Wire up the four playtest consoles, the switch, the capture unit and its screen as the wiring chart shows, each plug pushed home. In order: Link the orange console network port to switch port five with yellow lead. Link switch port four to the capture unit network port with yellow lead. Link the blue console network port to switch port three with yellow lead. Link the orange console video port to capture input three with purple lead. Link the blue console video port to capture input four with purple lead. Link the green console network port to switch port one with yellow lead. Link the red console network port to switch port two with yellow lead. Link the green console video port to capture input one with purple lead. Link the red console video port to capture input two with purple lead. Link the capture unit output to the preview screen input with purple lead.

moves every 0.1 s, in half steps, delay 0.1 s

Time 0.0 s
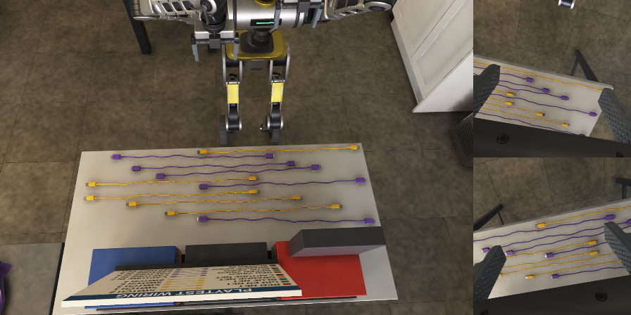C565 R485689422500600500600500506110e429668454 L547679446500600500600500506110e609658458

hold
R500494500 L500494500
R500482500e500482500 L500482500e500482500
R500466500e500464500 L500466500e500464500
R500454500e500456500 L500454500e500456500
R500448500e504454499 L500448500e496456501
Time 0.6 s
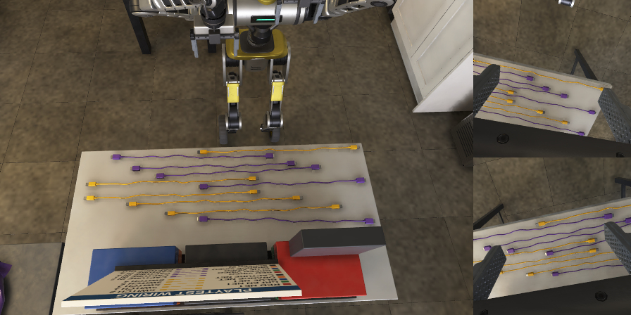C565 R485684422500600500600500506110e429664454 L547673446500600500600500506110e609654459

R500452500e503456500 L500454500e497458500
R500458500e500458500 L500460500e500458500
R500464500e497460500 L500464500e503460500
R500474500e494466499 L500472500e506464498
hold
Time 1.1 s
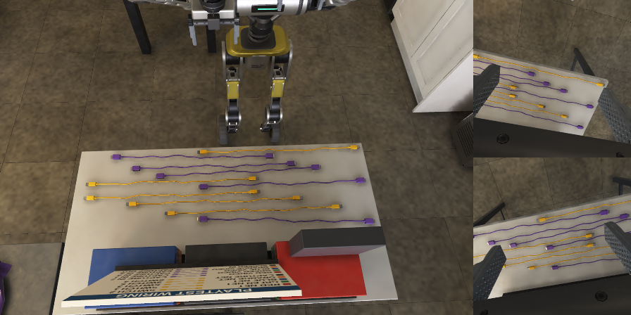C565 R485672422500600500600500506110e430652454 L547661446500600500600500506110e609642459

hold
hold
hold
hold
B500500499
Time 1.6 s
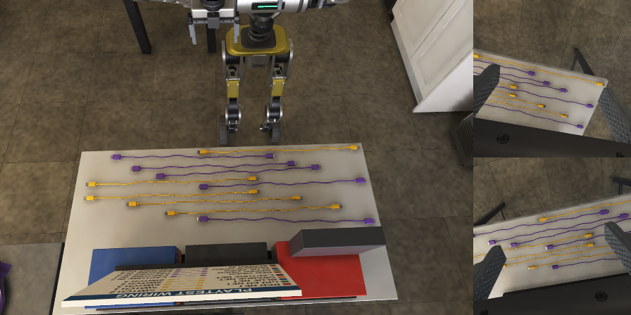C565 R485671422500600500600500506110e429650454 L547660446500600500600500506110e609640458

B502500494
B504500486
B507500476
B510500467
R497500500 L497500500 B512499458
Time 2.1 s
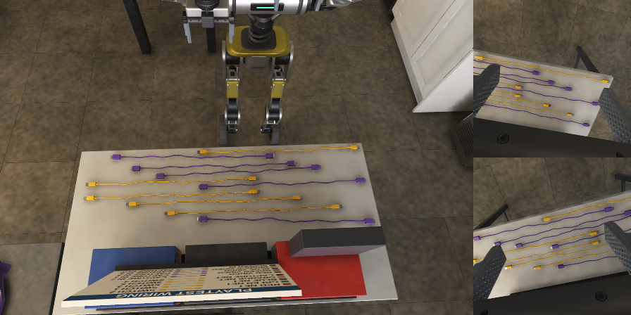C565 R480671422500600500600500501110e427650456 L543660443500600500600500501110e607640453

B515499450
B517499443
B518499437
R500500500 B520499431
B521499427
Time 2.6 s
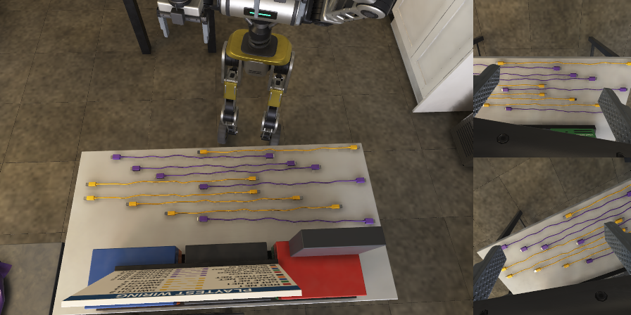C565 R461671425500600500598500480110e417650469 L527660432500600500598500480110e593640430

B522498424
B523498421
B524498420
B523499420
B522499422
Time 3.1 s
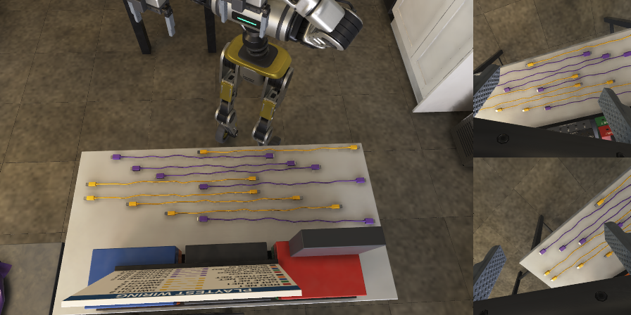C565 R437671436500600500587500452110e408650490 L502660423500600500588500452110e565640402

B522498424
B521498428
B520499432
B518499438
B516499445
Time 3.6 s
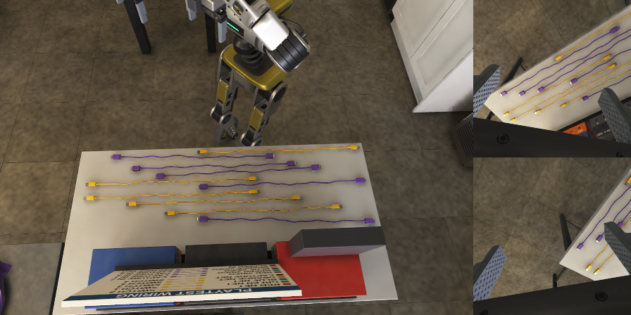C565 R418671452500600500571500429110e405650513 L477660422500600500571500429110e531640384

B514499452
B512500460
B509500469
B506500478
R502500499 B503500488
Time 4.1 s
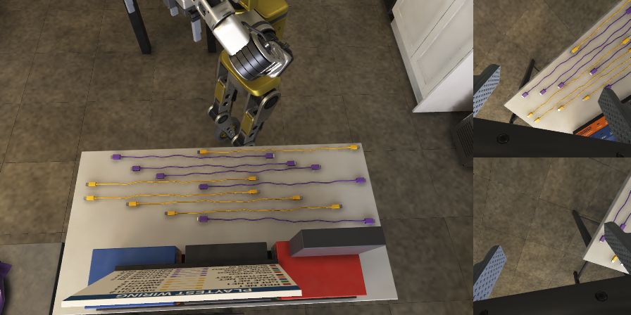C565 R410671464500600500559500419110e407650527 L464660424500600500559500419110e508640378

L502500499 B502500497
B502500507
R500500497 B505500516
B508500526
B511500535
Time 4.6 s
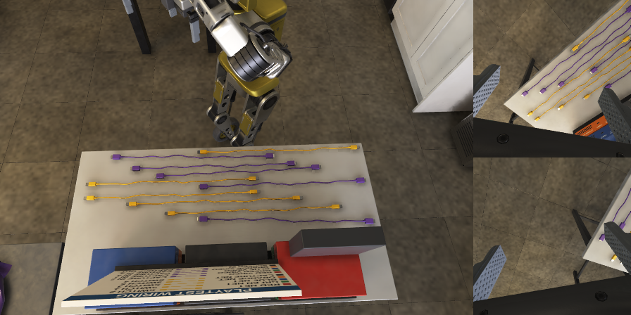C565 R409671461500600500560500420110e405650525 L463660422500600500560500420110e507640377

R500500497 B514501543
L502500499 B517501551
R500500497 B519501558
B520501565
B522501570
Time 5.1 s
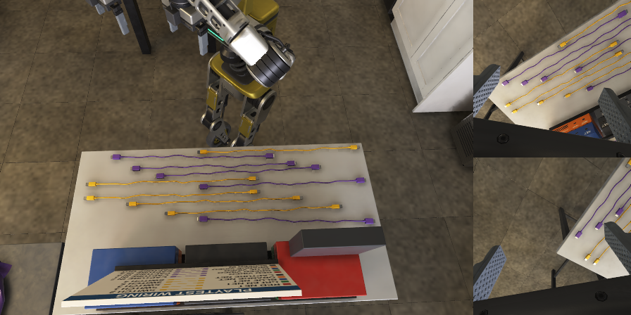C565 R407671439500600500573500431110e392650501 L467660410500600500573500431110e519640373

B523502574
B524502577
L502500499 B525502579
B525502579
B525502579
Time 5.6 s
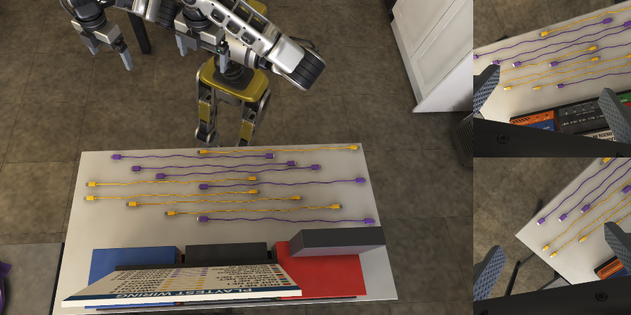C565 R412671402500600500589500455110e381650458 L478660392500600500589500455110e538640371

R502500499 B524502578
B524501576
B523501572
B521501567
B519501561
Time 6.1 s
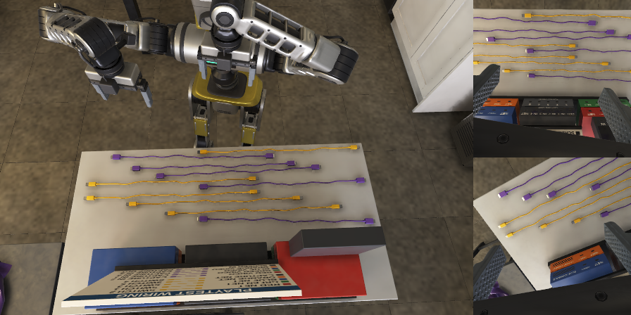C565 R430671365500600500599500485110e382650412 L496660377500600500599500485110e558640375

R500498503 B517501554
B515501547
B512501539
B509500530
L498500501 B506500521
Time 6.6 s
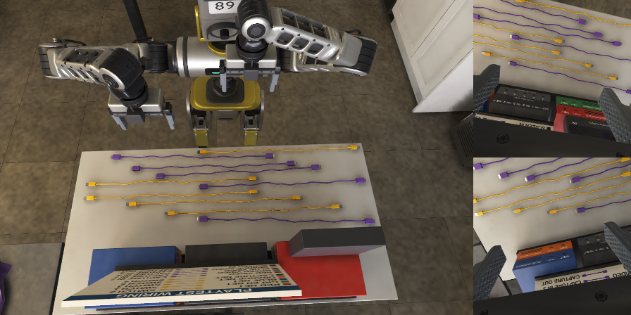C565 R446671347500600500600500504110e391650382 L509660370500600500600500504110e571640381

B504500511
R497500502
hold
R498500501
hold
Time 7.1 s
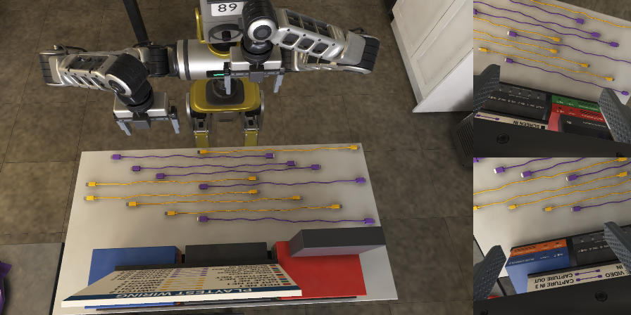C565 R448671345500600500600500506110e393650377 L510660370500600500600500507110e573640382

hold
R503510498497500500497 L511512494497500500497e514500509
R506522495496500501490e495498506 L523526488494500499490e531500522
R513540490493500500500e492494513 L543542481493500500500e551502535
R518552484489500498493e490500510 L558556474490500500493e564508542
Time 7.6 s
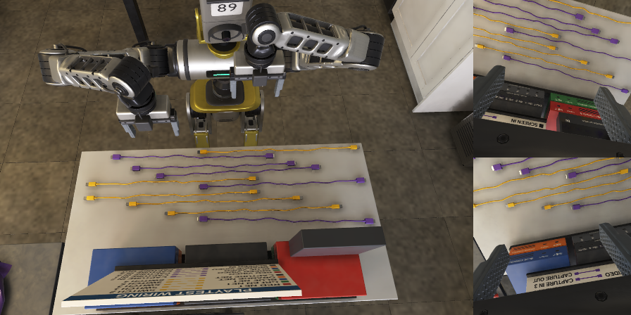C565 R449675344500600498600500506100e392650377 L514664368500600497600500507100e576640384

R518562481487500500500e490510500 L566568468487500500500e569524533
R520566480487500500492e492516493 L569572466487500500492e570542520
R521566482486500498500e494518489 L569572466487500500500e566552515
R521566482486500498493e494518489 L569572466486500498493e563556518
R520564483487500500500e498516487 L569572466486502498500e561558522
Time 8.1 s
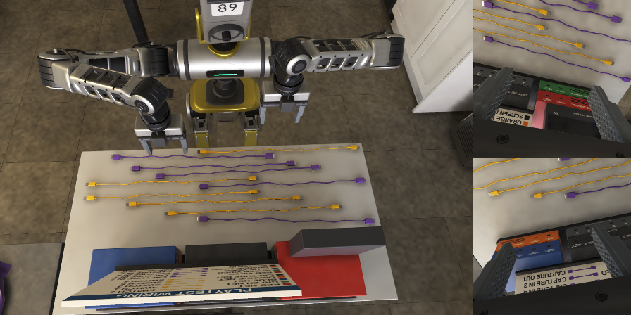C565 R455692339501599485600500506078e390653377 L532684359501599486600500507078e595648392

R518566481487500500492e501516484 L569572466487500500492e557560527
R521566482486500498500e504516485 L569572466487500500500
R521564482486500498492e505516484 L571572467486500498492
R521564482486500498500e510516480 L571570467486500498500
R521566482487500500493e513514478 L569570466486500498493
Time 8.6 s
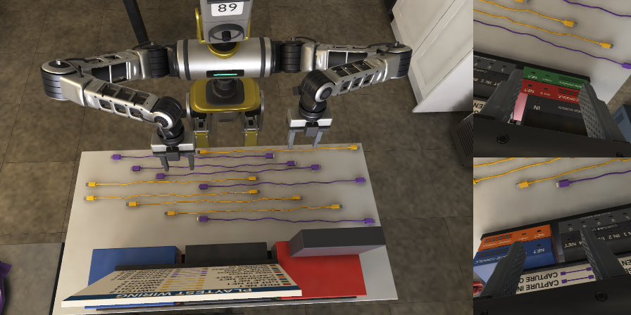C565 R460710334502596473600500506062e391657373 L552704350501596473600500506062e610665400

R521566482487500500500 L569572466486500498500
R521564482486500498492 L571572467486500498492
R520564483486500498500 L571572467486500501500
R520564483486500498492 L569572466486500501492
R521564482487500500500 L569570466486500498500
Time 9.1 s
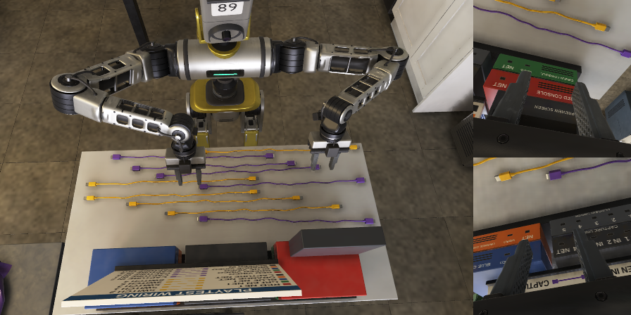C565 R466729329503592461600500506039e395662366 L571724341502592461600501506039e619682413

R520566483487500500493e529520471 L569570466486500498493
R520566483484500499500 L571570465487500500500
R521564482484500499492 L572570466486500501492
R521564482487500500500 L569572466484500499500
R521564482487502500493 L569572466486500498493
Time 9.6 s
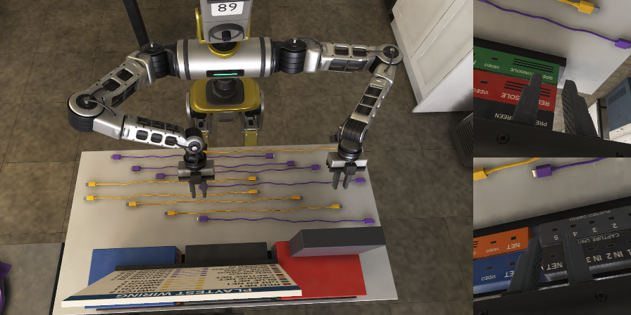C565 R472747324503586449600500506024e403669357 L590744331502586449600500505024e621691423

R518564481486502498500e535542474 L571570465486500498500
R518564481486500498492e538544477 L571570465486498501492
R520564483487500500500 L569570466486498501500
R520564483487500500500 L569570466484500499500
R520562483486500498500 L567568465486500501500
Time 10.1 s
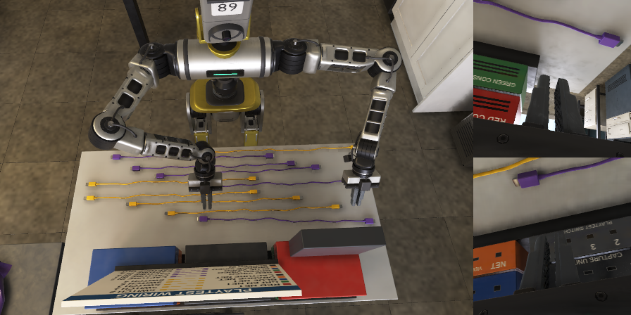C565 R477765319503579439600500505008e414682350 L610764322503579439600500505008e621693423

R518562487487500500492e533554488 L559566469487500500492
R513556490487500500500 L544560475487500500500
R507548492490500500500 L528550481488498501500
R502534496493498500500e500544503 L513534490493498500500
R502522499e494536505 L504520495494500499500
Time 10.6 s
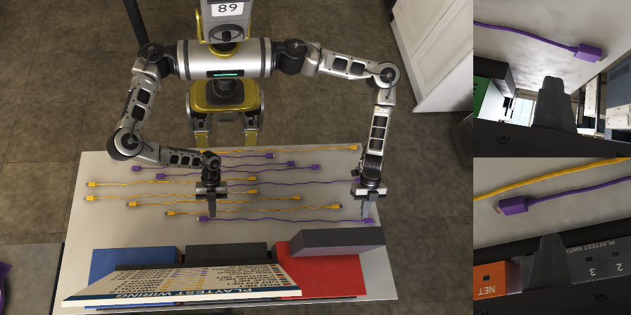C565 R481780316503572431600500505000e421697347 L622780316503572431600500505000e619697413

R500510500497500500500 L500508497
hold
hold
L500500500
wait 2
R500510497 L499508496
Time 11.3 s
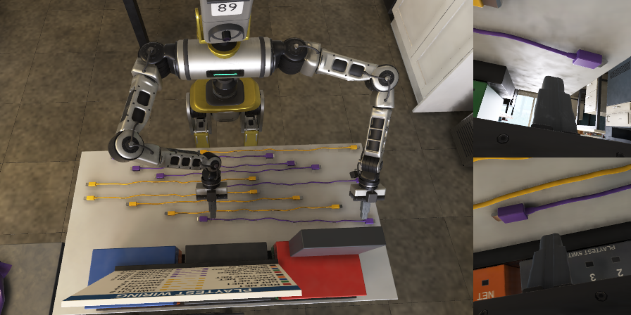C565 R481782315503571429600500505000e421702348 L622782316503571429600500505000e619699412

R500520493 L498518491
R500528490 L499526486
R502530486e496528505 L498530484
R500528487e493532508 L499528486
R499522488e495526506 L499522488
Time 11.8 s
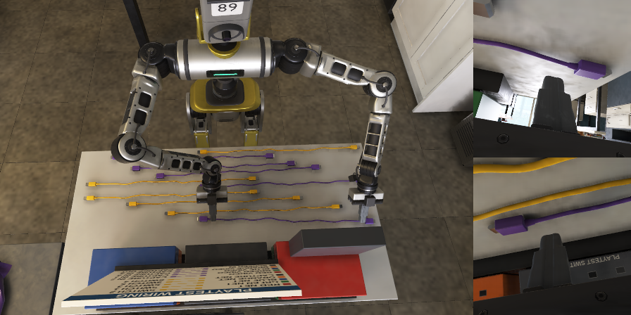C565 R481787313503571429600500505000e421706349 L622787313503571429600500505000e618702408

R501514494 L500516493
R500512500 L502512496
R500504503
R499494506 L502492499
R501474504 L500472497
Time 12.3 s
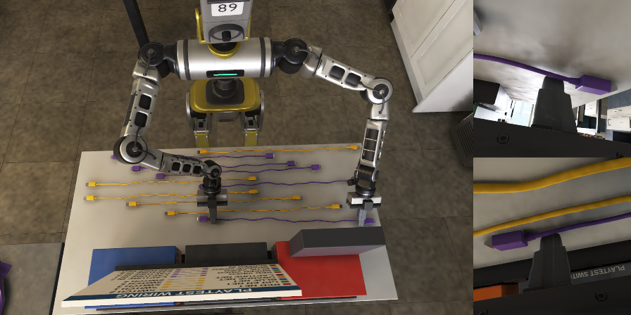C565 R481791312503571429600500505000e421710350 L622791311503571429600500505000e616705405

R500456500 L501454494
R499452498e489466496 L500454497
R500462497e495470496 L502464499e504464502
R500480497 L500480500
hold
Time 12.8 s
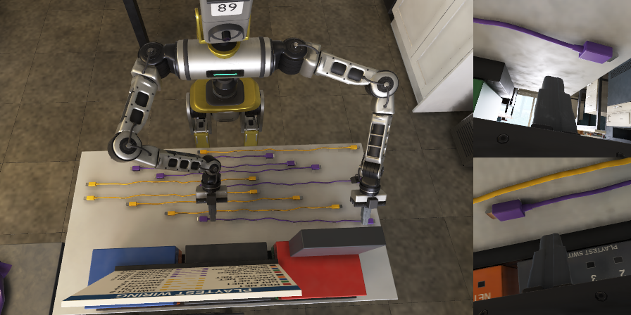C565 R481781312503571429600500505000e418704349 L622781311504571429600500505000e617697405

R500500500
hold
R500500500502502499500
R498500501502506499500 L496502501503496500500
R496502501503512500514 L492502503503488500514
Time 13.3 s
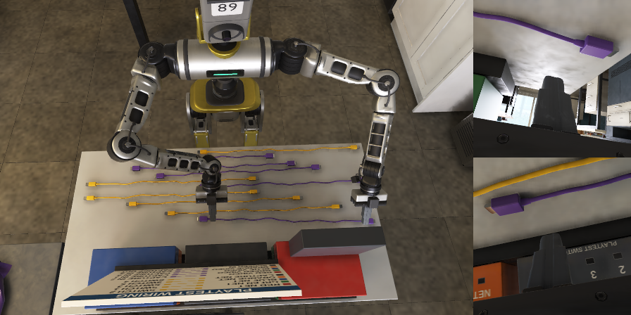C565 R481781312503571430600500504000e418703349 L622781311504571429600500505000e617696405

R496502501503522500507 L492500509506478501506
R493502500504530499508 L491500512506472501507
R491504502507534500500 L487500512506468501500
R491504502507536500504e528510497 L485500514506464501505
R491504502506536498500e523508498 L482500513507464502500
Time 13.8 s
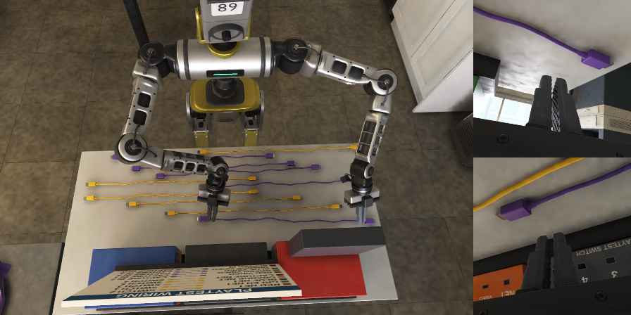C565 R479781313486574435598500479009e422707349 L619781314520574436596500529006e618700408

R491502502508536497500e520514500 L484502515507466502503
R491504504508538497500e520512500 L484500515505466504500
R492504503506538498504 L482502516505464504500
R492502503505536496500 L482502516506464505500
R492504503506536495500 L482502516506466505504
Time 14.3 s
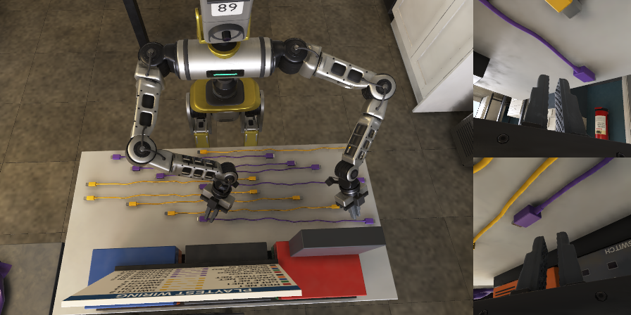C565 R477782313467579448584500446013e429710348 L614781318537578450580500559009e617702404

R492504503506536495500 L480502517505466504500
R494502505505536496505 L480502517506464505500
R494504505504536495500 L482502516506464505500
R495504504504538495500e518506501 L481500514504466505504
R495504504504538495500 L479500516504466505500
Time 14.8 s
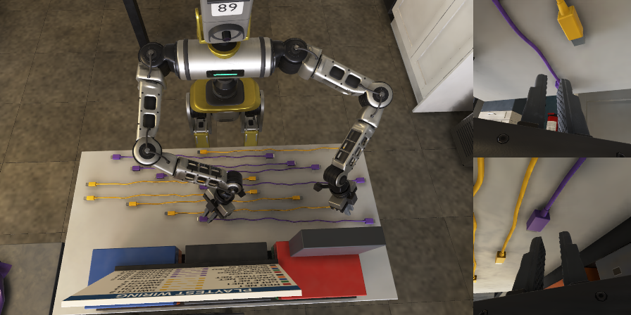C565 R475783314455583466561500420018e433714349 L609781322547583468556500583017e614703397

R496502505502536493505 L479502518505464506500
R495504506504536492500 L479502518503464508500
R497502502502536493500 L478500517503466508504
R497504502502536493500 L479502516502466506500
R498504504502536493505 L479504516502466506500
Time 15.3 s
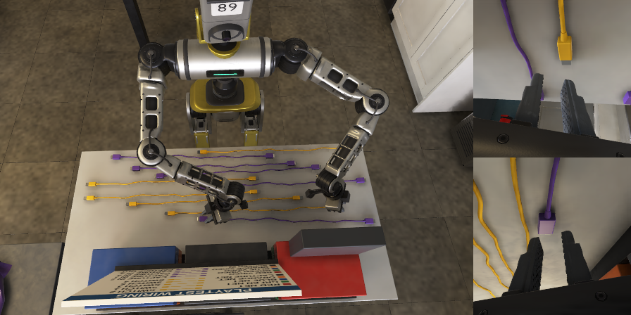C565 R474784316452586485529500404023e436716350 L603782327549586487526500597021e610705392

R496502505501534494500 L482508513502466506500
R498502504501532494500 L486512511500468507500
R498502501501524494500 L490514507499476506500
R498502501500516497500 L495512504500486503500
L498506501501494502500
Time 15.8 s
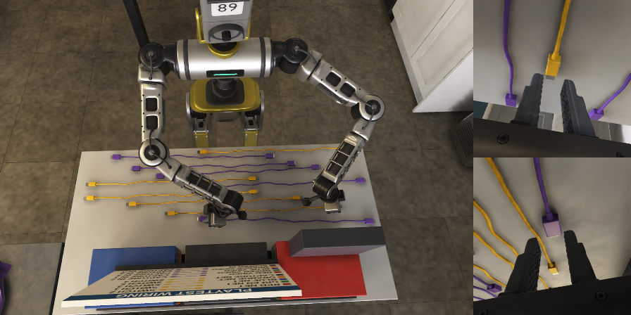C565 R473785316455589500501500400028e437719351 L599784330546589500499500600021e607708388

R500500500500502500500
hold
hold
R499510498
R495520496
R493526498e501504502
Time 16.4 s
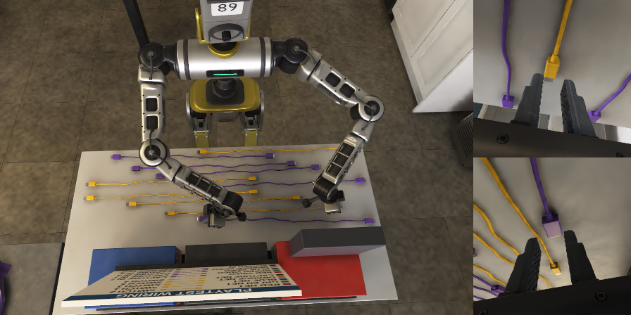C565 R473786316455589501499500400028e437719351 L599785330545589502497500600021e607708387

R493526498
R494520499
R497516500
hold
R500502500
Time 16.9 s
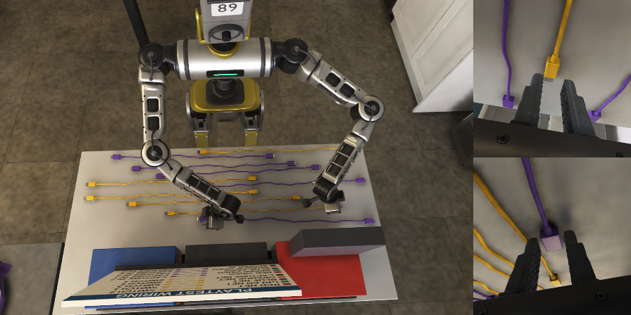C565 R471792316455589501499500400028e438721352 L599785330545589502497500600021e607708387

hold
R500500500500502500472
hold
hold
hold
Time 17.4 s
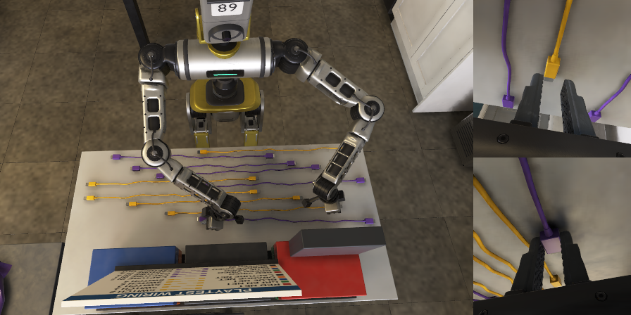C565 R471792316455589501498500400019e438721352 L599785330545589502497500600021e607708387

R497494500
R491488502
R477482500
R459478498500498500500
R442480499
R427490499500498500500
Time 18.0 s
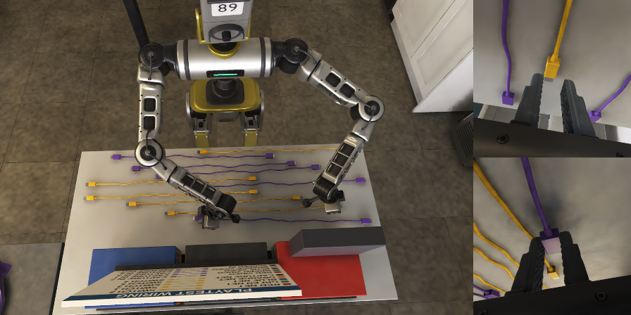C565 R467788316455589501499500400019e432720351 L599785330545589502497500600021e607708387

R418496496e429486508
R413500497500498500500e428484511
R413500497500498500500
R413500497500498500500
R415500496501498502500 L500500500
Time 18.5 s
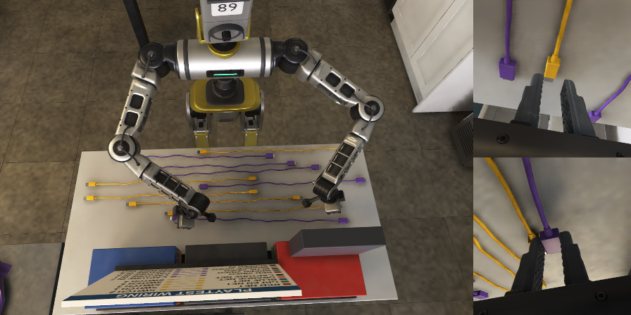C565 R444787315455589499501500400019e412716354 L599785330545589502497500600021e607708387

R413500497501496502500
R413500497
R413500497500498500500e446482528
R420502497e455480523
R428506497500498500500
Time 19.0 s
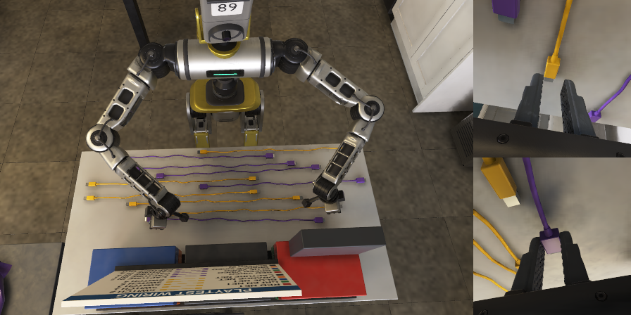C565 R420787314455589499504500400019e396713361 L599785330545589502497500600021e607708387

R442514499
R457518499
R472518499
R484516499
R493510500
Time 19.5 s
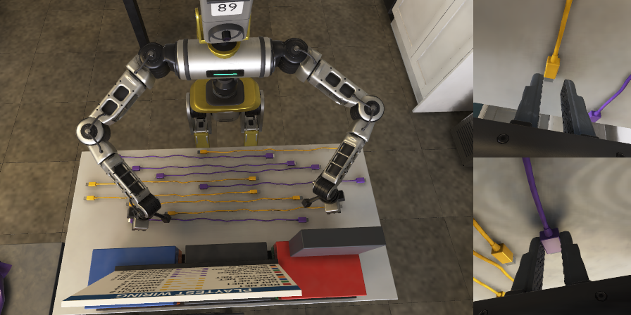C565 R406791314455589498504500400019e389712366 L599785330545589502497500600021e607708387

hold
R500500500
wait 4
R500500500500500500515
R500498500500500500506
R506490501500500500509
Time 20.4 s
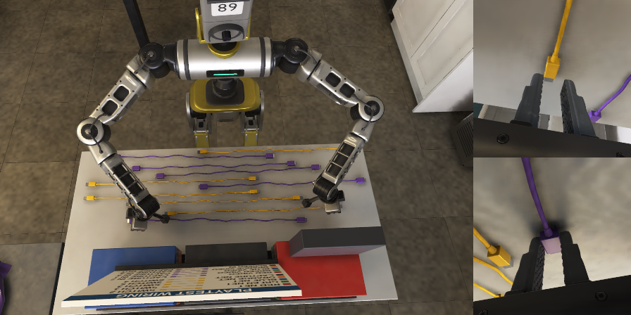C565 R405792314455589498504500400019e389713366 L599785330545589502497500600021e607708387

R514478502
R529470509
R549470519499500498500
R568478531
R581488542500500497500e519504486
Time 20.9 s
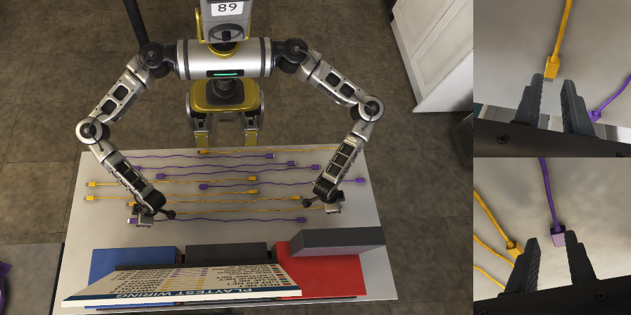C565 R414785317455589498505500400028e389711365 L599785330545589502497500600021e607708387

R587494547e527504480
R591496549500500497500
R593496551
R591496549500500497500
R591496549
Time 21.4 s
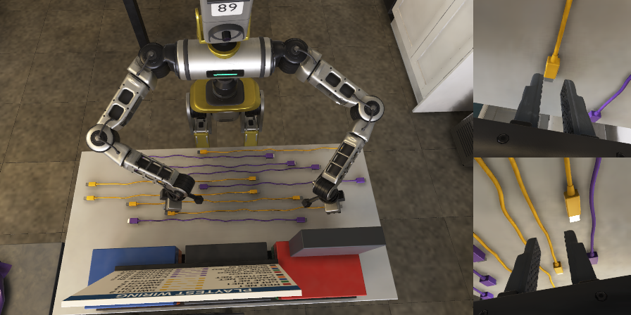C565 R438784330457590497505499400028e397714361 L599785330545589502497500600021e607708387

R591496549502500496500e556518478
R591496549e562518479
R591496549500500497500e565526484
R583500545500500497500e562554503
R569506539500500497500e553572521
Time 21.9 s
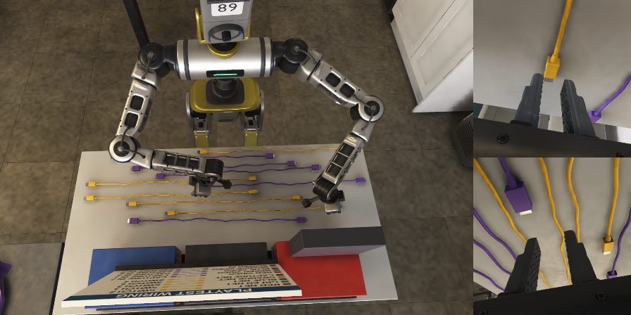C565 R463782343460592498505500400028e413720355 L599785330545589502497500600021e607708387

R547512527e540560523
R525514514
R509510506
hold
hold
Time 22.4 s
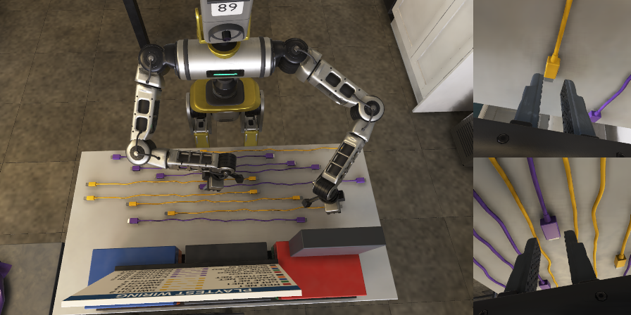C565 R472785349461592498505500400028e422732359 L599785330545589502497500600021e607708387

hold
R497510500
R494520499
R490526500502502499500
R492526499
R494522499
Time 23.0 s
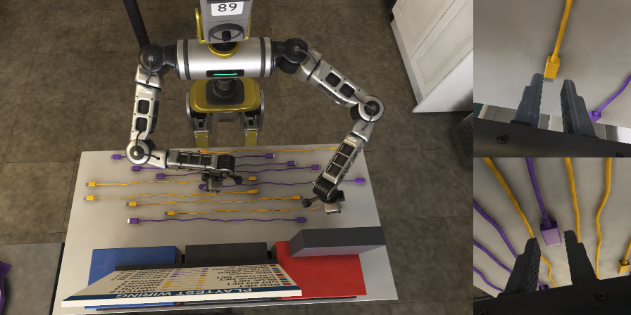C565 R471789349461592499504500400028e421733360 L599785330545589502497500600021e607708387

R496514501
R498508501
hold
hold
R500502500500500500472
hold
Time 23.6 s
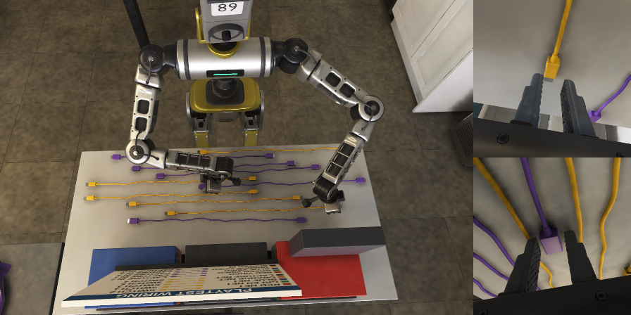C565 R470792349461592499504500400028e421734361 L599785330545589502497500600021e607708387

hold
hold
R500500500
R494494499
R484484499
R467478499
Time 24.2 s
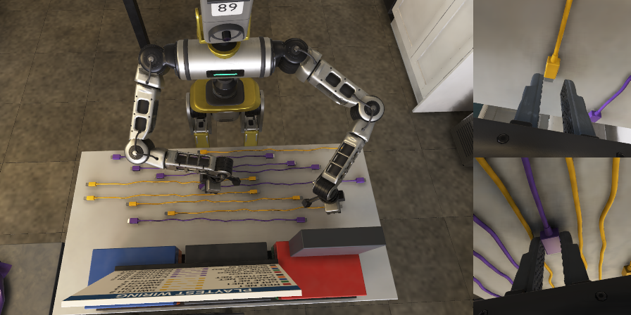C565 R469791349461592499504500400019e420734361 L599785330545589502497500600021e607708387

R450478497
R432486496
R418494496e424476519
R412498496e421472524
R411500494e424474532
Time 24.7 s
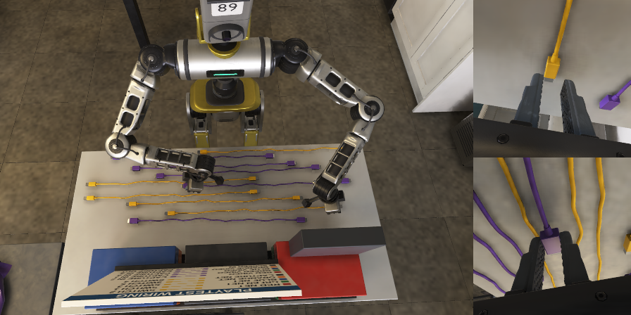C565 R452787348461592499504500400019e405730364 L599785330545589502497500600021e607708387

R412500496e427472537
R412500496e430470540
R412500496e434468542
R412502496
R418504496498498501500
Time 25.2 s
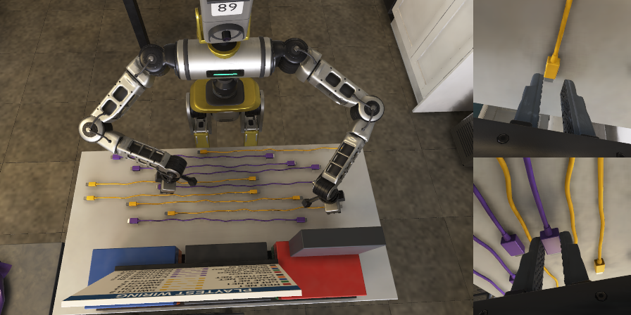C565 R427787346461592499504500400019e386722374 L599785330545589502497500600021e607708387

R429508498
R446514498
R463520497
R479518498
R489514498
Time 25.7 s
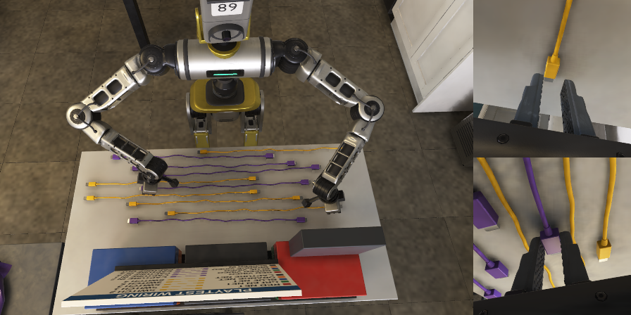C565 R412791346461592498505500400019e376717383 L599785330545589502497500600021e607708387

hold
R498502501
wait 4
R500502500500500500514
R500500500502500499506
R500498500502500499509
R504490499
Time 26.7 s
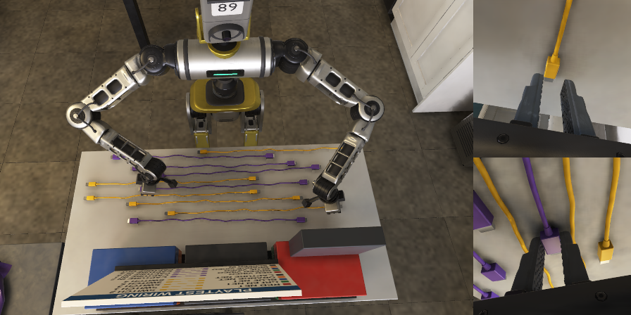C565 R411792346461592498505500400019e376717384 L599785330545589502497500600021e607708387

R513476498498500501508
R528468487
R543468473500500503493
R558476457501500504500e547510443
R570484443501498504500
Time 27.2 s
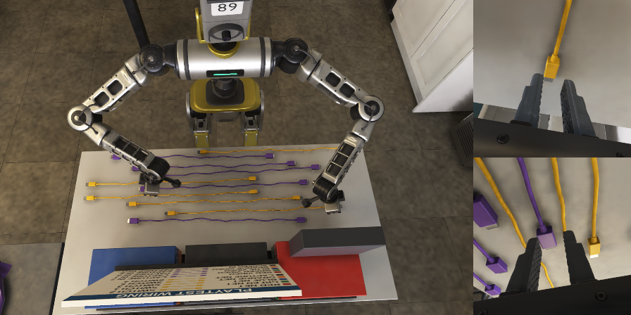C565 R417786343461592498505500400026e378718380 L599785330545589502497500600021e607708387

R575490434501498504500
R577492433499498506497
R569496441499500506500
R557502450498500504500
R539508466
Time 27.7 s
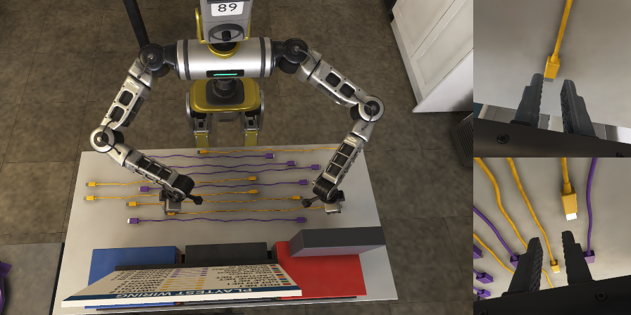C565 R437783326456590498506501400023e399722363 L599785330545589502497500600021e607708387

R520510483498498501500
R505508494
R502504499
hold
hold
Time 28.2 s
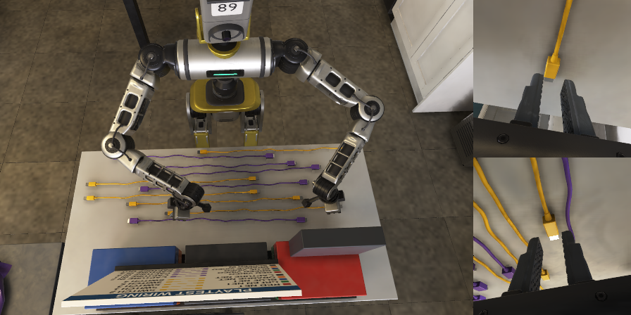C565 R442785321455589497506500400023e406723359 L599785330545589502497500600021e607708387

R500502500 L500502500
R497512500500502500500 L502510499498496501500
R494522499501504502500 L503520498498494501500
R493526498501504502500 L505526496500496500500
R492528499 L506528498
R493522500e498502501 L506524501499498498500
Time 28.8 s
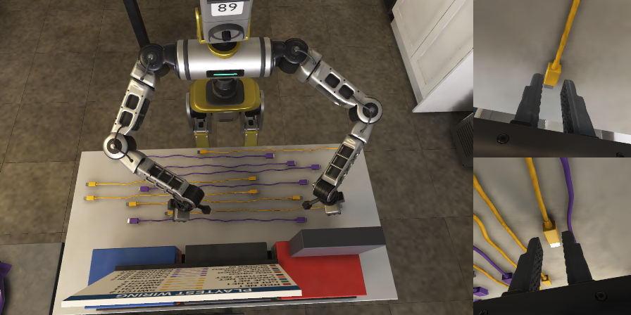C565 R441789321454589498504500400023e407725360 L599789329545589503494500600021e606710386

R496516501 L504516502
L502508499500500500500
hold
hold
R497506500500502500477 L500500500500500500479
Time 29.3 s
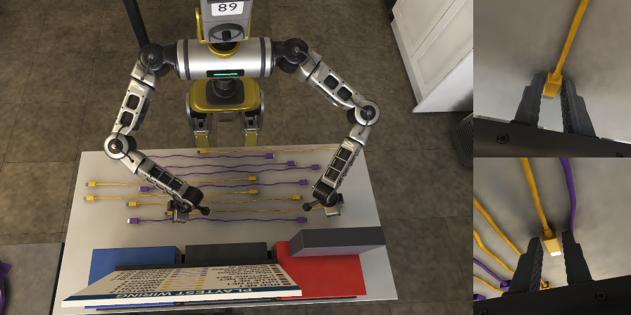C565 R440792321454589498504500400023e407725360 L600792329545589503493500600021e605712386

hold
R498506501502500499500
hold
R498504501 L497498500
R501496502 L494490499
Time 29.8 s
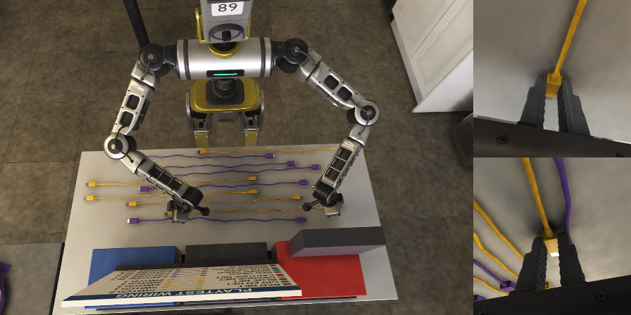C565 R440792321455589498504499400014e407725360 L600792329545589502493501600014e605712386

R506486501502498499500 L490480497500502500500
R508474497500492500500 L474472495500508500500
R508466491500486500500 L451468491500514500500
R505472486500476500500 L426474485500524500500
R501480482500468500500 L410480480500532500500
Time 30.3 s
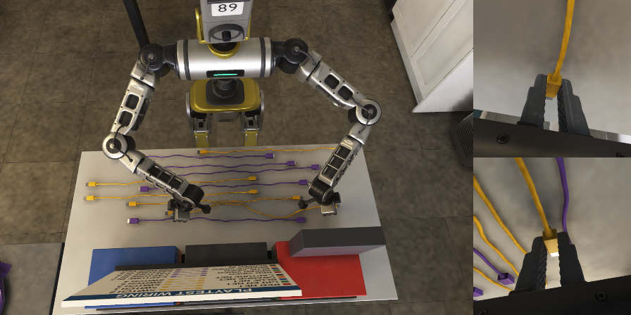C565 R442787320455589496510500400014e406723359 L594787328546589500499501600014e605710385

R500484480500464500500 L402484478502536499500
R500486480500462500500 L399486478500538500500
R500486480500462500500e484478499 L399488478500538500500
R500486480500462500500 L400488480501538502500
R500486480500462500500 L399486478501538502500
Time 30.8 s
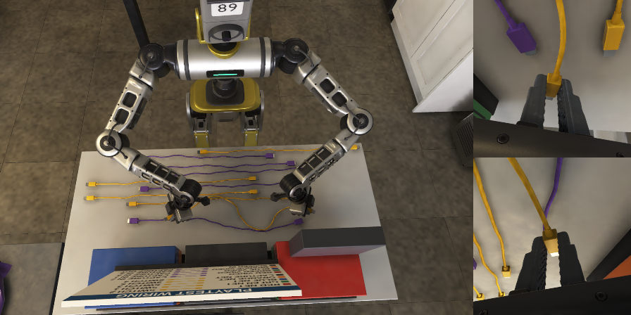C565 R442782315459589481542500409014e402719359 L568782322543589485533500595014e596710375

R500488480500462500500 L398486476500538500500
R500486480500464500500 L396486478498538501500
R501486482500464500500 L397486479498538501500
R501486482500462500500 L397486479500538500500
R500486480500462500500 L397486479500538500500
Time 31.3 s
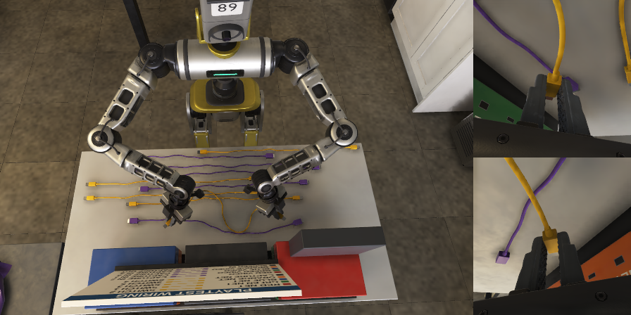C565 R442778309468589468571500430014e397715360 L540778317535589470564500576014e582711365

R500486480499462498500e480480507 L397486479500538500500
R503486480499462498500e480478507 L397488479500538500500
R502486483500462500500 L396488480498538501500
R502486483500462500500 L396486480498538501500
R502486483500464500500 L397484479500538500500
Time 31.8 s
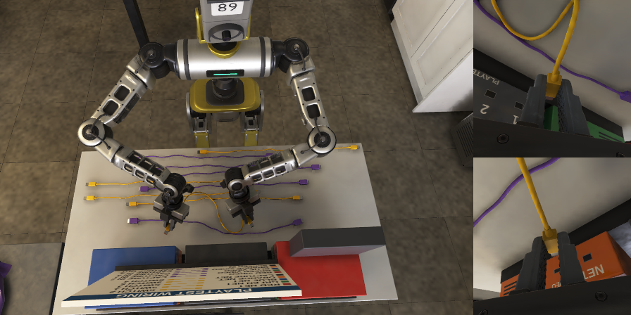C565 R443775304482589458592500461014e392710363 L511775311522589460587500548014e565709357

R501486482500464500500 L398486481501538502500
R503492480500464500500 L407490482500536503500
R503500480500468500500 L420494482498532501500
R503514478500474500500 L447500482498526501500
R502524476500480500500 L472506483500520500500
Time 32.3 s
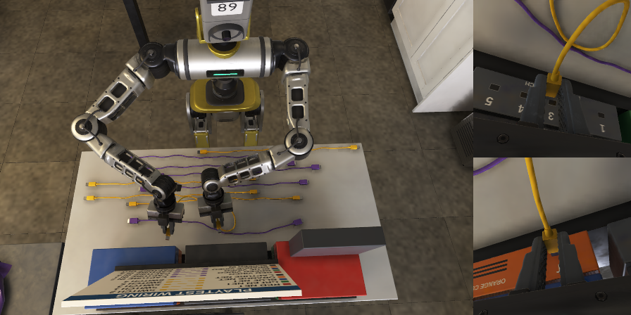C565 R443772299497589455600500493014e388707365 L485772305507589455599500516014e547707355

R504524482500486500500 L490508487500512500500
R502516489 L498506494500506500500
R501508494499498498500 L499504498500504500500
hold
R500500500500500500500
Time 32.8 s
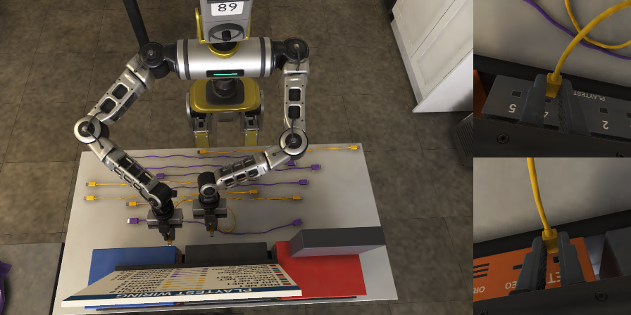C565 R444777295502589455600500505014e389709365 L481773303502589454600500505014e545708355

hold
R499500498
R499500496
R498498491
R499496488
R500498487
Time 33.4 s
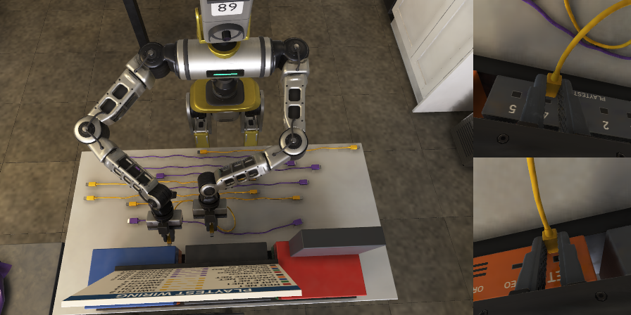C565 R444777293502589455600500505014e390709364 L481773303502589454600500505014e545708355

R502500489
R502500489
R502500489
R500500490
R499500488e507494492
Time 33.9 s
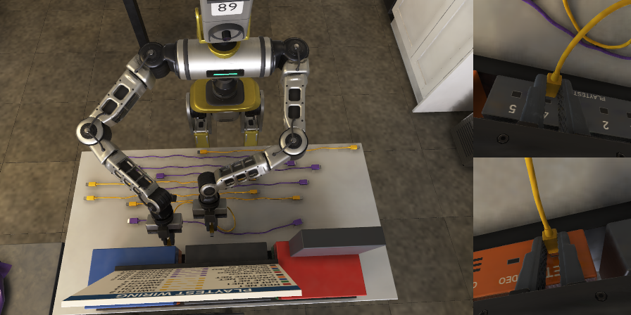C565 R444777291502589455600500505014e391709363 L481773303502589454600500505014e545708355

R499500486
R501500484
R500502483
R500502480
R499502478
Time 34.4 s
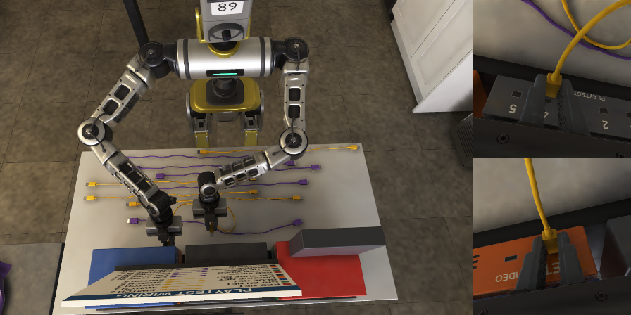C565 R444777288502590455600500505014e393708362 L481773303502589454600500505014e545708355

R499502478
R501502474
R500502497498500501500
R499502498
R500502497497500500500
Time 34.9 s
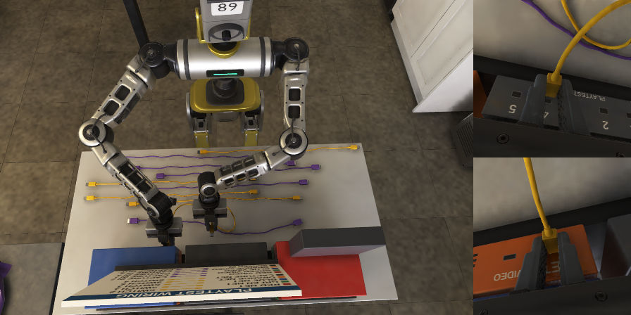C565 R444777288502590456600500505014e394709361 L481773303502589455600500505014e545708355

hold
hold
hold
R500500500500500500500
hold
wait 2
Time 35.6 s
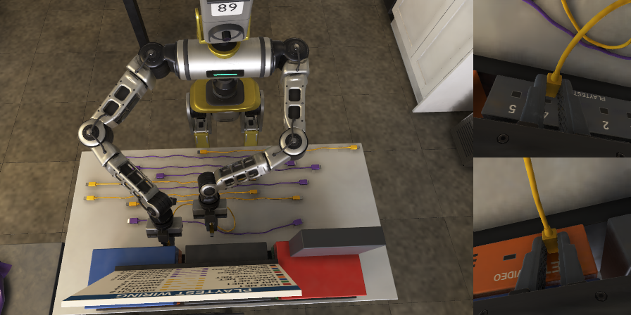C565 R444777288502590456600500504014e393709361 L481773303502589454600500505014e545708355

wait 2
R500502500500500500515
R500502500500500500504
R500500500
R500496500497500500500
R498490501497500500505 L497500500
R496482508 L486496498
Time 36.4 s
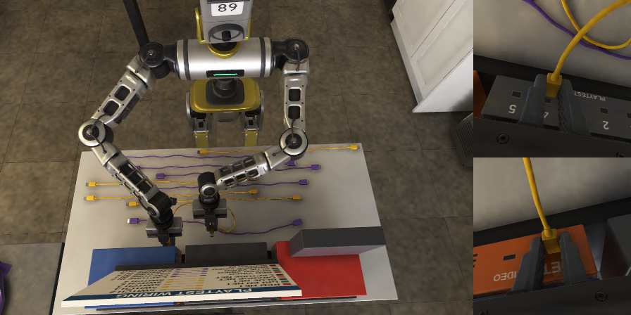C565 R444776288502589455600500504018e393709361 L481773303502589454600500505014e545708355

R495474514 L474494495
R486470521 L459494488
R474470525 L454500482
R459476525 L466512478
R454482525 L483522478
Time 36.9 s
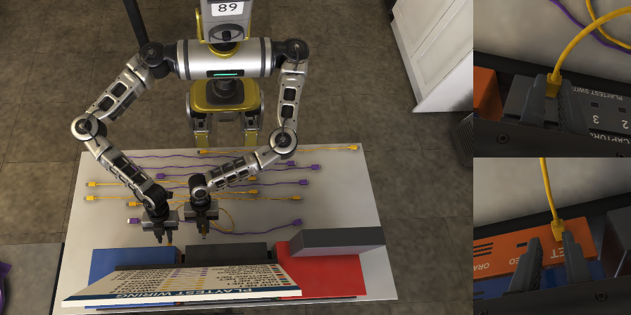C565 R441770292502589455600500504023e388706365 L473772300502589455600500505014e535708356

R462486519 L494522482
R474490512 L499516488
R486496505 L501510494
hold
L500500500
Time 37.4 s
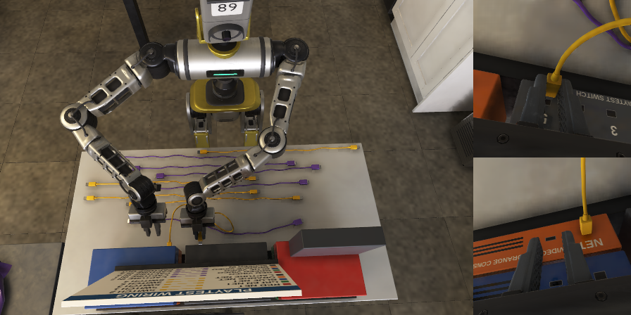C565 R432766297502589455600500505023e381703371 L471777296502589455600500505014e529711357

hold
R498500501
L501500494
R500500500 L500500490
L500500490
L502500489
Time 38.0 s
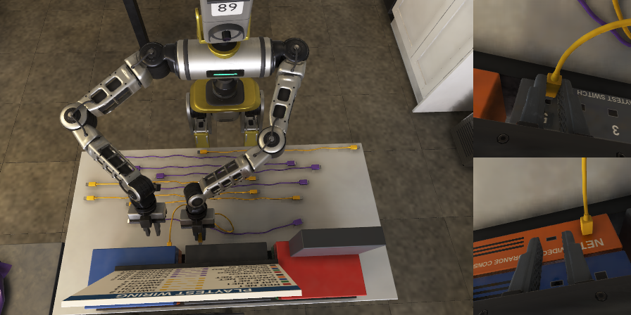C565 R432766297502589455600500505023e380703372 L471777295502589455600500505014e529711358

L499500488
L499500488
L500500490
L502500489
L502500486
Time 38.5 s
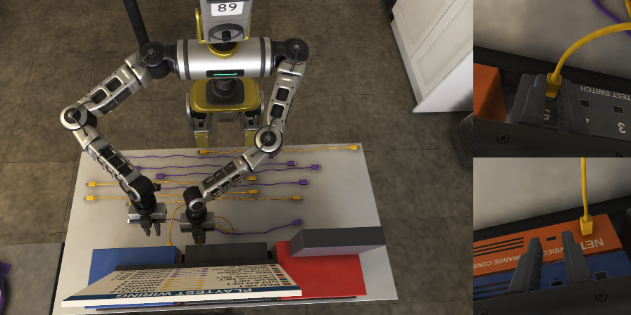C565 R432766297502589455600500504023e381703371 L471777292502589455600500505014e526711358

L501500484
L501500484
L501500482
L502500479
L500500477
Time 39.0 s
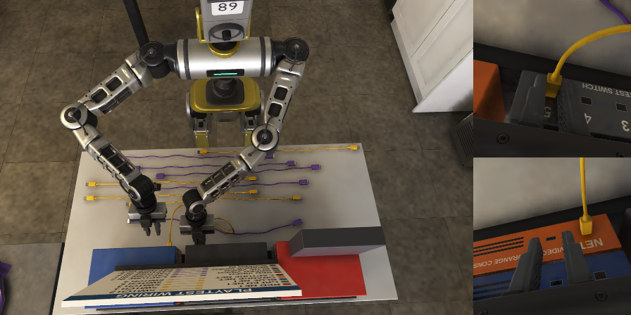C565 R432766297502589455600500505023e381703371 L471777290502590456600500505014e523711359

L500500477
L499502498500500500500
L500502497496500501500
hold
hold
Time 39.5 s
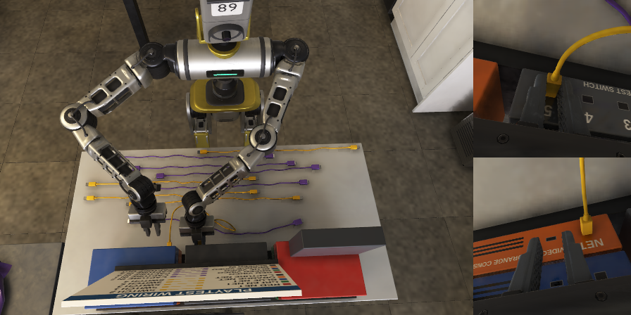C565 R432766297502589455600500505023e381703371 L471777289503590456600499506014e523711359

hold
hold
hold
hold
hold
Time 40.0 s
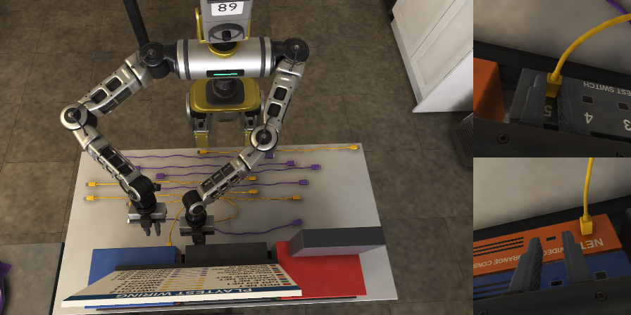C565 R432766297502589455600500505023e381703371 L471777289503589455600500505014e523711359

hold
L500500500500500500500
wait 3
R492502503500504500500
R484504509500510500500 L500500500500500500514
R472506516500518500500 L500498500498500501507
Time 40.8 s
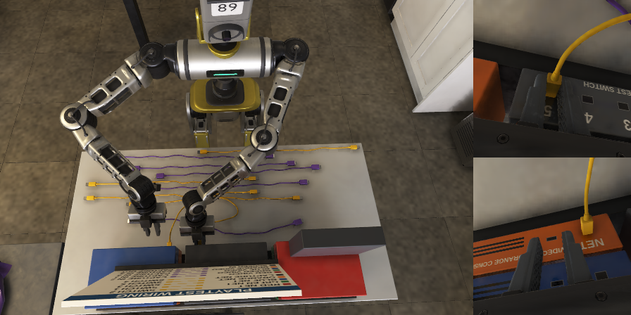C565 R431766297502589455600500503023e380703372 L471777289503589455600500505014e523711359

R460510520500524500500 L501492502498500501495
R452510523500528500500 L503482508
R450510527500530500500 L505474516499496498500
R450512527500528500500 L513474528499488498500
R450512527500528500500 L523478535500480500500
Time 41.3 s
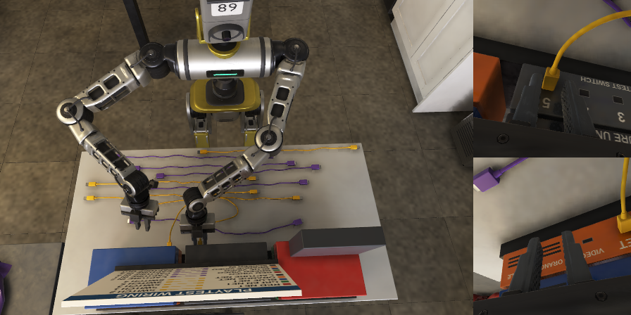C565 R420769303491589456598500481023e376704377 L471774291503589454600500506023e527709358

R452510526500530500500 L534490539501472502500
R452510526501530502500 L541500542500466500500
R449512525501530502500 L542508543502462499500
R450512527500530500500 L542510543502462499500
R450512527500530500500 L542512543500462500500
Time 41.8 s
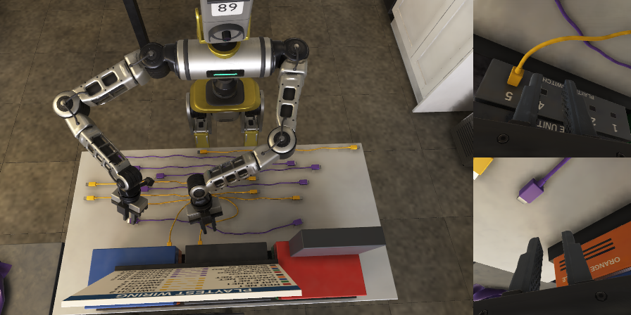C565 R407772310479589460589500454023e372704384 L481771302515589456594500533023e536707355

R452510526500530500500 L542512543500462500500
R450510527500530500500 L542512543500462500500
R450512530500528500500 L542512543503462500500
R451512529500528500500 L543512545503464500500
R451510529501530502500e492488513 L543512545500464500500
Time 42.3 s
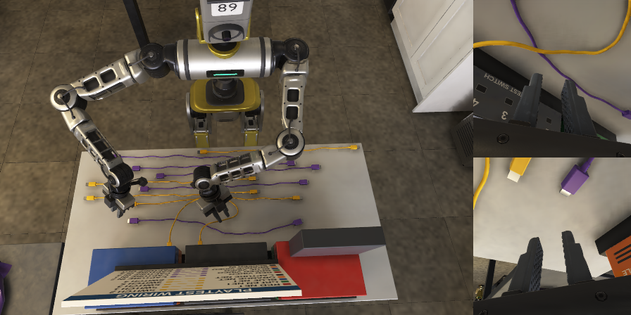C565 R393775318469589467572500431023e368703390 L492774314529589465577500564023e543710355

R453510527501530502500e492488513 L541512545500462500500
R452510526500530500500 L541512545502462499500
R451512529500530500500 L541512545502462499500
R451510529500530500500 L539512546500462500500
R451510529500530500500 L539512546500462500500e527500503
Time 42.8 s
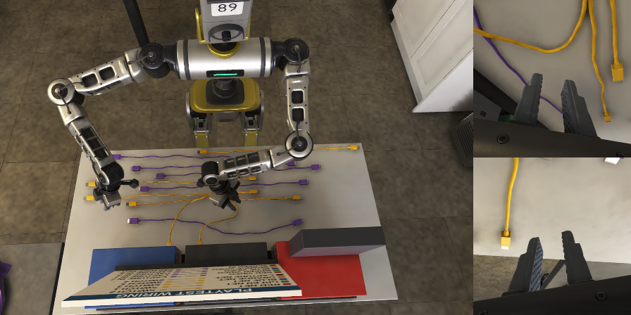C565 R380778325461589478550500413023e366702394 L504777327540589477549500587023e551714356

R451512529500530500500 L539512546500464500500e525480496
R451512529500528500500 L541512545500464500500e526484498
R456512528500528500500 L539512543502462499500e526490501
R462514523501528502500 L533516538502464499500e522498503
R473518517501526502500 L525518531500468500500
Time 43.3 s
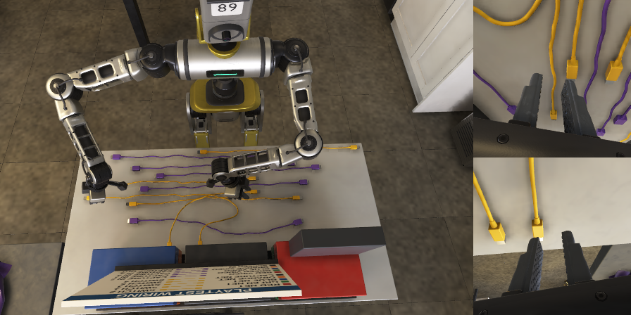C565 R366781333456589489524500403023e365701399 L515781339545589492516500599023e558712357

R486518511500520500500 L516518521501474502500
R494514505500512500500 L507514510501484502500
R498506501500506500500 L502510503500492500500
R500502500
hold
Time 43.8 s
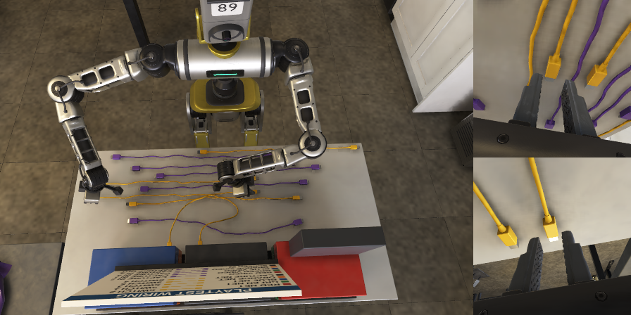C565 R362785336455589497508501400023e365702397 L519785344545589502496500600023e561715358

hold
R496510501500502500500 L500508497
R490520500500504500500 L503520498500498500500
R490528500500504500500 L504528499
R490530500500504500500 L504530499
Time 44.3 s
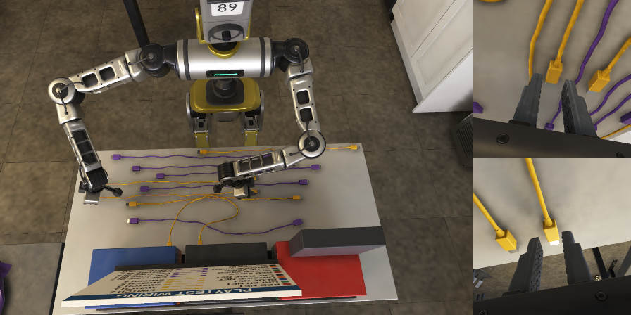C565 R361788336455589498506501400023e366703396 L519788344545589502494500600023e561716358

R492524499 L506524501
R496516501 L504514499500500500500
L503506500
L500502500
R499500498500500500477 L500502500500500500477
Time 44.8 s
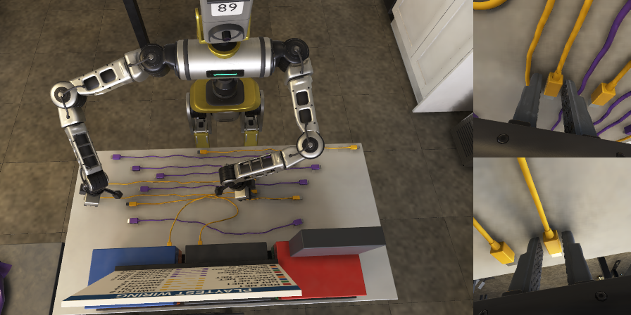C565 R360792336455589499504501400023e367705395 L520792344545589502494500600023e561718359

hold
R502500499
hold
R500498500 L498498501
R503490500 L496490501
R509480498500498500500 L493480498500502500500
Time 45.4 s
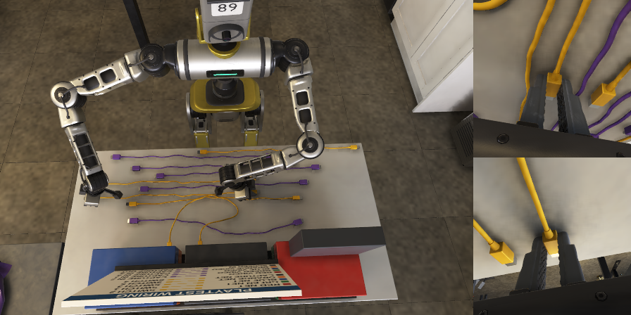C565 R360792336454589499504501400014e367705395 L520792344545589502494500600014e561718359

R521470494500494500500 L489466496500508500500
R533464491500488500500 L486458491500514500500
R547466483500478500500 L481462482500524500500
R558470477500470500500 L478472474500532500500
R564472472500466500500 L475480466500536500500
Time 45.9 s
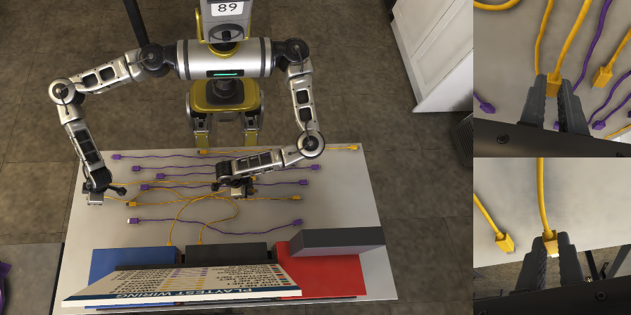C565 R367784333455589494514500401014e366703396 L517784341545589497506500600014e559713357

R567472473500464500500 L470486460500538500500
R567472473500464500500 L467488459500538500500
R566474471500466500500 L467488459500538500500
R566474471500466500500e509494476 L469488461500538500500
R569474471502464499500e509494476 L467488459498538501500
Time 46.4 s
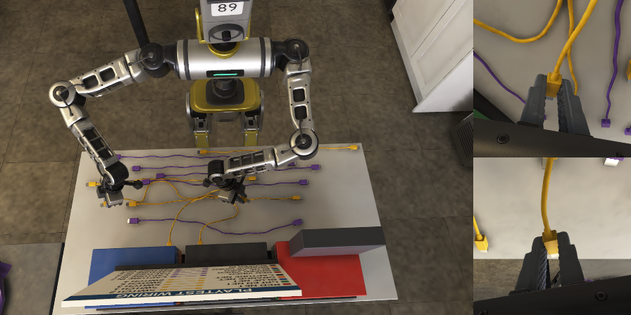C565 R385777326459589479546500411014e367703392 L509780331542589482540500592014e553708355

R570474473502464499500 L467490459498538501500
R568474474500464500500 L467488459500538500500
R567472473499464498500 L466488461500536500500
R567472473499466498500 L467488462500536500500
R570474473500466500500 L467488462500538500500
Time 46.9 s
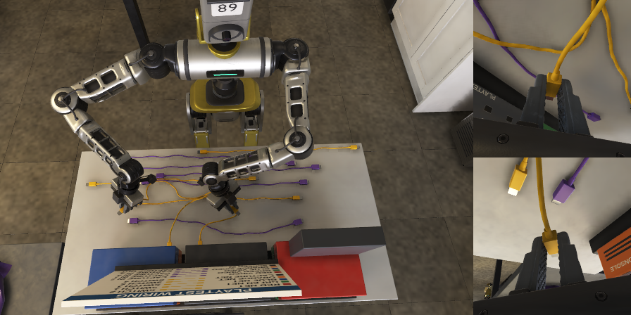C565 R404769318469589467573500432014e371703385 L499776320533589468570500571014e548704354

R570474473500464500500 L466488461498538501500
R568472474500464500500 L464490462498538501500
R568472474500464500500e522494469 L465488463500538500500
R570474473500464500500e522492469 L467488462500538500500
R570474473499466498500e523490468 L467490462500538500500
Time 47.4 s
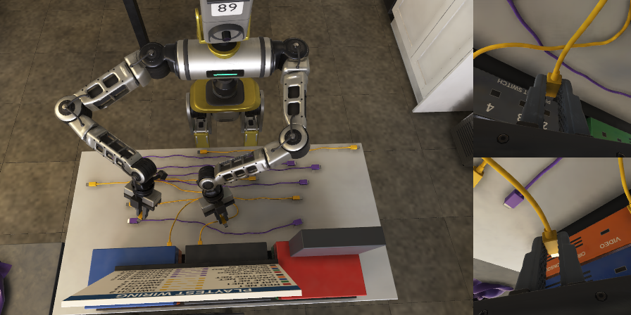C565 R423762311481589459592501460014e376703377 L490773309519589459591500542014e544701354

R569474476502466499500 L468494464500536500500
R566474475500464500500 L474500465500532500500
R555482474499466498500 L483514468501526502500
R542494476500470500500 L490526473501520502500
R527502480500478500500 L496524481498512501500
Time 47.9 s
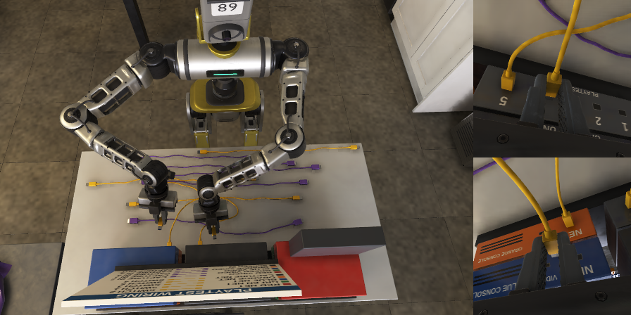C565 R441755304497589455600500493014e383701369 L483773300506589455599500512014e541702354

R512506486499486498500 L499516488498506501500
R502504493 L500508493500504500500
R500500500500498500500 L500502497
R500500500
hold
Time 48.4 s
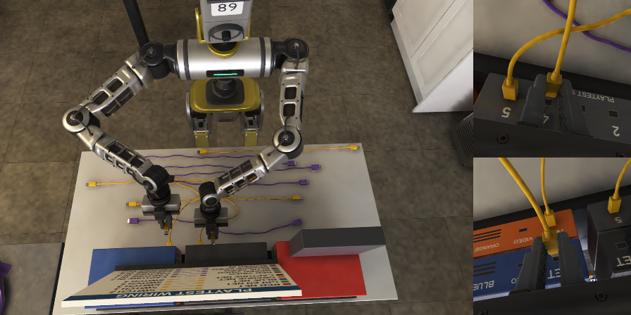C565 R444756301502589455600500505014e384701367 L482777296502589455600500504014e540704354

hold
L501500494
L503500490
L500500490
L500500490
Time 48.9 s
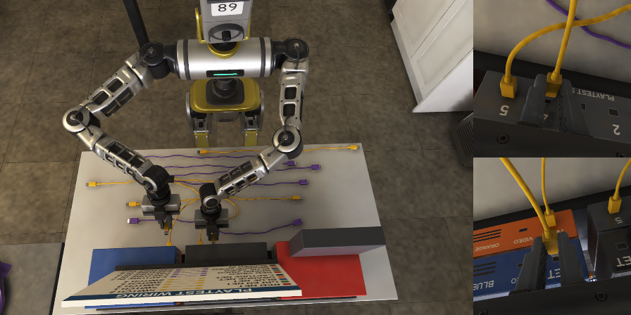C565 R444756301502589455600500505014e384701367 L483777295502589455600500505014e540704354

L500500490
L500500490
L499500488
L500500487
L500500487
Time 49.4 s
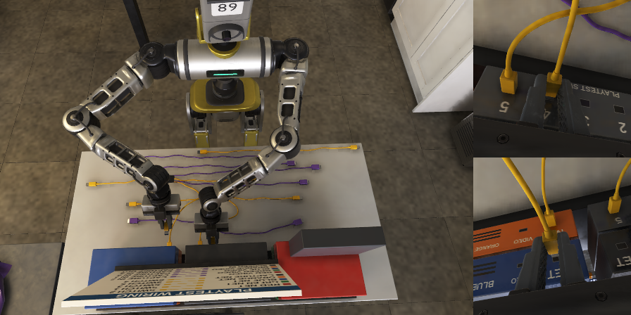C565 R444756301502589455600500505014e384701367 L482777292502589455600500505014e538705355

L502500486
L502500486
L502500483
L502500479
L502500476
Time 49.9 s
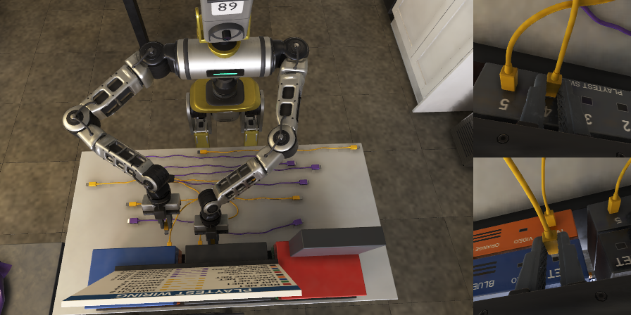C565 R445756301502589455600500505014e384701367 L482777290502590456600500505014e537706355

L503500478
L503500473
L500502497500500500500
L500500497496500501500
hold
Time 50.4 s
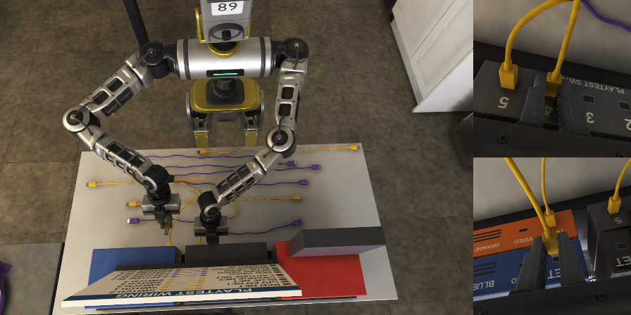C565 R444756301502589455600500505014e384701367 L482777290502590457600500505014e535706355

L500500497
hold
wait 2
L500498497497500500500
L500498497497500500514
L500498497498500501504
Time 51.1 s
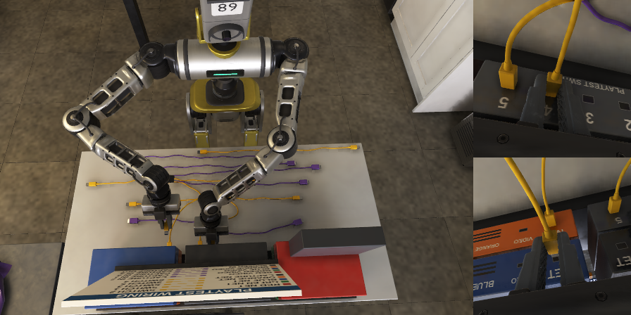C565 R444756301502589455600500505014e384701367 L482777290502589455600500505014e536706355

hold
hold
L500500500499500498505
L500496503
L499490506500500500500
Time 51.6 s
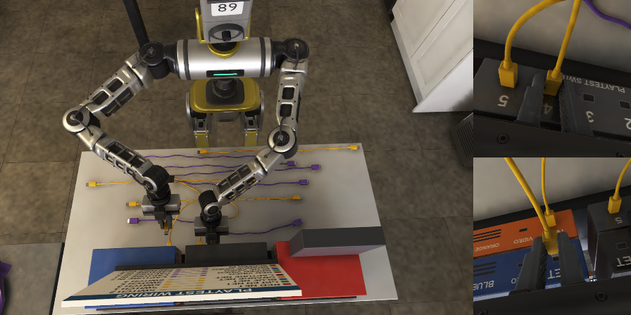C565 R444756301502589455600500505014e384701367 L483777289502589455600500505019e537706355

R513498500 L503482510
R529496499 L506474515
R553494498 L519472518
R576492498 L536474521
R584494495 L554480522
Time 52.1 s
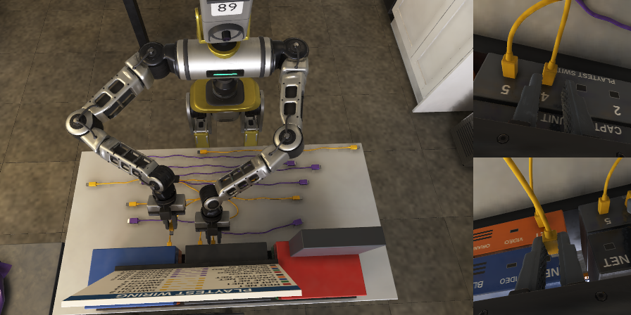C565 R451755301502589455600500505014e388702363 L484771293502589454600500505023e542701354

R573500491 L567486523
R549512486 L568490521
R526524481e531508485 L566490521
R510524483e518506491 L552492516
R503518488e508504497 L534496509
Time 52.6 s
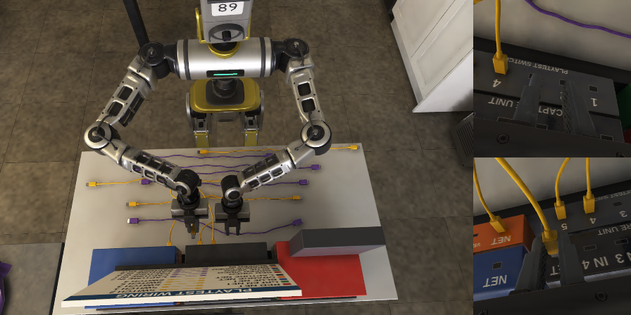C565 R467757297502589455600500505014e402704355 L501767299502589454600500505023e561696355

R501510494 L516498505
R499504498
hold
hold
hold
R499500496
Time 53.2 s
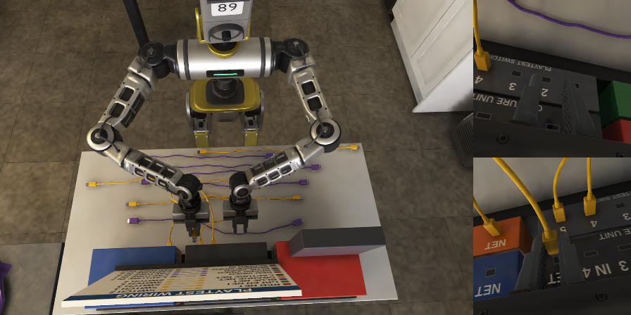C565 R467760296502589455600500505014e403705355 L506767300502589455600500505023e566695356

R501498492
R502498489
R500500487
R502500489
R500500490
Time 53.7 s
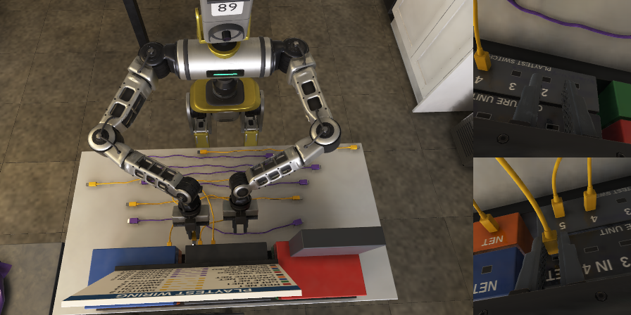C565 R467760293502589455600500505014e404705354 L506767300502589455600500505023e566695356

R500500490
R502500489
R500500487
R499500486
R501500484
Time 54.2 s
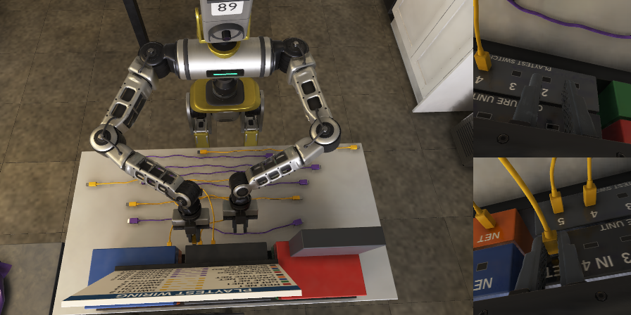C565 R468760291502589455600500505014e406705353 L506766300502589454600500505023e566695356

R501500484
R500500480
R500500477
R500500480
R501500474
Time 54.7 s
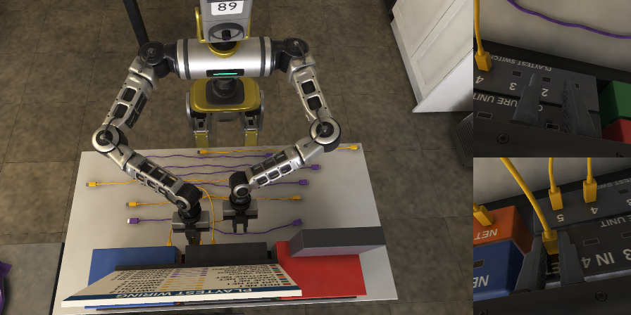C565 R468759289502590456600500505014e407705353 L506766301502589454600500505023e566695356

R500500470
R500502497497500500500
hold
hold
hold
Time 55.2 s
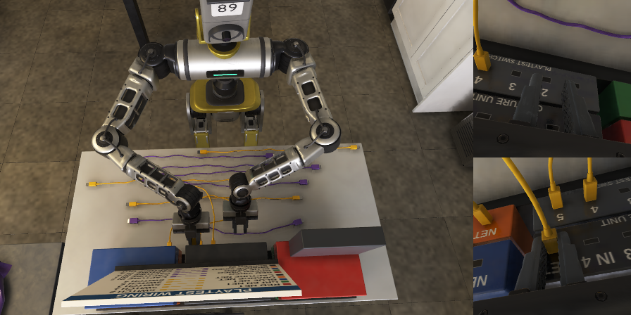C565 R468760288502590456600500505014e407705353 L506767300502589455600500505023e566695356

hold
hold
R500498500497500500500 L505502504500496500500
R500498500497500500514 L513504508500490500500
R500496500499500498506 L524506515500482500500
R500494503499500498496 L533508521500476500500
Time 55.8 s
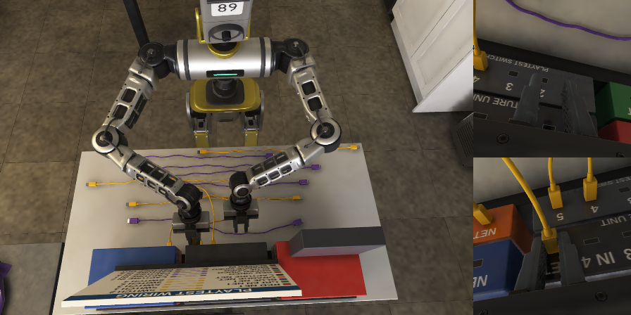C565 R468760288502589455600500505027e407705353 L507767301504589455600500508023e566695356

R499486508 L538510524500474500500
R495476514500502500500 L539512526500472500500
R482472523501510502500 L539512526500470500500
R469478528501518502500 L539512526500470500500
R455494531500526500500 L541512525500470500500
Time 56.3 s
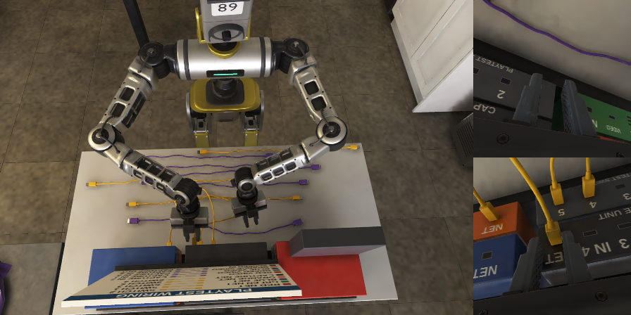C565 R466755292501589455600500501023e404703354 L517770307515589457594500533023e571696357

R447510532500532500500 L540512527502472499500
R442520533500534500500 L539510526502472499500
R442526533500536500500e470506520 L537510527500470500500
R444528532500536500500e472502519 L537512527500470500500
R445528533500536500500e474508519 L539512526500472500500
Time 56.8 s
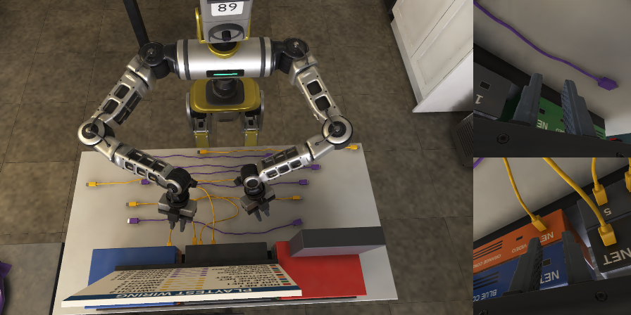C565 R452757301488589456596500472023e395704359 L528773315526589463581500558023e576697359

R443528535501536502500 L539512526500472500500
R442530533501534502500 L540510527500470500500
R444528532500534500500 L539510529500470500500
R445528533502536499500 L537510527500472500500
R445528533500536500500 L537512527502472499500
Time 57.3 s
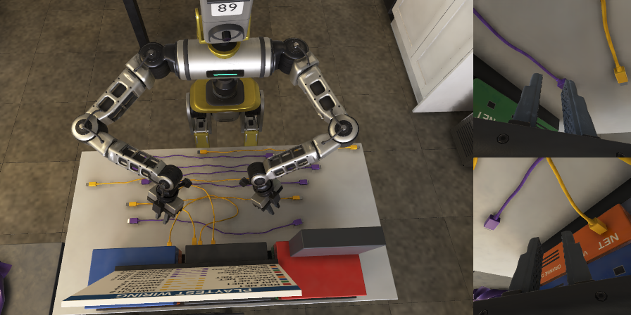C565 R436765310474589463581500442023e388707365 L539776322535589471562501578023e582700362

R445528533500536500500 L537512527502470499500
R445528536500536500500 L537510527500470500500
R445528536501534502500 L537510527500472500500
R445528533501534502500 L539510529500472500500
R445528533500536500500e481502524 L537512527500470500500
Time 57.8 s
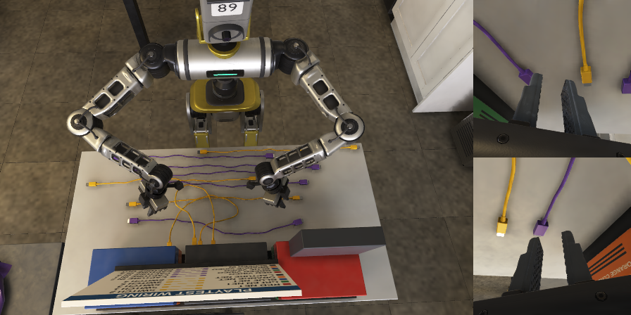C565 R421773319463589474557500418023e382710372 L549779330542589482538500592023e587702366

R446528535500536500500e481500524 L537512527500470500500
R448530534500534500500e482500523 L535512527500472500500
R455530531500534500500 L528514524500472500500
R466530525500532500500 L522518519500474500500
R478524514500524500500 L513518510500482500500
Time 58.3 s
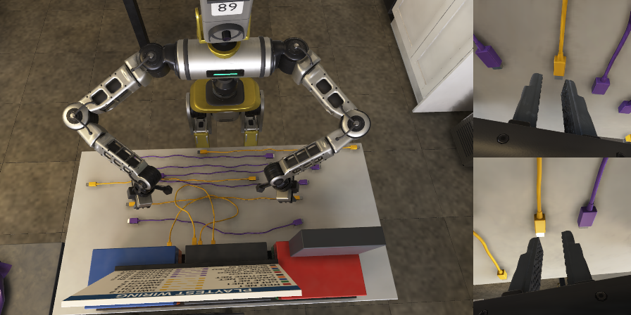C565 R407781328456589488527500404023e377711378 L559782337545589494511501599023e593704370

R490518507500514500500 L505514504502488499500
R497508502500506500500
R500502500 L500502500500498500500
L500500500
hold
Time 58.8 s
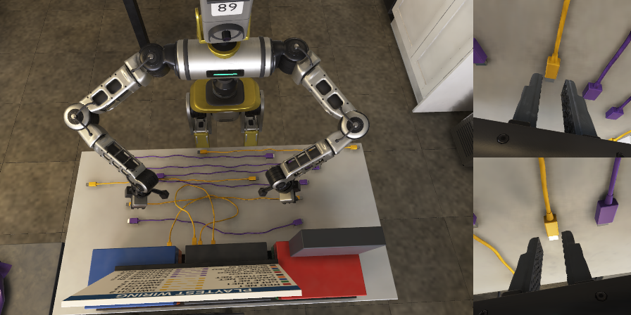C565 R404785330455589493514500401023e377713379 L560785338546589500501500600023e592706371

R500502500500502500500
R497510500502506499500 L502508499500496500500
R496518498502512499500 L503518498500492500500
R493526498500512500500 L505528496500492500500
R493530498500508500500 L506530498500494500500
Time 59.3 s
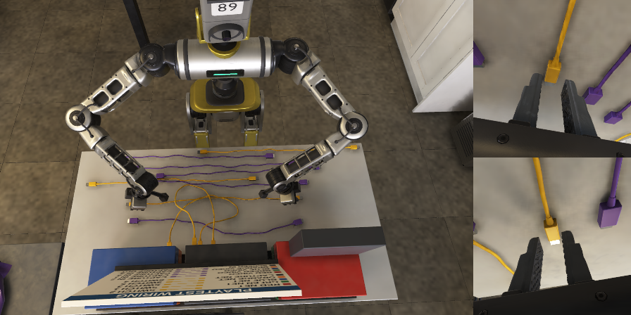C565 R403788330455589497508500400023e378714378 L561788338546589501497500600023e592707371

R494524499500504500500 L506524501
R494516499 L504516499
R497508500 L503508500
hold
L500500500
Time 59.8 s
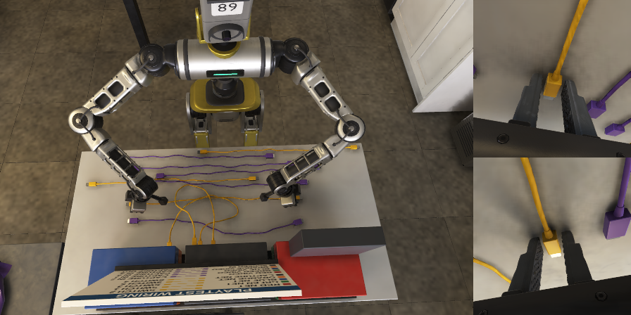C565 R402793330455589498506500400023e379716378 L562792338546589502495500600023e591710371

R500500500500500500477 L500500500500500500477
hold
L500500500
hold
R500498500 L500498500
R503490500 L497490500
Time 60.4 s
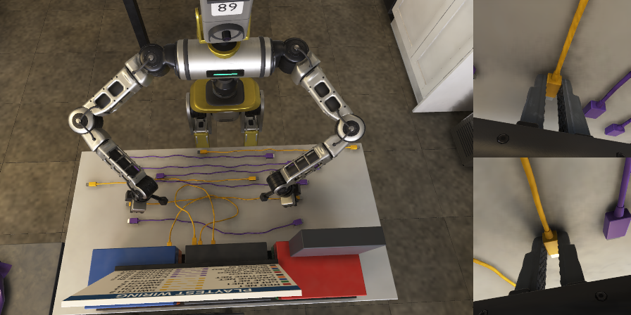C565 R402793330455589498506500400014e379716378 L562792338546589502495500600014e591710371

R507480500 L493480498
R515470494500492500500 L485466494500506500500
R522462489500484500500 L476458491500514500500
R527462483500476500500 L465460483500524500500
R529466476500470500500 L455470476501532502500
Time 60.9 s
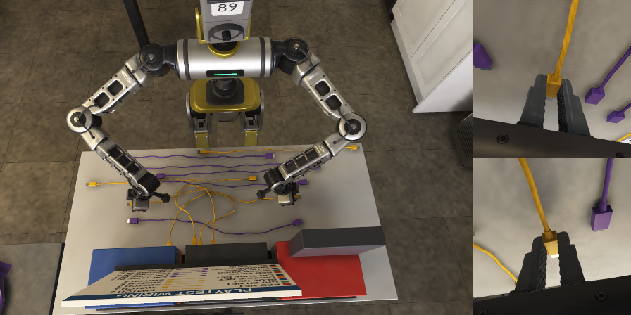C565 R406785328455589494514500401014e379714377 L558785336546589498503500600014e591707370

R533470473500464500500e506484485 L447480469500536500500
R533472471500462500500 L443488467500538500500
R535472469500462500500 L442488466500538500500
R534472472500462500500 L441488464498538501500
R534470472500464500500 L439490465498538501500
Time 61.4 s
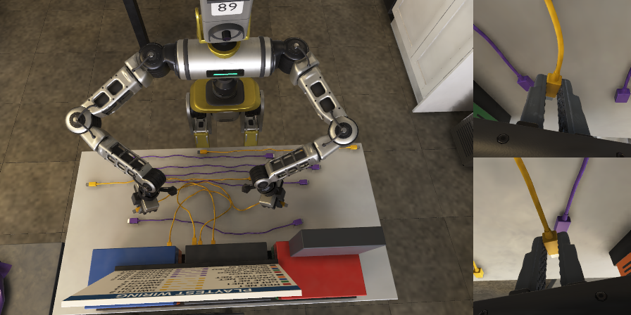C565 R415777320460589479547500412014e380711374 L543780328542589483537500593014e582704363

R534470472500464500500 L441490467500538500500
R534470472499462498500 L441488467500538500500
R535472474499462498500 L439488468500538500500
R534470472500462500500 L439488468500538500500
R536470471500462500500 L441488467500538500500
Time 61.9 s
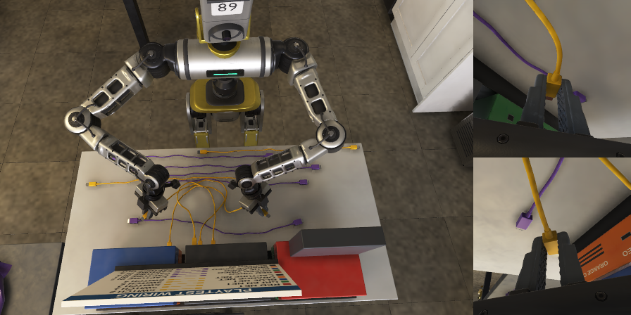C565 R424769313470589466575500434014e381708372 L526777318534589469568500574014e572702358

R535472474500464500500e504482489 L441488467498538501500
R535472474500464500500 L439488468498538501500
R535470474500462500500 L437488469500538500500
R535470474500462500500 L437488469501536502500
R535470474500464500500 L439490468501536502500
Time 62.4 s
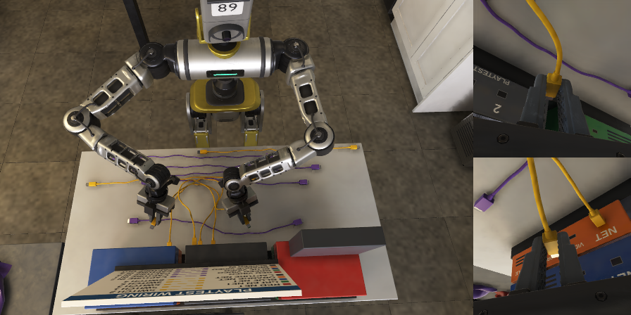C565 R434761306484589458593500464014e383704369 L509773310521589459589500545014e563700355

R535472474499464498500 L442490469498538501500
R532480476499464498500 L446494471498536501500
R526488475500468500500 L453500470500532500500
R520504473500474500500 L469514471500526500500
R513520473500480500500 L483526473500520500500
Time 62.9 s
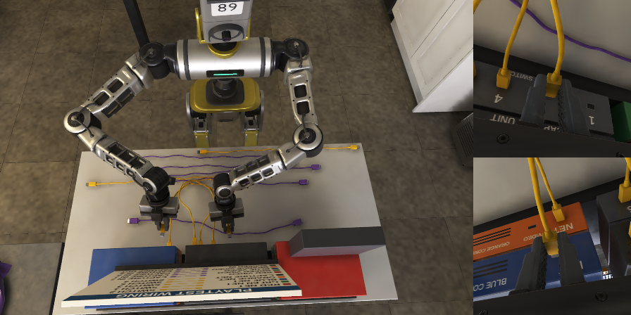C565 R442755299497589455600500494014e385702366 L496772302507589455599500516014e554700354

R506524481500488500500 L493526480500514500500
R502516489500494500500 L499516488
R501508494 L501508494498502501500
hold
R498500501500500500500
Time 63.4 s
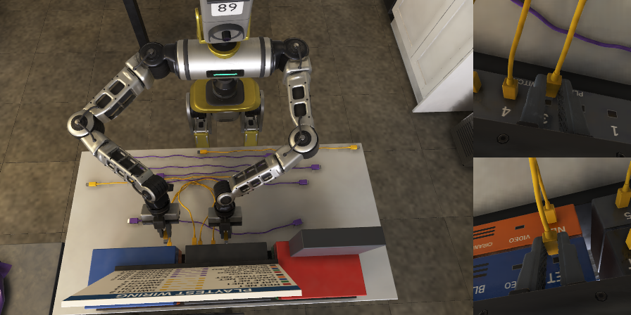C565 R444760295502589455600500505014e387704365 L494777297502589454600500505014e552703354

R498500501
hold
R501500494 L501500494
R500500490 L501500492
R499500488e505490494 L500500490
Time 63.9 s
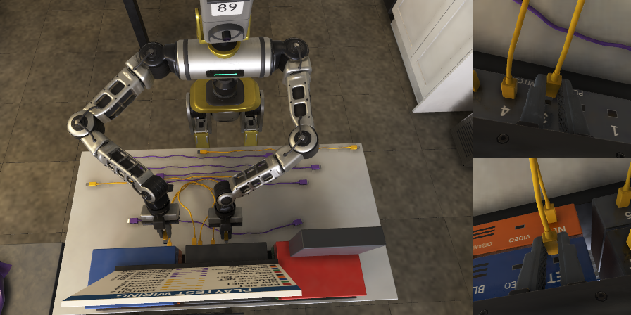C565 R444760294502589455600500505014e387704365 L494777296502589454600500505014e552703354

R500500490e505490494 L499498488
R502500489e506502495 L500500490
R502500489e506504495 L500500490
R502500489 L502500489
R500500487 L502500489
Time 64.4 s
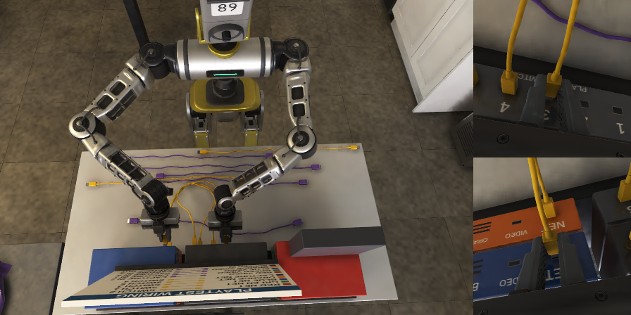C565 R444760291502589455600500505014e389703364 L494777293502589455600500505014e551703354

R499500488 L500498487
R499500486 L501498484
R501500484 L501498482
R500500483 L501498482
R500500480 L502498479
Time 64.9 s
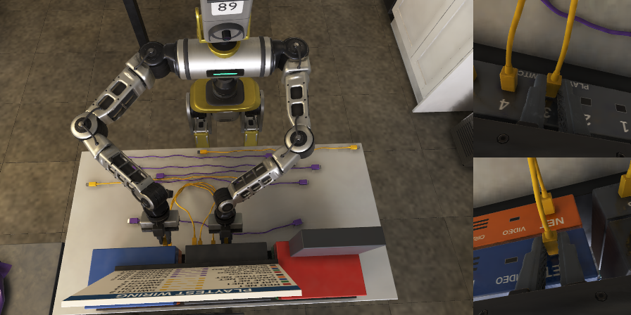C565 R444760289502590456600500505014e390703362 L494777292502590456600500505014e549704354

R500500477 L502500476
R500500477 L502500476
R501500474 L501498474
R500500470 L502500469
R500504493500500500500 L501504494500500500500
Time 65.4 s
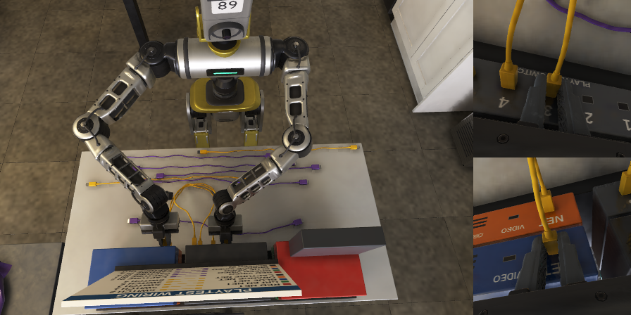C565 R444760288502590457600500505014e392704361 L494777291503590457600500505014e547705354

R499502496497500500500 L499502496496500501500
hold
R500502493
L501502494500500500500
hold
R500502497500500500500 L499502498
hold
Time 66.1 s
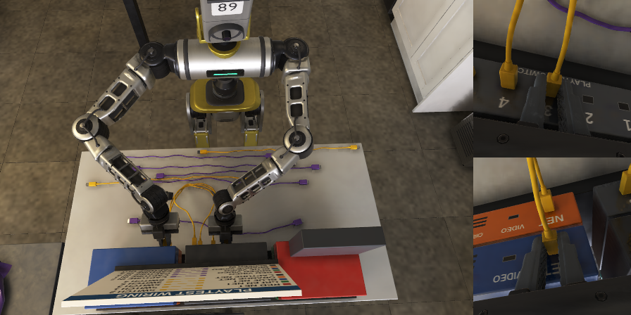C565 R444760288502590457600500505014e391704361 L494777290502590456600500505014e548704354

hold
hold
R500500500 L500500500
hold
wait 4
R500500500500500500514 L500500500500500500514
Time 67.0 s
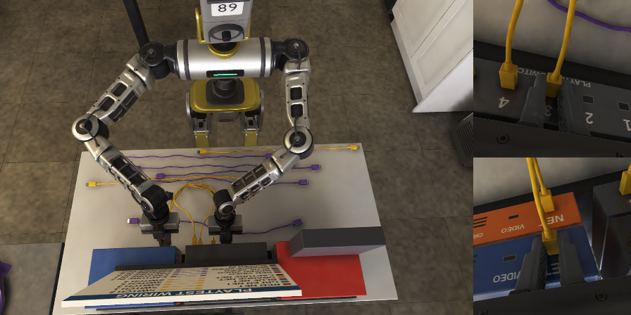C565 R444760288502590457600500505014e391704362 L494777290502590456600500505014e548704354

R499500498499500498506 L499498498500500500506
R500496497497500500495 L500496497497500500508
R498488504497500500500 L501486502
R498476511 L503476510
R490472517498508501500 L506472515500496500500
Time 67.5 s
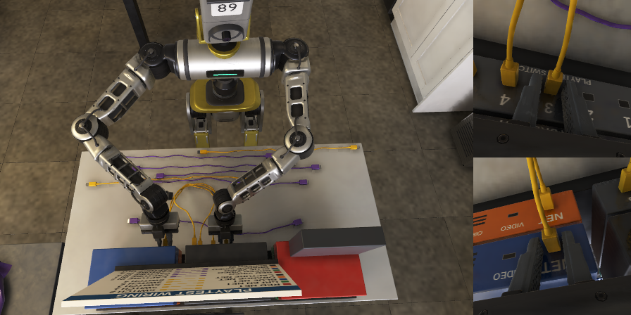C565 R444759288502589455600500505023e391703362 L494776290503589454600500505023e549703354

R482474523500516500500 L513476518500490500500
R472484523500524500500 L522484513500484500500
R466496521500530500500 L528496511501478502500
R464508519500532500500 L537502510500474500500
R468514517500532500500 L542506509500470500500
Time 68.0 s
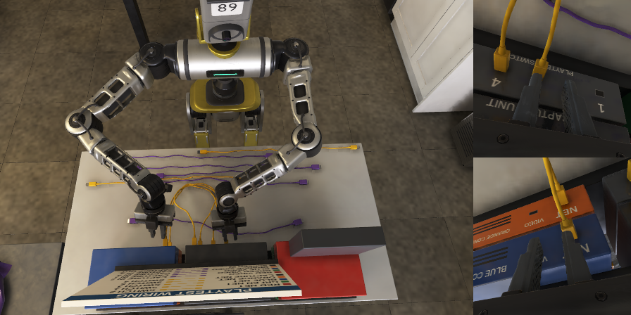C565 R438753293494589455599500487023e386701365 L499771294507589455599500517023e554700354

R472518516500530500500 L546508511500468500500
R475520514500528500500 L547510513502466499500
R475522514501528502500 L550510513502464499500
R475524514501528502500 L551510512500464500500
R478524514500528500500e502502499 L550510513500464500500
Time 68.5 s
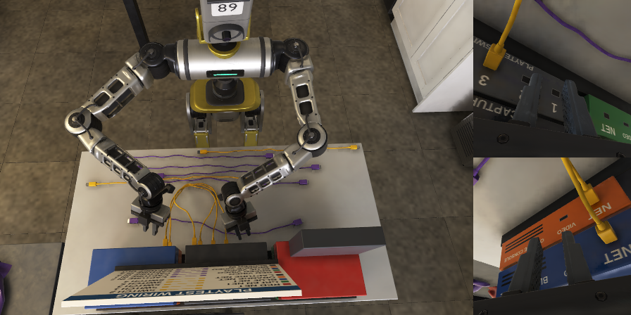C565 R430758298482589458592500460023e385704367 L511773297521589460589500546023e558700354

R478522514500528500500 L548508514500464500500
R475522514500528500500 L548508514500464500500
R478524514500528500503 L548510514500464500503
R478524514500528500500 L548510514502464499500
R478522514500528500500 L548508514502464499500
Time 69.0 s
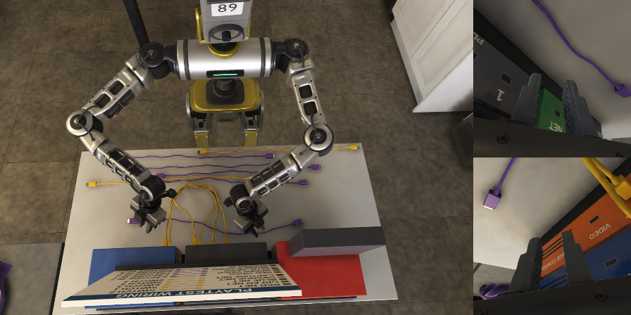C565 R424765302471589465577500437025e385706367 L525775301533589469568501574026e563702356

R476522515500528500500 L548508514500464500500
R476522515500528500500 L548508514500464500500
R478522514500528500500 L546510515500464500500
R479524516500528500500 L548510514500464500500
R479524516500528500500 L545508514500466500500
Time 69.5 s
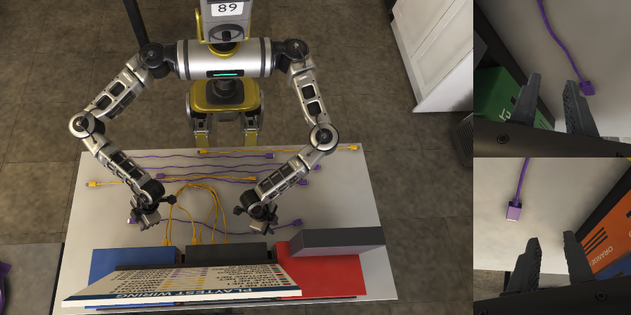C565 R417771306463589474558500418026e385709368 L538778305542589482539500592026e568704357

R476522515500528500500 L546508515500466500500
R479522516500528500500 L546510515500464500500
R479522516500528500500 L546510515500464500500
R479524516500526500500 L545508514500464500500
R478522514500528500503e501506502 L545508514500464500500
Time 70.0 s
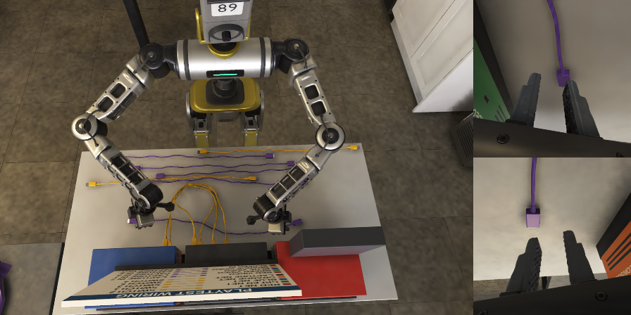C565 R412777310457589485534500406026e386712369 L550780309545589497506500600026e573706359

R481524514500528500500e505504496 L538512514502466499500
R486526511500526500500 L530516513502468499500
R493522508500520500500 L518518507500474500500
R498516504500514500500 L508514504500482500500
R498510501500508500500 L501508502500490500500
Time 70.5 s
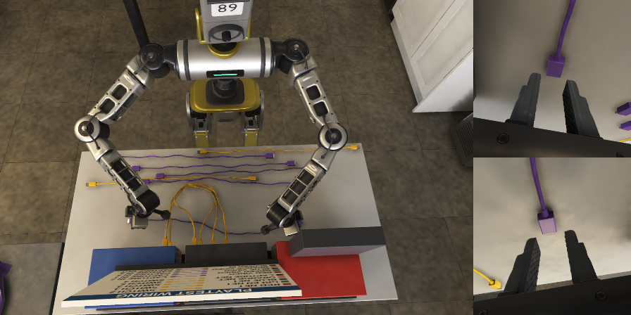C565 R407784313455589495510500401029e387715368 L560784313544589512475500597026e575708361

hold
hold
L500500500
hold
R497506500 L501508502
R496516501500502500500 L504518502
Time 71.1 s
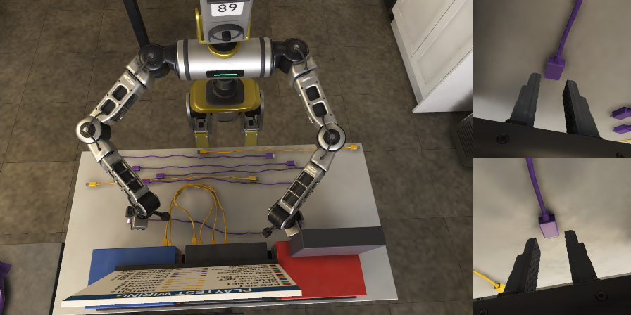C565 R407785313455589497507500400029e388715368 L560785313543589514470500596026e574709361

R496526501 L507526502
R494530499500502500500 L507530502500498500500
R493526500 L505526504
R496518501 L504518502
R497508500 L503510500
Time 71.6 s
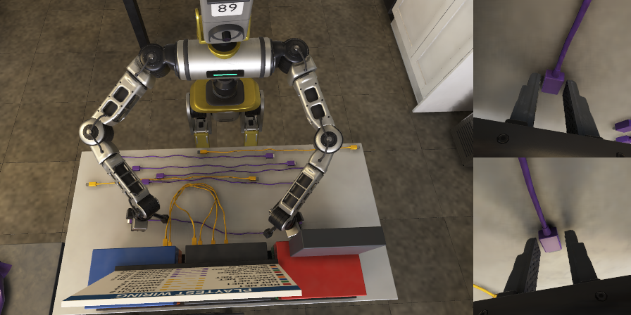C565 R405792313455589498505500400029e389718368 L561792314543589514469500595026e573713361

L501504502
hold
R500500500500500500471 L501500502500500500474
hold
hold
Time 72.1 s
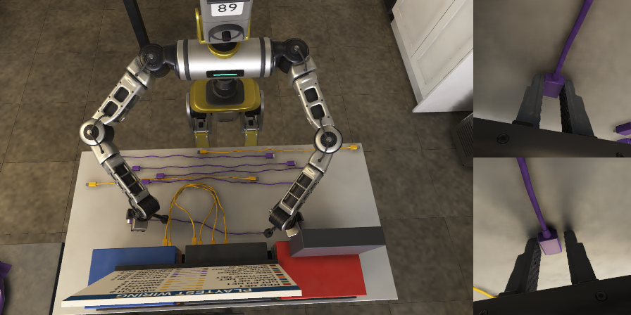C565 R405792313455589498505500400028e389718368 L562792314543589514470500595019e573713361

hold
R500498500 L499498498
R503490500 L496488498
R507482500500498500500 L490476497500502500500
R510472497500494500500 L486464495500508500500
R514470495500488500500 L478456494500516500500
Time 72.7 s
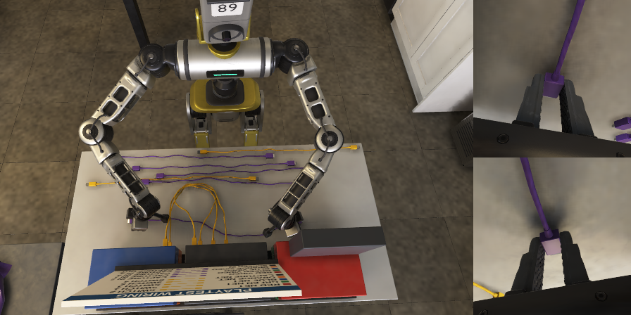C565 R406790313455589497506500400019e389718368 L560789313544589513471500596019e574712361

R515474494500480500500 L470458493500526500500
R516482491500474500500 L461466491500532500500
R515486486500470500500 L453472490500536500500
R515488486500468500500 L448476491500536500500
R516488488500466500500e494484499 L448478491500536500500
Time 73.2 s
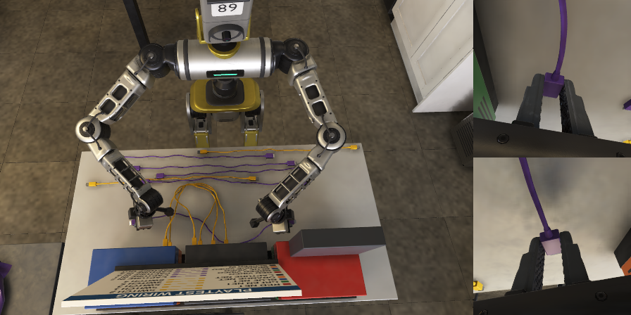C565 R410784310457589487528500404019e387715368 L550779311545589501499500600019e573706359

R515488486500466500500 L449476488500536500500
R516488485500468500500 L446476488500536500500
R516490488502468499500 L446478491500538500500
R516488488500468500500 L446478491500538500500
R518486487500468500500 L447476489500536500500
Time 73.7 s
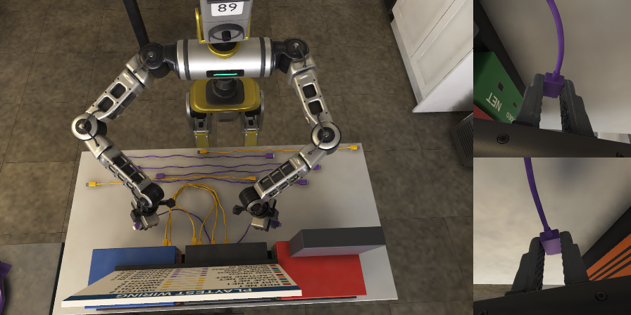C565 R414781307462589476554500416019e385712369 L537773309544589486530500595019e568702357

R518486487500468500500 L446476491501536502500
R516488488500468500500 L446478491501536502500
R516488488500468500500 L446478491498538501500
R518488487500468500500 L446476491498538501500
R519488488499468498500 L446476491500536500500
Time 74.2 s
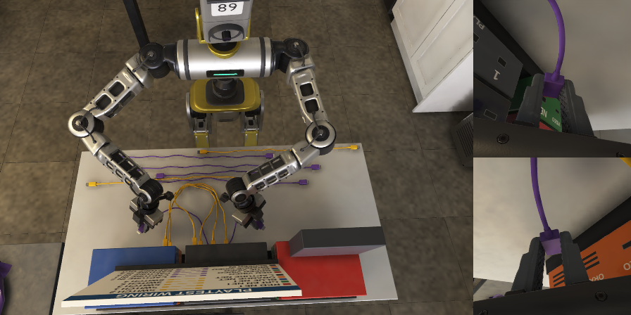C565 R419777304472589464579501439019e383710370 L521766306535589470564500577019e563698355

R519488488499468498500 L444476492500536500500
R517488490500468500500 L444476492500536500500
R517488490500468500500e494486502 L444478492500536500500
R517488490500468500500 L444478492500536500500
R519488488500468500500 L444476492500538500500
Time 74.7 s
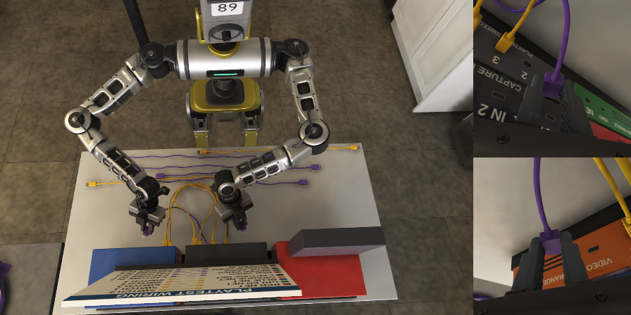C565 R424774300485589457594500466019e382708371 L505760303523589461587500550019e557694354

R519488488500468500500 L444476492500538500500
R517490490500468500500 L447480492500536500500
R513498488500472500500 L453486490498534501500
R511508484502476499500 L460496487498530501500
R510518480500480500500 L476512481501524502500
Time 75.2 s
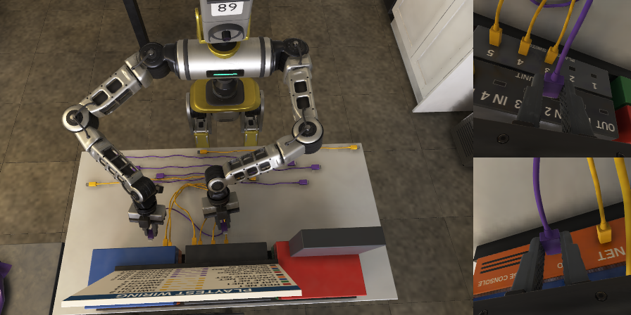C565 R429772297497589455600500495019e381706372 L491755301508589455598500518019e552691353

R506524481500486500500 L487524480501518502500
R504522485500492500500 L495522484500512500500
R500514490500496500500 L499516488500508500500
hold
R500502500
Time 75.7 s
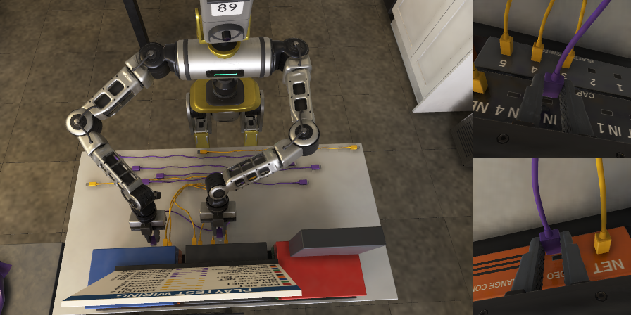C565 R430777293502589455600500504019e383708370 L488760296502589455600500505019e550694353

hold
hold
R502500499
R501500494 L501500494499500498500
R501500492 L500500490
R500498490 L500502487
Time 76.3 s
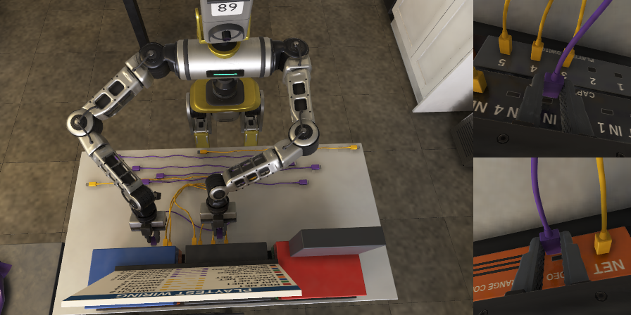C565 R430777292502589455600500504019e383708370 L489759296502589454600500505019e550694353

R499498488 L500502487
R500500487 L500500490498500501500
R502500489500498500500 L500500490
R502500489 L500500490
R502500489 L499500488
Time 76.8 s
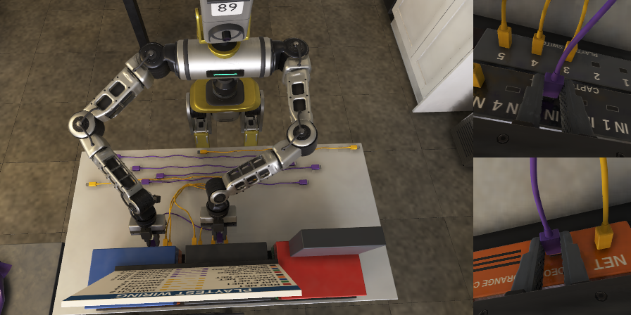C565 R430777290502589455600500505019e385709368 L489760293502589454600500505019e549695353

R500500487 L499500486
R500500483 L502500483
R500500480 L500500480
R500500477 L500500477
R500500477 L501500474
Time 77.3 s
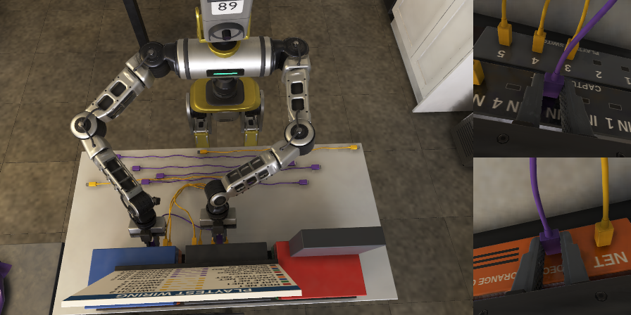C565 R430777288502590456600500505019e387709367 L489760291502589455600500505019e547696353

R502500476e508494491 L502500476
R501500472 L501500472
R501506494500500500500 L500504493500500500500
R501502494497500500500 L501504494497500500500
hold
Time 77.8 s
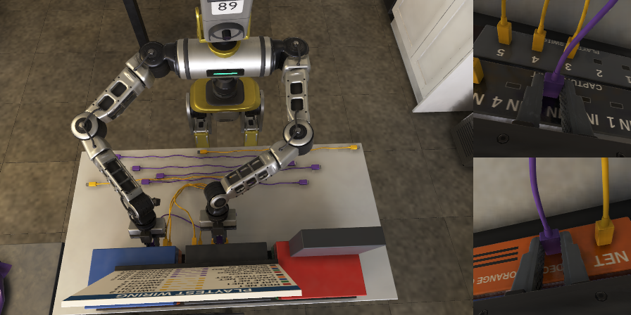C565 R430777288502590457600500505019e387708366 L489760291503590456600500505019e546696353

L501502492498500501500
hold
hold
R500502497500500500500 L500502497500500500500
hold
hold
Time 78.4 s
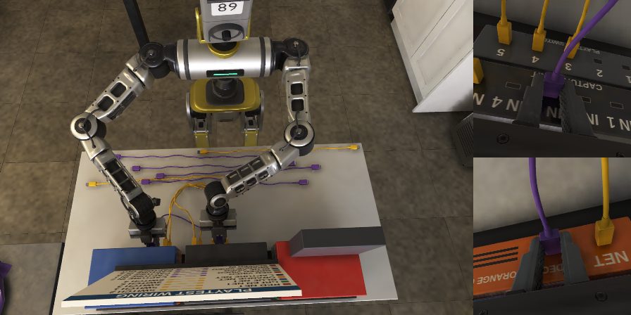C565 R430777288502590457600501505019e387708366 L489760291502589455600500505019e547696353

hold
R500500500 L500500500
hold
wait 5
R500500497500500500514 L500500497500500500514
R500498497497500500505 L499498496498500501506
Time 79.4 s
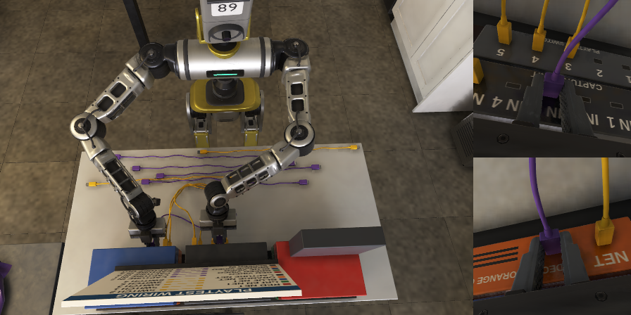C565 R430777288502590457600501505019e387708366 L489760291502589455600500505019e547695353

R501490502496500498500 L502492499496500501509
R498480511497502500500 L502480506
R496468521497506500504 L512468519498494501500
R492464533500512500500 L524472532500486500500
R490468540500522500500 L539486539500480500500
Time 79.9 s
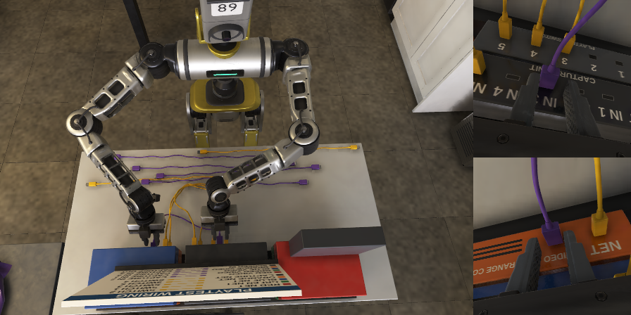C565 R430772291501589454600500502028e384706368 L490755293503589454600500508028e550693353

R487476547500530500500 L555502544502472499500
R485480551500534500500 L565514547502466499500
R484482552500536500500 L566522545500466500500
R484482552500536500500 L566526545500466500500
R484482552502536499500 L566528548502464499500
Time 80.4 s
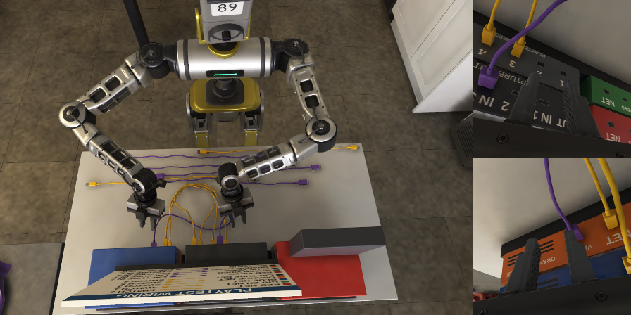C565 R426766303489589455597500476028e379704374 L504756304515589456595500532028e561691355

R484484552503534500500e490490510 L566526548503464500500
R484488552501534502500e492490509 L565526547501464502500
R487494552500536500500 L566526548500464500500
R485506554500536500500 L566526548502466499500
R484516552500536500500 L563526548502466499500
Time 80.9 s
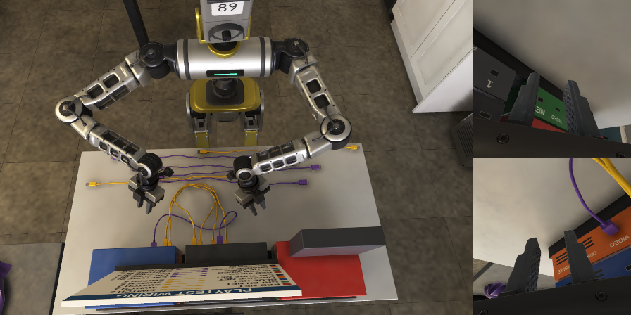C565 R422762319474589463581499442028e376703377 L524764319529589465576501565028e573694358

R485522551503536500500 L563524548500464500500
R488524551503536500500 L564526549500464500500
R489524553500536500500 L566526548502466499500
R487524552500536500500 L565524547502466499500
R485526551500534500500 L563526548500464500500
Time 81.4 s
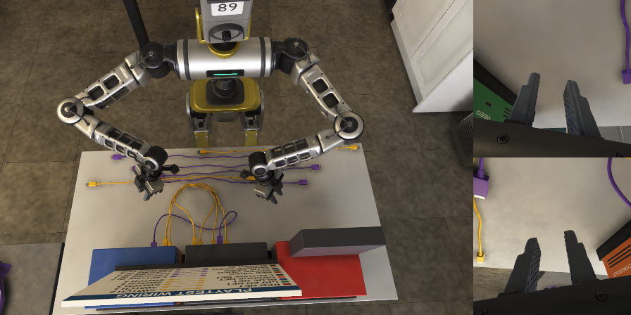C565 R418768333463589474557500418028e375706379 L542771332539589476551500586028e584698364

R487528550500534500500e499508506 L564526549500464500500
R488530551500536500500 L563524551500466500500
R489530548500536500500 L561524549500466500500
R489534546501536502500 L561526549502464499500
R491536539502534499500 L556528545502466499500
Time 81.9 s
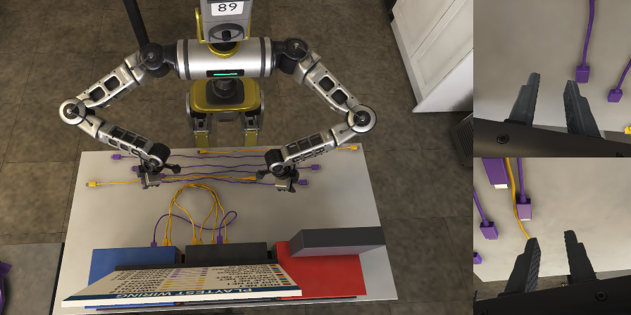C565 R414776347456589487526499404028e374709382 L559778346545589491520501598028e596701373

R493538530502532499500 L546528535500468500500
R494534519500528500500 L531524525500472500500
R500526510500520500500 L515520514500480500500
R501516502500512500500 L505512506500490500500
R500506500 L501504502
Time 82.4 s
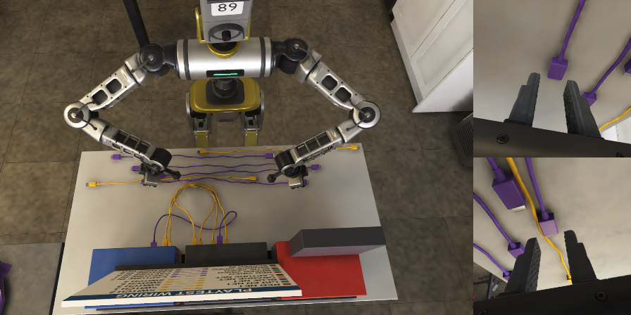C565 R413785353455589499501500400028e375714382 L568785353546589502495500600028e602705380

hold
hold
R497510502500498500500 L501506502
R494520505500496500500 L502512503
R492524503 L505516504501498502500
R491522502500498500500 L505520504
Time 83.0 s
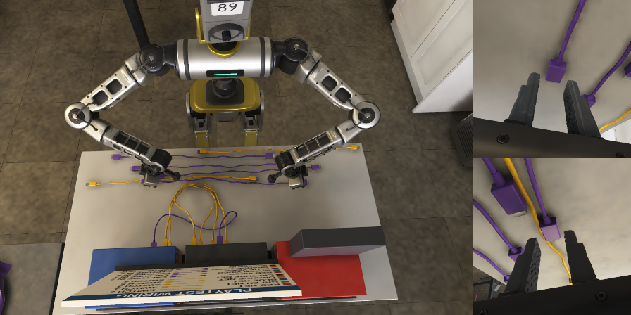C565 R412787353455589499502500400028e376715383 L569786354546589502494500600028e602706380

R494516499 L504518502
R498510494 L503514500
R500506490 L503514500
R500502490 L504514502
R500502493 L503510500
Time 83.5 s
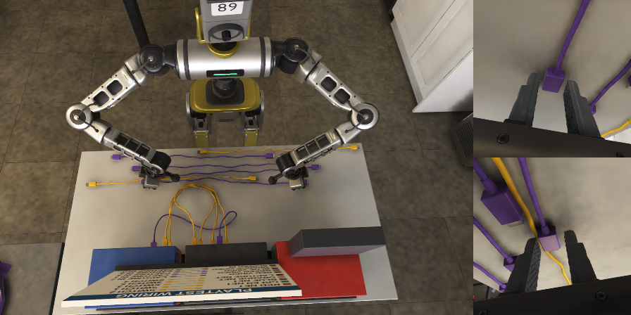C565 R411791352455589499503500400028e376716383 L570791354545589503493500600028e602708381

R500504497 L503506500
hold
hold
R500500500500500500472 L500500500500500500472
hold
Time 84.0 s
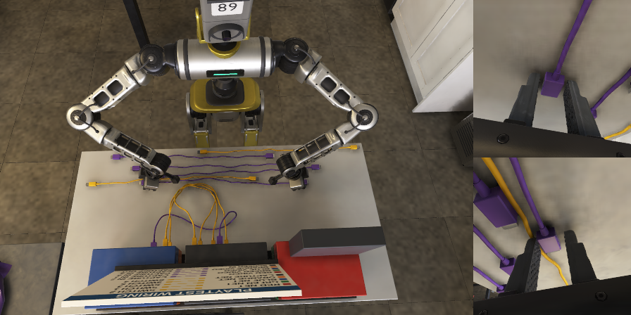C565 R411792351455589499503500400028e376716382 L570792355545589503493500600028e602708381

hold
hold
hold
R500492500 L500490500
R500480500e496488498 L500480500
R500468500e493480498 L500470500
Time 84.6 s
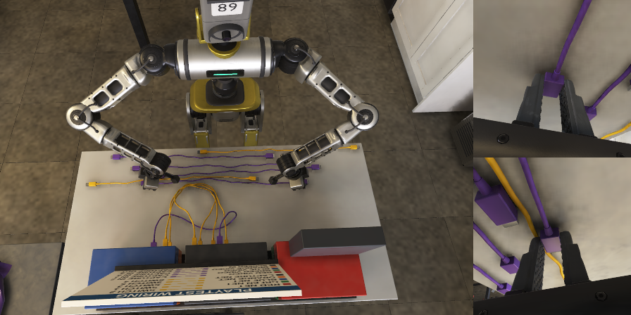C565 R411790351455589499503500400019e376716383 L571791355545589503493500600019e602708381

R498464501 L500464500
R498470501 L500470500
R500480500 L500480500
L500490500
hold
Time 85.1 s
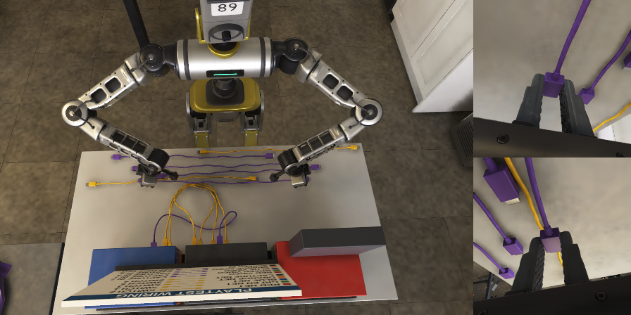C565 R411783351455589499503500400019e374712383 L570784355545589503493500600019e604704382

hold
R500500500
hold
hold
hold
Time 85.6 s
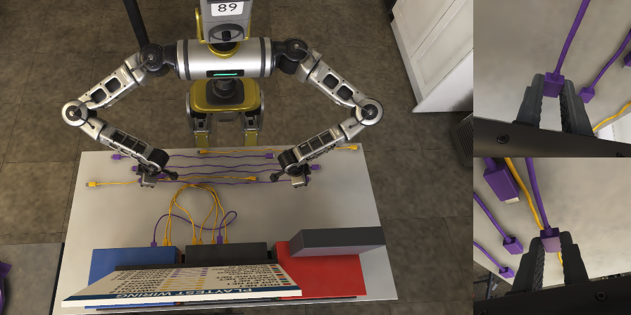C565 R411783351455589499503500400019e375712383 L570784354545589503493500600019e604704382

hold
hold
hold
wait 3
R500498500 L499500498
R500494497500496500500 L491496494500504500500
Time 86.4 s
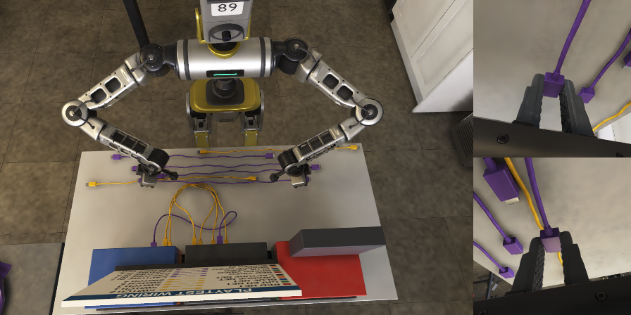C565 R411783351455589499503500400019e375712383 L570784354545589503493500600019e604704382

R501486494500490500500 L478490487500512500500
R503474488500480500500 L459482475500520500500
R506466478500472500500 L444476465499528498500e463488457
R509466468500468500500 L433474457500532500500
R511470462500464500500 L428472457500534500500
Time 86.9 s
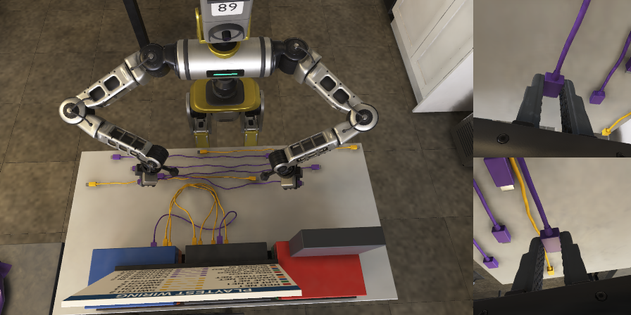C565 R412777348455589491520500402019e374710383 L560779348545589495511500599019e599703376

R513472458500464500500 L427470455500536500500
R515472454500464500500 L425470453498536501500
R514476452500464500500 L425470456498536501500
R514476452500464500500 L425470456500536500500
R515476454499464498500 L425470456500536500500
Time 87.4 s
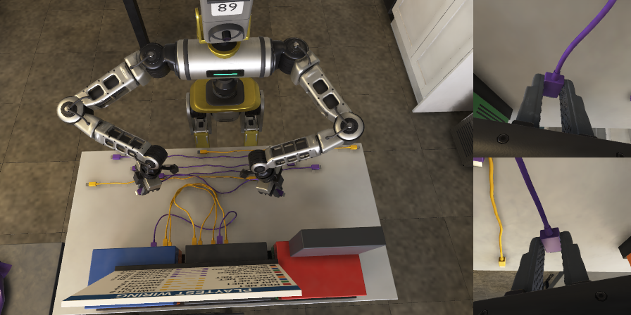C565 R416769336461589477552501414019e374707381 L540771336541589480544500590019e585700364

R515476454499464498500 L425470456500534500500
R515478454500466500500 L425470456500534500500
R517478452500466500500 L425470456500536500500
R517478452498464501500e503484490 L425470456498536501500
R517476452498464501500 L425470456500536503500
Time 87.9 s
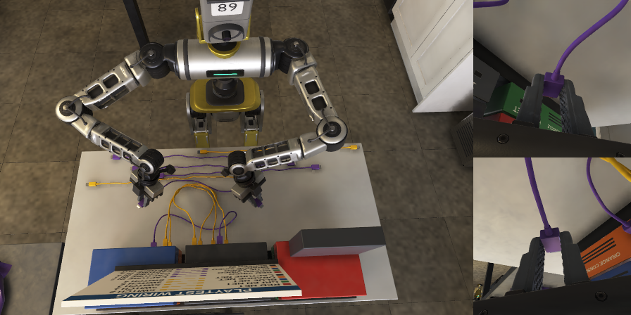C565 R420763322471589465577500437019e375704379 L519763323532589468571499570019e570695357

R515478454500464500500 L425470456500536500500
R518480454500464497500 L424470455500536500500
R518480454499464498500 L421472457498536501500
R517480452500464500500 L423476457498536501500
R518480454500464500500 L423484457500536500500
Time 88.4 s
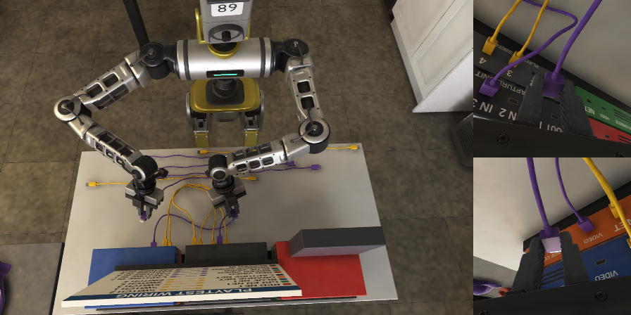C565 R425757310485589457594500467019e376701377 L498755311519589459591500542019e557692354

R517482455500466500500 L422492456500534500500
R515488456500468500500 L429500458498532501500
R513498458500470500500 L441508461498530501500
R511512464498476501500 L462520466498524501500
R507522472500482500500 L481528472500518500500
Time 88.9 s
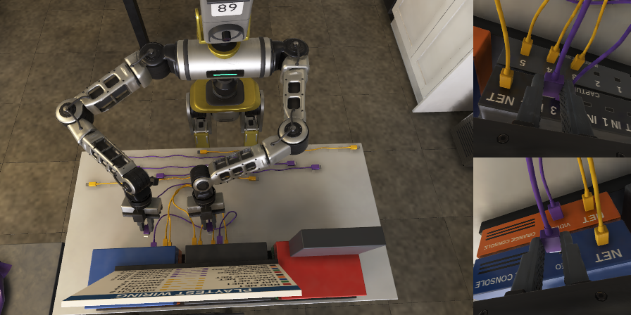C565 R429754297499589455600500497019e379700373 L479755300506589455599500513019e542692353

R503522480500488500500e507502492 L494526479500512500500
R500516487499492498500 L499518488498508501500
R501508494 L501510494
R500502500500500500500 L502502499500500500500
R500500500
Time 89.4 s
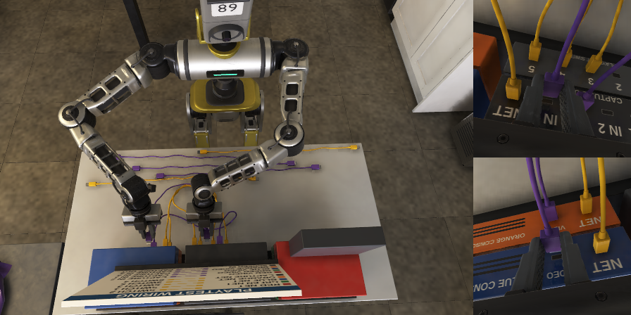C565 R430759294503589455600499505019e380702371 L478760296502589454600500504019e540696354

hold
L500500500
R500498497500500503500 L499500496
R501498492501500504500 L500500490
R502498489501500504500 L502502489
R500500490 L502502489
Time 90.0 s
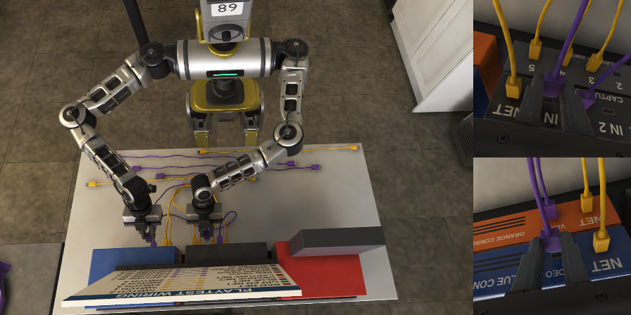C565 R430759293501589455600501505019e381701370 L478759295502589454600500505019e539696354

R500500490 L500500490
R500500490 L500498487
R500500487 L500500487
R500500487 L502500489
R500500487 L500500487500500500500
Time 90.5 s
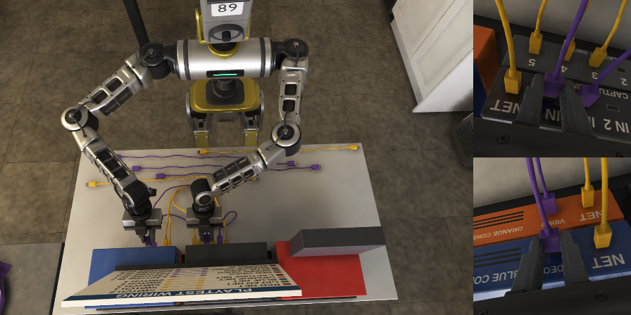C565 R430759290500589455600502505019e383702368 L478760292502589454600500505019e537697354

R501500484 L501500484
R501500482 L501500482
R502500479 L500502477
R500500477 L501502474
R500500477 L502502476
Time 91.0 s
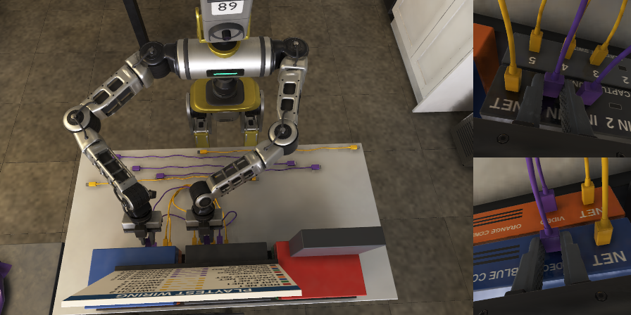C565 R430759288500590456600503505019e385702367 L478759290503590456600500505019e535698354

R501500474 L501500472
R501506494500500500500 L501506494500500500500
R501502494497500500500 L501504494497500500500
hold
L500502493498500501500
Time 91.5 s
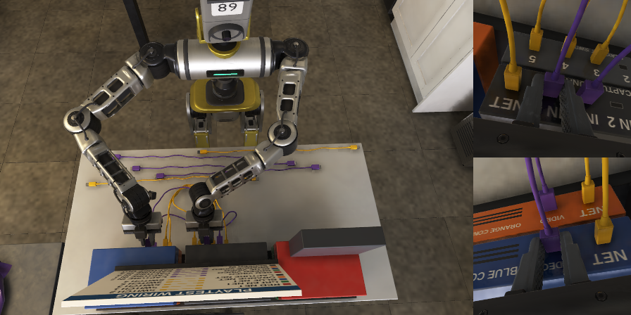C565 R430759288499590457600503505019e385702367 L478759290503590456600499505019e535697354

hold
hold
R500502497500500500500 L500502497500500500500
hold
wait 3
R500500500 L500500500
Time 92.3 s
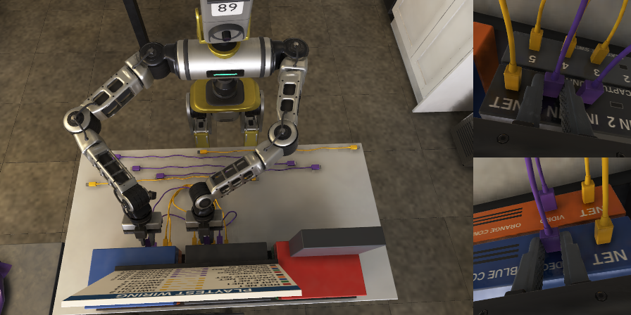C565 R430759288499590457600503505019e385702367 L478759290503590456600499505019e535697354

hold
hold
hold
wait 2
R500500497500500500514 L499500498500500500514
R500498497497500500506 L500498497498500501506
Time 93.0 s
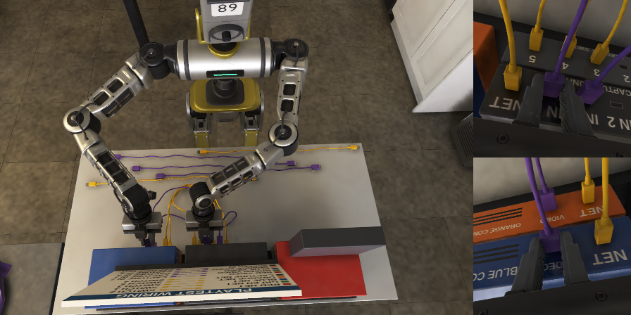C565 R430759288500590457600503505019e385702367 L478759290503590456600499505020e536697354

R500492500494500499500 L502494499498500501496
R499482508 L503482508
R493474518500504500503 L504474519498496501500
R480476530500512500500 L511472532498488501500
R466486538500520500500 L519478543500480500500
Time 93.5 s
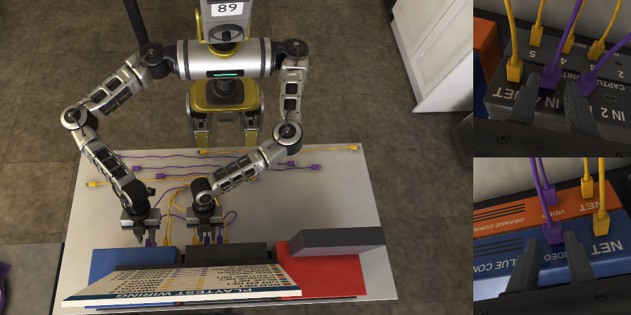C565 R429754290499589455600503502028e383701368 L479755293503589454600501507028e538695354

R452500543500528500500 L527488550500474497500
R446512545502532499500 L534498552502468499500
R443520545502534499500 L535502554500464500500
R442524546500536500500 L538504554500464500500
R442526546500536500500 L536508555502464499500
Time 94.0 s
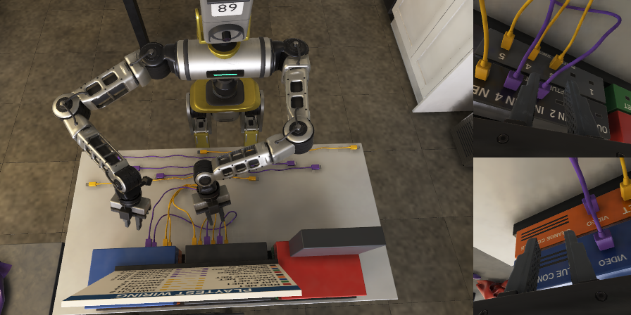C565 R415756302487589457597502474028e375700378 L487753307516589457594500535028e545691353

R445528546500534500500 L536514555502464499500
R445526546500534500500 L533522555502464499500
R443526547500536500497 L534528552500464500500
R443526547500536500500 L533530551500466500500
R445526546500536500500 L533530551502466499500
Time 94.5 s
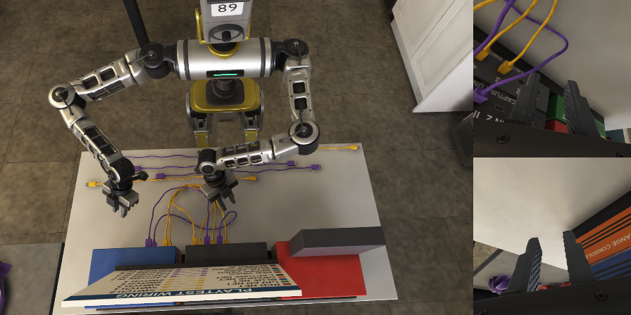C565 R400763315473589463582501443025e369701388 L497758322529589464577500564028e550693353

R446526548500534500500 L531530552502464499500
R443526547500534500500 L531530552500464500500
R443526547500536500500 L531530552501464502500
R446526548500536500500 L531530552500464500500
R446526548500534500500 L531530552500464500500e511508502
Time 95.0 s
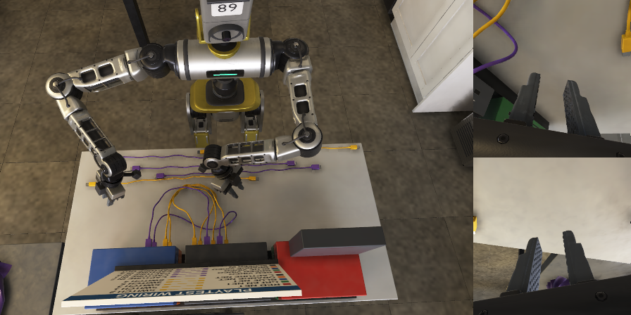C565 R386770327463589473561501421025e365700397 L505766334538589475554500584028e553699354

R446526548500534500500 L529530553500466500500e511504502
R446526548500536500500 L529530553500466500500
R446526548500536500500 L528532551502464499500
R446526548500534500500 L527534547502464499500
R449526545499534498500 L525536544500466500496
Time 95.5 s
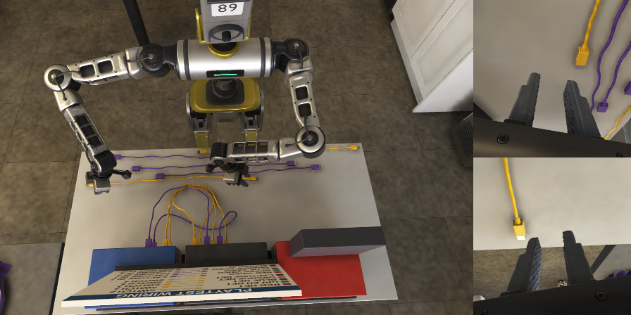C565 R369778341456589488529501404025e363698405 L513775350545589491520500598028e557704355

R459528538500534500500 L518540534500466500500
R470526527500528500500 L511538522501470502500
R484522515500520500500 L506530511501480502500
R495514506500512500500 L501518504500488500500
R500506503500506500500
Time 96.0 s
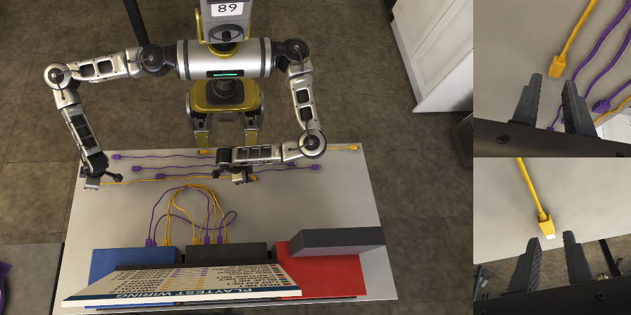C565 R361784349455589498504500400025e362698407 L517784357545589502495500600024e561711357

hold
hold
R498508501500496500500 L502508503500508500500
R496518505500492500500 L505518506500514500500
R494526505500492500500 L506526505500514500500
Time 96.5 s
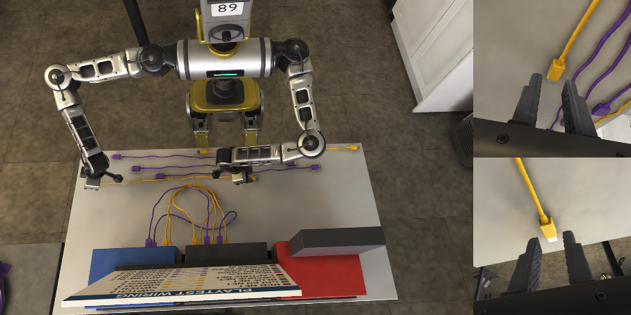C565 R360786349455589499504500400025e363699407 L517786357546589502496500600024e560712357

R493528500500492500500 L507530502500512500500
R494524499 L508526501
R496516501 L506518501
R498508501
R500504500 L500502500
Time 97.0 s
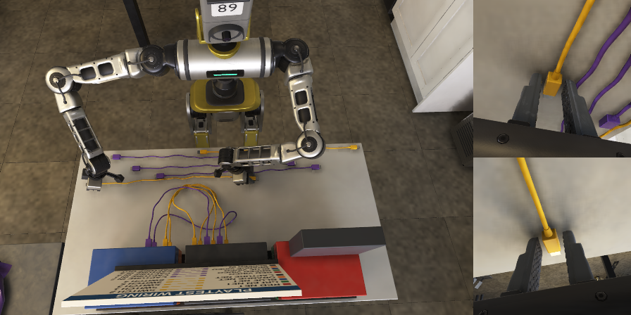C565 R359792350455589497508500400025e363700406 L519792358546589499503500600024e560715358

hold
R500500500500500500475 L500500500500500500476
hold
hold
hold
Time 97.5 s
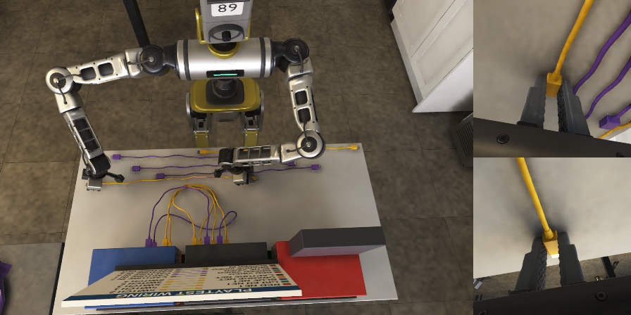C565 R359792350455589497508500400014e363700406 L519792358546589499503500600014e560715358

R500498500 L500498500
R503490500 L497492500
R509480498 L494484499
R526468495500496500500 L493472500500504500500
R546460488500490500500 L492462499500508500500
R566456481500482500500 L495456494500516500500
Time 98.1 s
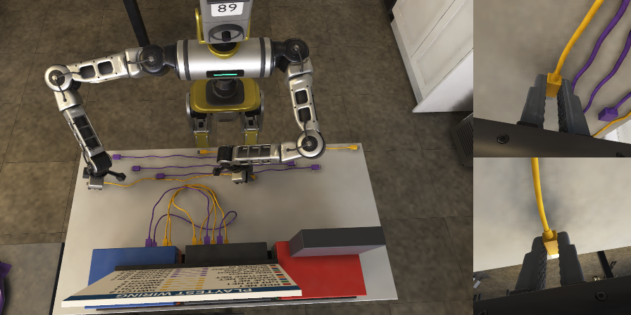C565 R363787349455589495510500401014e363699407 L518788358546589498505500600014e560713357

R584460475500476500500 L500454490500522500500
R593460471500474500500e508508467 L507458482500526500500
R595462470500474500500e511504457 L511466474500528500500
R595462470500474500500e514508452 L517476465500528500500
R595464470502474499500 L521482462500528500500
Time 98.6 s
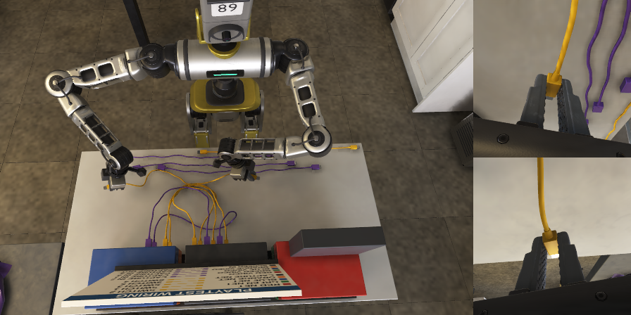C565 R386776342457589485533500406014e364700401 L519777353544589487528500596014e562705356

R596466468502472499500 L522488459500530500500
R597470470500472500500 L522492456500530500500
R599474469500472500500 L522494456500528500500
R599476469500474500500 L521494457500528500500
R602478469500474500500 L521496457500528500500
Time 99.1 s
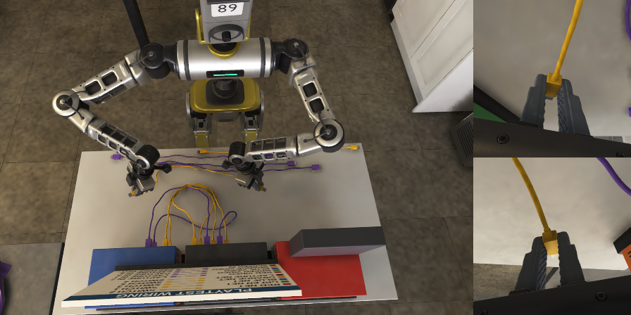C565 R413767334462589475556500417014e371704384 L525774341539589476553500585014e570698357

R602480469500472500500 L522496456500528500500
R602480469500472500500e560504433 L522496456500530500500
R600480470499474498500e563500438 L522496456500530500500
R599478469499474498500e569498441 L522496456500528500500
R602478469500472500500e569498446 L521496457498528501500
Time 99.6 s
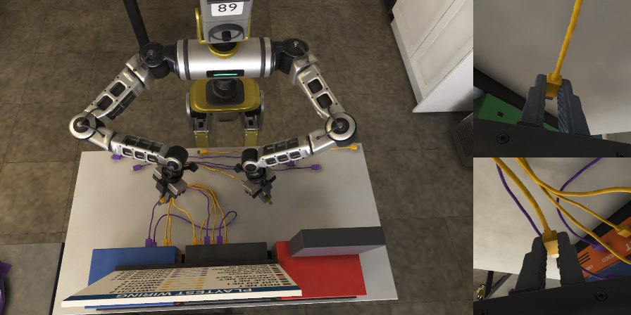C565 R441761325470589466575500434014e387707366 L531773329530589467574500567014e578693360

R602480469500472500500e573496451 L522496459498530501500
R602480469499472498500e573496458 L522496459500530500500
R602480469499472498500e574492462 L521494457500528500500
R603480471499472498500 L521494457500528500500
R603484471500472500500 L521496457500530500500
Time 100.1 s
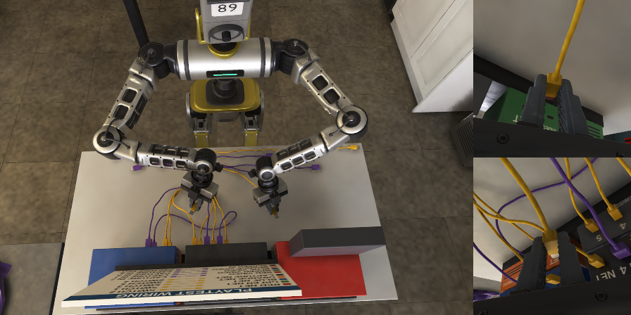C565 R470756317480589459590500456014e407705353 L537772318520589459590500544014e585690364

R601490472500472500500 L521496457500530500500
R599502472499472498500 L519496458500528500500
R591516472499474498500e570502490 L519496461500528500500
R576544478500474500500e558514497 L515504464500524500500
R561566482499472498500e541524502 L512512466500520500500
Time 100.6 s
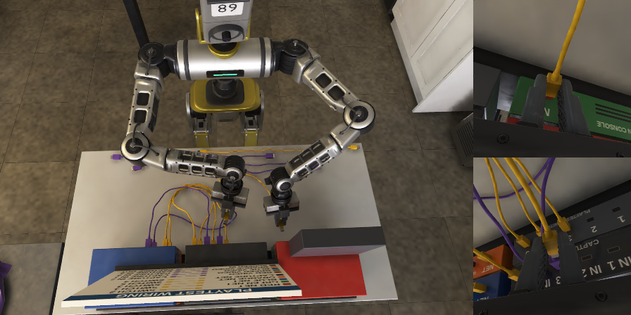C565 R496757309491589456598500481014e429705347 L542771306508589455598500518014e590689367

R544574482499472498500 L505522474500516500500
R531566482499474498500 L502526479500512500500
R518546484500480500500 L501522484500508500500
R507526490500486500500 L500514490498506501500
R501512494 L499506496
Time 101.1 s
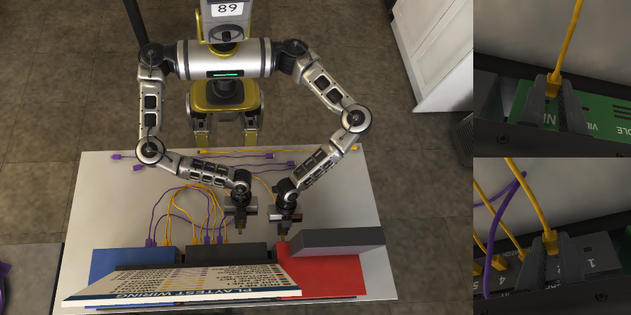C565 R506772305501589455600501503014e437711348 L544777300503589455600500506014e589692367

hold
hold
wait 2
L499500496
L500500490
L499500488
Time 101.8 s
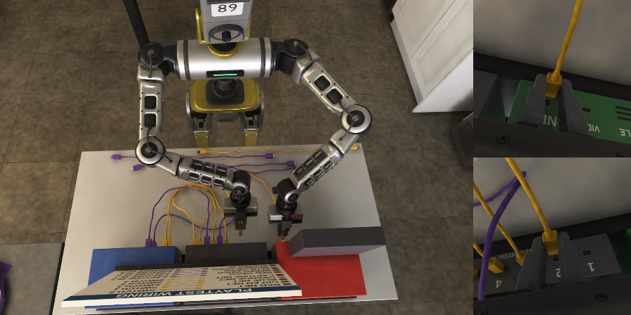C565 R506773304502589454600500505014e437712349 L544777299502589454600500505014e589692367

L499498488
L502498489
L502500489
L502502489
L502500489
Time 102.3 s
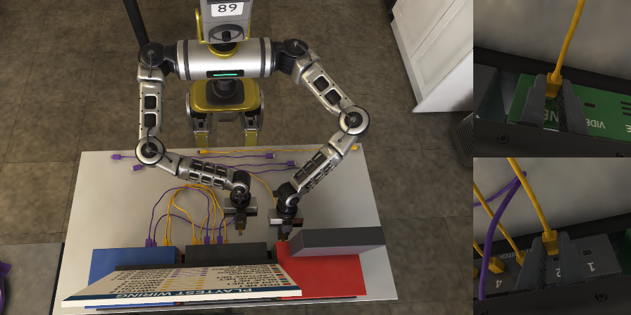C565 R506773304502589454600500505014e436712349 L544777296502589454600501505014e587693365

L502500489
L500500487
L501500484
L501500484
L501500482
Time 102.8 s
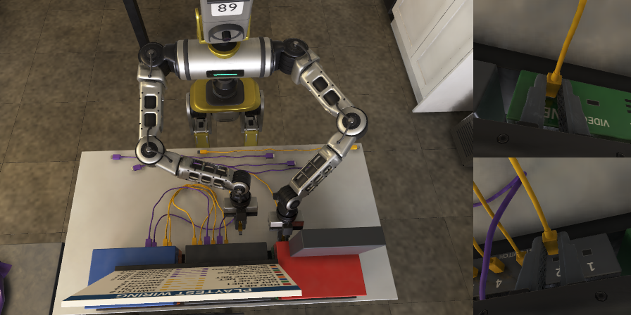C565 R506773304502589454600500505014e437712349 L544777294502589455600500505014e586693365

L502500476
L502500479
L502500476
L503500470
L500502497499500498500
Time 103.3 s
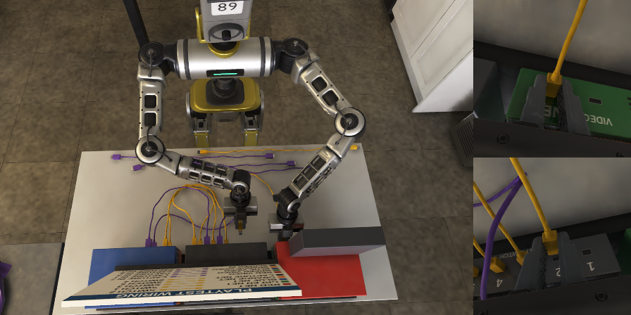C565 R506773305502589454600500505014e437712349 L544777293502590456600500505014e585694364

L500500500497500500500
hold
hold
hold
hold
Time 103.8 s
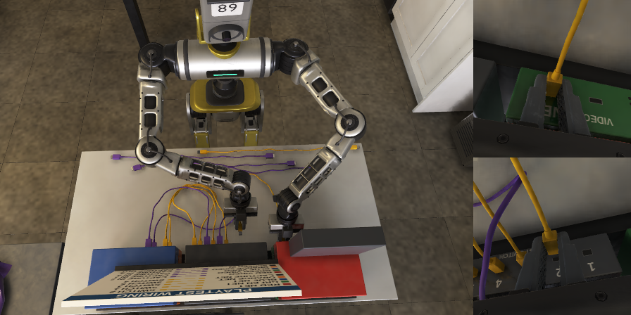C565 R506773304502589454600500505014e436712349 L544777292502590456600500505014e585694364

L499498498497500500500
hold
L499498498497500500515
L499498498498500501504
L500498500
L502496503500500500505
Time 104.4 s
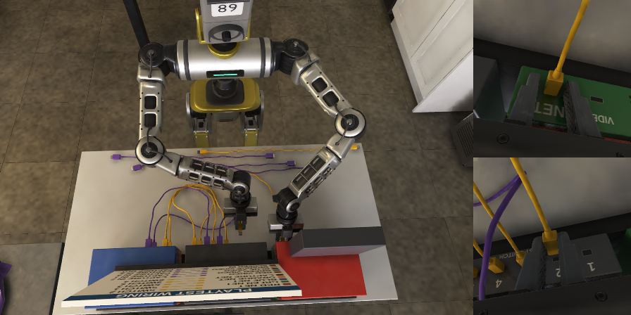C565 R506773304502589454600500505014e436712349 L544777292502589455600500505018e585694364

R504500499 L500490507
R516496498 L501480512
R529494496 L506474515
R543494491 L516472521
R546502485 L527472527
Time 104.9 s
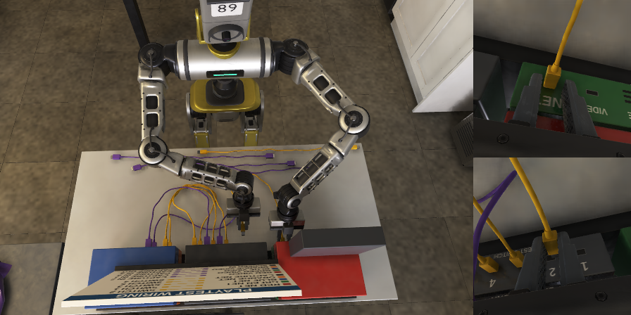C565 R509773304502589455600500505014e440712349 L544773294502589454600500505023e588691366

R533514481 L540476530
R514522479 L544482529
R505522484 L536488521
R500516490 L522494513
L510498507
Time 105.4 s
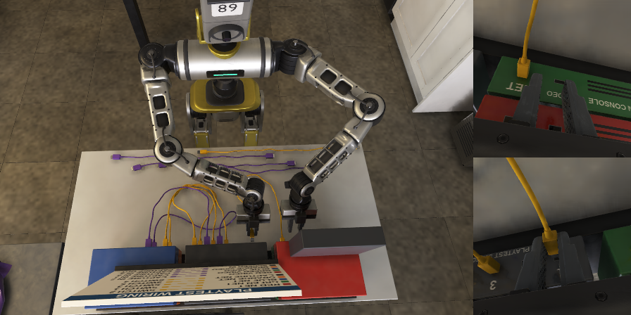C565 R517776299502589455600500504014e450714351 L554767302502589454600500505023e598687374

hold
R500500500
hold
R502500499
R501500494
R500500490
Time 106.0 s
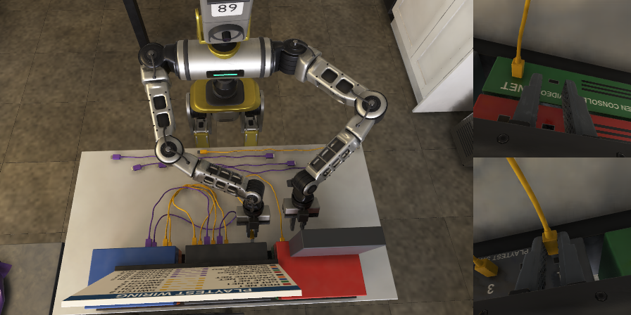C565 R517777298502589454600500505014e450715351 L555767303502589455600500505023e599687375

R499500488
R500500487
R502500489
R502500489
R502500489
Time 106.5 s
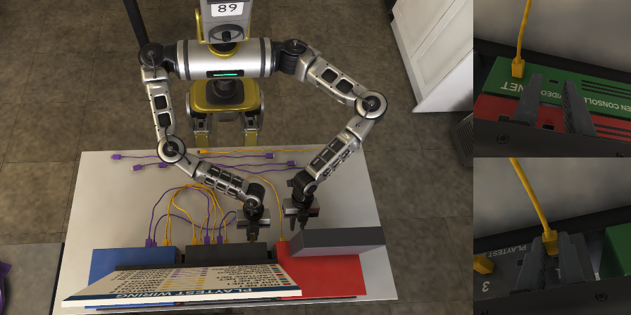C565 R517777295502589454600500505014e452714351 L555767303502589455600500505023e599687375

R500500490
R500498487
R501498484
R501500484
R500500483
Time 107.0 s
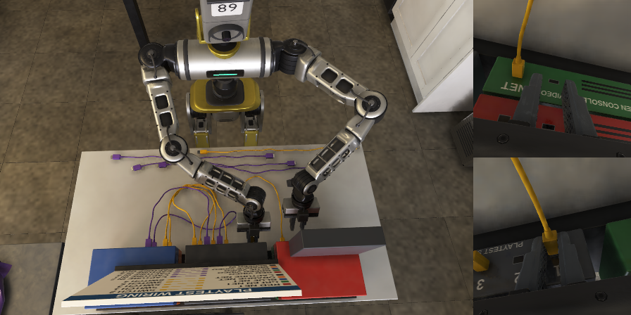C565 R517777293502589455600500505014e454714352 L555767303502589455600500505023e599687375

R500500480
R500500477
R500500477
R501500474
R500502497497500500500
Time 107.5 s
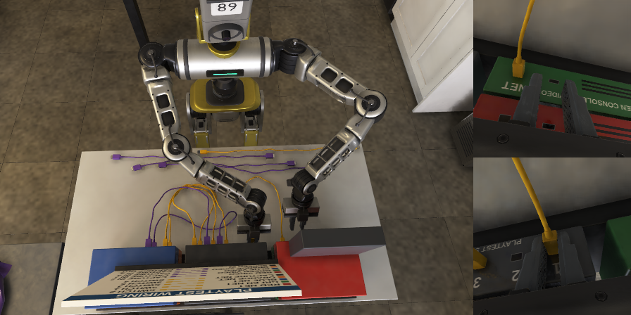C565 R517777292501590456600501504014e456714352 L555766303502589454600500505023e599687375

hold
hold
hold
hold
hold
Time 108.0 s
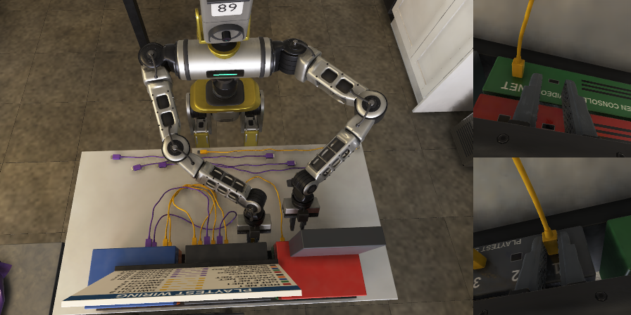C565 R517777291501590456600501504014e455714352 L555767303502589455600500505023e599687375

R500500500500500500500
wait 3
L508502511500496500500
R500500500500500500515 L518504524500488500500
R500498500499500498506 L533506541500480500500
R500494500497500500500 L545508554500474500500
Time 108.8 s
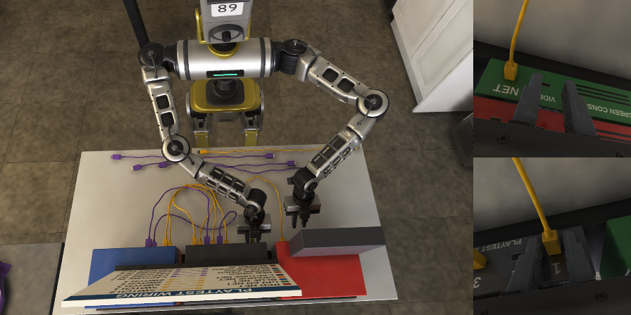C565 R517777292501590456600501505028e455714352 L558767306505589455599500511023e600687377

R499482508497500500503 L552512563500470500500
R496468521500502500500 L556512568500468500500
R484458539500506500500 L554512569500466500500
R476454558502512499500 L554512569500466500500
R467454572503518500500 L554514569502468499500
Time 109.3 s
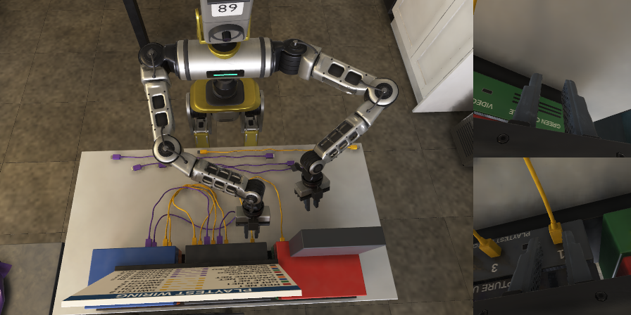C565 R515770298501589454600500501023e449712350 L572770324518589458592501540023e610689389

R459458583504522502500e454486492 L555514571502468499500e531520559
R456464585504522499500e455486493 L557512570500468500500
R454470586504522499503 L556510568500466500500
R454488589504524502500 L554512569502466499500
R454508592504524502500 L555514571502468499500
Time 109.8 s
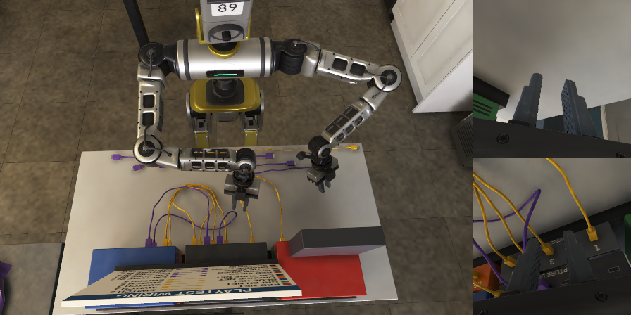C565 R504759321493590457598499482026e436709348 L587773343530589466575500566023e618693406

R454524592504524499500e473526507 L554512569500468500500
R454532592504524499505e477506502 L553512571500466500500
R454536592504524499500e485484496 L553512571500466500500
R455536593504524499503e494478495 L555512571500468500500
R452538593506524501500e494504502 L555512571500468500500
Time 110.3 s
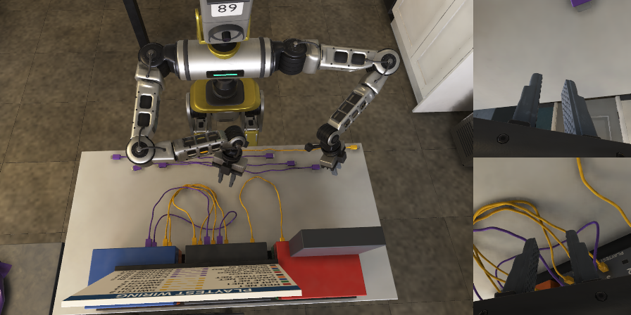C565 R491766345485591462592499461034e430712349 L602777363539589477551501586023e621695425

R452538593506524501500e494530509 L553512571502468499500
R453536595504524499500 L553512571502468499500
R455536593503524498505 L553512571500466500500
R455536591503522498500 L553512571500466500500
R456534588503522500500e498552524 L550512570500468500500
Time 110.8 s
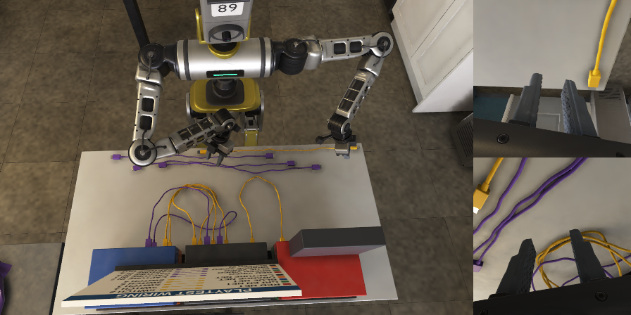C565 R478776371479593469581499441039e428719351 L617780383544589490521501598023e619695444

R461534579503522500500e498548524 L541514559500470500500
R469534563502520499500e488558534 L531518545500470500500e497490510
R481528539502516499500e481554534 L520518527502478499500e504488489
R490520517503510500503e486534525 L508514511502486499500e505494484
R498510504e491516512 Le503498488
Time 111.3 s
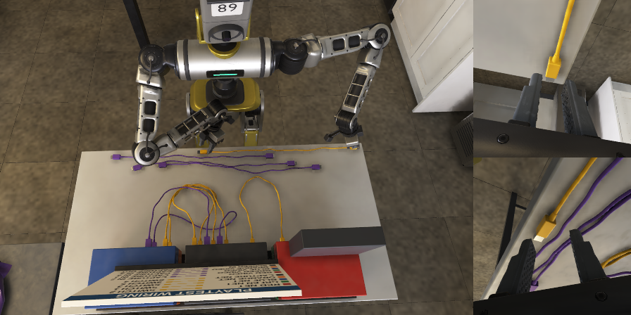C565 R470784388475593475570500428041e425734359 L626784395546589502496500600023e617693451

R500504500e498506504 L500502500500498500500
hold
hold
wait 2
R497508500500502500500 L504510499
R494518499498504501500 L506522498
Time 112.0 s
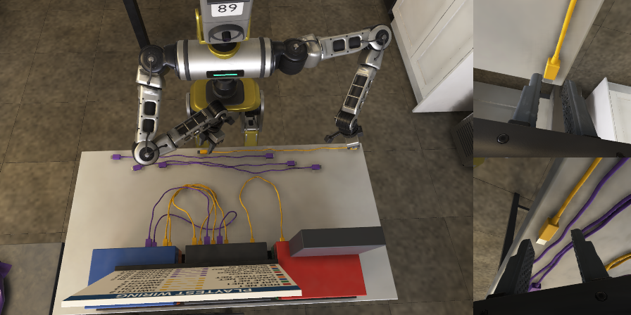C565 R470785388474594476569500428042e424736361 L626785395546589503494500600023e618693449

R493526498498504501500 L507528500e510498473
R495528496498504501500 L507528500e507496472
R496522498 L506522501
R497514500 L503516500
R497508500 L503508500
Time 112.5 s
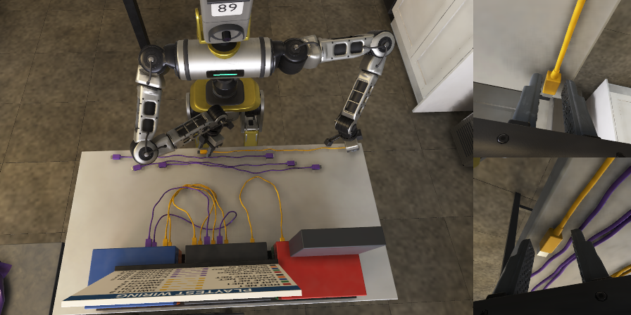C565 R468792387472593476567500425042e422737363 L628792395546589503494500600023e619693443

hold
L500500500
R500500500500500500460 L500500500500500500477
R500500500500500500460
R500500500500500500472
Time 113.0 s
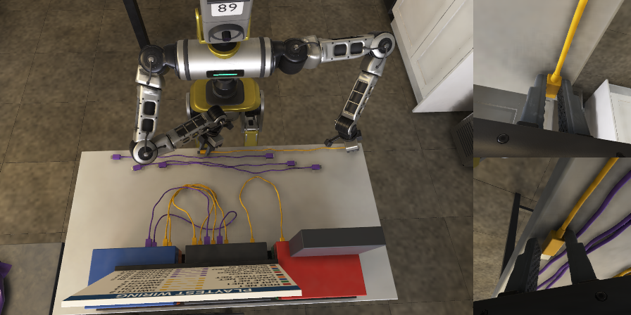C565 R468792387472593476567500425028e422738363 L628793395546589502494500600014e619693443

hold
R497498500 L503498500
R500492500 L500490500
R503482500 L495480496500502500500
R510470493500496500500 L480468483500508500500
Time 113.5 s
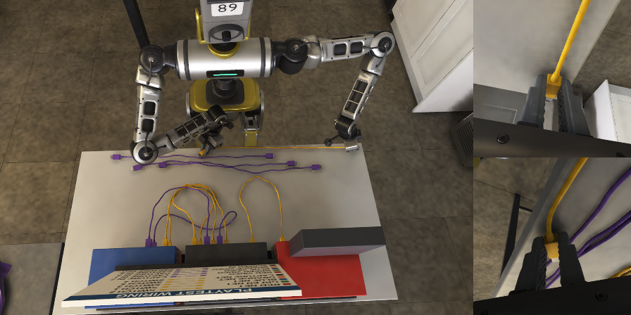C565 R469791387473593476567500425014e422738363 L627791395545589502495500600014e619693443

R516462478500492500500 L465462466500514500500
R525460454500486500500 L449462445500524500500
R530460433500482500500 L437468429500532500500
R532462422500480500500 L430470423500536500500
R532462416500478500500e502440466 L429470421500538500500
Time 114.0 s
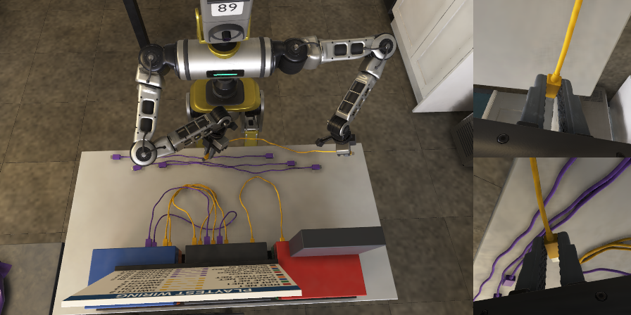C565 R475781376476593473575500434014e424731358 L615782382545589493516500599014e620693440

R534462415500478500500e507422462 L430472420500538500500
R535462417499478498500e507424470 L429472418500538500500
R535462417499478498500 L428472419500538500500
R532464416500478500500 L428470419500538500500
R532464416500478500500 L428470419500538500500
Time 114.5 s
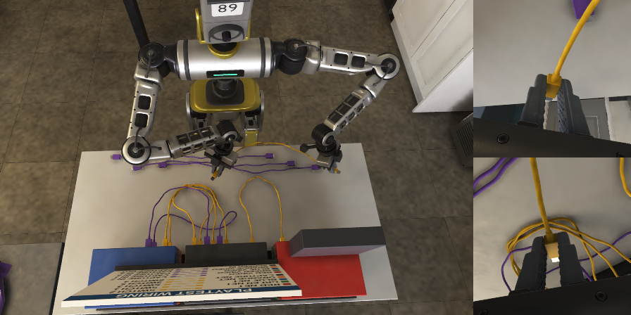C565 R484770353482593468587500451014e425714350 L595774359539589478550500587014e621696421

R534462418499478498500 L429472421498536501500
R534462418499478498500e508460491 L429470421498536501500e478492424
R534464418498478501500 L428470419500538500500
R534464418498478501500 L428470419500538500500
R534466418500478500500 L427472422500538500500
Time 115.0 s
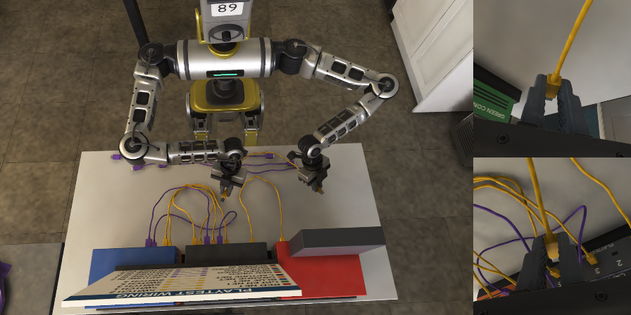C565 R492761332488593465595500468014e427704347 L577766339530589466575500566014e615696399

R534478418499478498500 L427470422498538501500
R533500423499478498500 L426470421498538501500
R529528431499478498500 L426470421500538500500
R526554441500478500500 L427472422500538500500
R520566450498480501500 L435480429498536501500e457484452
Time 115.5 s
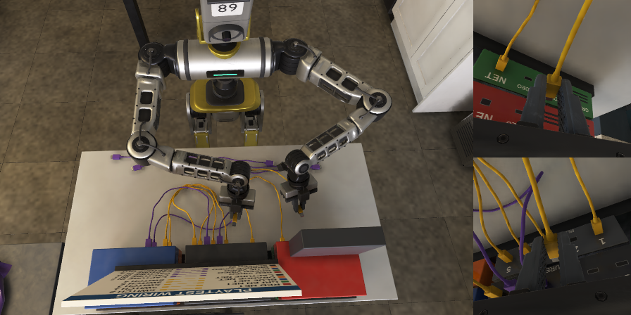C565 R502761309496593464599500490014e434702347 L555757315515589457595499532014e605693382

R515566456497482500500e514520505 L444488435498532501500e460488460
R509556466499486498500e515528506 L462504449500526500500
R505542474500490500500 L481518462500520500500
R504532485500494500500 L494522475498512501500
R500520490500496500500 L499518486498508501500
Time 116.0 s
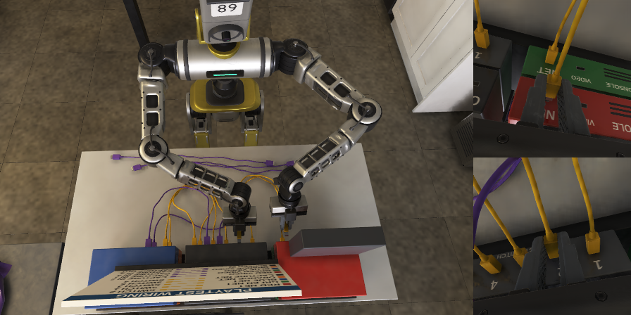C565 R505775299501593463600500503014e440709348 L544758301503589455600500507014e595691371

R499508496 L501508494
hold
hold
L500500500
R500500497 L501502494
R500502497 L501502492
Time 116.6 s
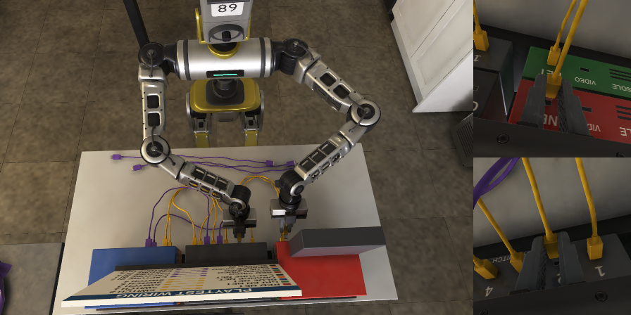C565 R505777298502593463600500505014e441711348 L544759299502589454600500505014e595693371

R502502496 L500500490
R501500492 L500500490
R500500490 L502500489
R499500488 L500500487
R500500487 L499500488
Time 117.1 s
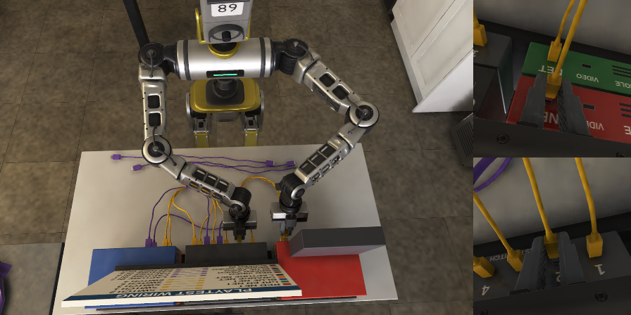C565 R505777296502593463600500505014e442711349 L544760297502589454600500505014e594693370

R502500489 L500500490
R500500487 L500500487500500500500
R501500484 L501500484
R501500484 L501500484
R501500482 L501500482
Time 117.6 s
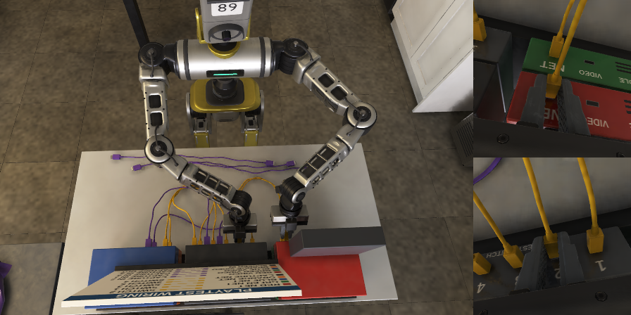C565 R505777294502593464600500504014e444711349 L544760295502589455600500505014e592693369

R500500477 L502500479
R501500474 L502502476
R500500477 L502500476
R503500473 L501500472
R501504494500500500500 L501506494500500500500
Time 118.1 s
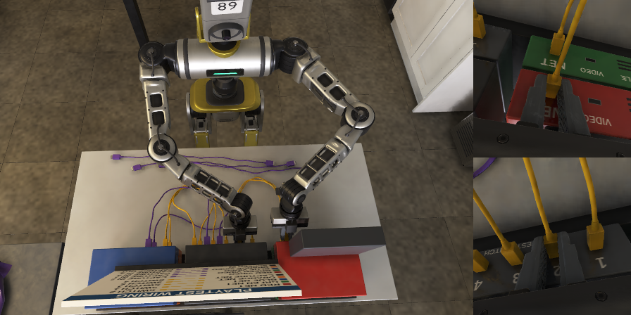C565 R505777292501594465600500504014e446711349 L544760293502590456600500505014e590694368

R501502494497500500500 L501502494496500501500
hold
hold
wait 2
R500502497500500500500 L500502497500500500500
hold
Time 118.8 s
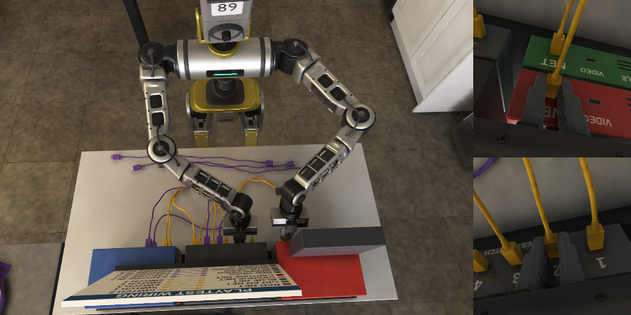C565 R506777292501594465600501504014e445711349 L544760293502590456600500505014e591694368

hold
hold
R500500500
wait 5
L500502500
R500500497500500500515 L502500499500500500514
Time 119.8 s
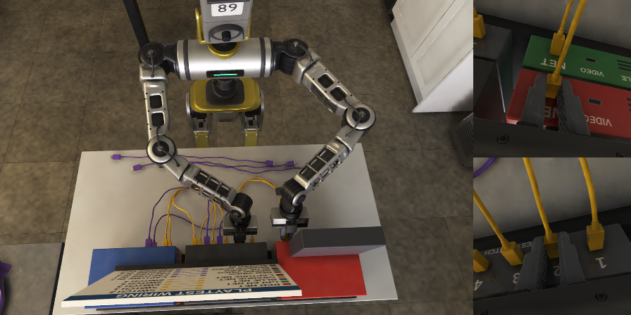C565 R505777292501594465600501504014e445711349 L544760293502590456600500505014e591694368

R500498497497500500506 L500496497498500501507
R500490500496500498496 L501488502497500500509
R498476507 L502478513499498498500
R492458516500506500500 L507472527500492500500
R482440526498514501500 L514474542500484500500
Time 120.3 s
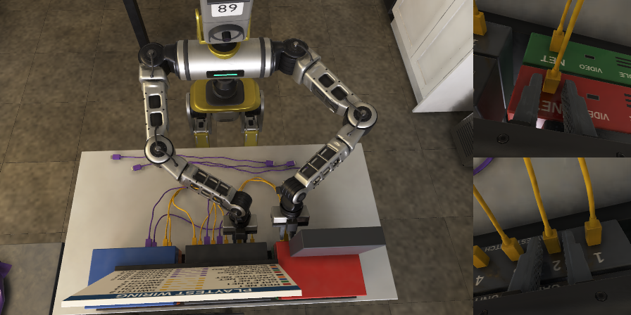C565 R505775293502593463600500504023e443710348 L544757294503589455600500506023e592692369

R472430536497522500500 L525484554500474500500
R459428543497528500500e452462493 L533494561500468500500
R447438549500534500500 L535506564500464500500
R439456558500536500500 L536516565500462500500
R433480565498536501500 L536524565502462499500
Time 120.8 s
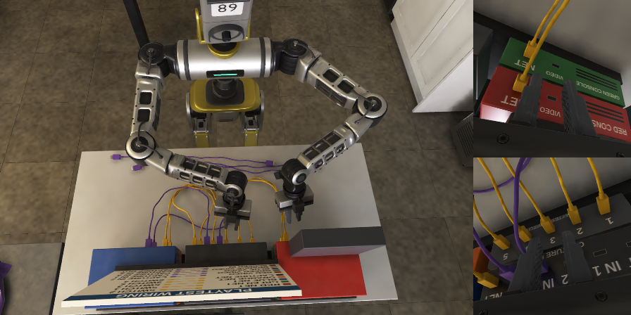C565 R496757303494592462598499483023e431702347 L551754309514589456595500530023e600690376

R428502571500538503500 L535528564502462499500
R427520572500538503500e448510511 L534530562500462500500
R427532572498538501500 L532532563500462500500
R427536572500538503500 L532530563500462500503
R428538574501536502500 L535530564501462502500
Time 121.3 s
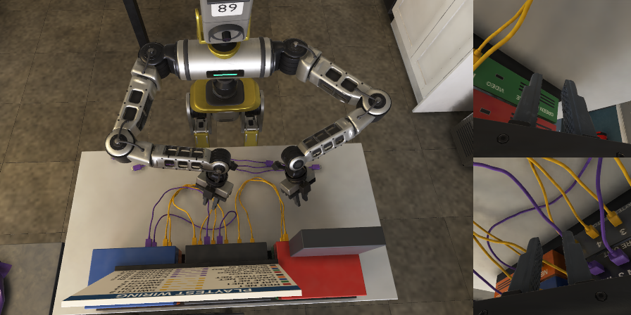C565 R477758322480591464587499450023e416703349 L561761326528589464578500562023e605694382

R428538574500536503503e454526522 L535530564501462502500
R428538574500536503500e454506519 L532532563502462499500
R428536574500538503500e457502519 L532530563502462499500
R428536574500538503500e455516526 L532530563500462500500
R428536574501536502500e449526535 L532530566500462500500
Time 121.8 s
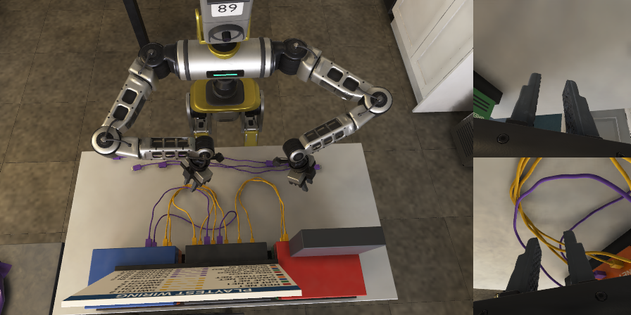C565 R457767342468591472565499424026e403708355 L570770344539589477551500586026e610698388

R429536573501536502500e450528540 L532530566500462500500
R429536573500536503500e451522541 L531530565502462499500
R431536574500536503500e451518544 L531532565502462499500
R437536569500536503500 L530532560500462500500
R447536557500534503500e459532553 L524530549500464500500
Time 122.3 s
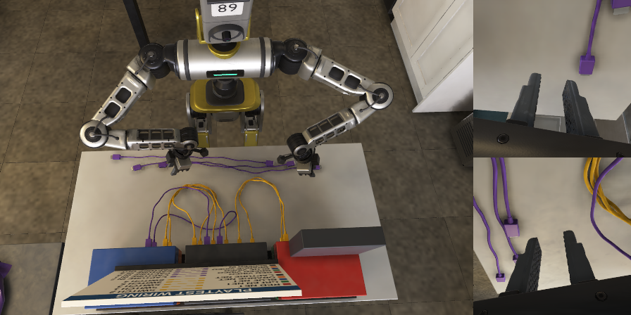C565 R438777362459590485535500406026e389714366 L579778362545589492517500599026e613702396

R463532540500528503500e467548559 L516528535500470500500
R478524524501520502500e481544549 L508522521500478500500
R490514510500512500500e491526529 L503514510500488500500
R497506502
R500502500 L500502500
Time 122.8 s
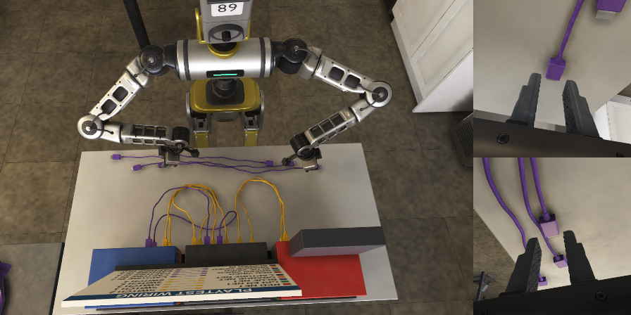C565 R429785372455589494512500401026e382724379 L582785371545589503492500600026e615704400

hold
hold
R497510500 L503506500
R493520498501502502500 L506512501
R492524499 L507516502
R493524498 L508520501
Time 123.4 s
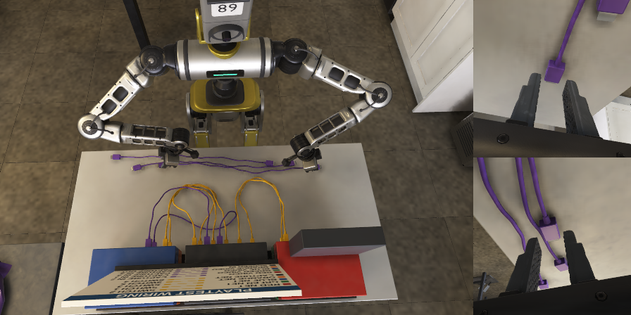C565 R428787371455589495511500401026e382724379 L583786371546589503492500600026e615705400

R495516496 L506518501
R498508494 L504514499
R500506493 L503514500
R501504492 L503514500
R501502494 L503510500
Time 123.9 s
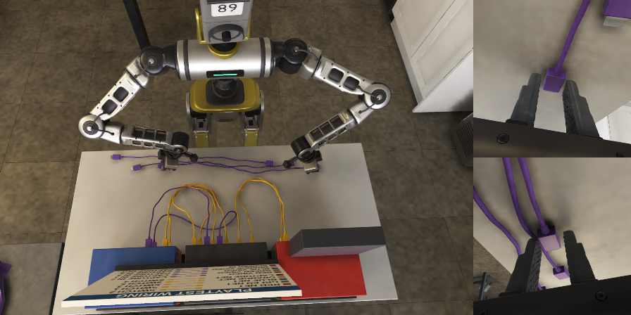C565 R427791370455589495511500401026e382725380 L585791371545589503492500600026e614706400

R500504497 L503506500
hold
L500502500
R500500500500500500474 L500502500501500502474
L500500500
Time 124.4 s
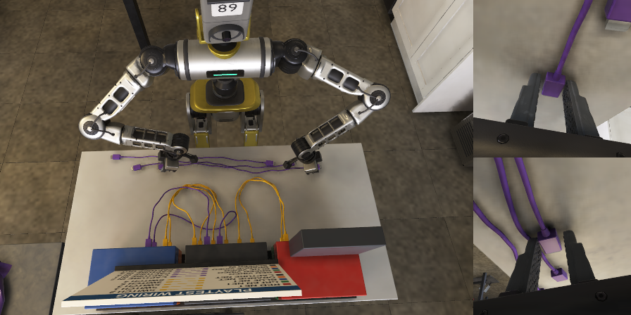C565 R427792369455589495511500401026e382725380 L585792371545589503492500600026e614707400

hold
hold
R500500500 L499498498
R500492500 L500490500
R500480500 L500480500
R500468500 L500470500
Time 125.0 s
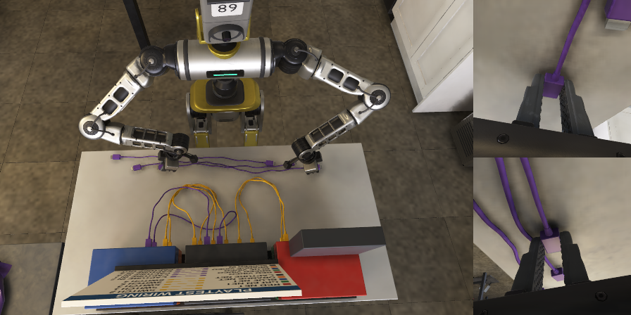C565 R427792369455589495511500401019e382725380 L585792371545589504492500600019e614706400

R500464500 L500464500
R500470500 L500470500e502486503
R500480500 L500480500e500490500
Le501496502
L500498500
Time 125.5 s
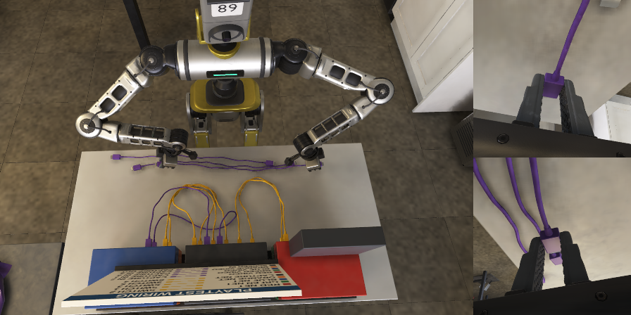C565 R427783370455589495511500401019e381723379 L585784371545589504492500600019e616703402

hold
R500500500
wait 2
R502500499
R508496491500494500500 L500500497500502500500
R521490482500488500500 L498498494500506500500
R539482466500480500500 L496494488500508500500
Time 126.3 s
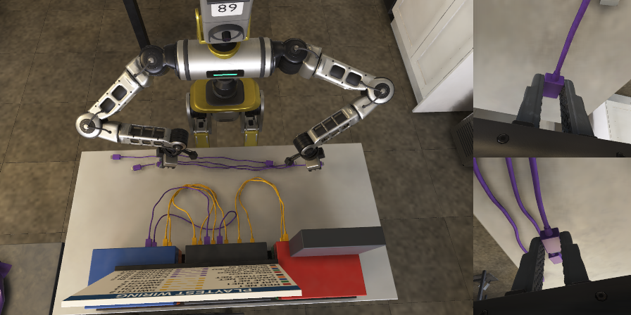C565 R428783369455589494513500401019e382723379 L585784371545589504493500600019e616703403

R556474451500472500500e545498449 L494492485500510500500
R567470443499466498500 L493492480500512500500
R569468439500464500500 L492490479500514500500
R572468439500464500500e558476444 L493490480500514500500
R572468439499464498500e559448439 L493492480500514500500
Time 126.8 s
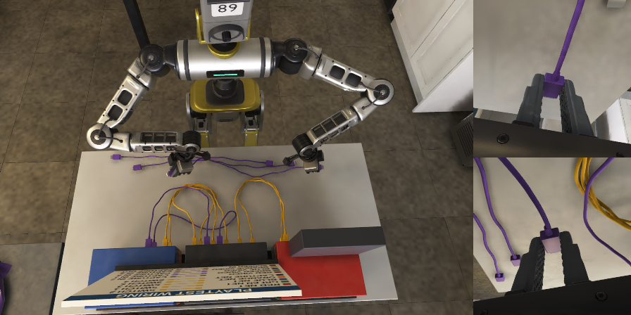C565 R443776356458589483539500408019e394722366 L583782366545589499503500600019e615702400

R572468439499462498500e557442445 L493492480500514500500
R572468439500462500500e555444454 L493490480500514500500
R570468440500464500500e554446462 L492490479500514500500
R570468440500464500500e549456471 L492492479500512500500
R573468441499464498500e546466478 L493490480500512500500
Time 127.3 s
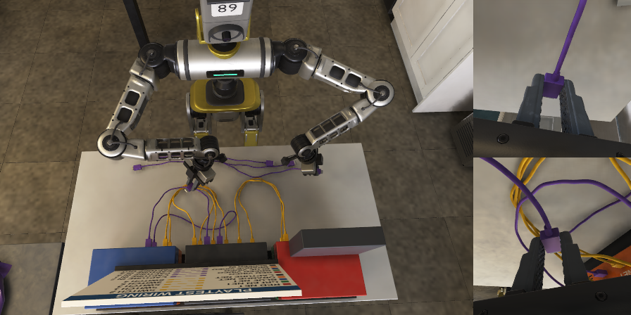C565 R463767339466589469568500427019e410708352 L581779361545589493517499599019e614702398

R573468441500464497500 L493490480500514500500
R573468441499464498500 L492490479498514501500
R571468442500464500500 L492490479498514501500
R570470443500464500500 L492492479500514500500
R567472445499466498500 L491492474500516500500
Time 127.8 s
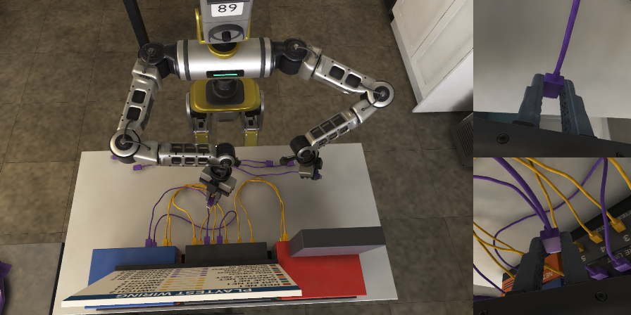C565 R483758323479589460589501454019e423700348 L579776355543589487529500596019e614701396

R555480457499472498500 L488492467500522500500
R541486467499480498500 L483492458500528500500
R528492477500486500500 L480494450500532500500e486490475
R521496484500490500500 L477494445500534500500
R518498487500492500500 L477494442500536500500
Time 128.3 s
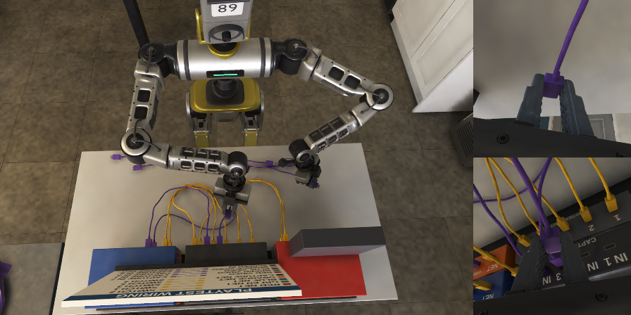C565 R496753312489589456597500475019e431698346 L576775347540589479547500588019e612699392

R518500487500492500500 L477494442498538501500
R518500487499492498500 L475494444498536501500
R518500487499492498500 L474494442500536500500
R516498485500490500500 L474494442500536500500
R516498485500490500500 L474494442498536501500
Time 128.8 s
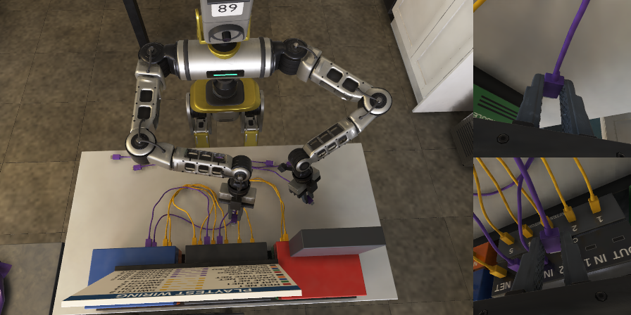C565 R501753308493589455599500484019e434698346 L569773329529589466577500564019e608698386

R518498487500492500500 L475494444498536501500
R518500487500492500500 L475494444500538500500
R518500487500492500500 L475494444500538500500
R516500485500492500500 L475496446500536500500
R516504485500492500500 L477500450498534501500
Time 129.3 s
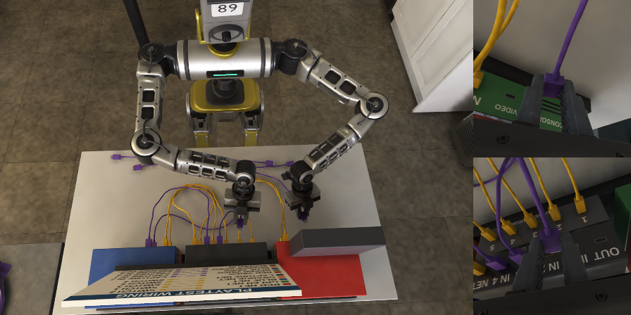C565 R506753304497589455600500492019e438698346 L562771313515589458594500534019e604697381

R515510484500490500500 L481506452498530501500
R509518478500488500500 L487518460500524500500
R505526476499488498500 L493526468500518500500e482506483
R504524482499492498500 L497524480499512498500
R502518489500494500500 L499518488499508498500
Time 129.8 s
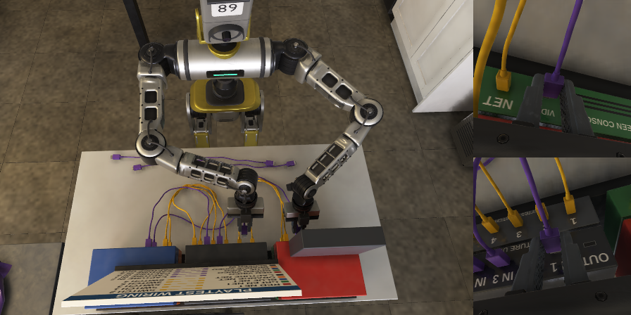C565 R509756299501589455600500502019e440700347 L557775301504589455600500508019e600698376

R501508494
L502502499
hold
hold
R500500497 L500500497
R501500494 L501500492
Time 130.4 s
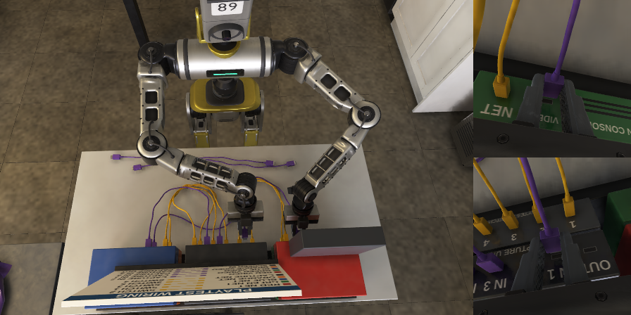C565 R509759297502589455600500505019e441701347 L557777299503589455600500505019e598699375

R501500492 L500500490
R500500490 L500500490
R499500488 L500500487
R499500488 L500500487
R502500489 L500500490
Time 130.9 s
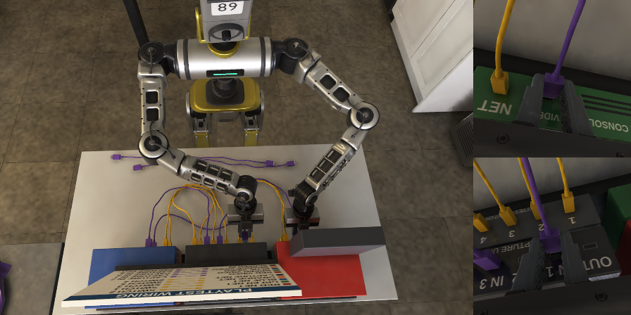C565 R510759295502589455600500505019e442701347 L558777297503589455600500505019e597699373

R502500489 L502500489
R502500486 L502500486
R500500483 L501500484
R500500480 L501500482498500501500
R500500477 L500500477
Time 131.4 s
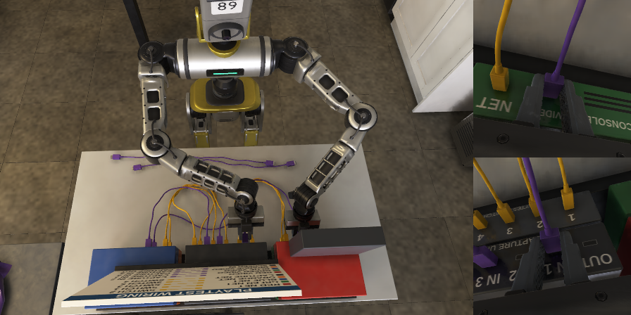C565 R510759293502590456600500505019e444701347 L558777295503590455600500505019e596699372

R501500474 L501500474
R500500477 L502500476
R501500472 L501500472
R501506494500500500500 L501506494500500500500
R501504494497500500500 L501502494497500500500
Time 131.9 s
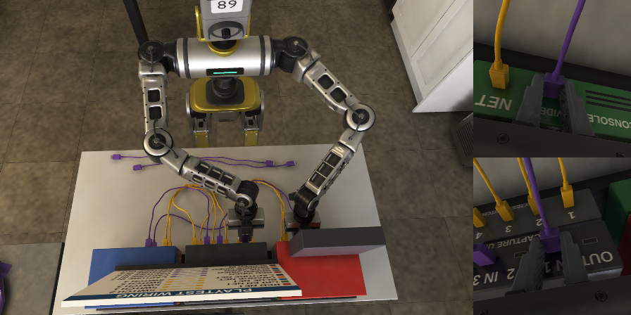C565 R510759292502590457600500505019e445702347 L558777294502590457600500505019e594700371

hold
hold
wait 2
R500502497500500500500 L500502497500500500500
hold
hold
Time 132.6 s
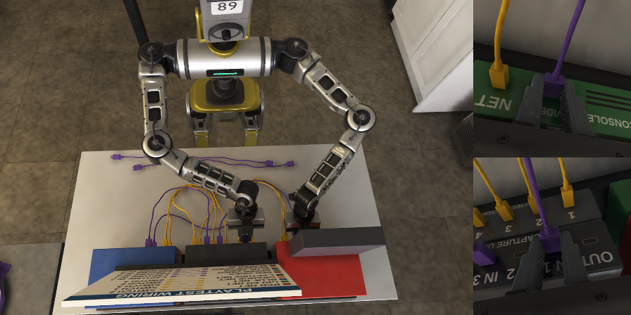C565 R510759292502590456600501505019e444702347 L558777294503590456600500505019e595699372

hold
L500502500
hold
R500500500
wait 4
R500500497500500500514 L502500499500500500514
R500498497497500500506 L500496497498500501506
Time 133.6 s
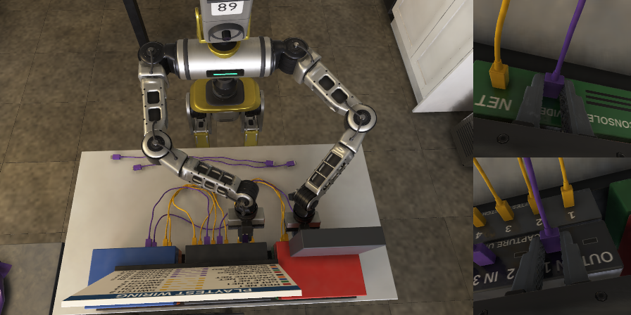C565 R510759292502590456600501505019e444701347 L558777294503590456600500505019e595699372

R498490501496502498505 L501488502497500500507
R494478512 L500474513497498500500
R482472523500506500500 L499462526498492501500
R463474537500512500500 L500454537500484500500
R445484546500518500500 L500452547500476500500
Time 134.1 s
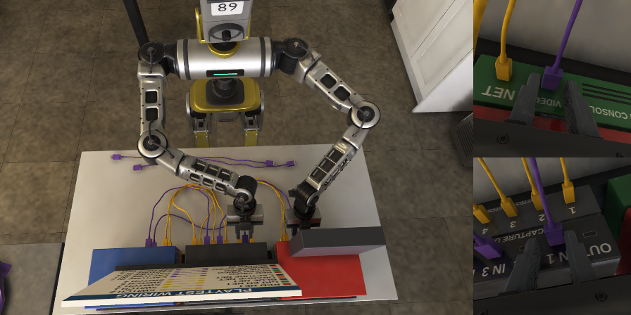C565 R508755294501589455600500503028e441700347 L558772297503589455600500508027e598697374

R427496552500522500500 L501452554500468500500
R421504554500526500500e429496505 L501456559500462500500
R422506553501526502500 L501460562502462499500
R433506545501522502500 L502472563502462499500
R452506533501516502500 L502490566500462500500
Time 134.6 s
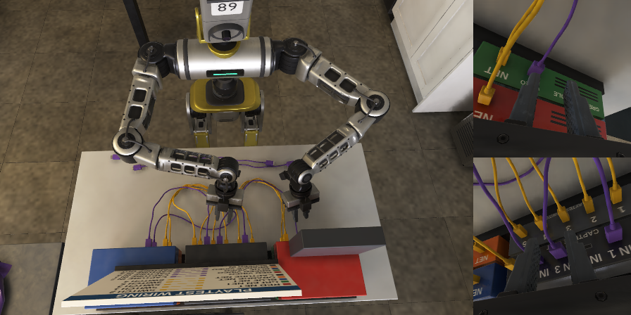C565 R489753308492589455598499482028e423698347 L558759312517589458593500537027e603691379

R464508525501512502500 L503506568500462500500
R464510525501512502500 L502518566503464500500
R451516531502516499500 L499524563503466500500
R433524545502522499500 L499526558500468500500e496508495
R419530555500528500500 L499526556500470500500
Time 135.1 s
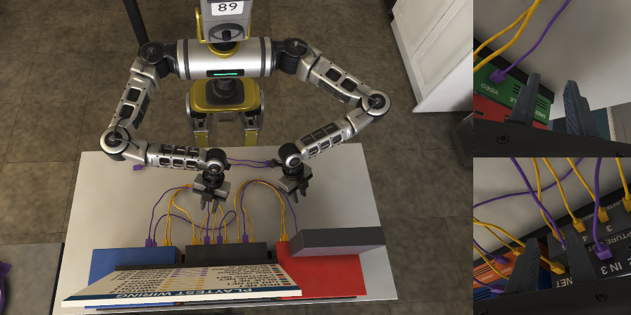C565 R479755315486589456595500470028e413701350 L558760328529589465577500564027e604693380

R413532560501530502500e439512528 L499524553500472500500
R411532561501530502500e439512533 L500524550502472499500
R411530561500530500500e437514539 L500524550502472499500
R411532561500530500500e436514545 L499524553500472500500
R412534563501530502500 L499526553500474500500
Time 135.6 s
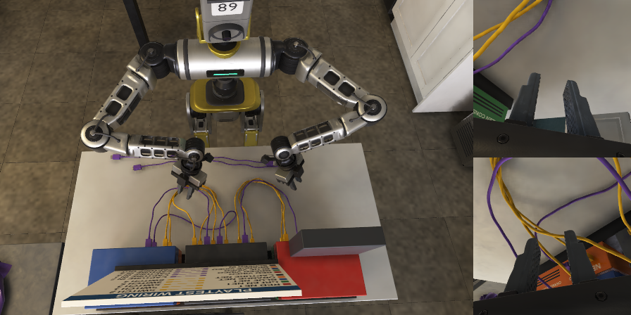C565 R456763331476589461584500446028e396705359 L558767343538589475556500583027e603697379

R412532563501530502500 L501526552500474500500
R411532561500530500500 L498524551500472500500
R412532563500530500500 L498524551501472502500
R412532563501530502500 L499524553501472502500
R412530563501530502500e449486573 L499524553502472499500
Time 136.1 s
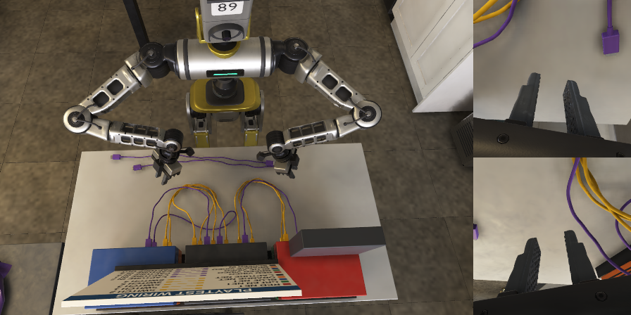C565 R429773350465589471564499423028e378708375 L558775359543589486530500595027e602704379

R414530562500530500500 L498524551502472499500
R420532557500530500500 L499526548500472500500
R433534550500530500500 L498528541500472500500
R450530537500524500500 L500526530500476500500
R472522519500518500500 L499520516500482500500
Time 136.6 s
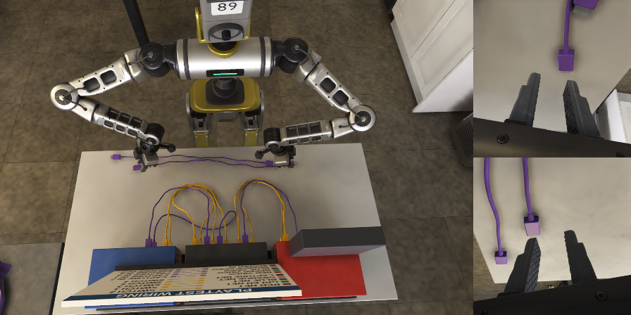C565 R407782366458589482539500408028e366704395 L558782372545589498504500600027e601711380

R489514508500510500500 L500514507500488500500
R498506501501504502500
hold
hold
R500500500
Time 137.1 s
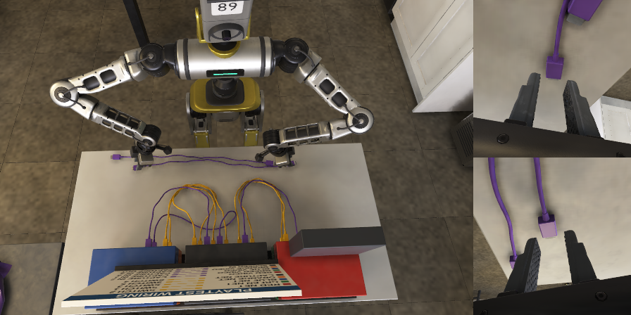C565 R403785368456589486530500405028e366704397 L558785375545589503494500600027e601713381

L500500500500496500500
L499502498500490500500
R498504501500502500500 L500506500500484500500
R497512502500508500500 L502514499500480500500
R494520502500512500500 L504520499500482500500
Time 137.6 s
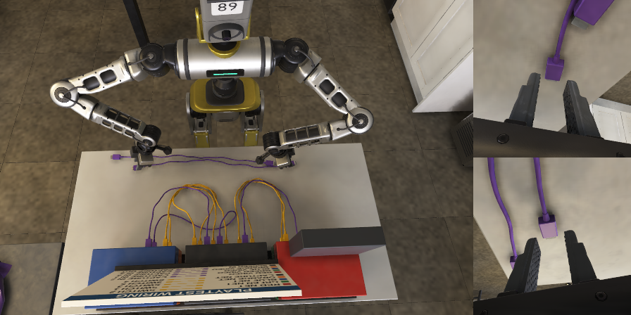C565 R403786369456589487529500404028e366704397 L558786375545589507485500599027e600713381

R493528500499510498500 L506526501
R494528499499508498500 L507528502
R494522499 L507522502
R497514500 L503514500
R498506501
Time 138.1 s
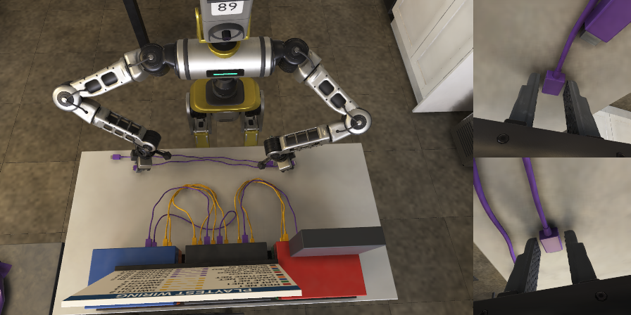C565 R401792369456589490522500402028e367706396 L559792375545589510479500598027e600716382

hold
hold
R500500500500500500472 L500500500500500500473
hold
hold
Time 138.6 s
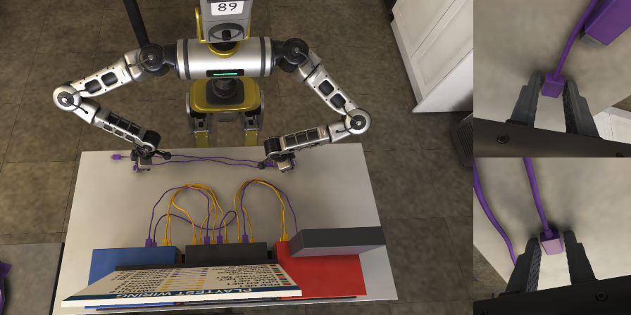C565 R401792369456589489522499402019e367707396 L559793375545589510479500598019e600716382

hold
R502496499 L500494500
R504488499 L496486498
R513476498500498500500 L494474495500504500500
R527466490502492499500 L492460489500510500500
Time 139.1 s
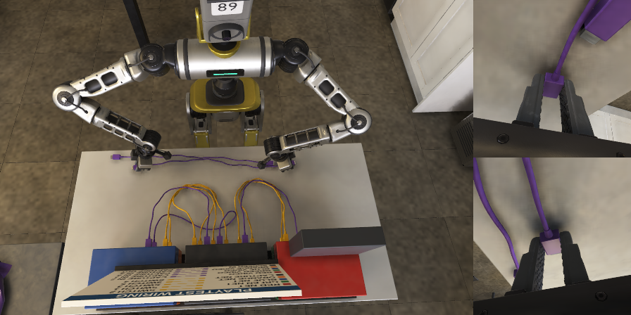C565 R401791369456589489522500403019e367706396 L559790374545589509480500598019e600716382

R541462475500486500500 L493454478500518500500
R559462461500478500500e523504448 L497458465500528500500
R569464451500472500500e534506435 L501462454500534500500
R574466445501470502500e540514433 L502468446500536500500
R575468444500470500500e545510434 L503472443500538500500
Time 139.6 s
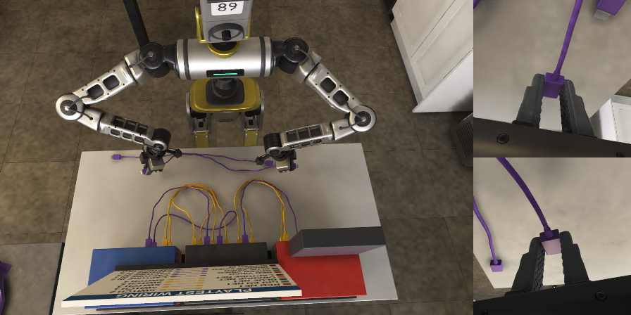C565 R416780359459589482541500409019e371707386 L558779366545589498503500600019e601710380

R575468444500470500500 L501472442500538500500
R577468443500468500500 L501470442500538500500
R577468443500468500500 L501470442500538500500e505464496
R577468443499470498500 L500472443500538500500
R577468445499470498500 L501472444500538500500
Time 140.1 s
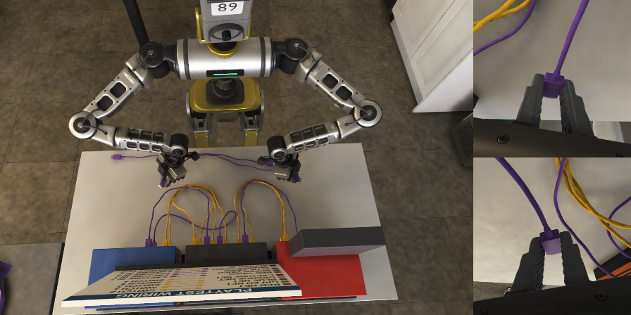C565 R437772344465589471565500424019e385708369 L558771350542589483539500592019e601701378

R577466445500468500500 L501470444498538501500
R578466444500468500500e553480458 L500470443498538501500
R579468446499468498500e556476461 L500472443500538500500
R577468445499468498500 L500472443500536500500
R577468445500470500500 L498472444500536500500
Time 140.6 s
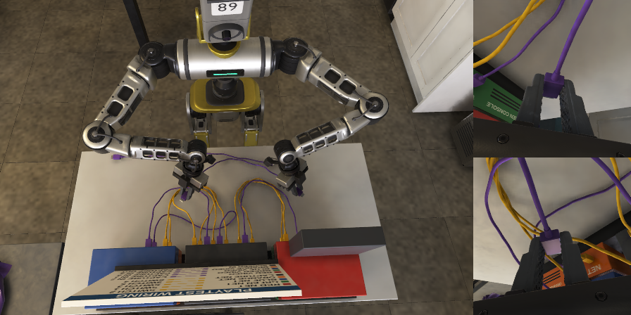C565 R457763330475589462583500445019e399704356 L558764336534589470567500575019e603695379

R577466445500470500500 L500474443500538500500
R579468446499468498500 L500480440500538500500
R579472446499468498500 L497482440498538501500
R579480446499468498500e558484481 L496482441498538501500
R580486443499468498500e558484484 L499482441500538500500
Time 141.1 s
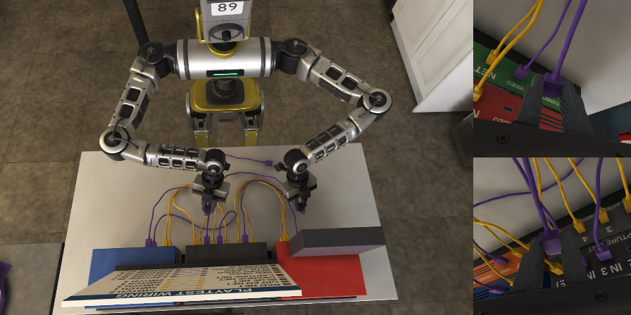C565 R481754314488589456597500474019e414700349 L558757318519589459590500544019e604691381

R577496445500470500500 L500484443500538500500
R565506449500474500500 L499492446499536498500
R548514457499478498500 L499504451497530500500
R528524464499482498500 L499518461500524500500
R513528473499486498500 L500522470500518500500
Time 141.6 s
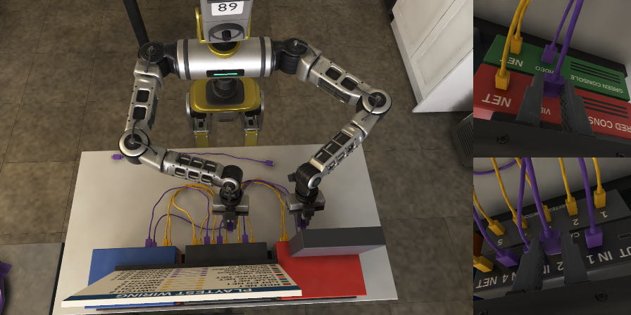C565 R497754301499589455600500497019e429699347 L558755304507589455599500515019e603690379

R502522483498492501500 L498520481500512500500
R498512491498496501500 L498514491500506500500
R500506497 L500506497
hold
L500500500
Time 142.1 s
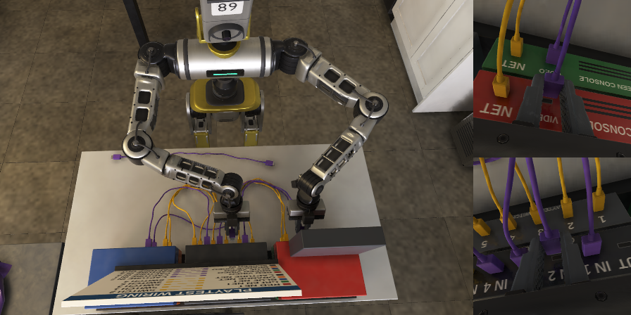C565 R499759297502589454600500505019e431701347 L557760299502589455600500505019e601692377

hold
R500500500 L500500497
R501500494 L501500494
R500500490 L500502490
R500500487 L499502488
R502500489 L500500490
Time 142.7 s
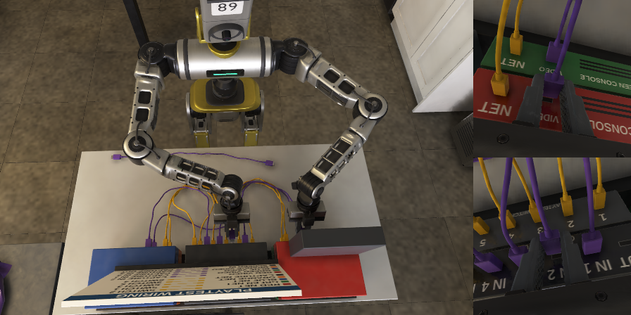C565 R499759295502589454600500505019e431702347 L558760298502589455600500505019e601692377

R500500490 L502500489
R500500490 L502500489
R502500489 L500500490
R502500486 L500500487
R501500484 L501500484
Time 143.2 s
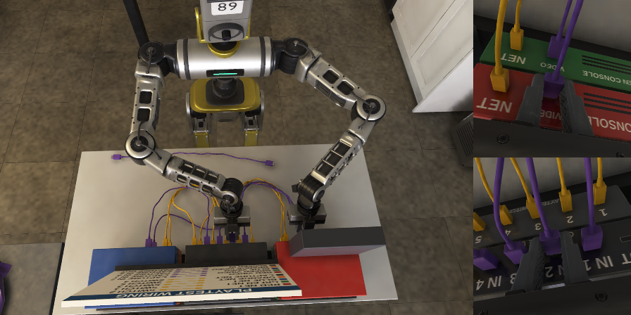C565 R499759293502589455600500505019e433702347 L558760296502589455600500505019e599693375

R500500483 L501502482
R500500480 L500502477
R499500476 L502502476
R500504497500500500500 L500504497500500500500
R500502500 L502502496
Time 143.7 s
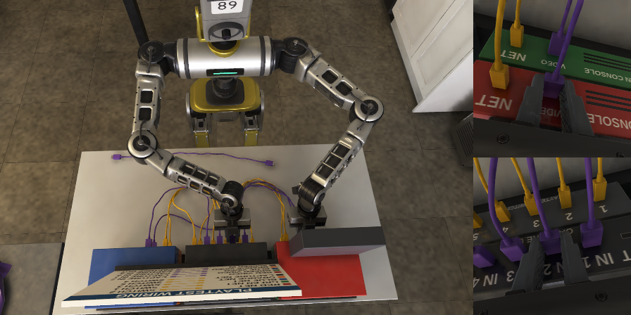C565 R499759291502590456600500505019e434702347 L558760294502590456600500505019e598693374

R500502500500500500500
L501502494
L501502494497500500500
hold
L500502500500500500500
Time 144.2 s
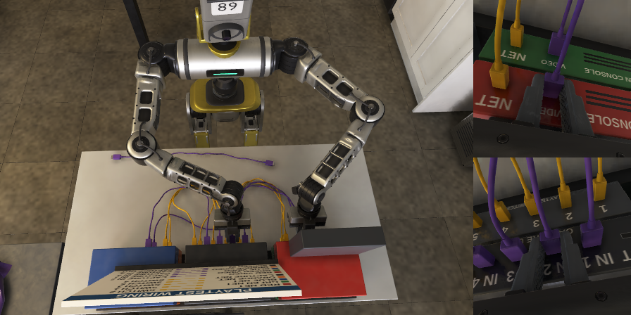C565 R499759291502589455600500505019e434702347 L558760294502590456600500505019e598693374

hold
hold
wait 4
R498500501500500500514 L500502497500500500515
R500498503500500500506 L500502497498500501504
R498490507499502498495 L502496499
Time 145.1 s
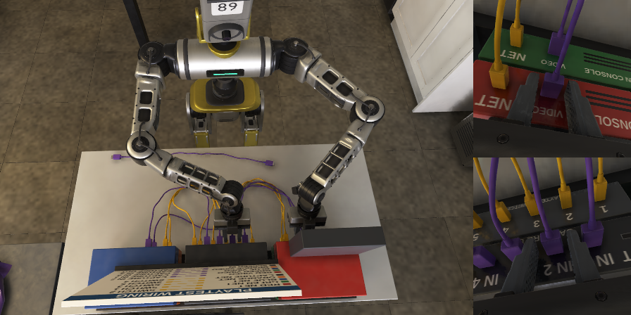C565 R499759291502589455600500505031e433702347 L558760294502590456600500505034e598693374

R495476514 L501486504497502500494
R484470525500506500500 L498478514499500498500
R463474537501512502500 L495472524500494500500
R443482547500520500500 L493472535500488500500
R425492556500526500500 L490482547500482500500
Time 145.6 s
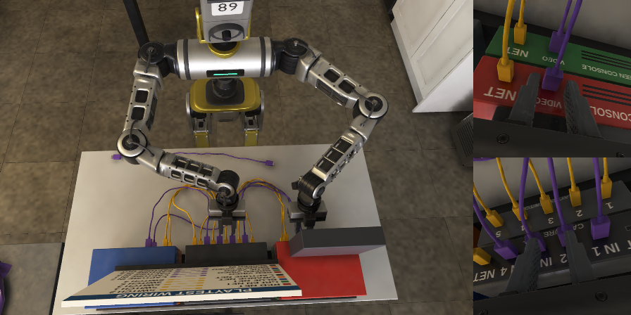C565 R493754298499589455600500498028e427700347 L557755298503589455600500508028e600691376

R414502562500530500500e429496515 L485492556500476500500
R409508562501532502500e430500520 L483500560500472500500
R409510562501534502500e432502523 L483504560500470500500
R409518562503534500500 L484510562503470500500
R409524562503534500500 L484516562503470500500
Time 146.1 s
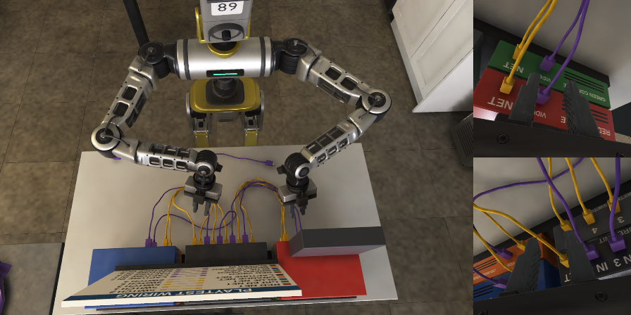C565 R470754315486589456595500470028e409699351 L553754314514589457595500532028e602690379

R409526562501534502500 L481522559500470500500
R411528564500532500500 L481526559500470500500
R412530563500532500500e436508545 L484528559500470500500
R412528563501534502500 L483530558500470500500
R412528563501534502500 L484530559500468500500
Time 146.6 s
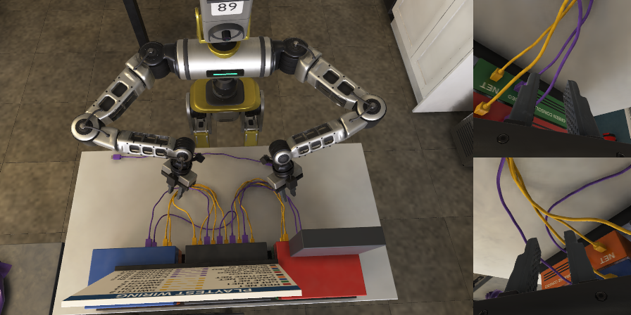C565 R445762332474589462581499442028e391703362 L548760330526589462582500557028e600693376

R414528562501532502500 L484528559500468500500
R415526563500532500500 L483528558501470502500
R413526564500532500500 L483530558503470500500e476522481
R413528564503532500500 L484530559502470499500
R414528562503532500500 L483528560500470500500
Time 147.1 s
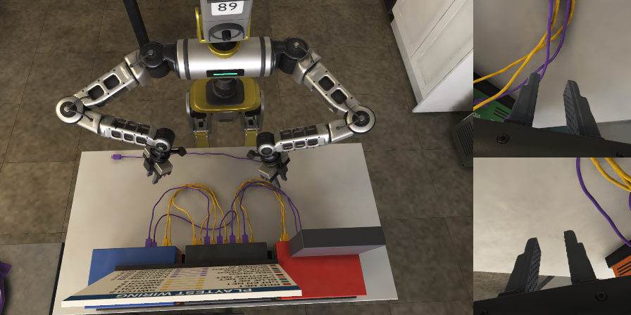C565 R421769349464589473560500420028e374705380 L544768346536589472562500579028e594700371

R415526563500532500500 L483528560500470500500
R415526563500532500500 L484528559500470500500e469530485
R415526563500532500500 L483528560500470500500e466516481
R415526563500532500500 L483530560500470500500e460506477
R415526563500532500500 L481530559500468500500e462510479
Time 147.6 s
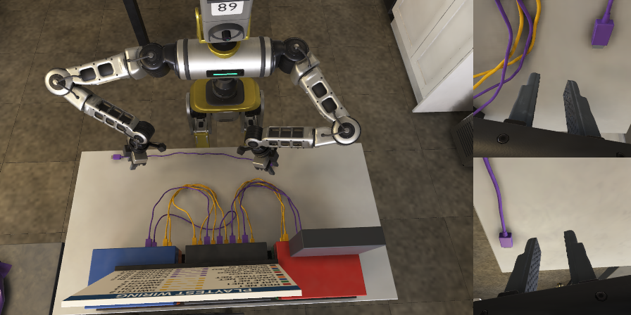C565 R398776367458589485532500405028e363699403 L539776363542589483537500593028e586707367

R421528558501530502500 L483528555503470500500e465512483
R437528549501530502500 L486530545503472500500e472514489
R455526536500528500500 L491528532500476500500
R476520521500520500500 L495520516500482500500
R492512509500512500500 L498512507500490500500
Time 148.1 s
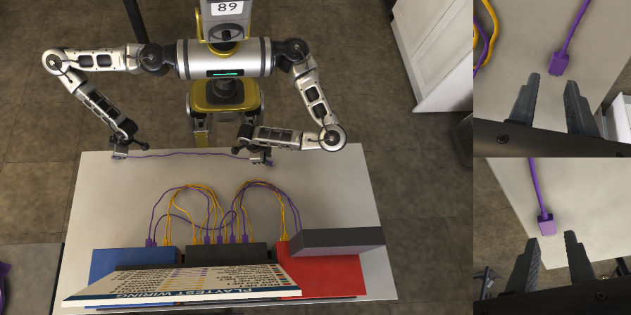C565 R380784380455589498505500400028e361692419 L535784375545589494512500599028e577711363

R498506501
L500502500
hold
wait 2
R499508498 L503510500500504500500
R496520498 L504520499500510500500
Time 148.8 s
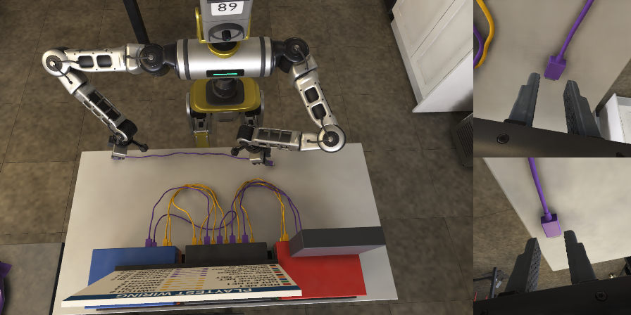C565 R380785381455589499502500400028e361692418 L535785375545589496510500600028e577713363

R494526499 L504526499500512500500
R493528500 L506528501500508500500
R494524502 L506524501501504502500
R496516501 L504516499
L503508500
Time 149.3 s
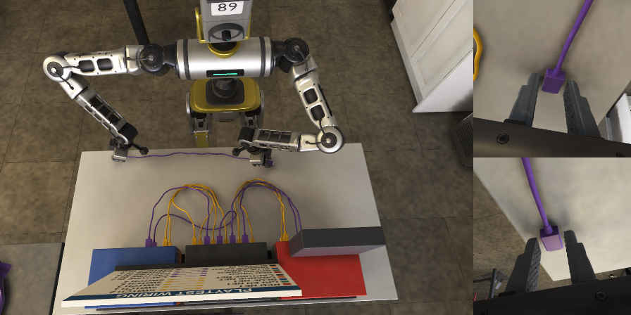C565 R378791380455589499502500400028e361695415 L536791375545589493517500599028e577715364

R500502500
L500500500
R500500500500500500472 L500500500500500500472
hold
hold
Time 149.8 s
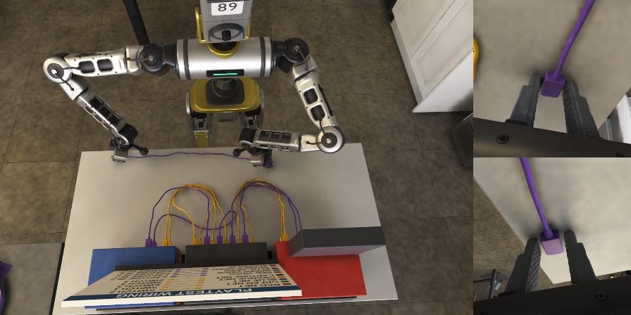C565 R378792380455589499502500400028e361695414 L537792375544589493517500599019e577716364

hold
hold
hold
hold
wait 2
R503490500 L497494500
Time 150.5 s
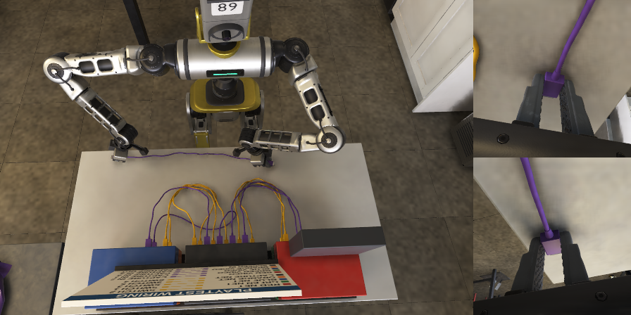C565 R378792380455589499502500400019e361695414 L537792375544589493517500599019e577716364

R509480498500498500500 L494484499
R527470490500494500500 L493472498500504500500
R546464478500488500500 L494462492499506498500
R565466464500482500500 L500456480499512498500
R580470453501476502500 L506456468500520500500
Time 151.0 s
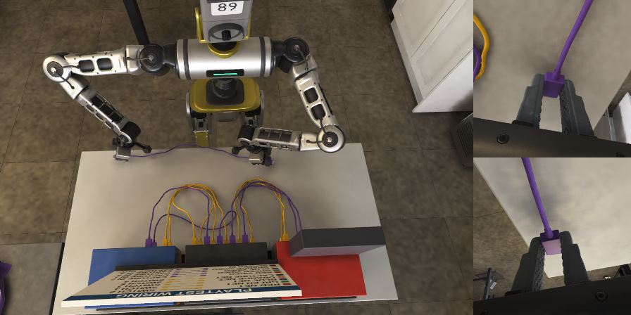C565 R384786378455589497507500400019e361695414 L535787374544589491519500598019e577713363

R591472448501472502500e516534418 L509460456500524500500
R594474445500470500500e528534410 L512464449500526500500
R594474445500470500500e535530407 L515466446500526500500
R593474448500470500500 L515466446500526500500
R592474446499470498500 L514466445500526500500
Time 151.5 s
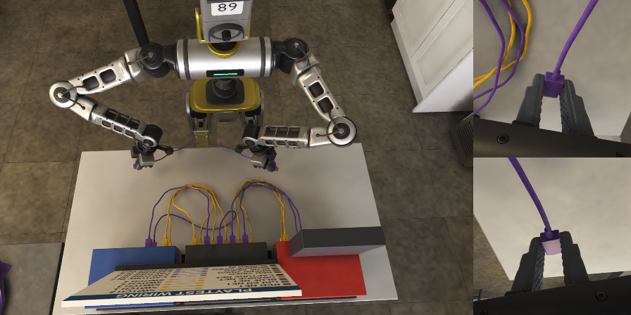C565 R408778364457589486532500405019e368704392 L538776363541589482541500591019e582701363

R592474446500470500500 L514466445500526500500
R594474445500470500500 L514464445500528500500
R594474445500470500500e567502423 L515464446500528500500
R592474446500472500500e569496429 L513466448498526501500
R595474447499472498500e571496437 L512466446498526501500
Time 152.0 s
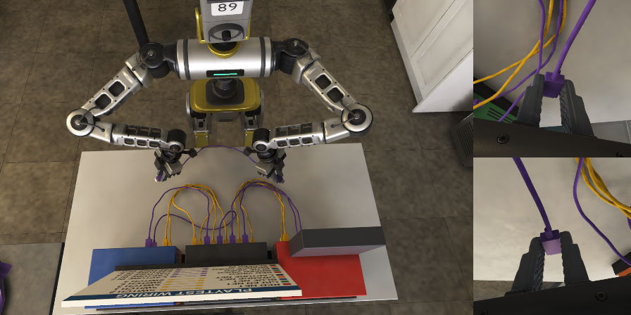C565 R434771349463589474558501419019e384708369 L542766348535589472563500578019e590690367

R595474447500470497500e571496447 L512466446499528498500
R595474447500470500500e571492452 L512464446499528498500
R595474447500470500500e572486456 L513466448500526500500
R595474447499470498500e570482463 L513466448500526500500
R593474448499470498500 L513464448500526500500
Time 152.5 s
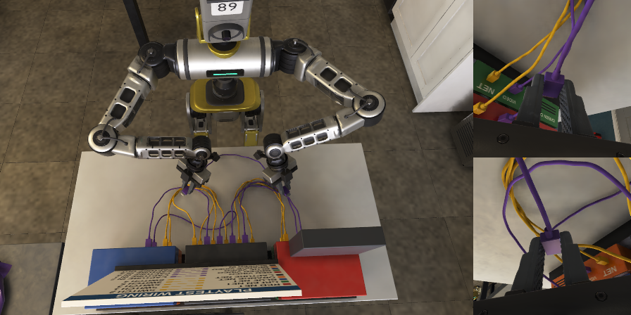C565 R460764335471589465578501438019e404706354 L546757333527589464580500559019e596683372

R593472448499470498500 L512464449500526500500
R595472447499470498500 L513466448500528500500
R595474447500470500500 L512466446500528500500
R596478448500470500500e572480486 L512466449500526500500
R596480448499470498500e573480491 L512464449500526500500
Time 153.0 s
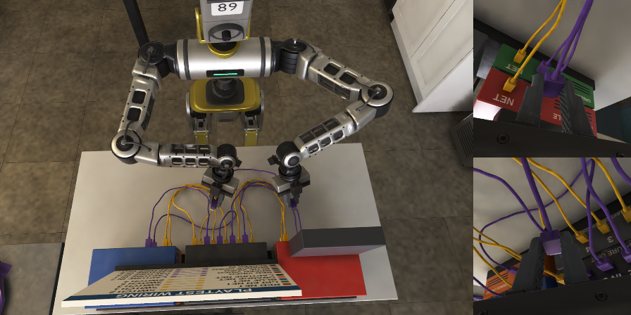C565 R486757320482589459593501462019e424702348 L549747318517589458593500537019e600679377

R596486448499470498500e572488496 L512466449498526501500
R595492447499470498500e576496501 L510472450498526501500
R586500448499470498500e571500505 L509484456499522498500
R574508452499472498500e560500507 L505498464499518498500
R549520459499478498500e543510508 L503514473500514500500
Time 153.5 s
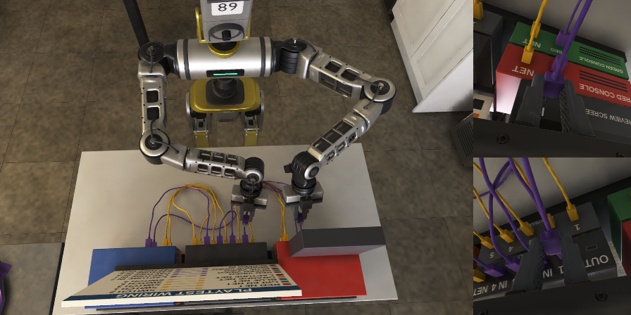C565 R512753306495589456599500490019e445699347 L552739305506589455599500514019e600677378

R528528467499482498500 L502522479500510500500
R510526477499488498500 L499520486500506500500
R499520486500494500500 L498514491500504500500
R498510494
hold
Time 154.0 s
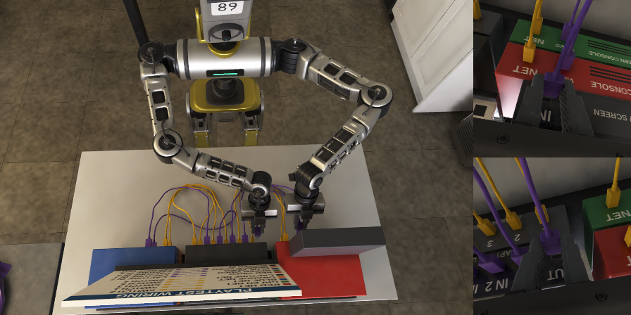C565 R520759298502589455600500504019e452702348 L553744299502589455600500505019e599680376

L500500500
R500500500
hold
R500500497 L501500494
R500500493497498500500 L501500492
R500500490 L500502490
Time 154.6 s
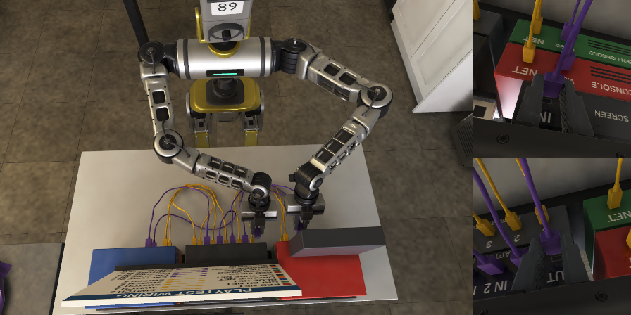C565 R520759298502589455600500504019e452702349 L553744299502589455600500505019e599680376

R500500490 L500500490
R502500489 L500500487
R502500489 L500500487
R500500490 L499500488
R499500488 L500500487
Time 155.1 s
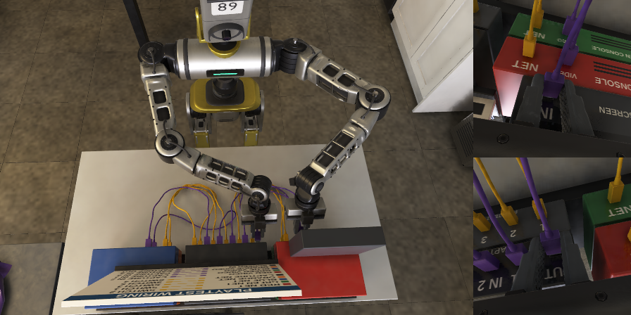C565 R520759295503589454600500505019e453702349 L553744296502589455600500505019e597680374

R499500486 L502500486
R500500483 L502502483
R500502480 L503502480
R502502479 L502502476
R500502477 L502502476
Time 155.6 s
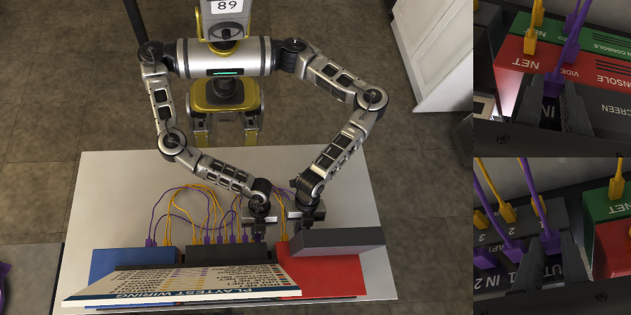C565 R520759293502589455600500505019e455703349 L553744294502590456600500505019e596681373

R500502477 L502502476
R501504494500500500500 L501504494500500500500
L501504494497500500500
hold
hold
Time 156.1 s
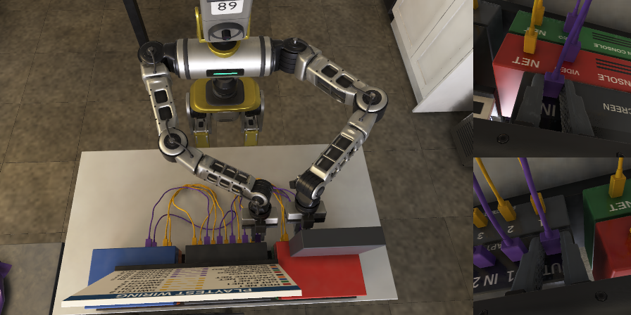C565 R520759292502589455600500505019e455703349 L553744294503590457600500505019e596681373

hold
hold
R500502497500500500500 L500502497500500500500
hold
hold
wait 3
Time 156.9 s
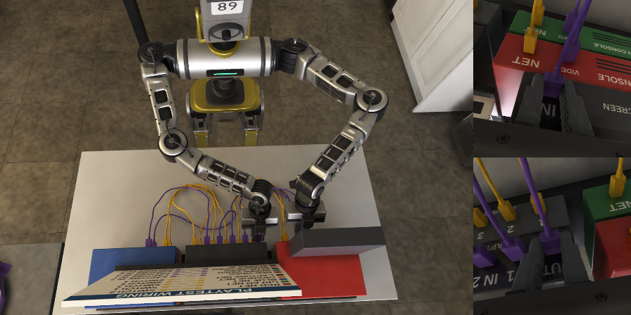C565 R520759292502589455600500505019e455703349 L553744294503590456600500505019e596681373

R500502500
hold
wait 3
R502500499500500500515 L502500499500500500515
R500498497500500500506 L500500497498500501506
R499492498497500500494 L502494499496500501496
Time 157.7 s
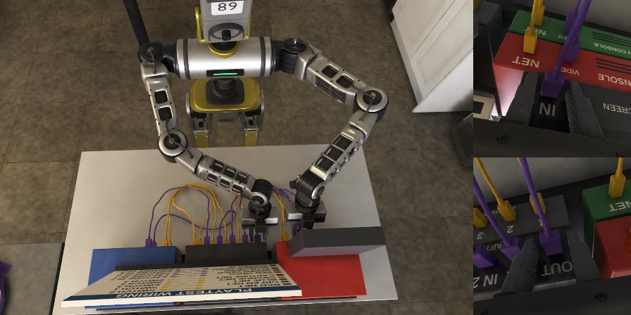C565 R520759292502589455600500505034e455703349 L553744293502590456600500505034e596681373

R497480510 L500480510
R494466525 L502464523
R487452540 L508452541
R478448554502502499503 L515450556
R469450568 L521456572
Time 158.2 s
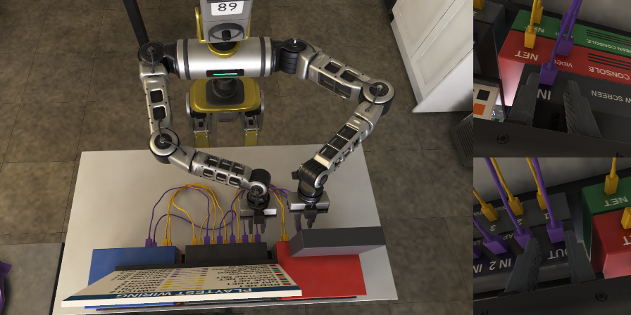C565 R518751299502589454600500505030e450699348 L554735300502589454600500505028e599678377

R456460578500500500506e437478492 L522466580500500500508
R448468581e436478495 L523480585
R442476583501500502506e434484499 L524490586503500500506
R441478581e444490502 L524496586
R441478579501500502505e448488504 L523494585502500499505
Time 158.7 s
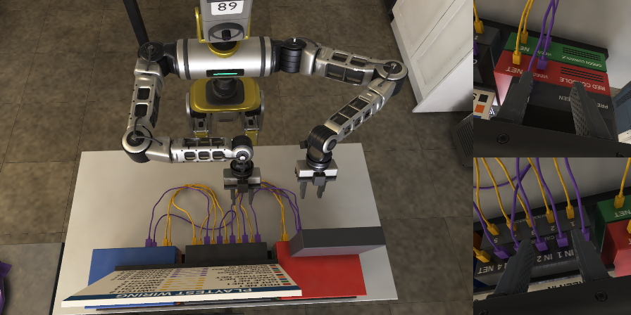C565 R505741320503588453600500505043e433694346 L560728322502589455600501505042e611677394

R443480577 L524496582
R450482570 L521496572
R465488551503502500500 L514498552
R479494528 L508500531
R490498513 L504500512
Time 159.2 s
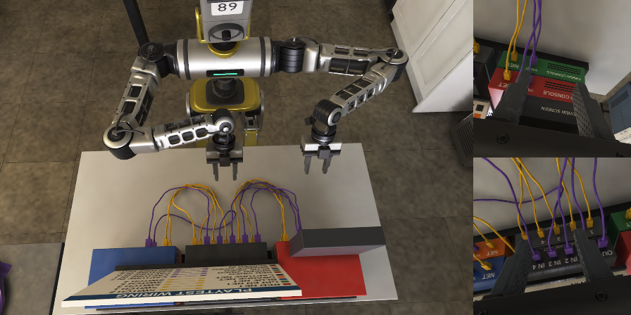C565 R493736337503589454600500505048e421692347 L565727341502589455600500505047e619683412

R498500504501500502503 L501500502500500500503
L500500500
R500500500500500500500
hold
hold
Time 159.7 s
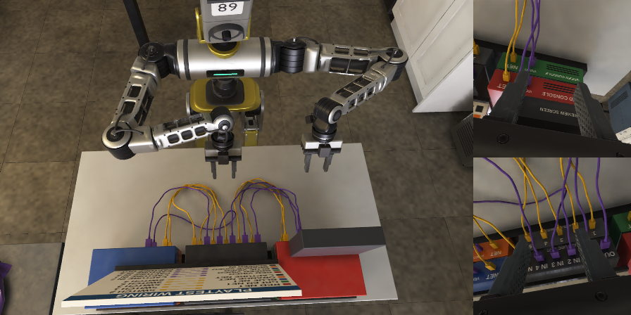C565 R492736338502589454600500505051e420692348 L566727342502589455600500505050e619684413

hold
hold
hold
hold
hold
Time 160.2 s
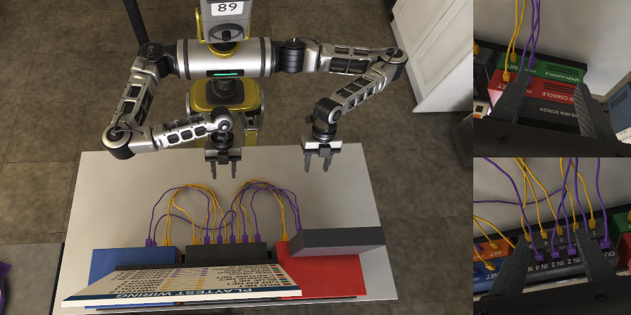C565 R492736338502589454600500505051e420692348 L566727342502589455600500505050e619684413

hold
hold
hold
hold
hold
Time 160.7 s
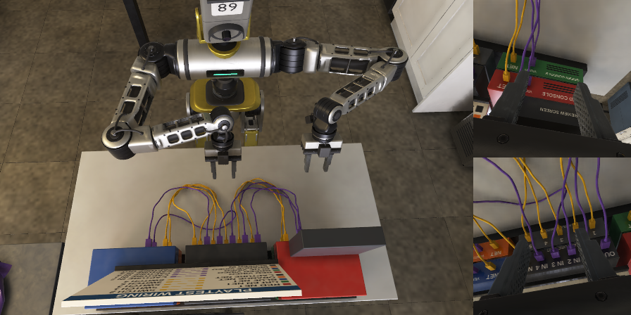C565 R492736338502589454600500505051e420692348 L566727342502589455600500505050e619684413

done
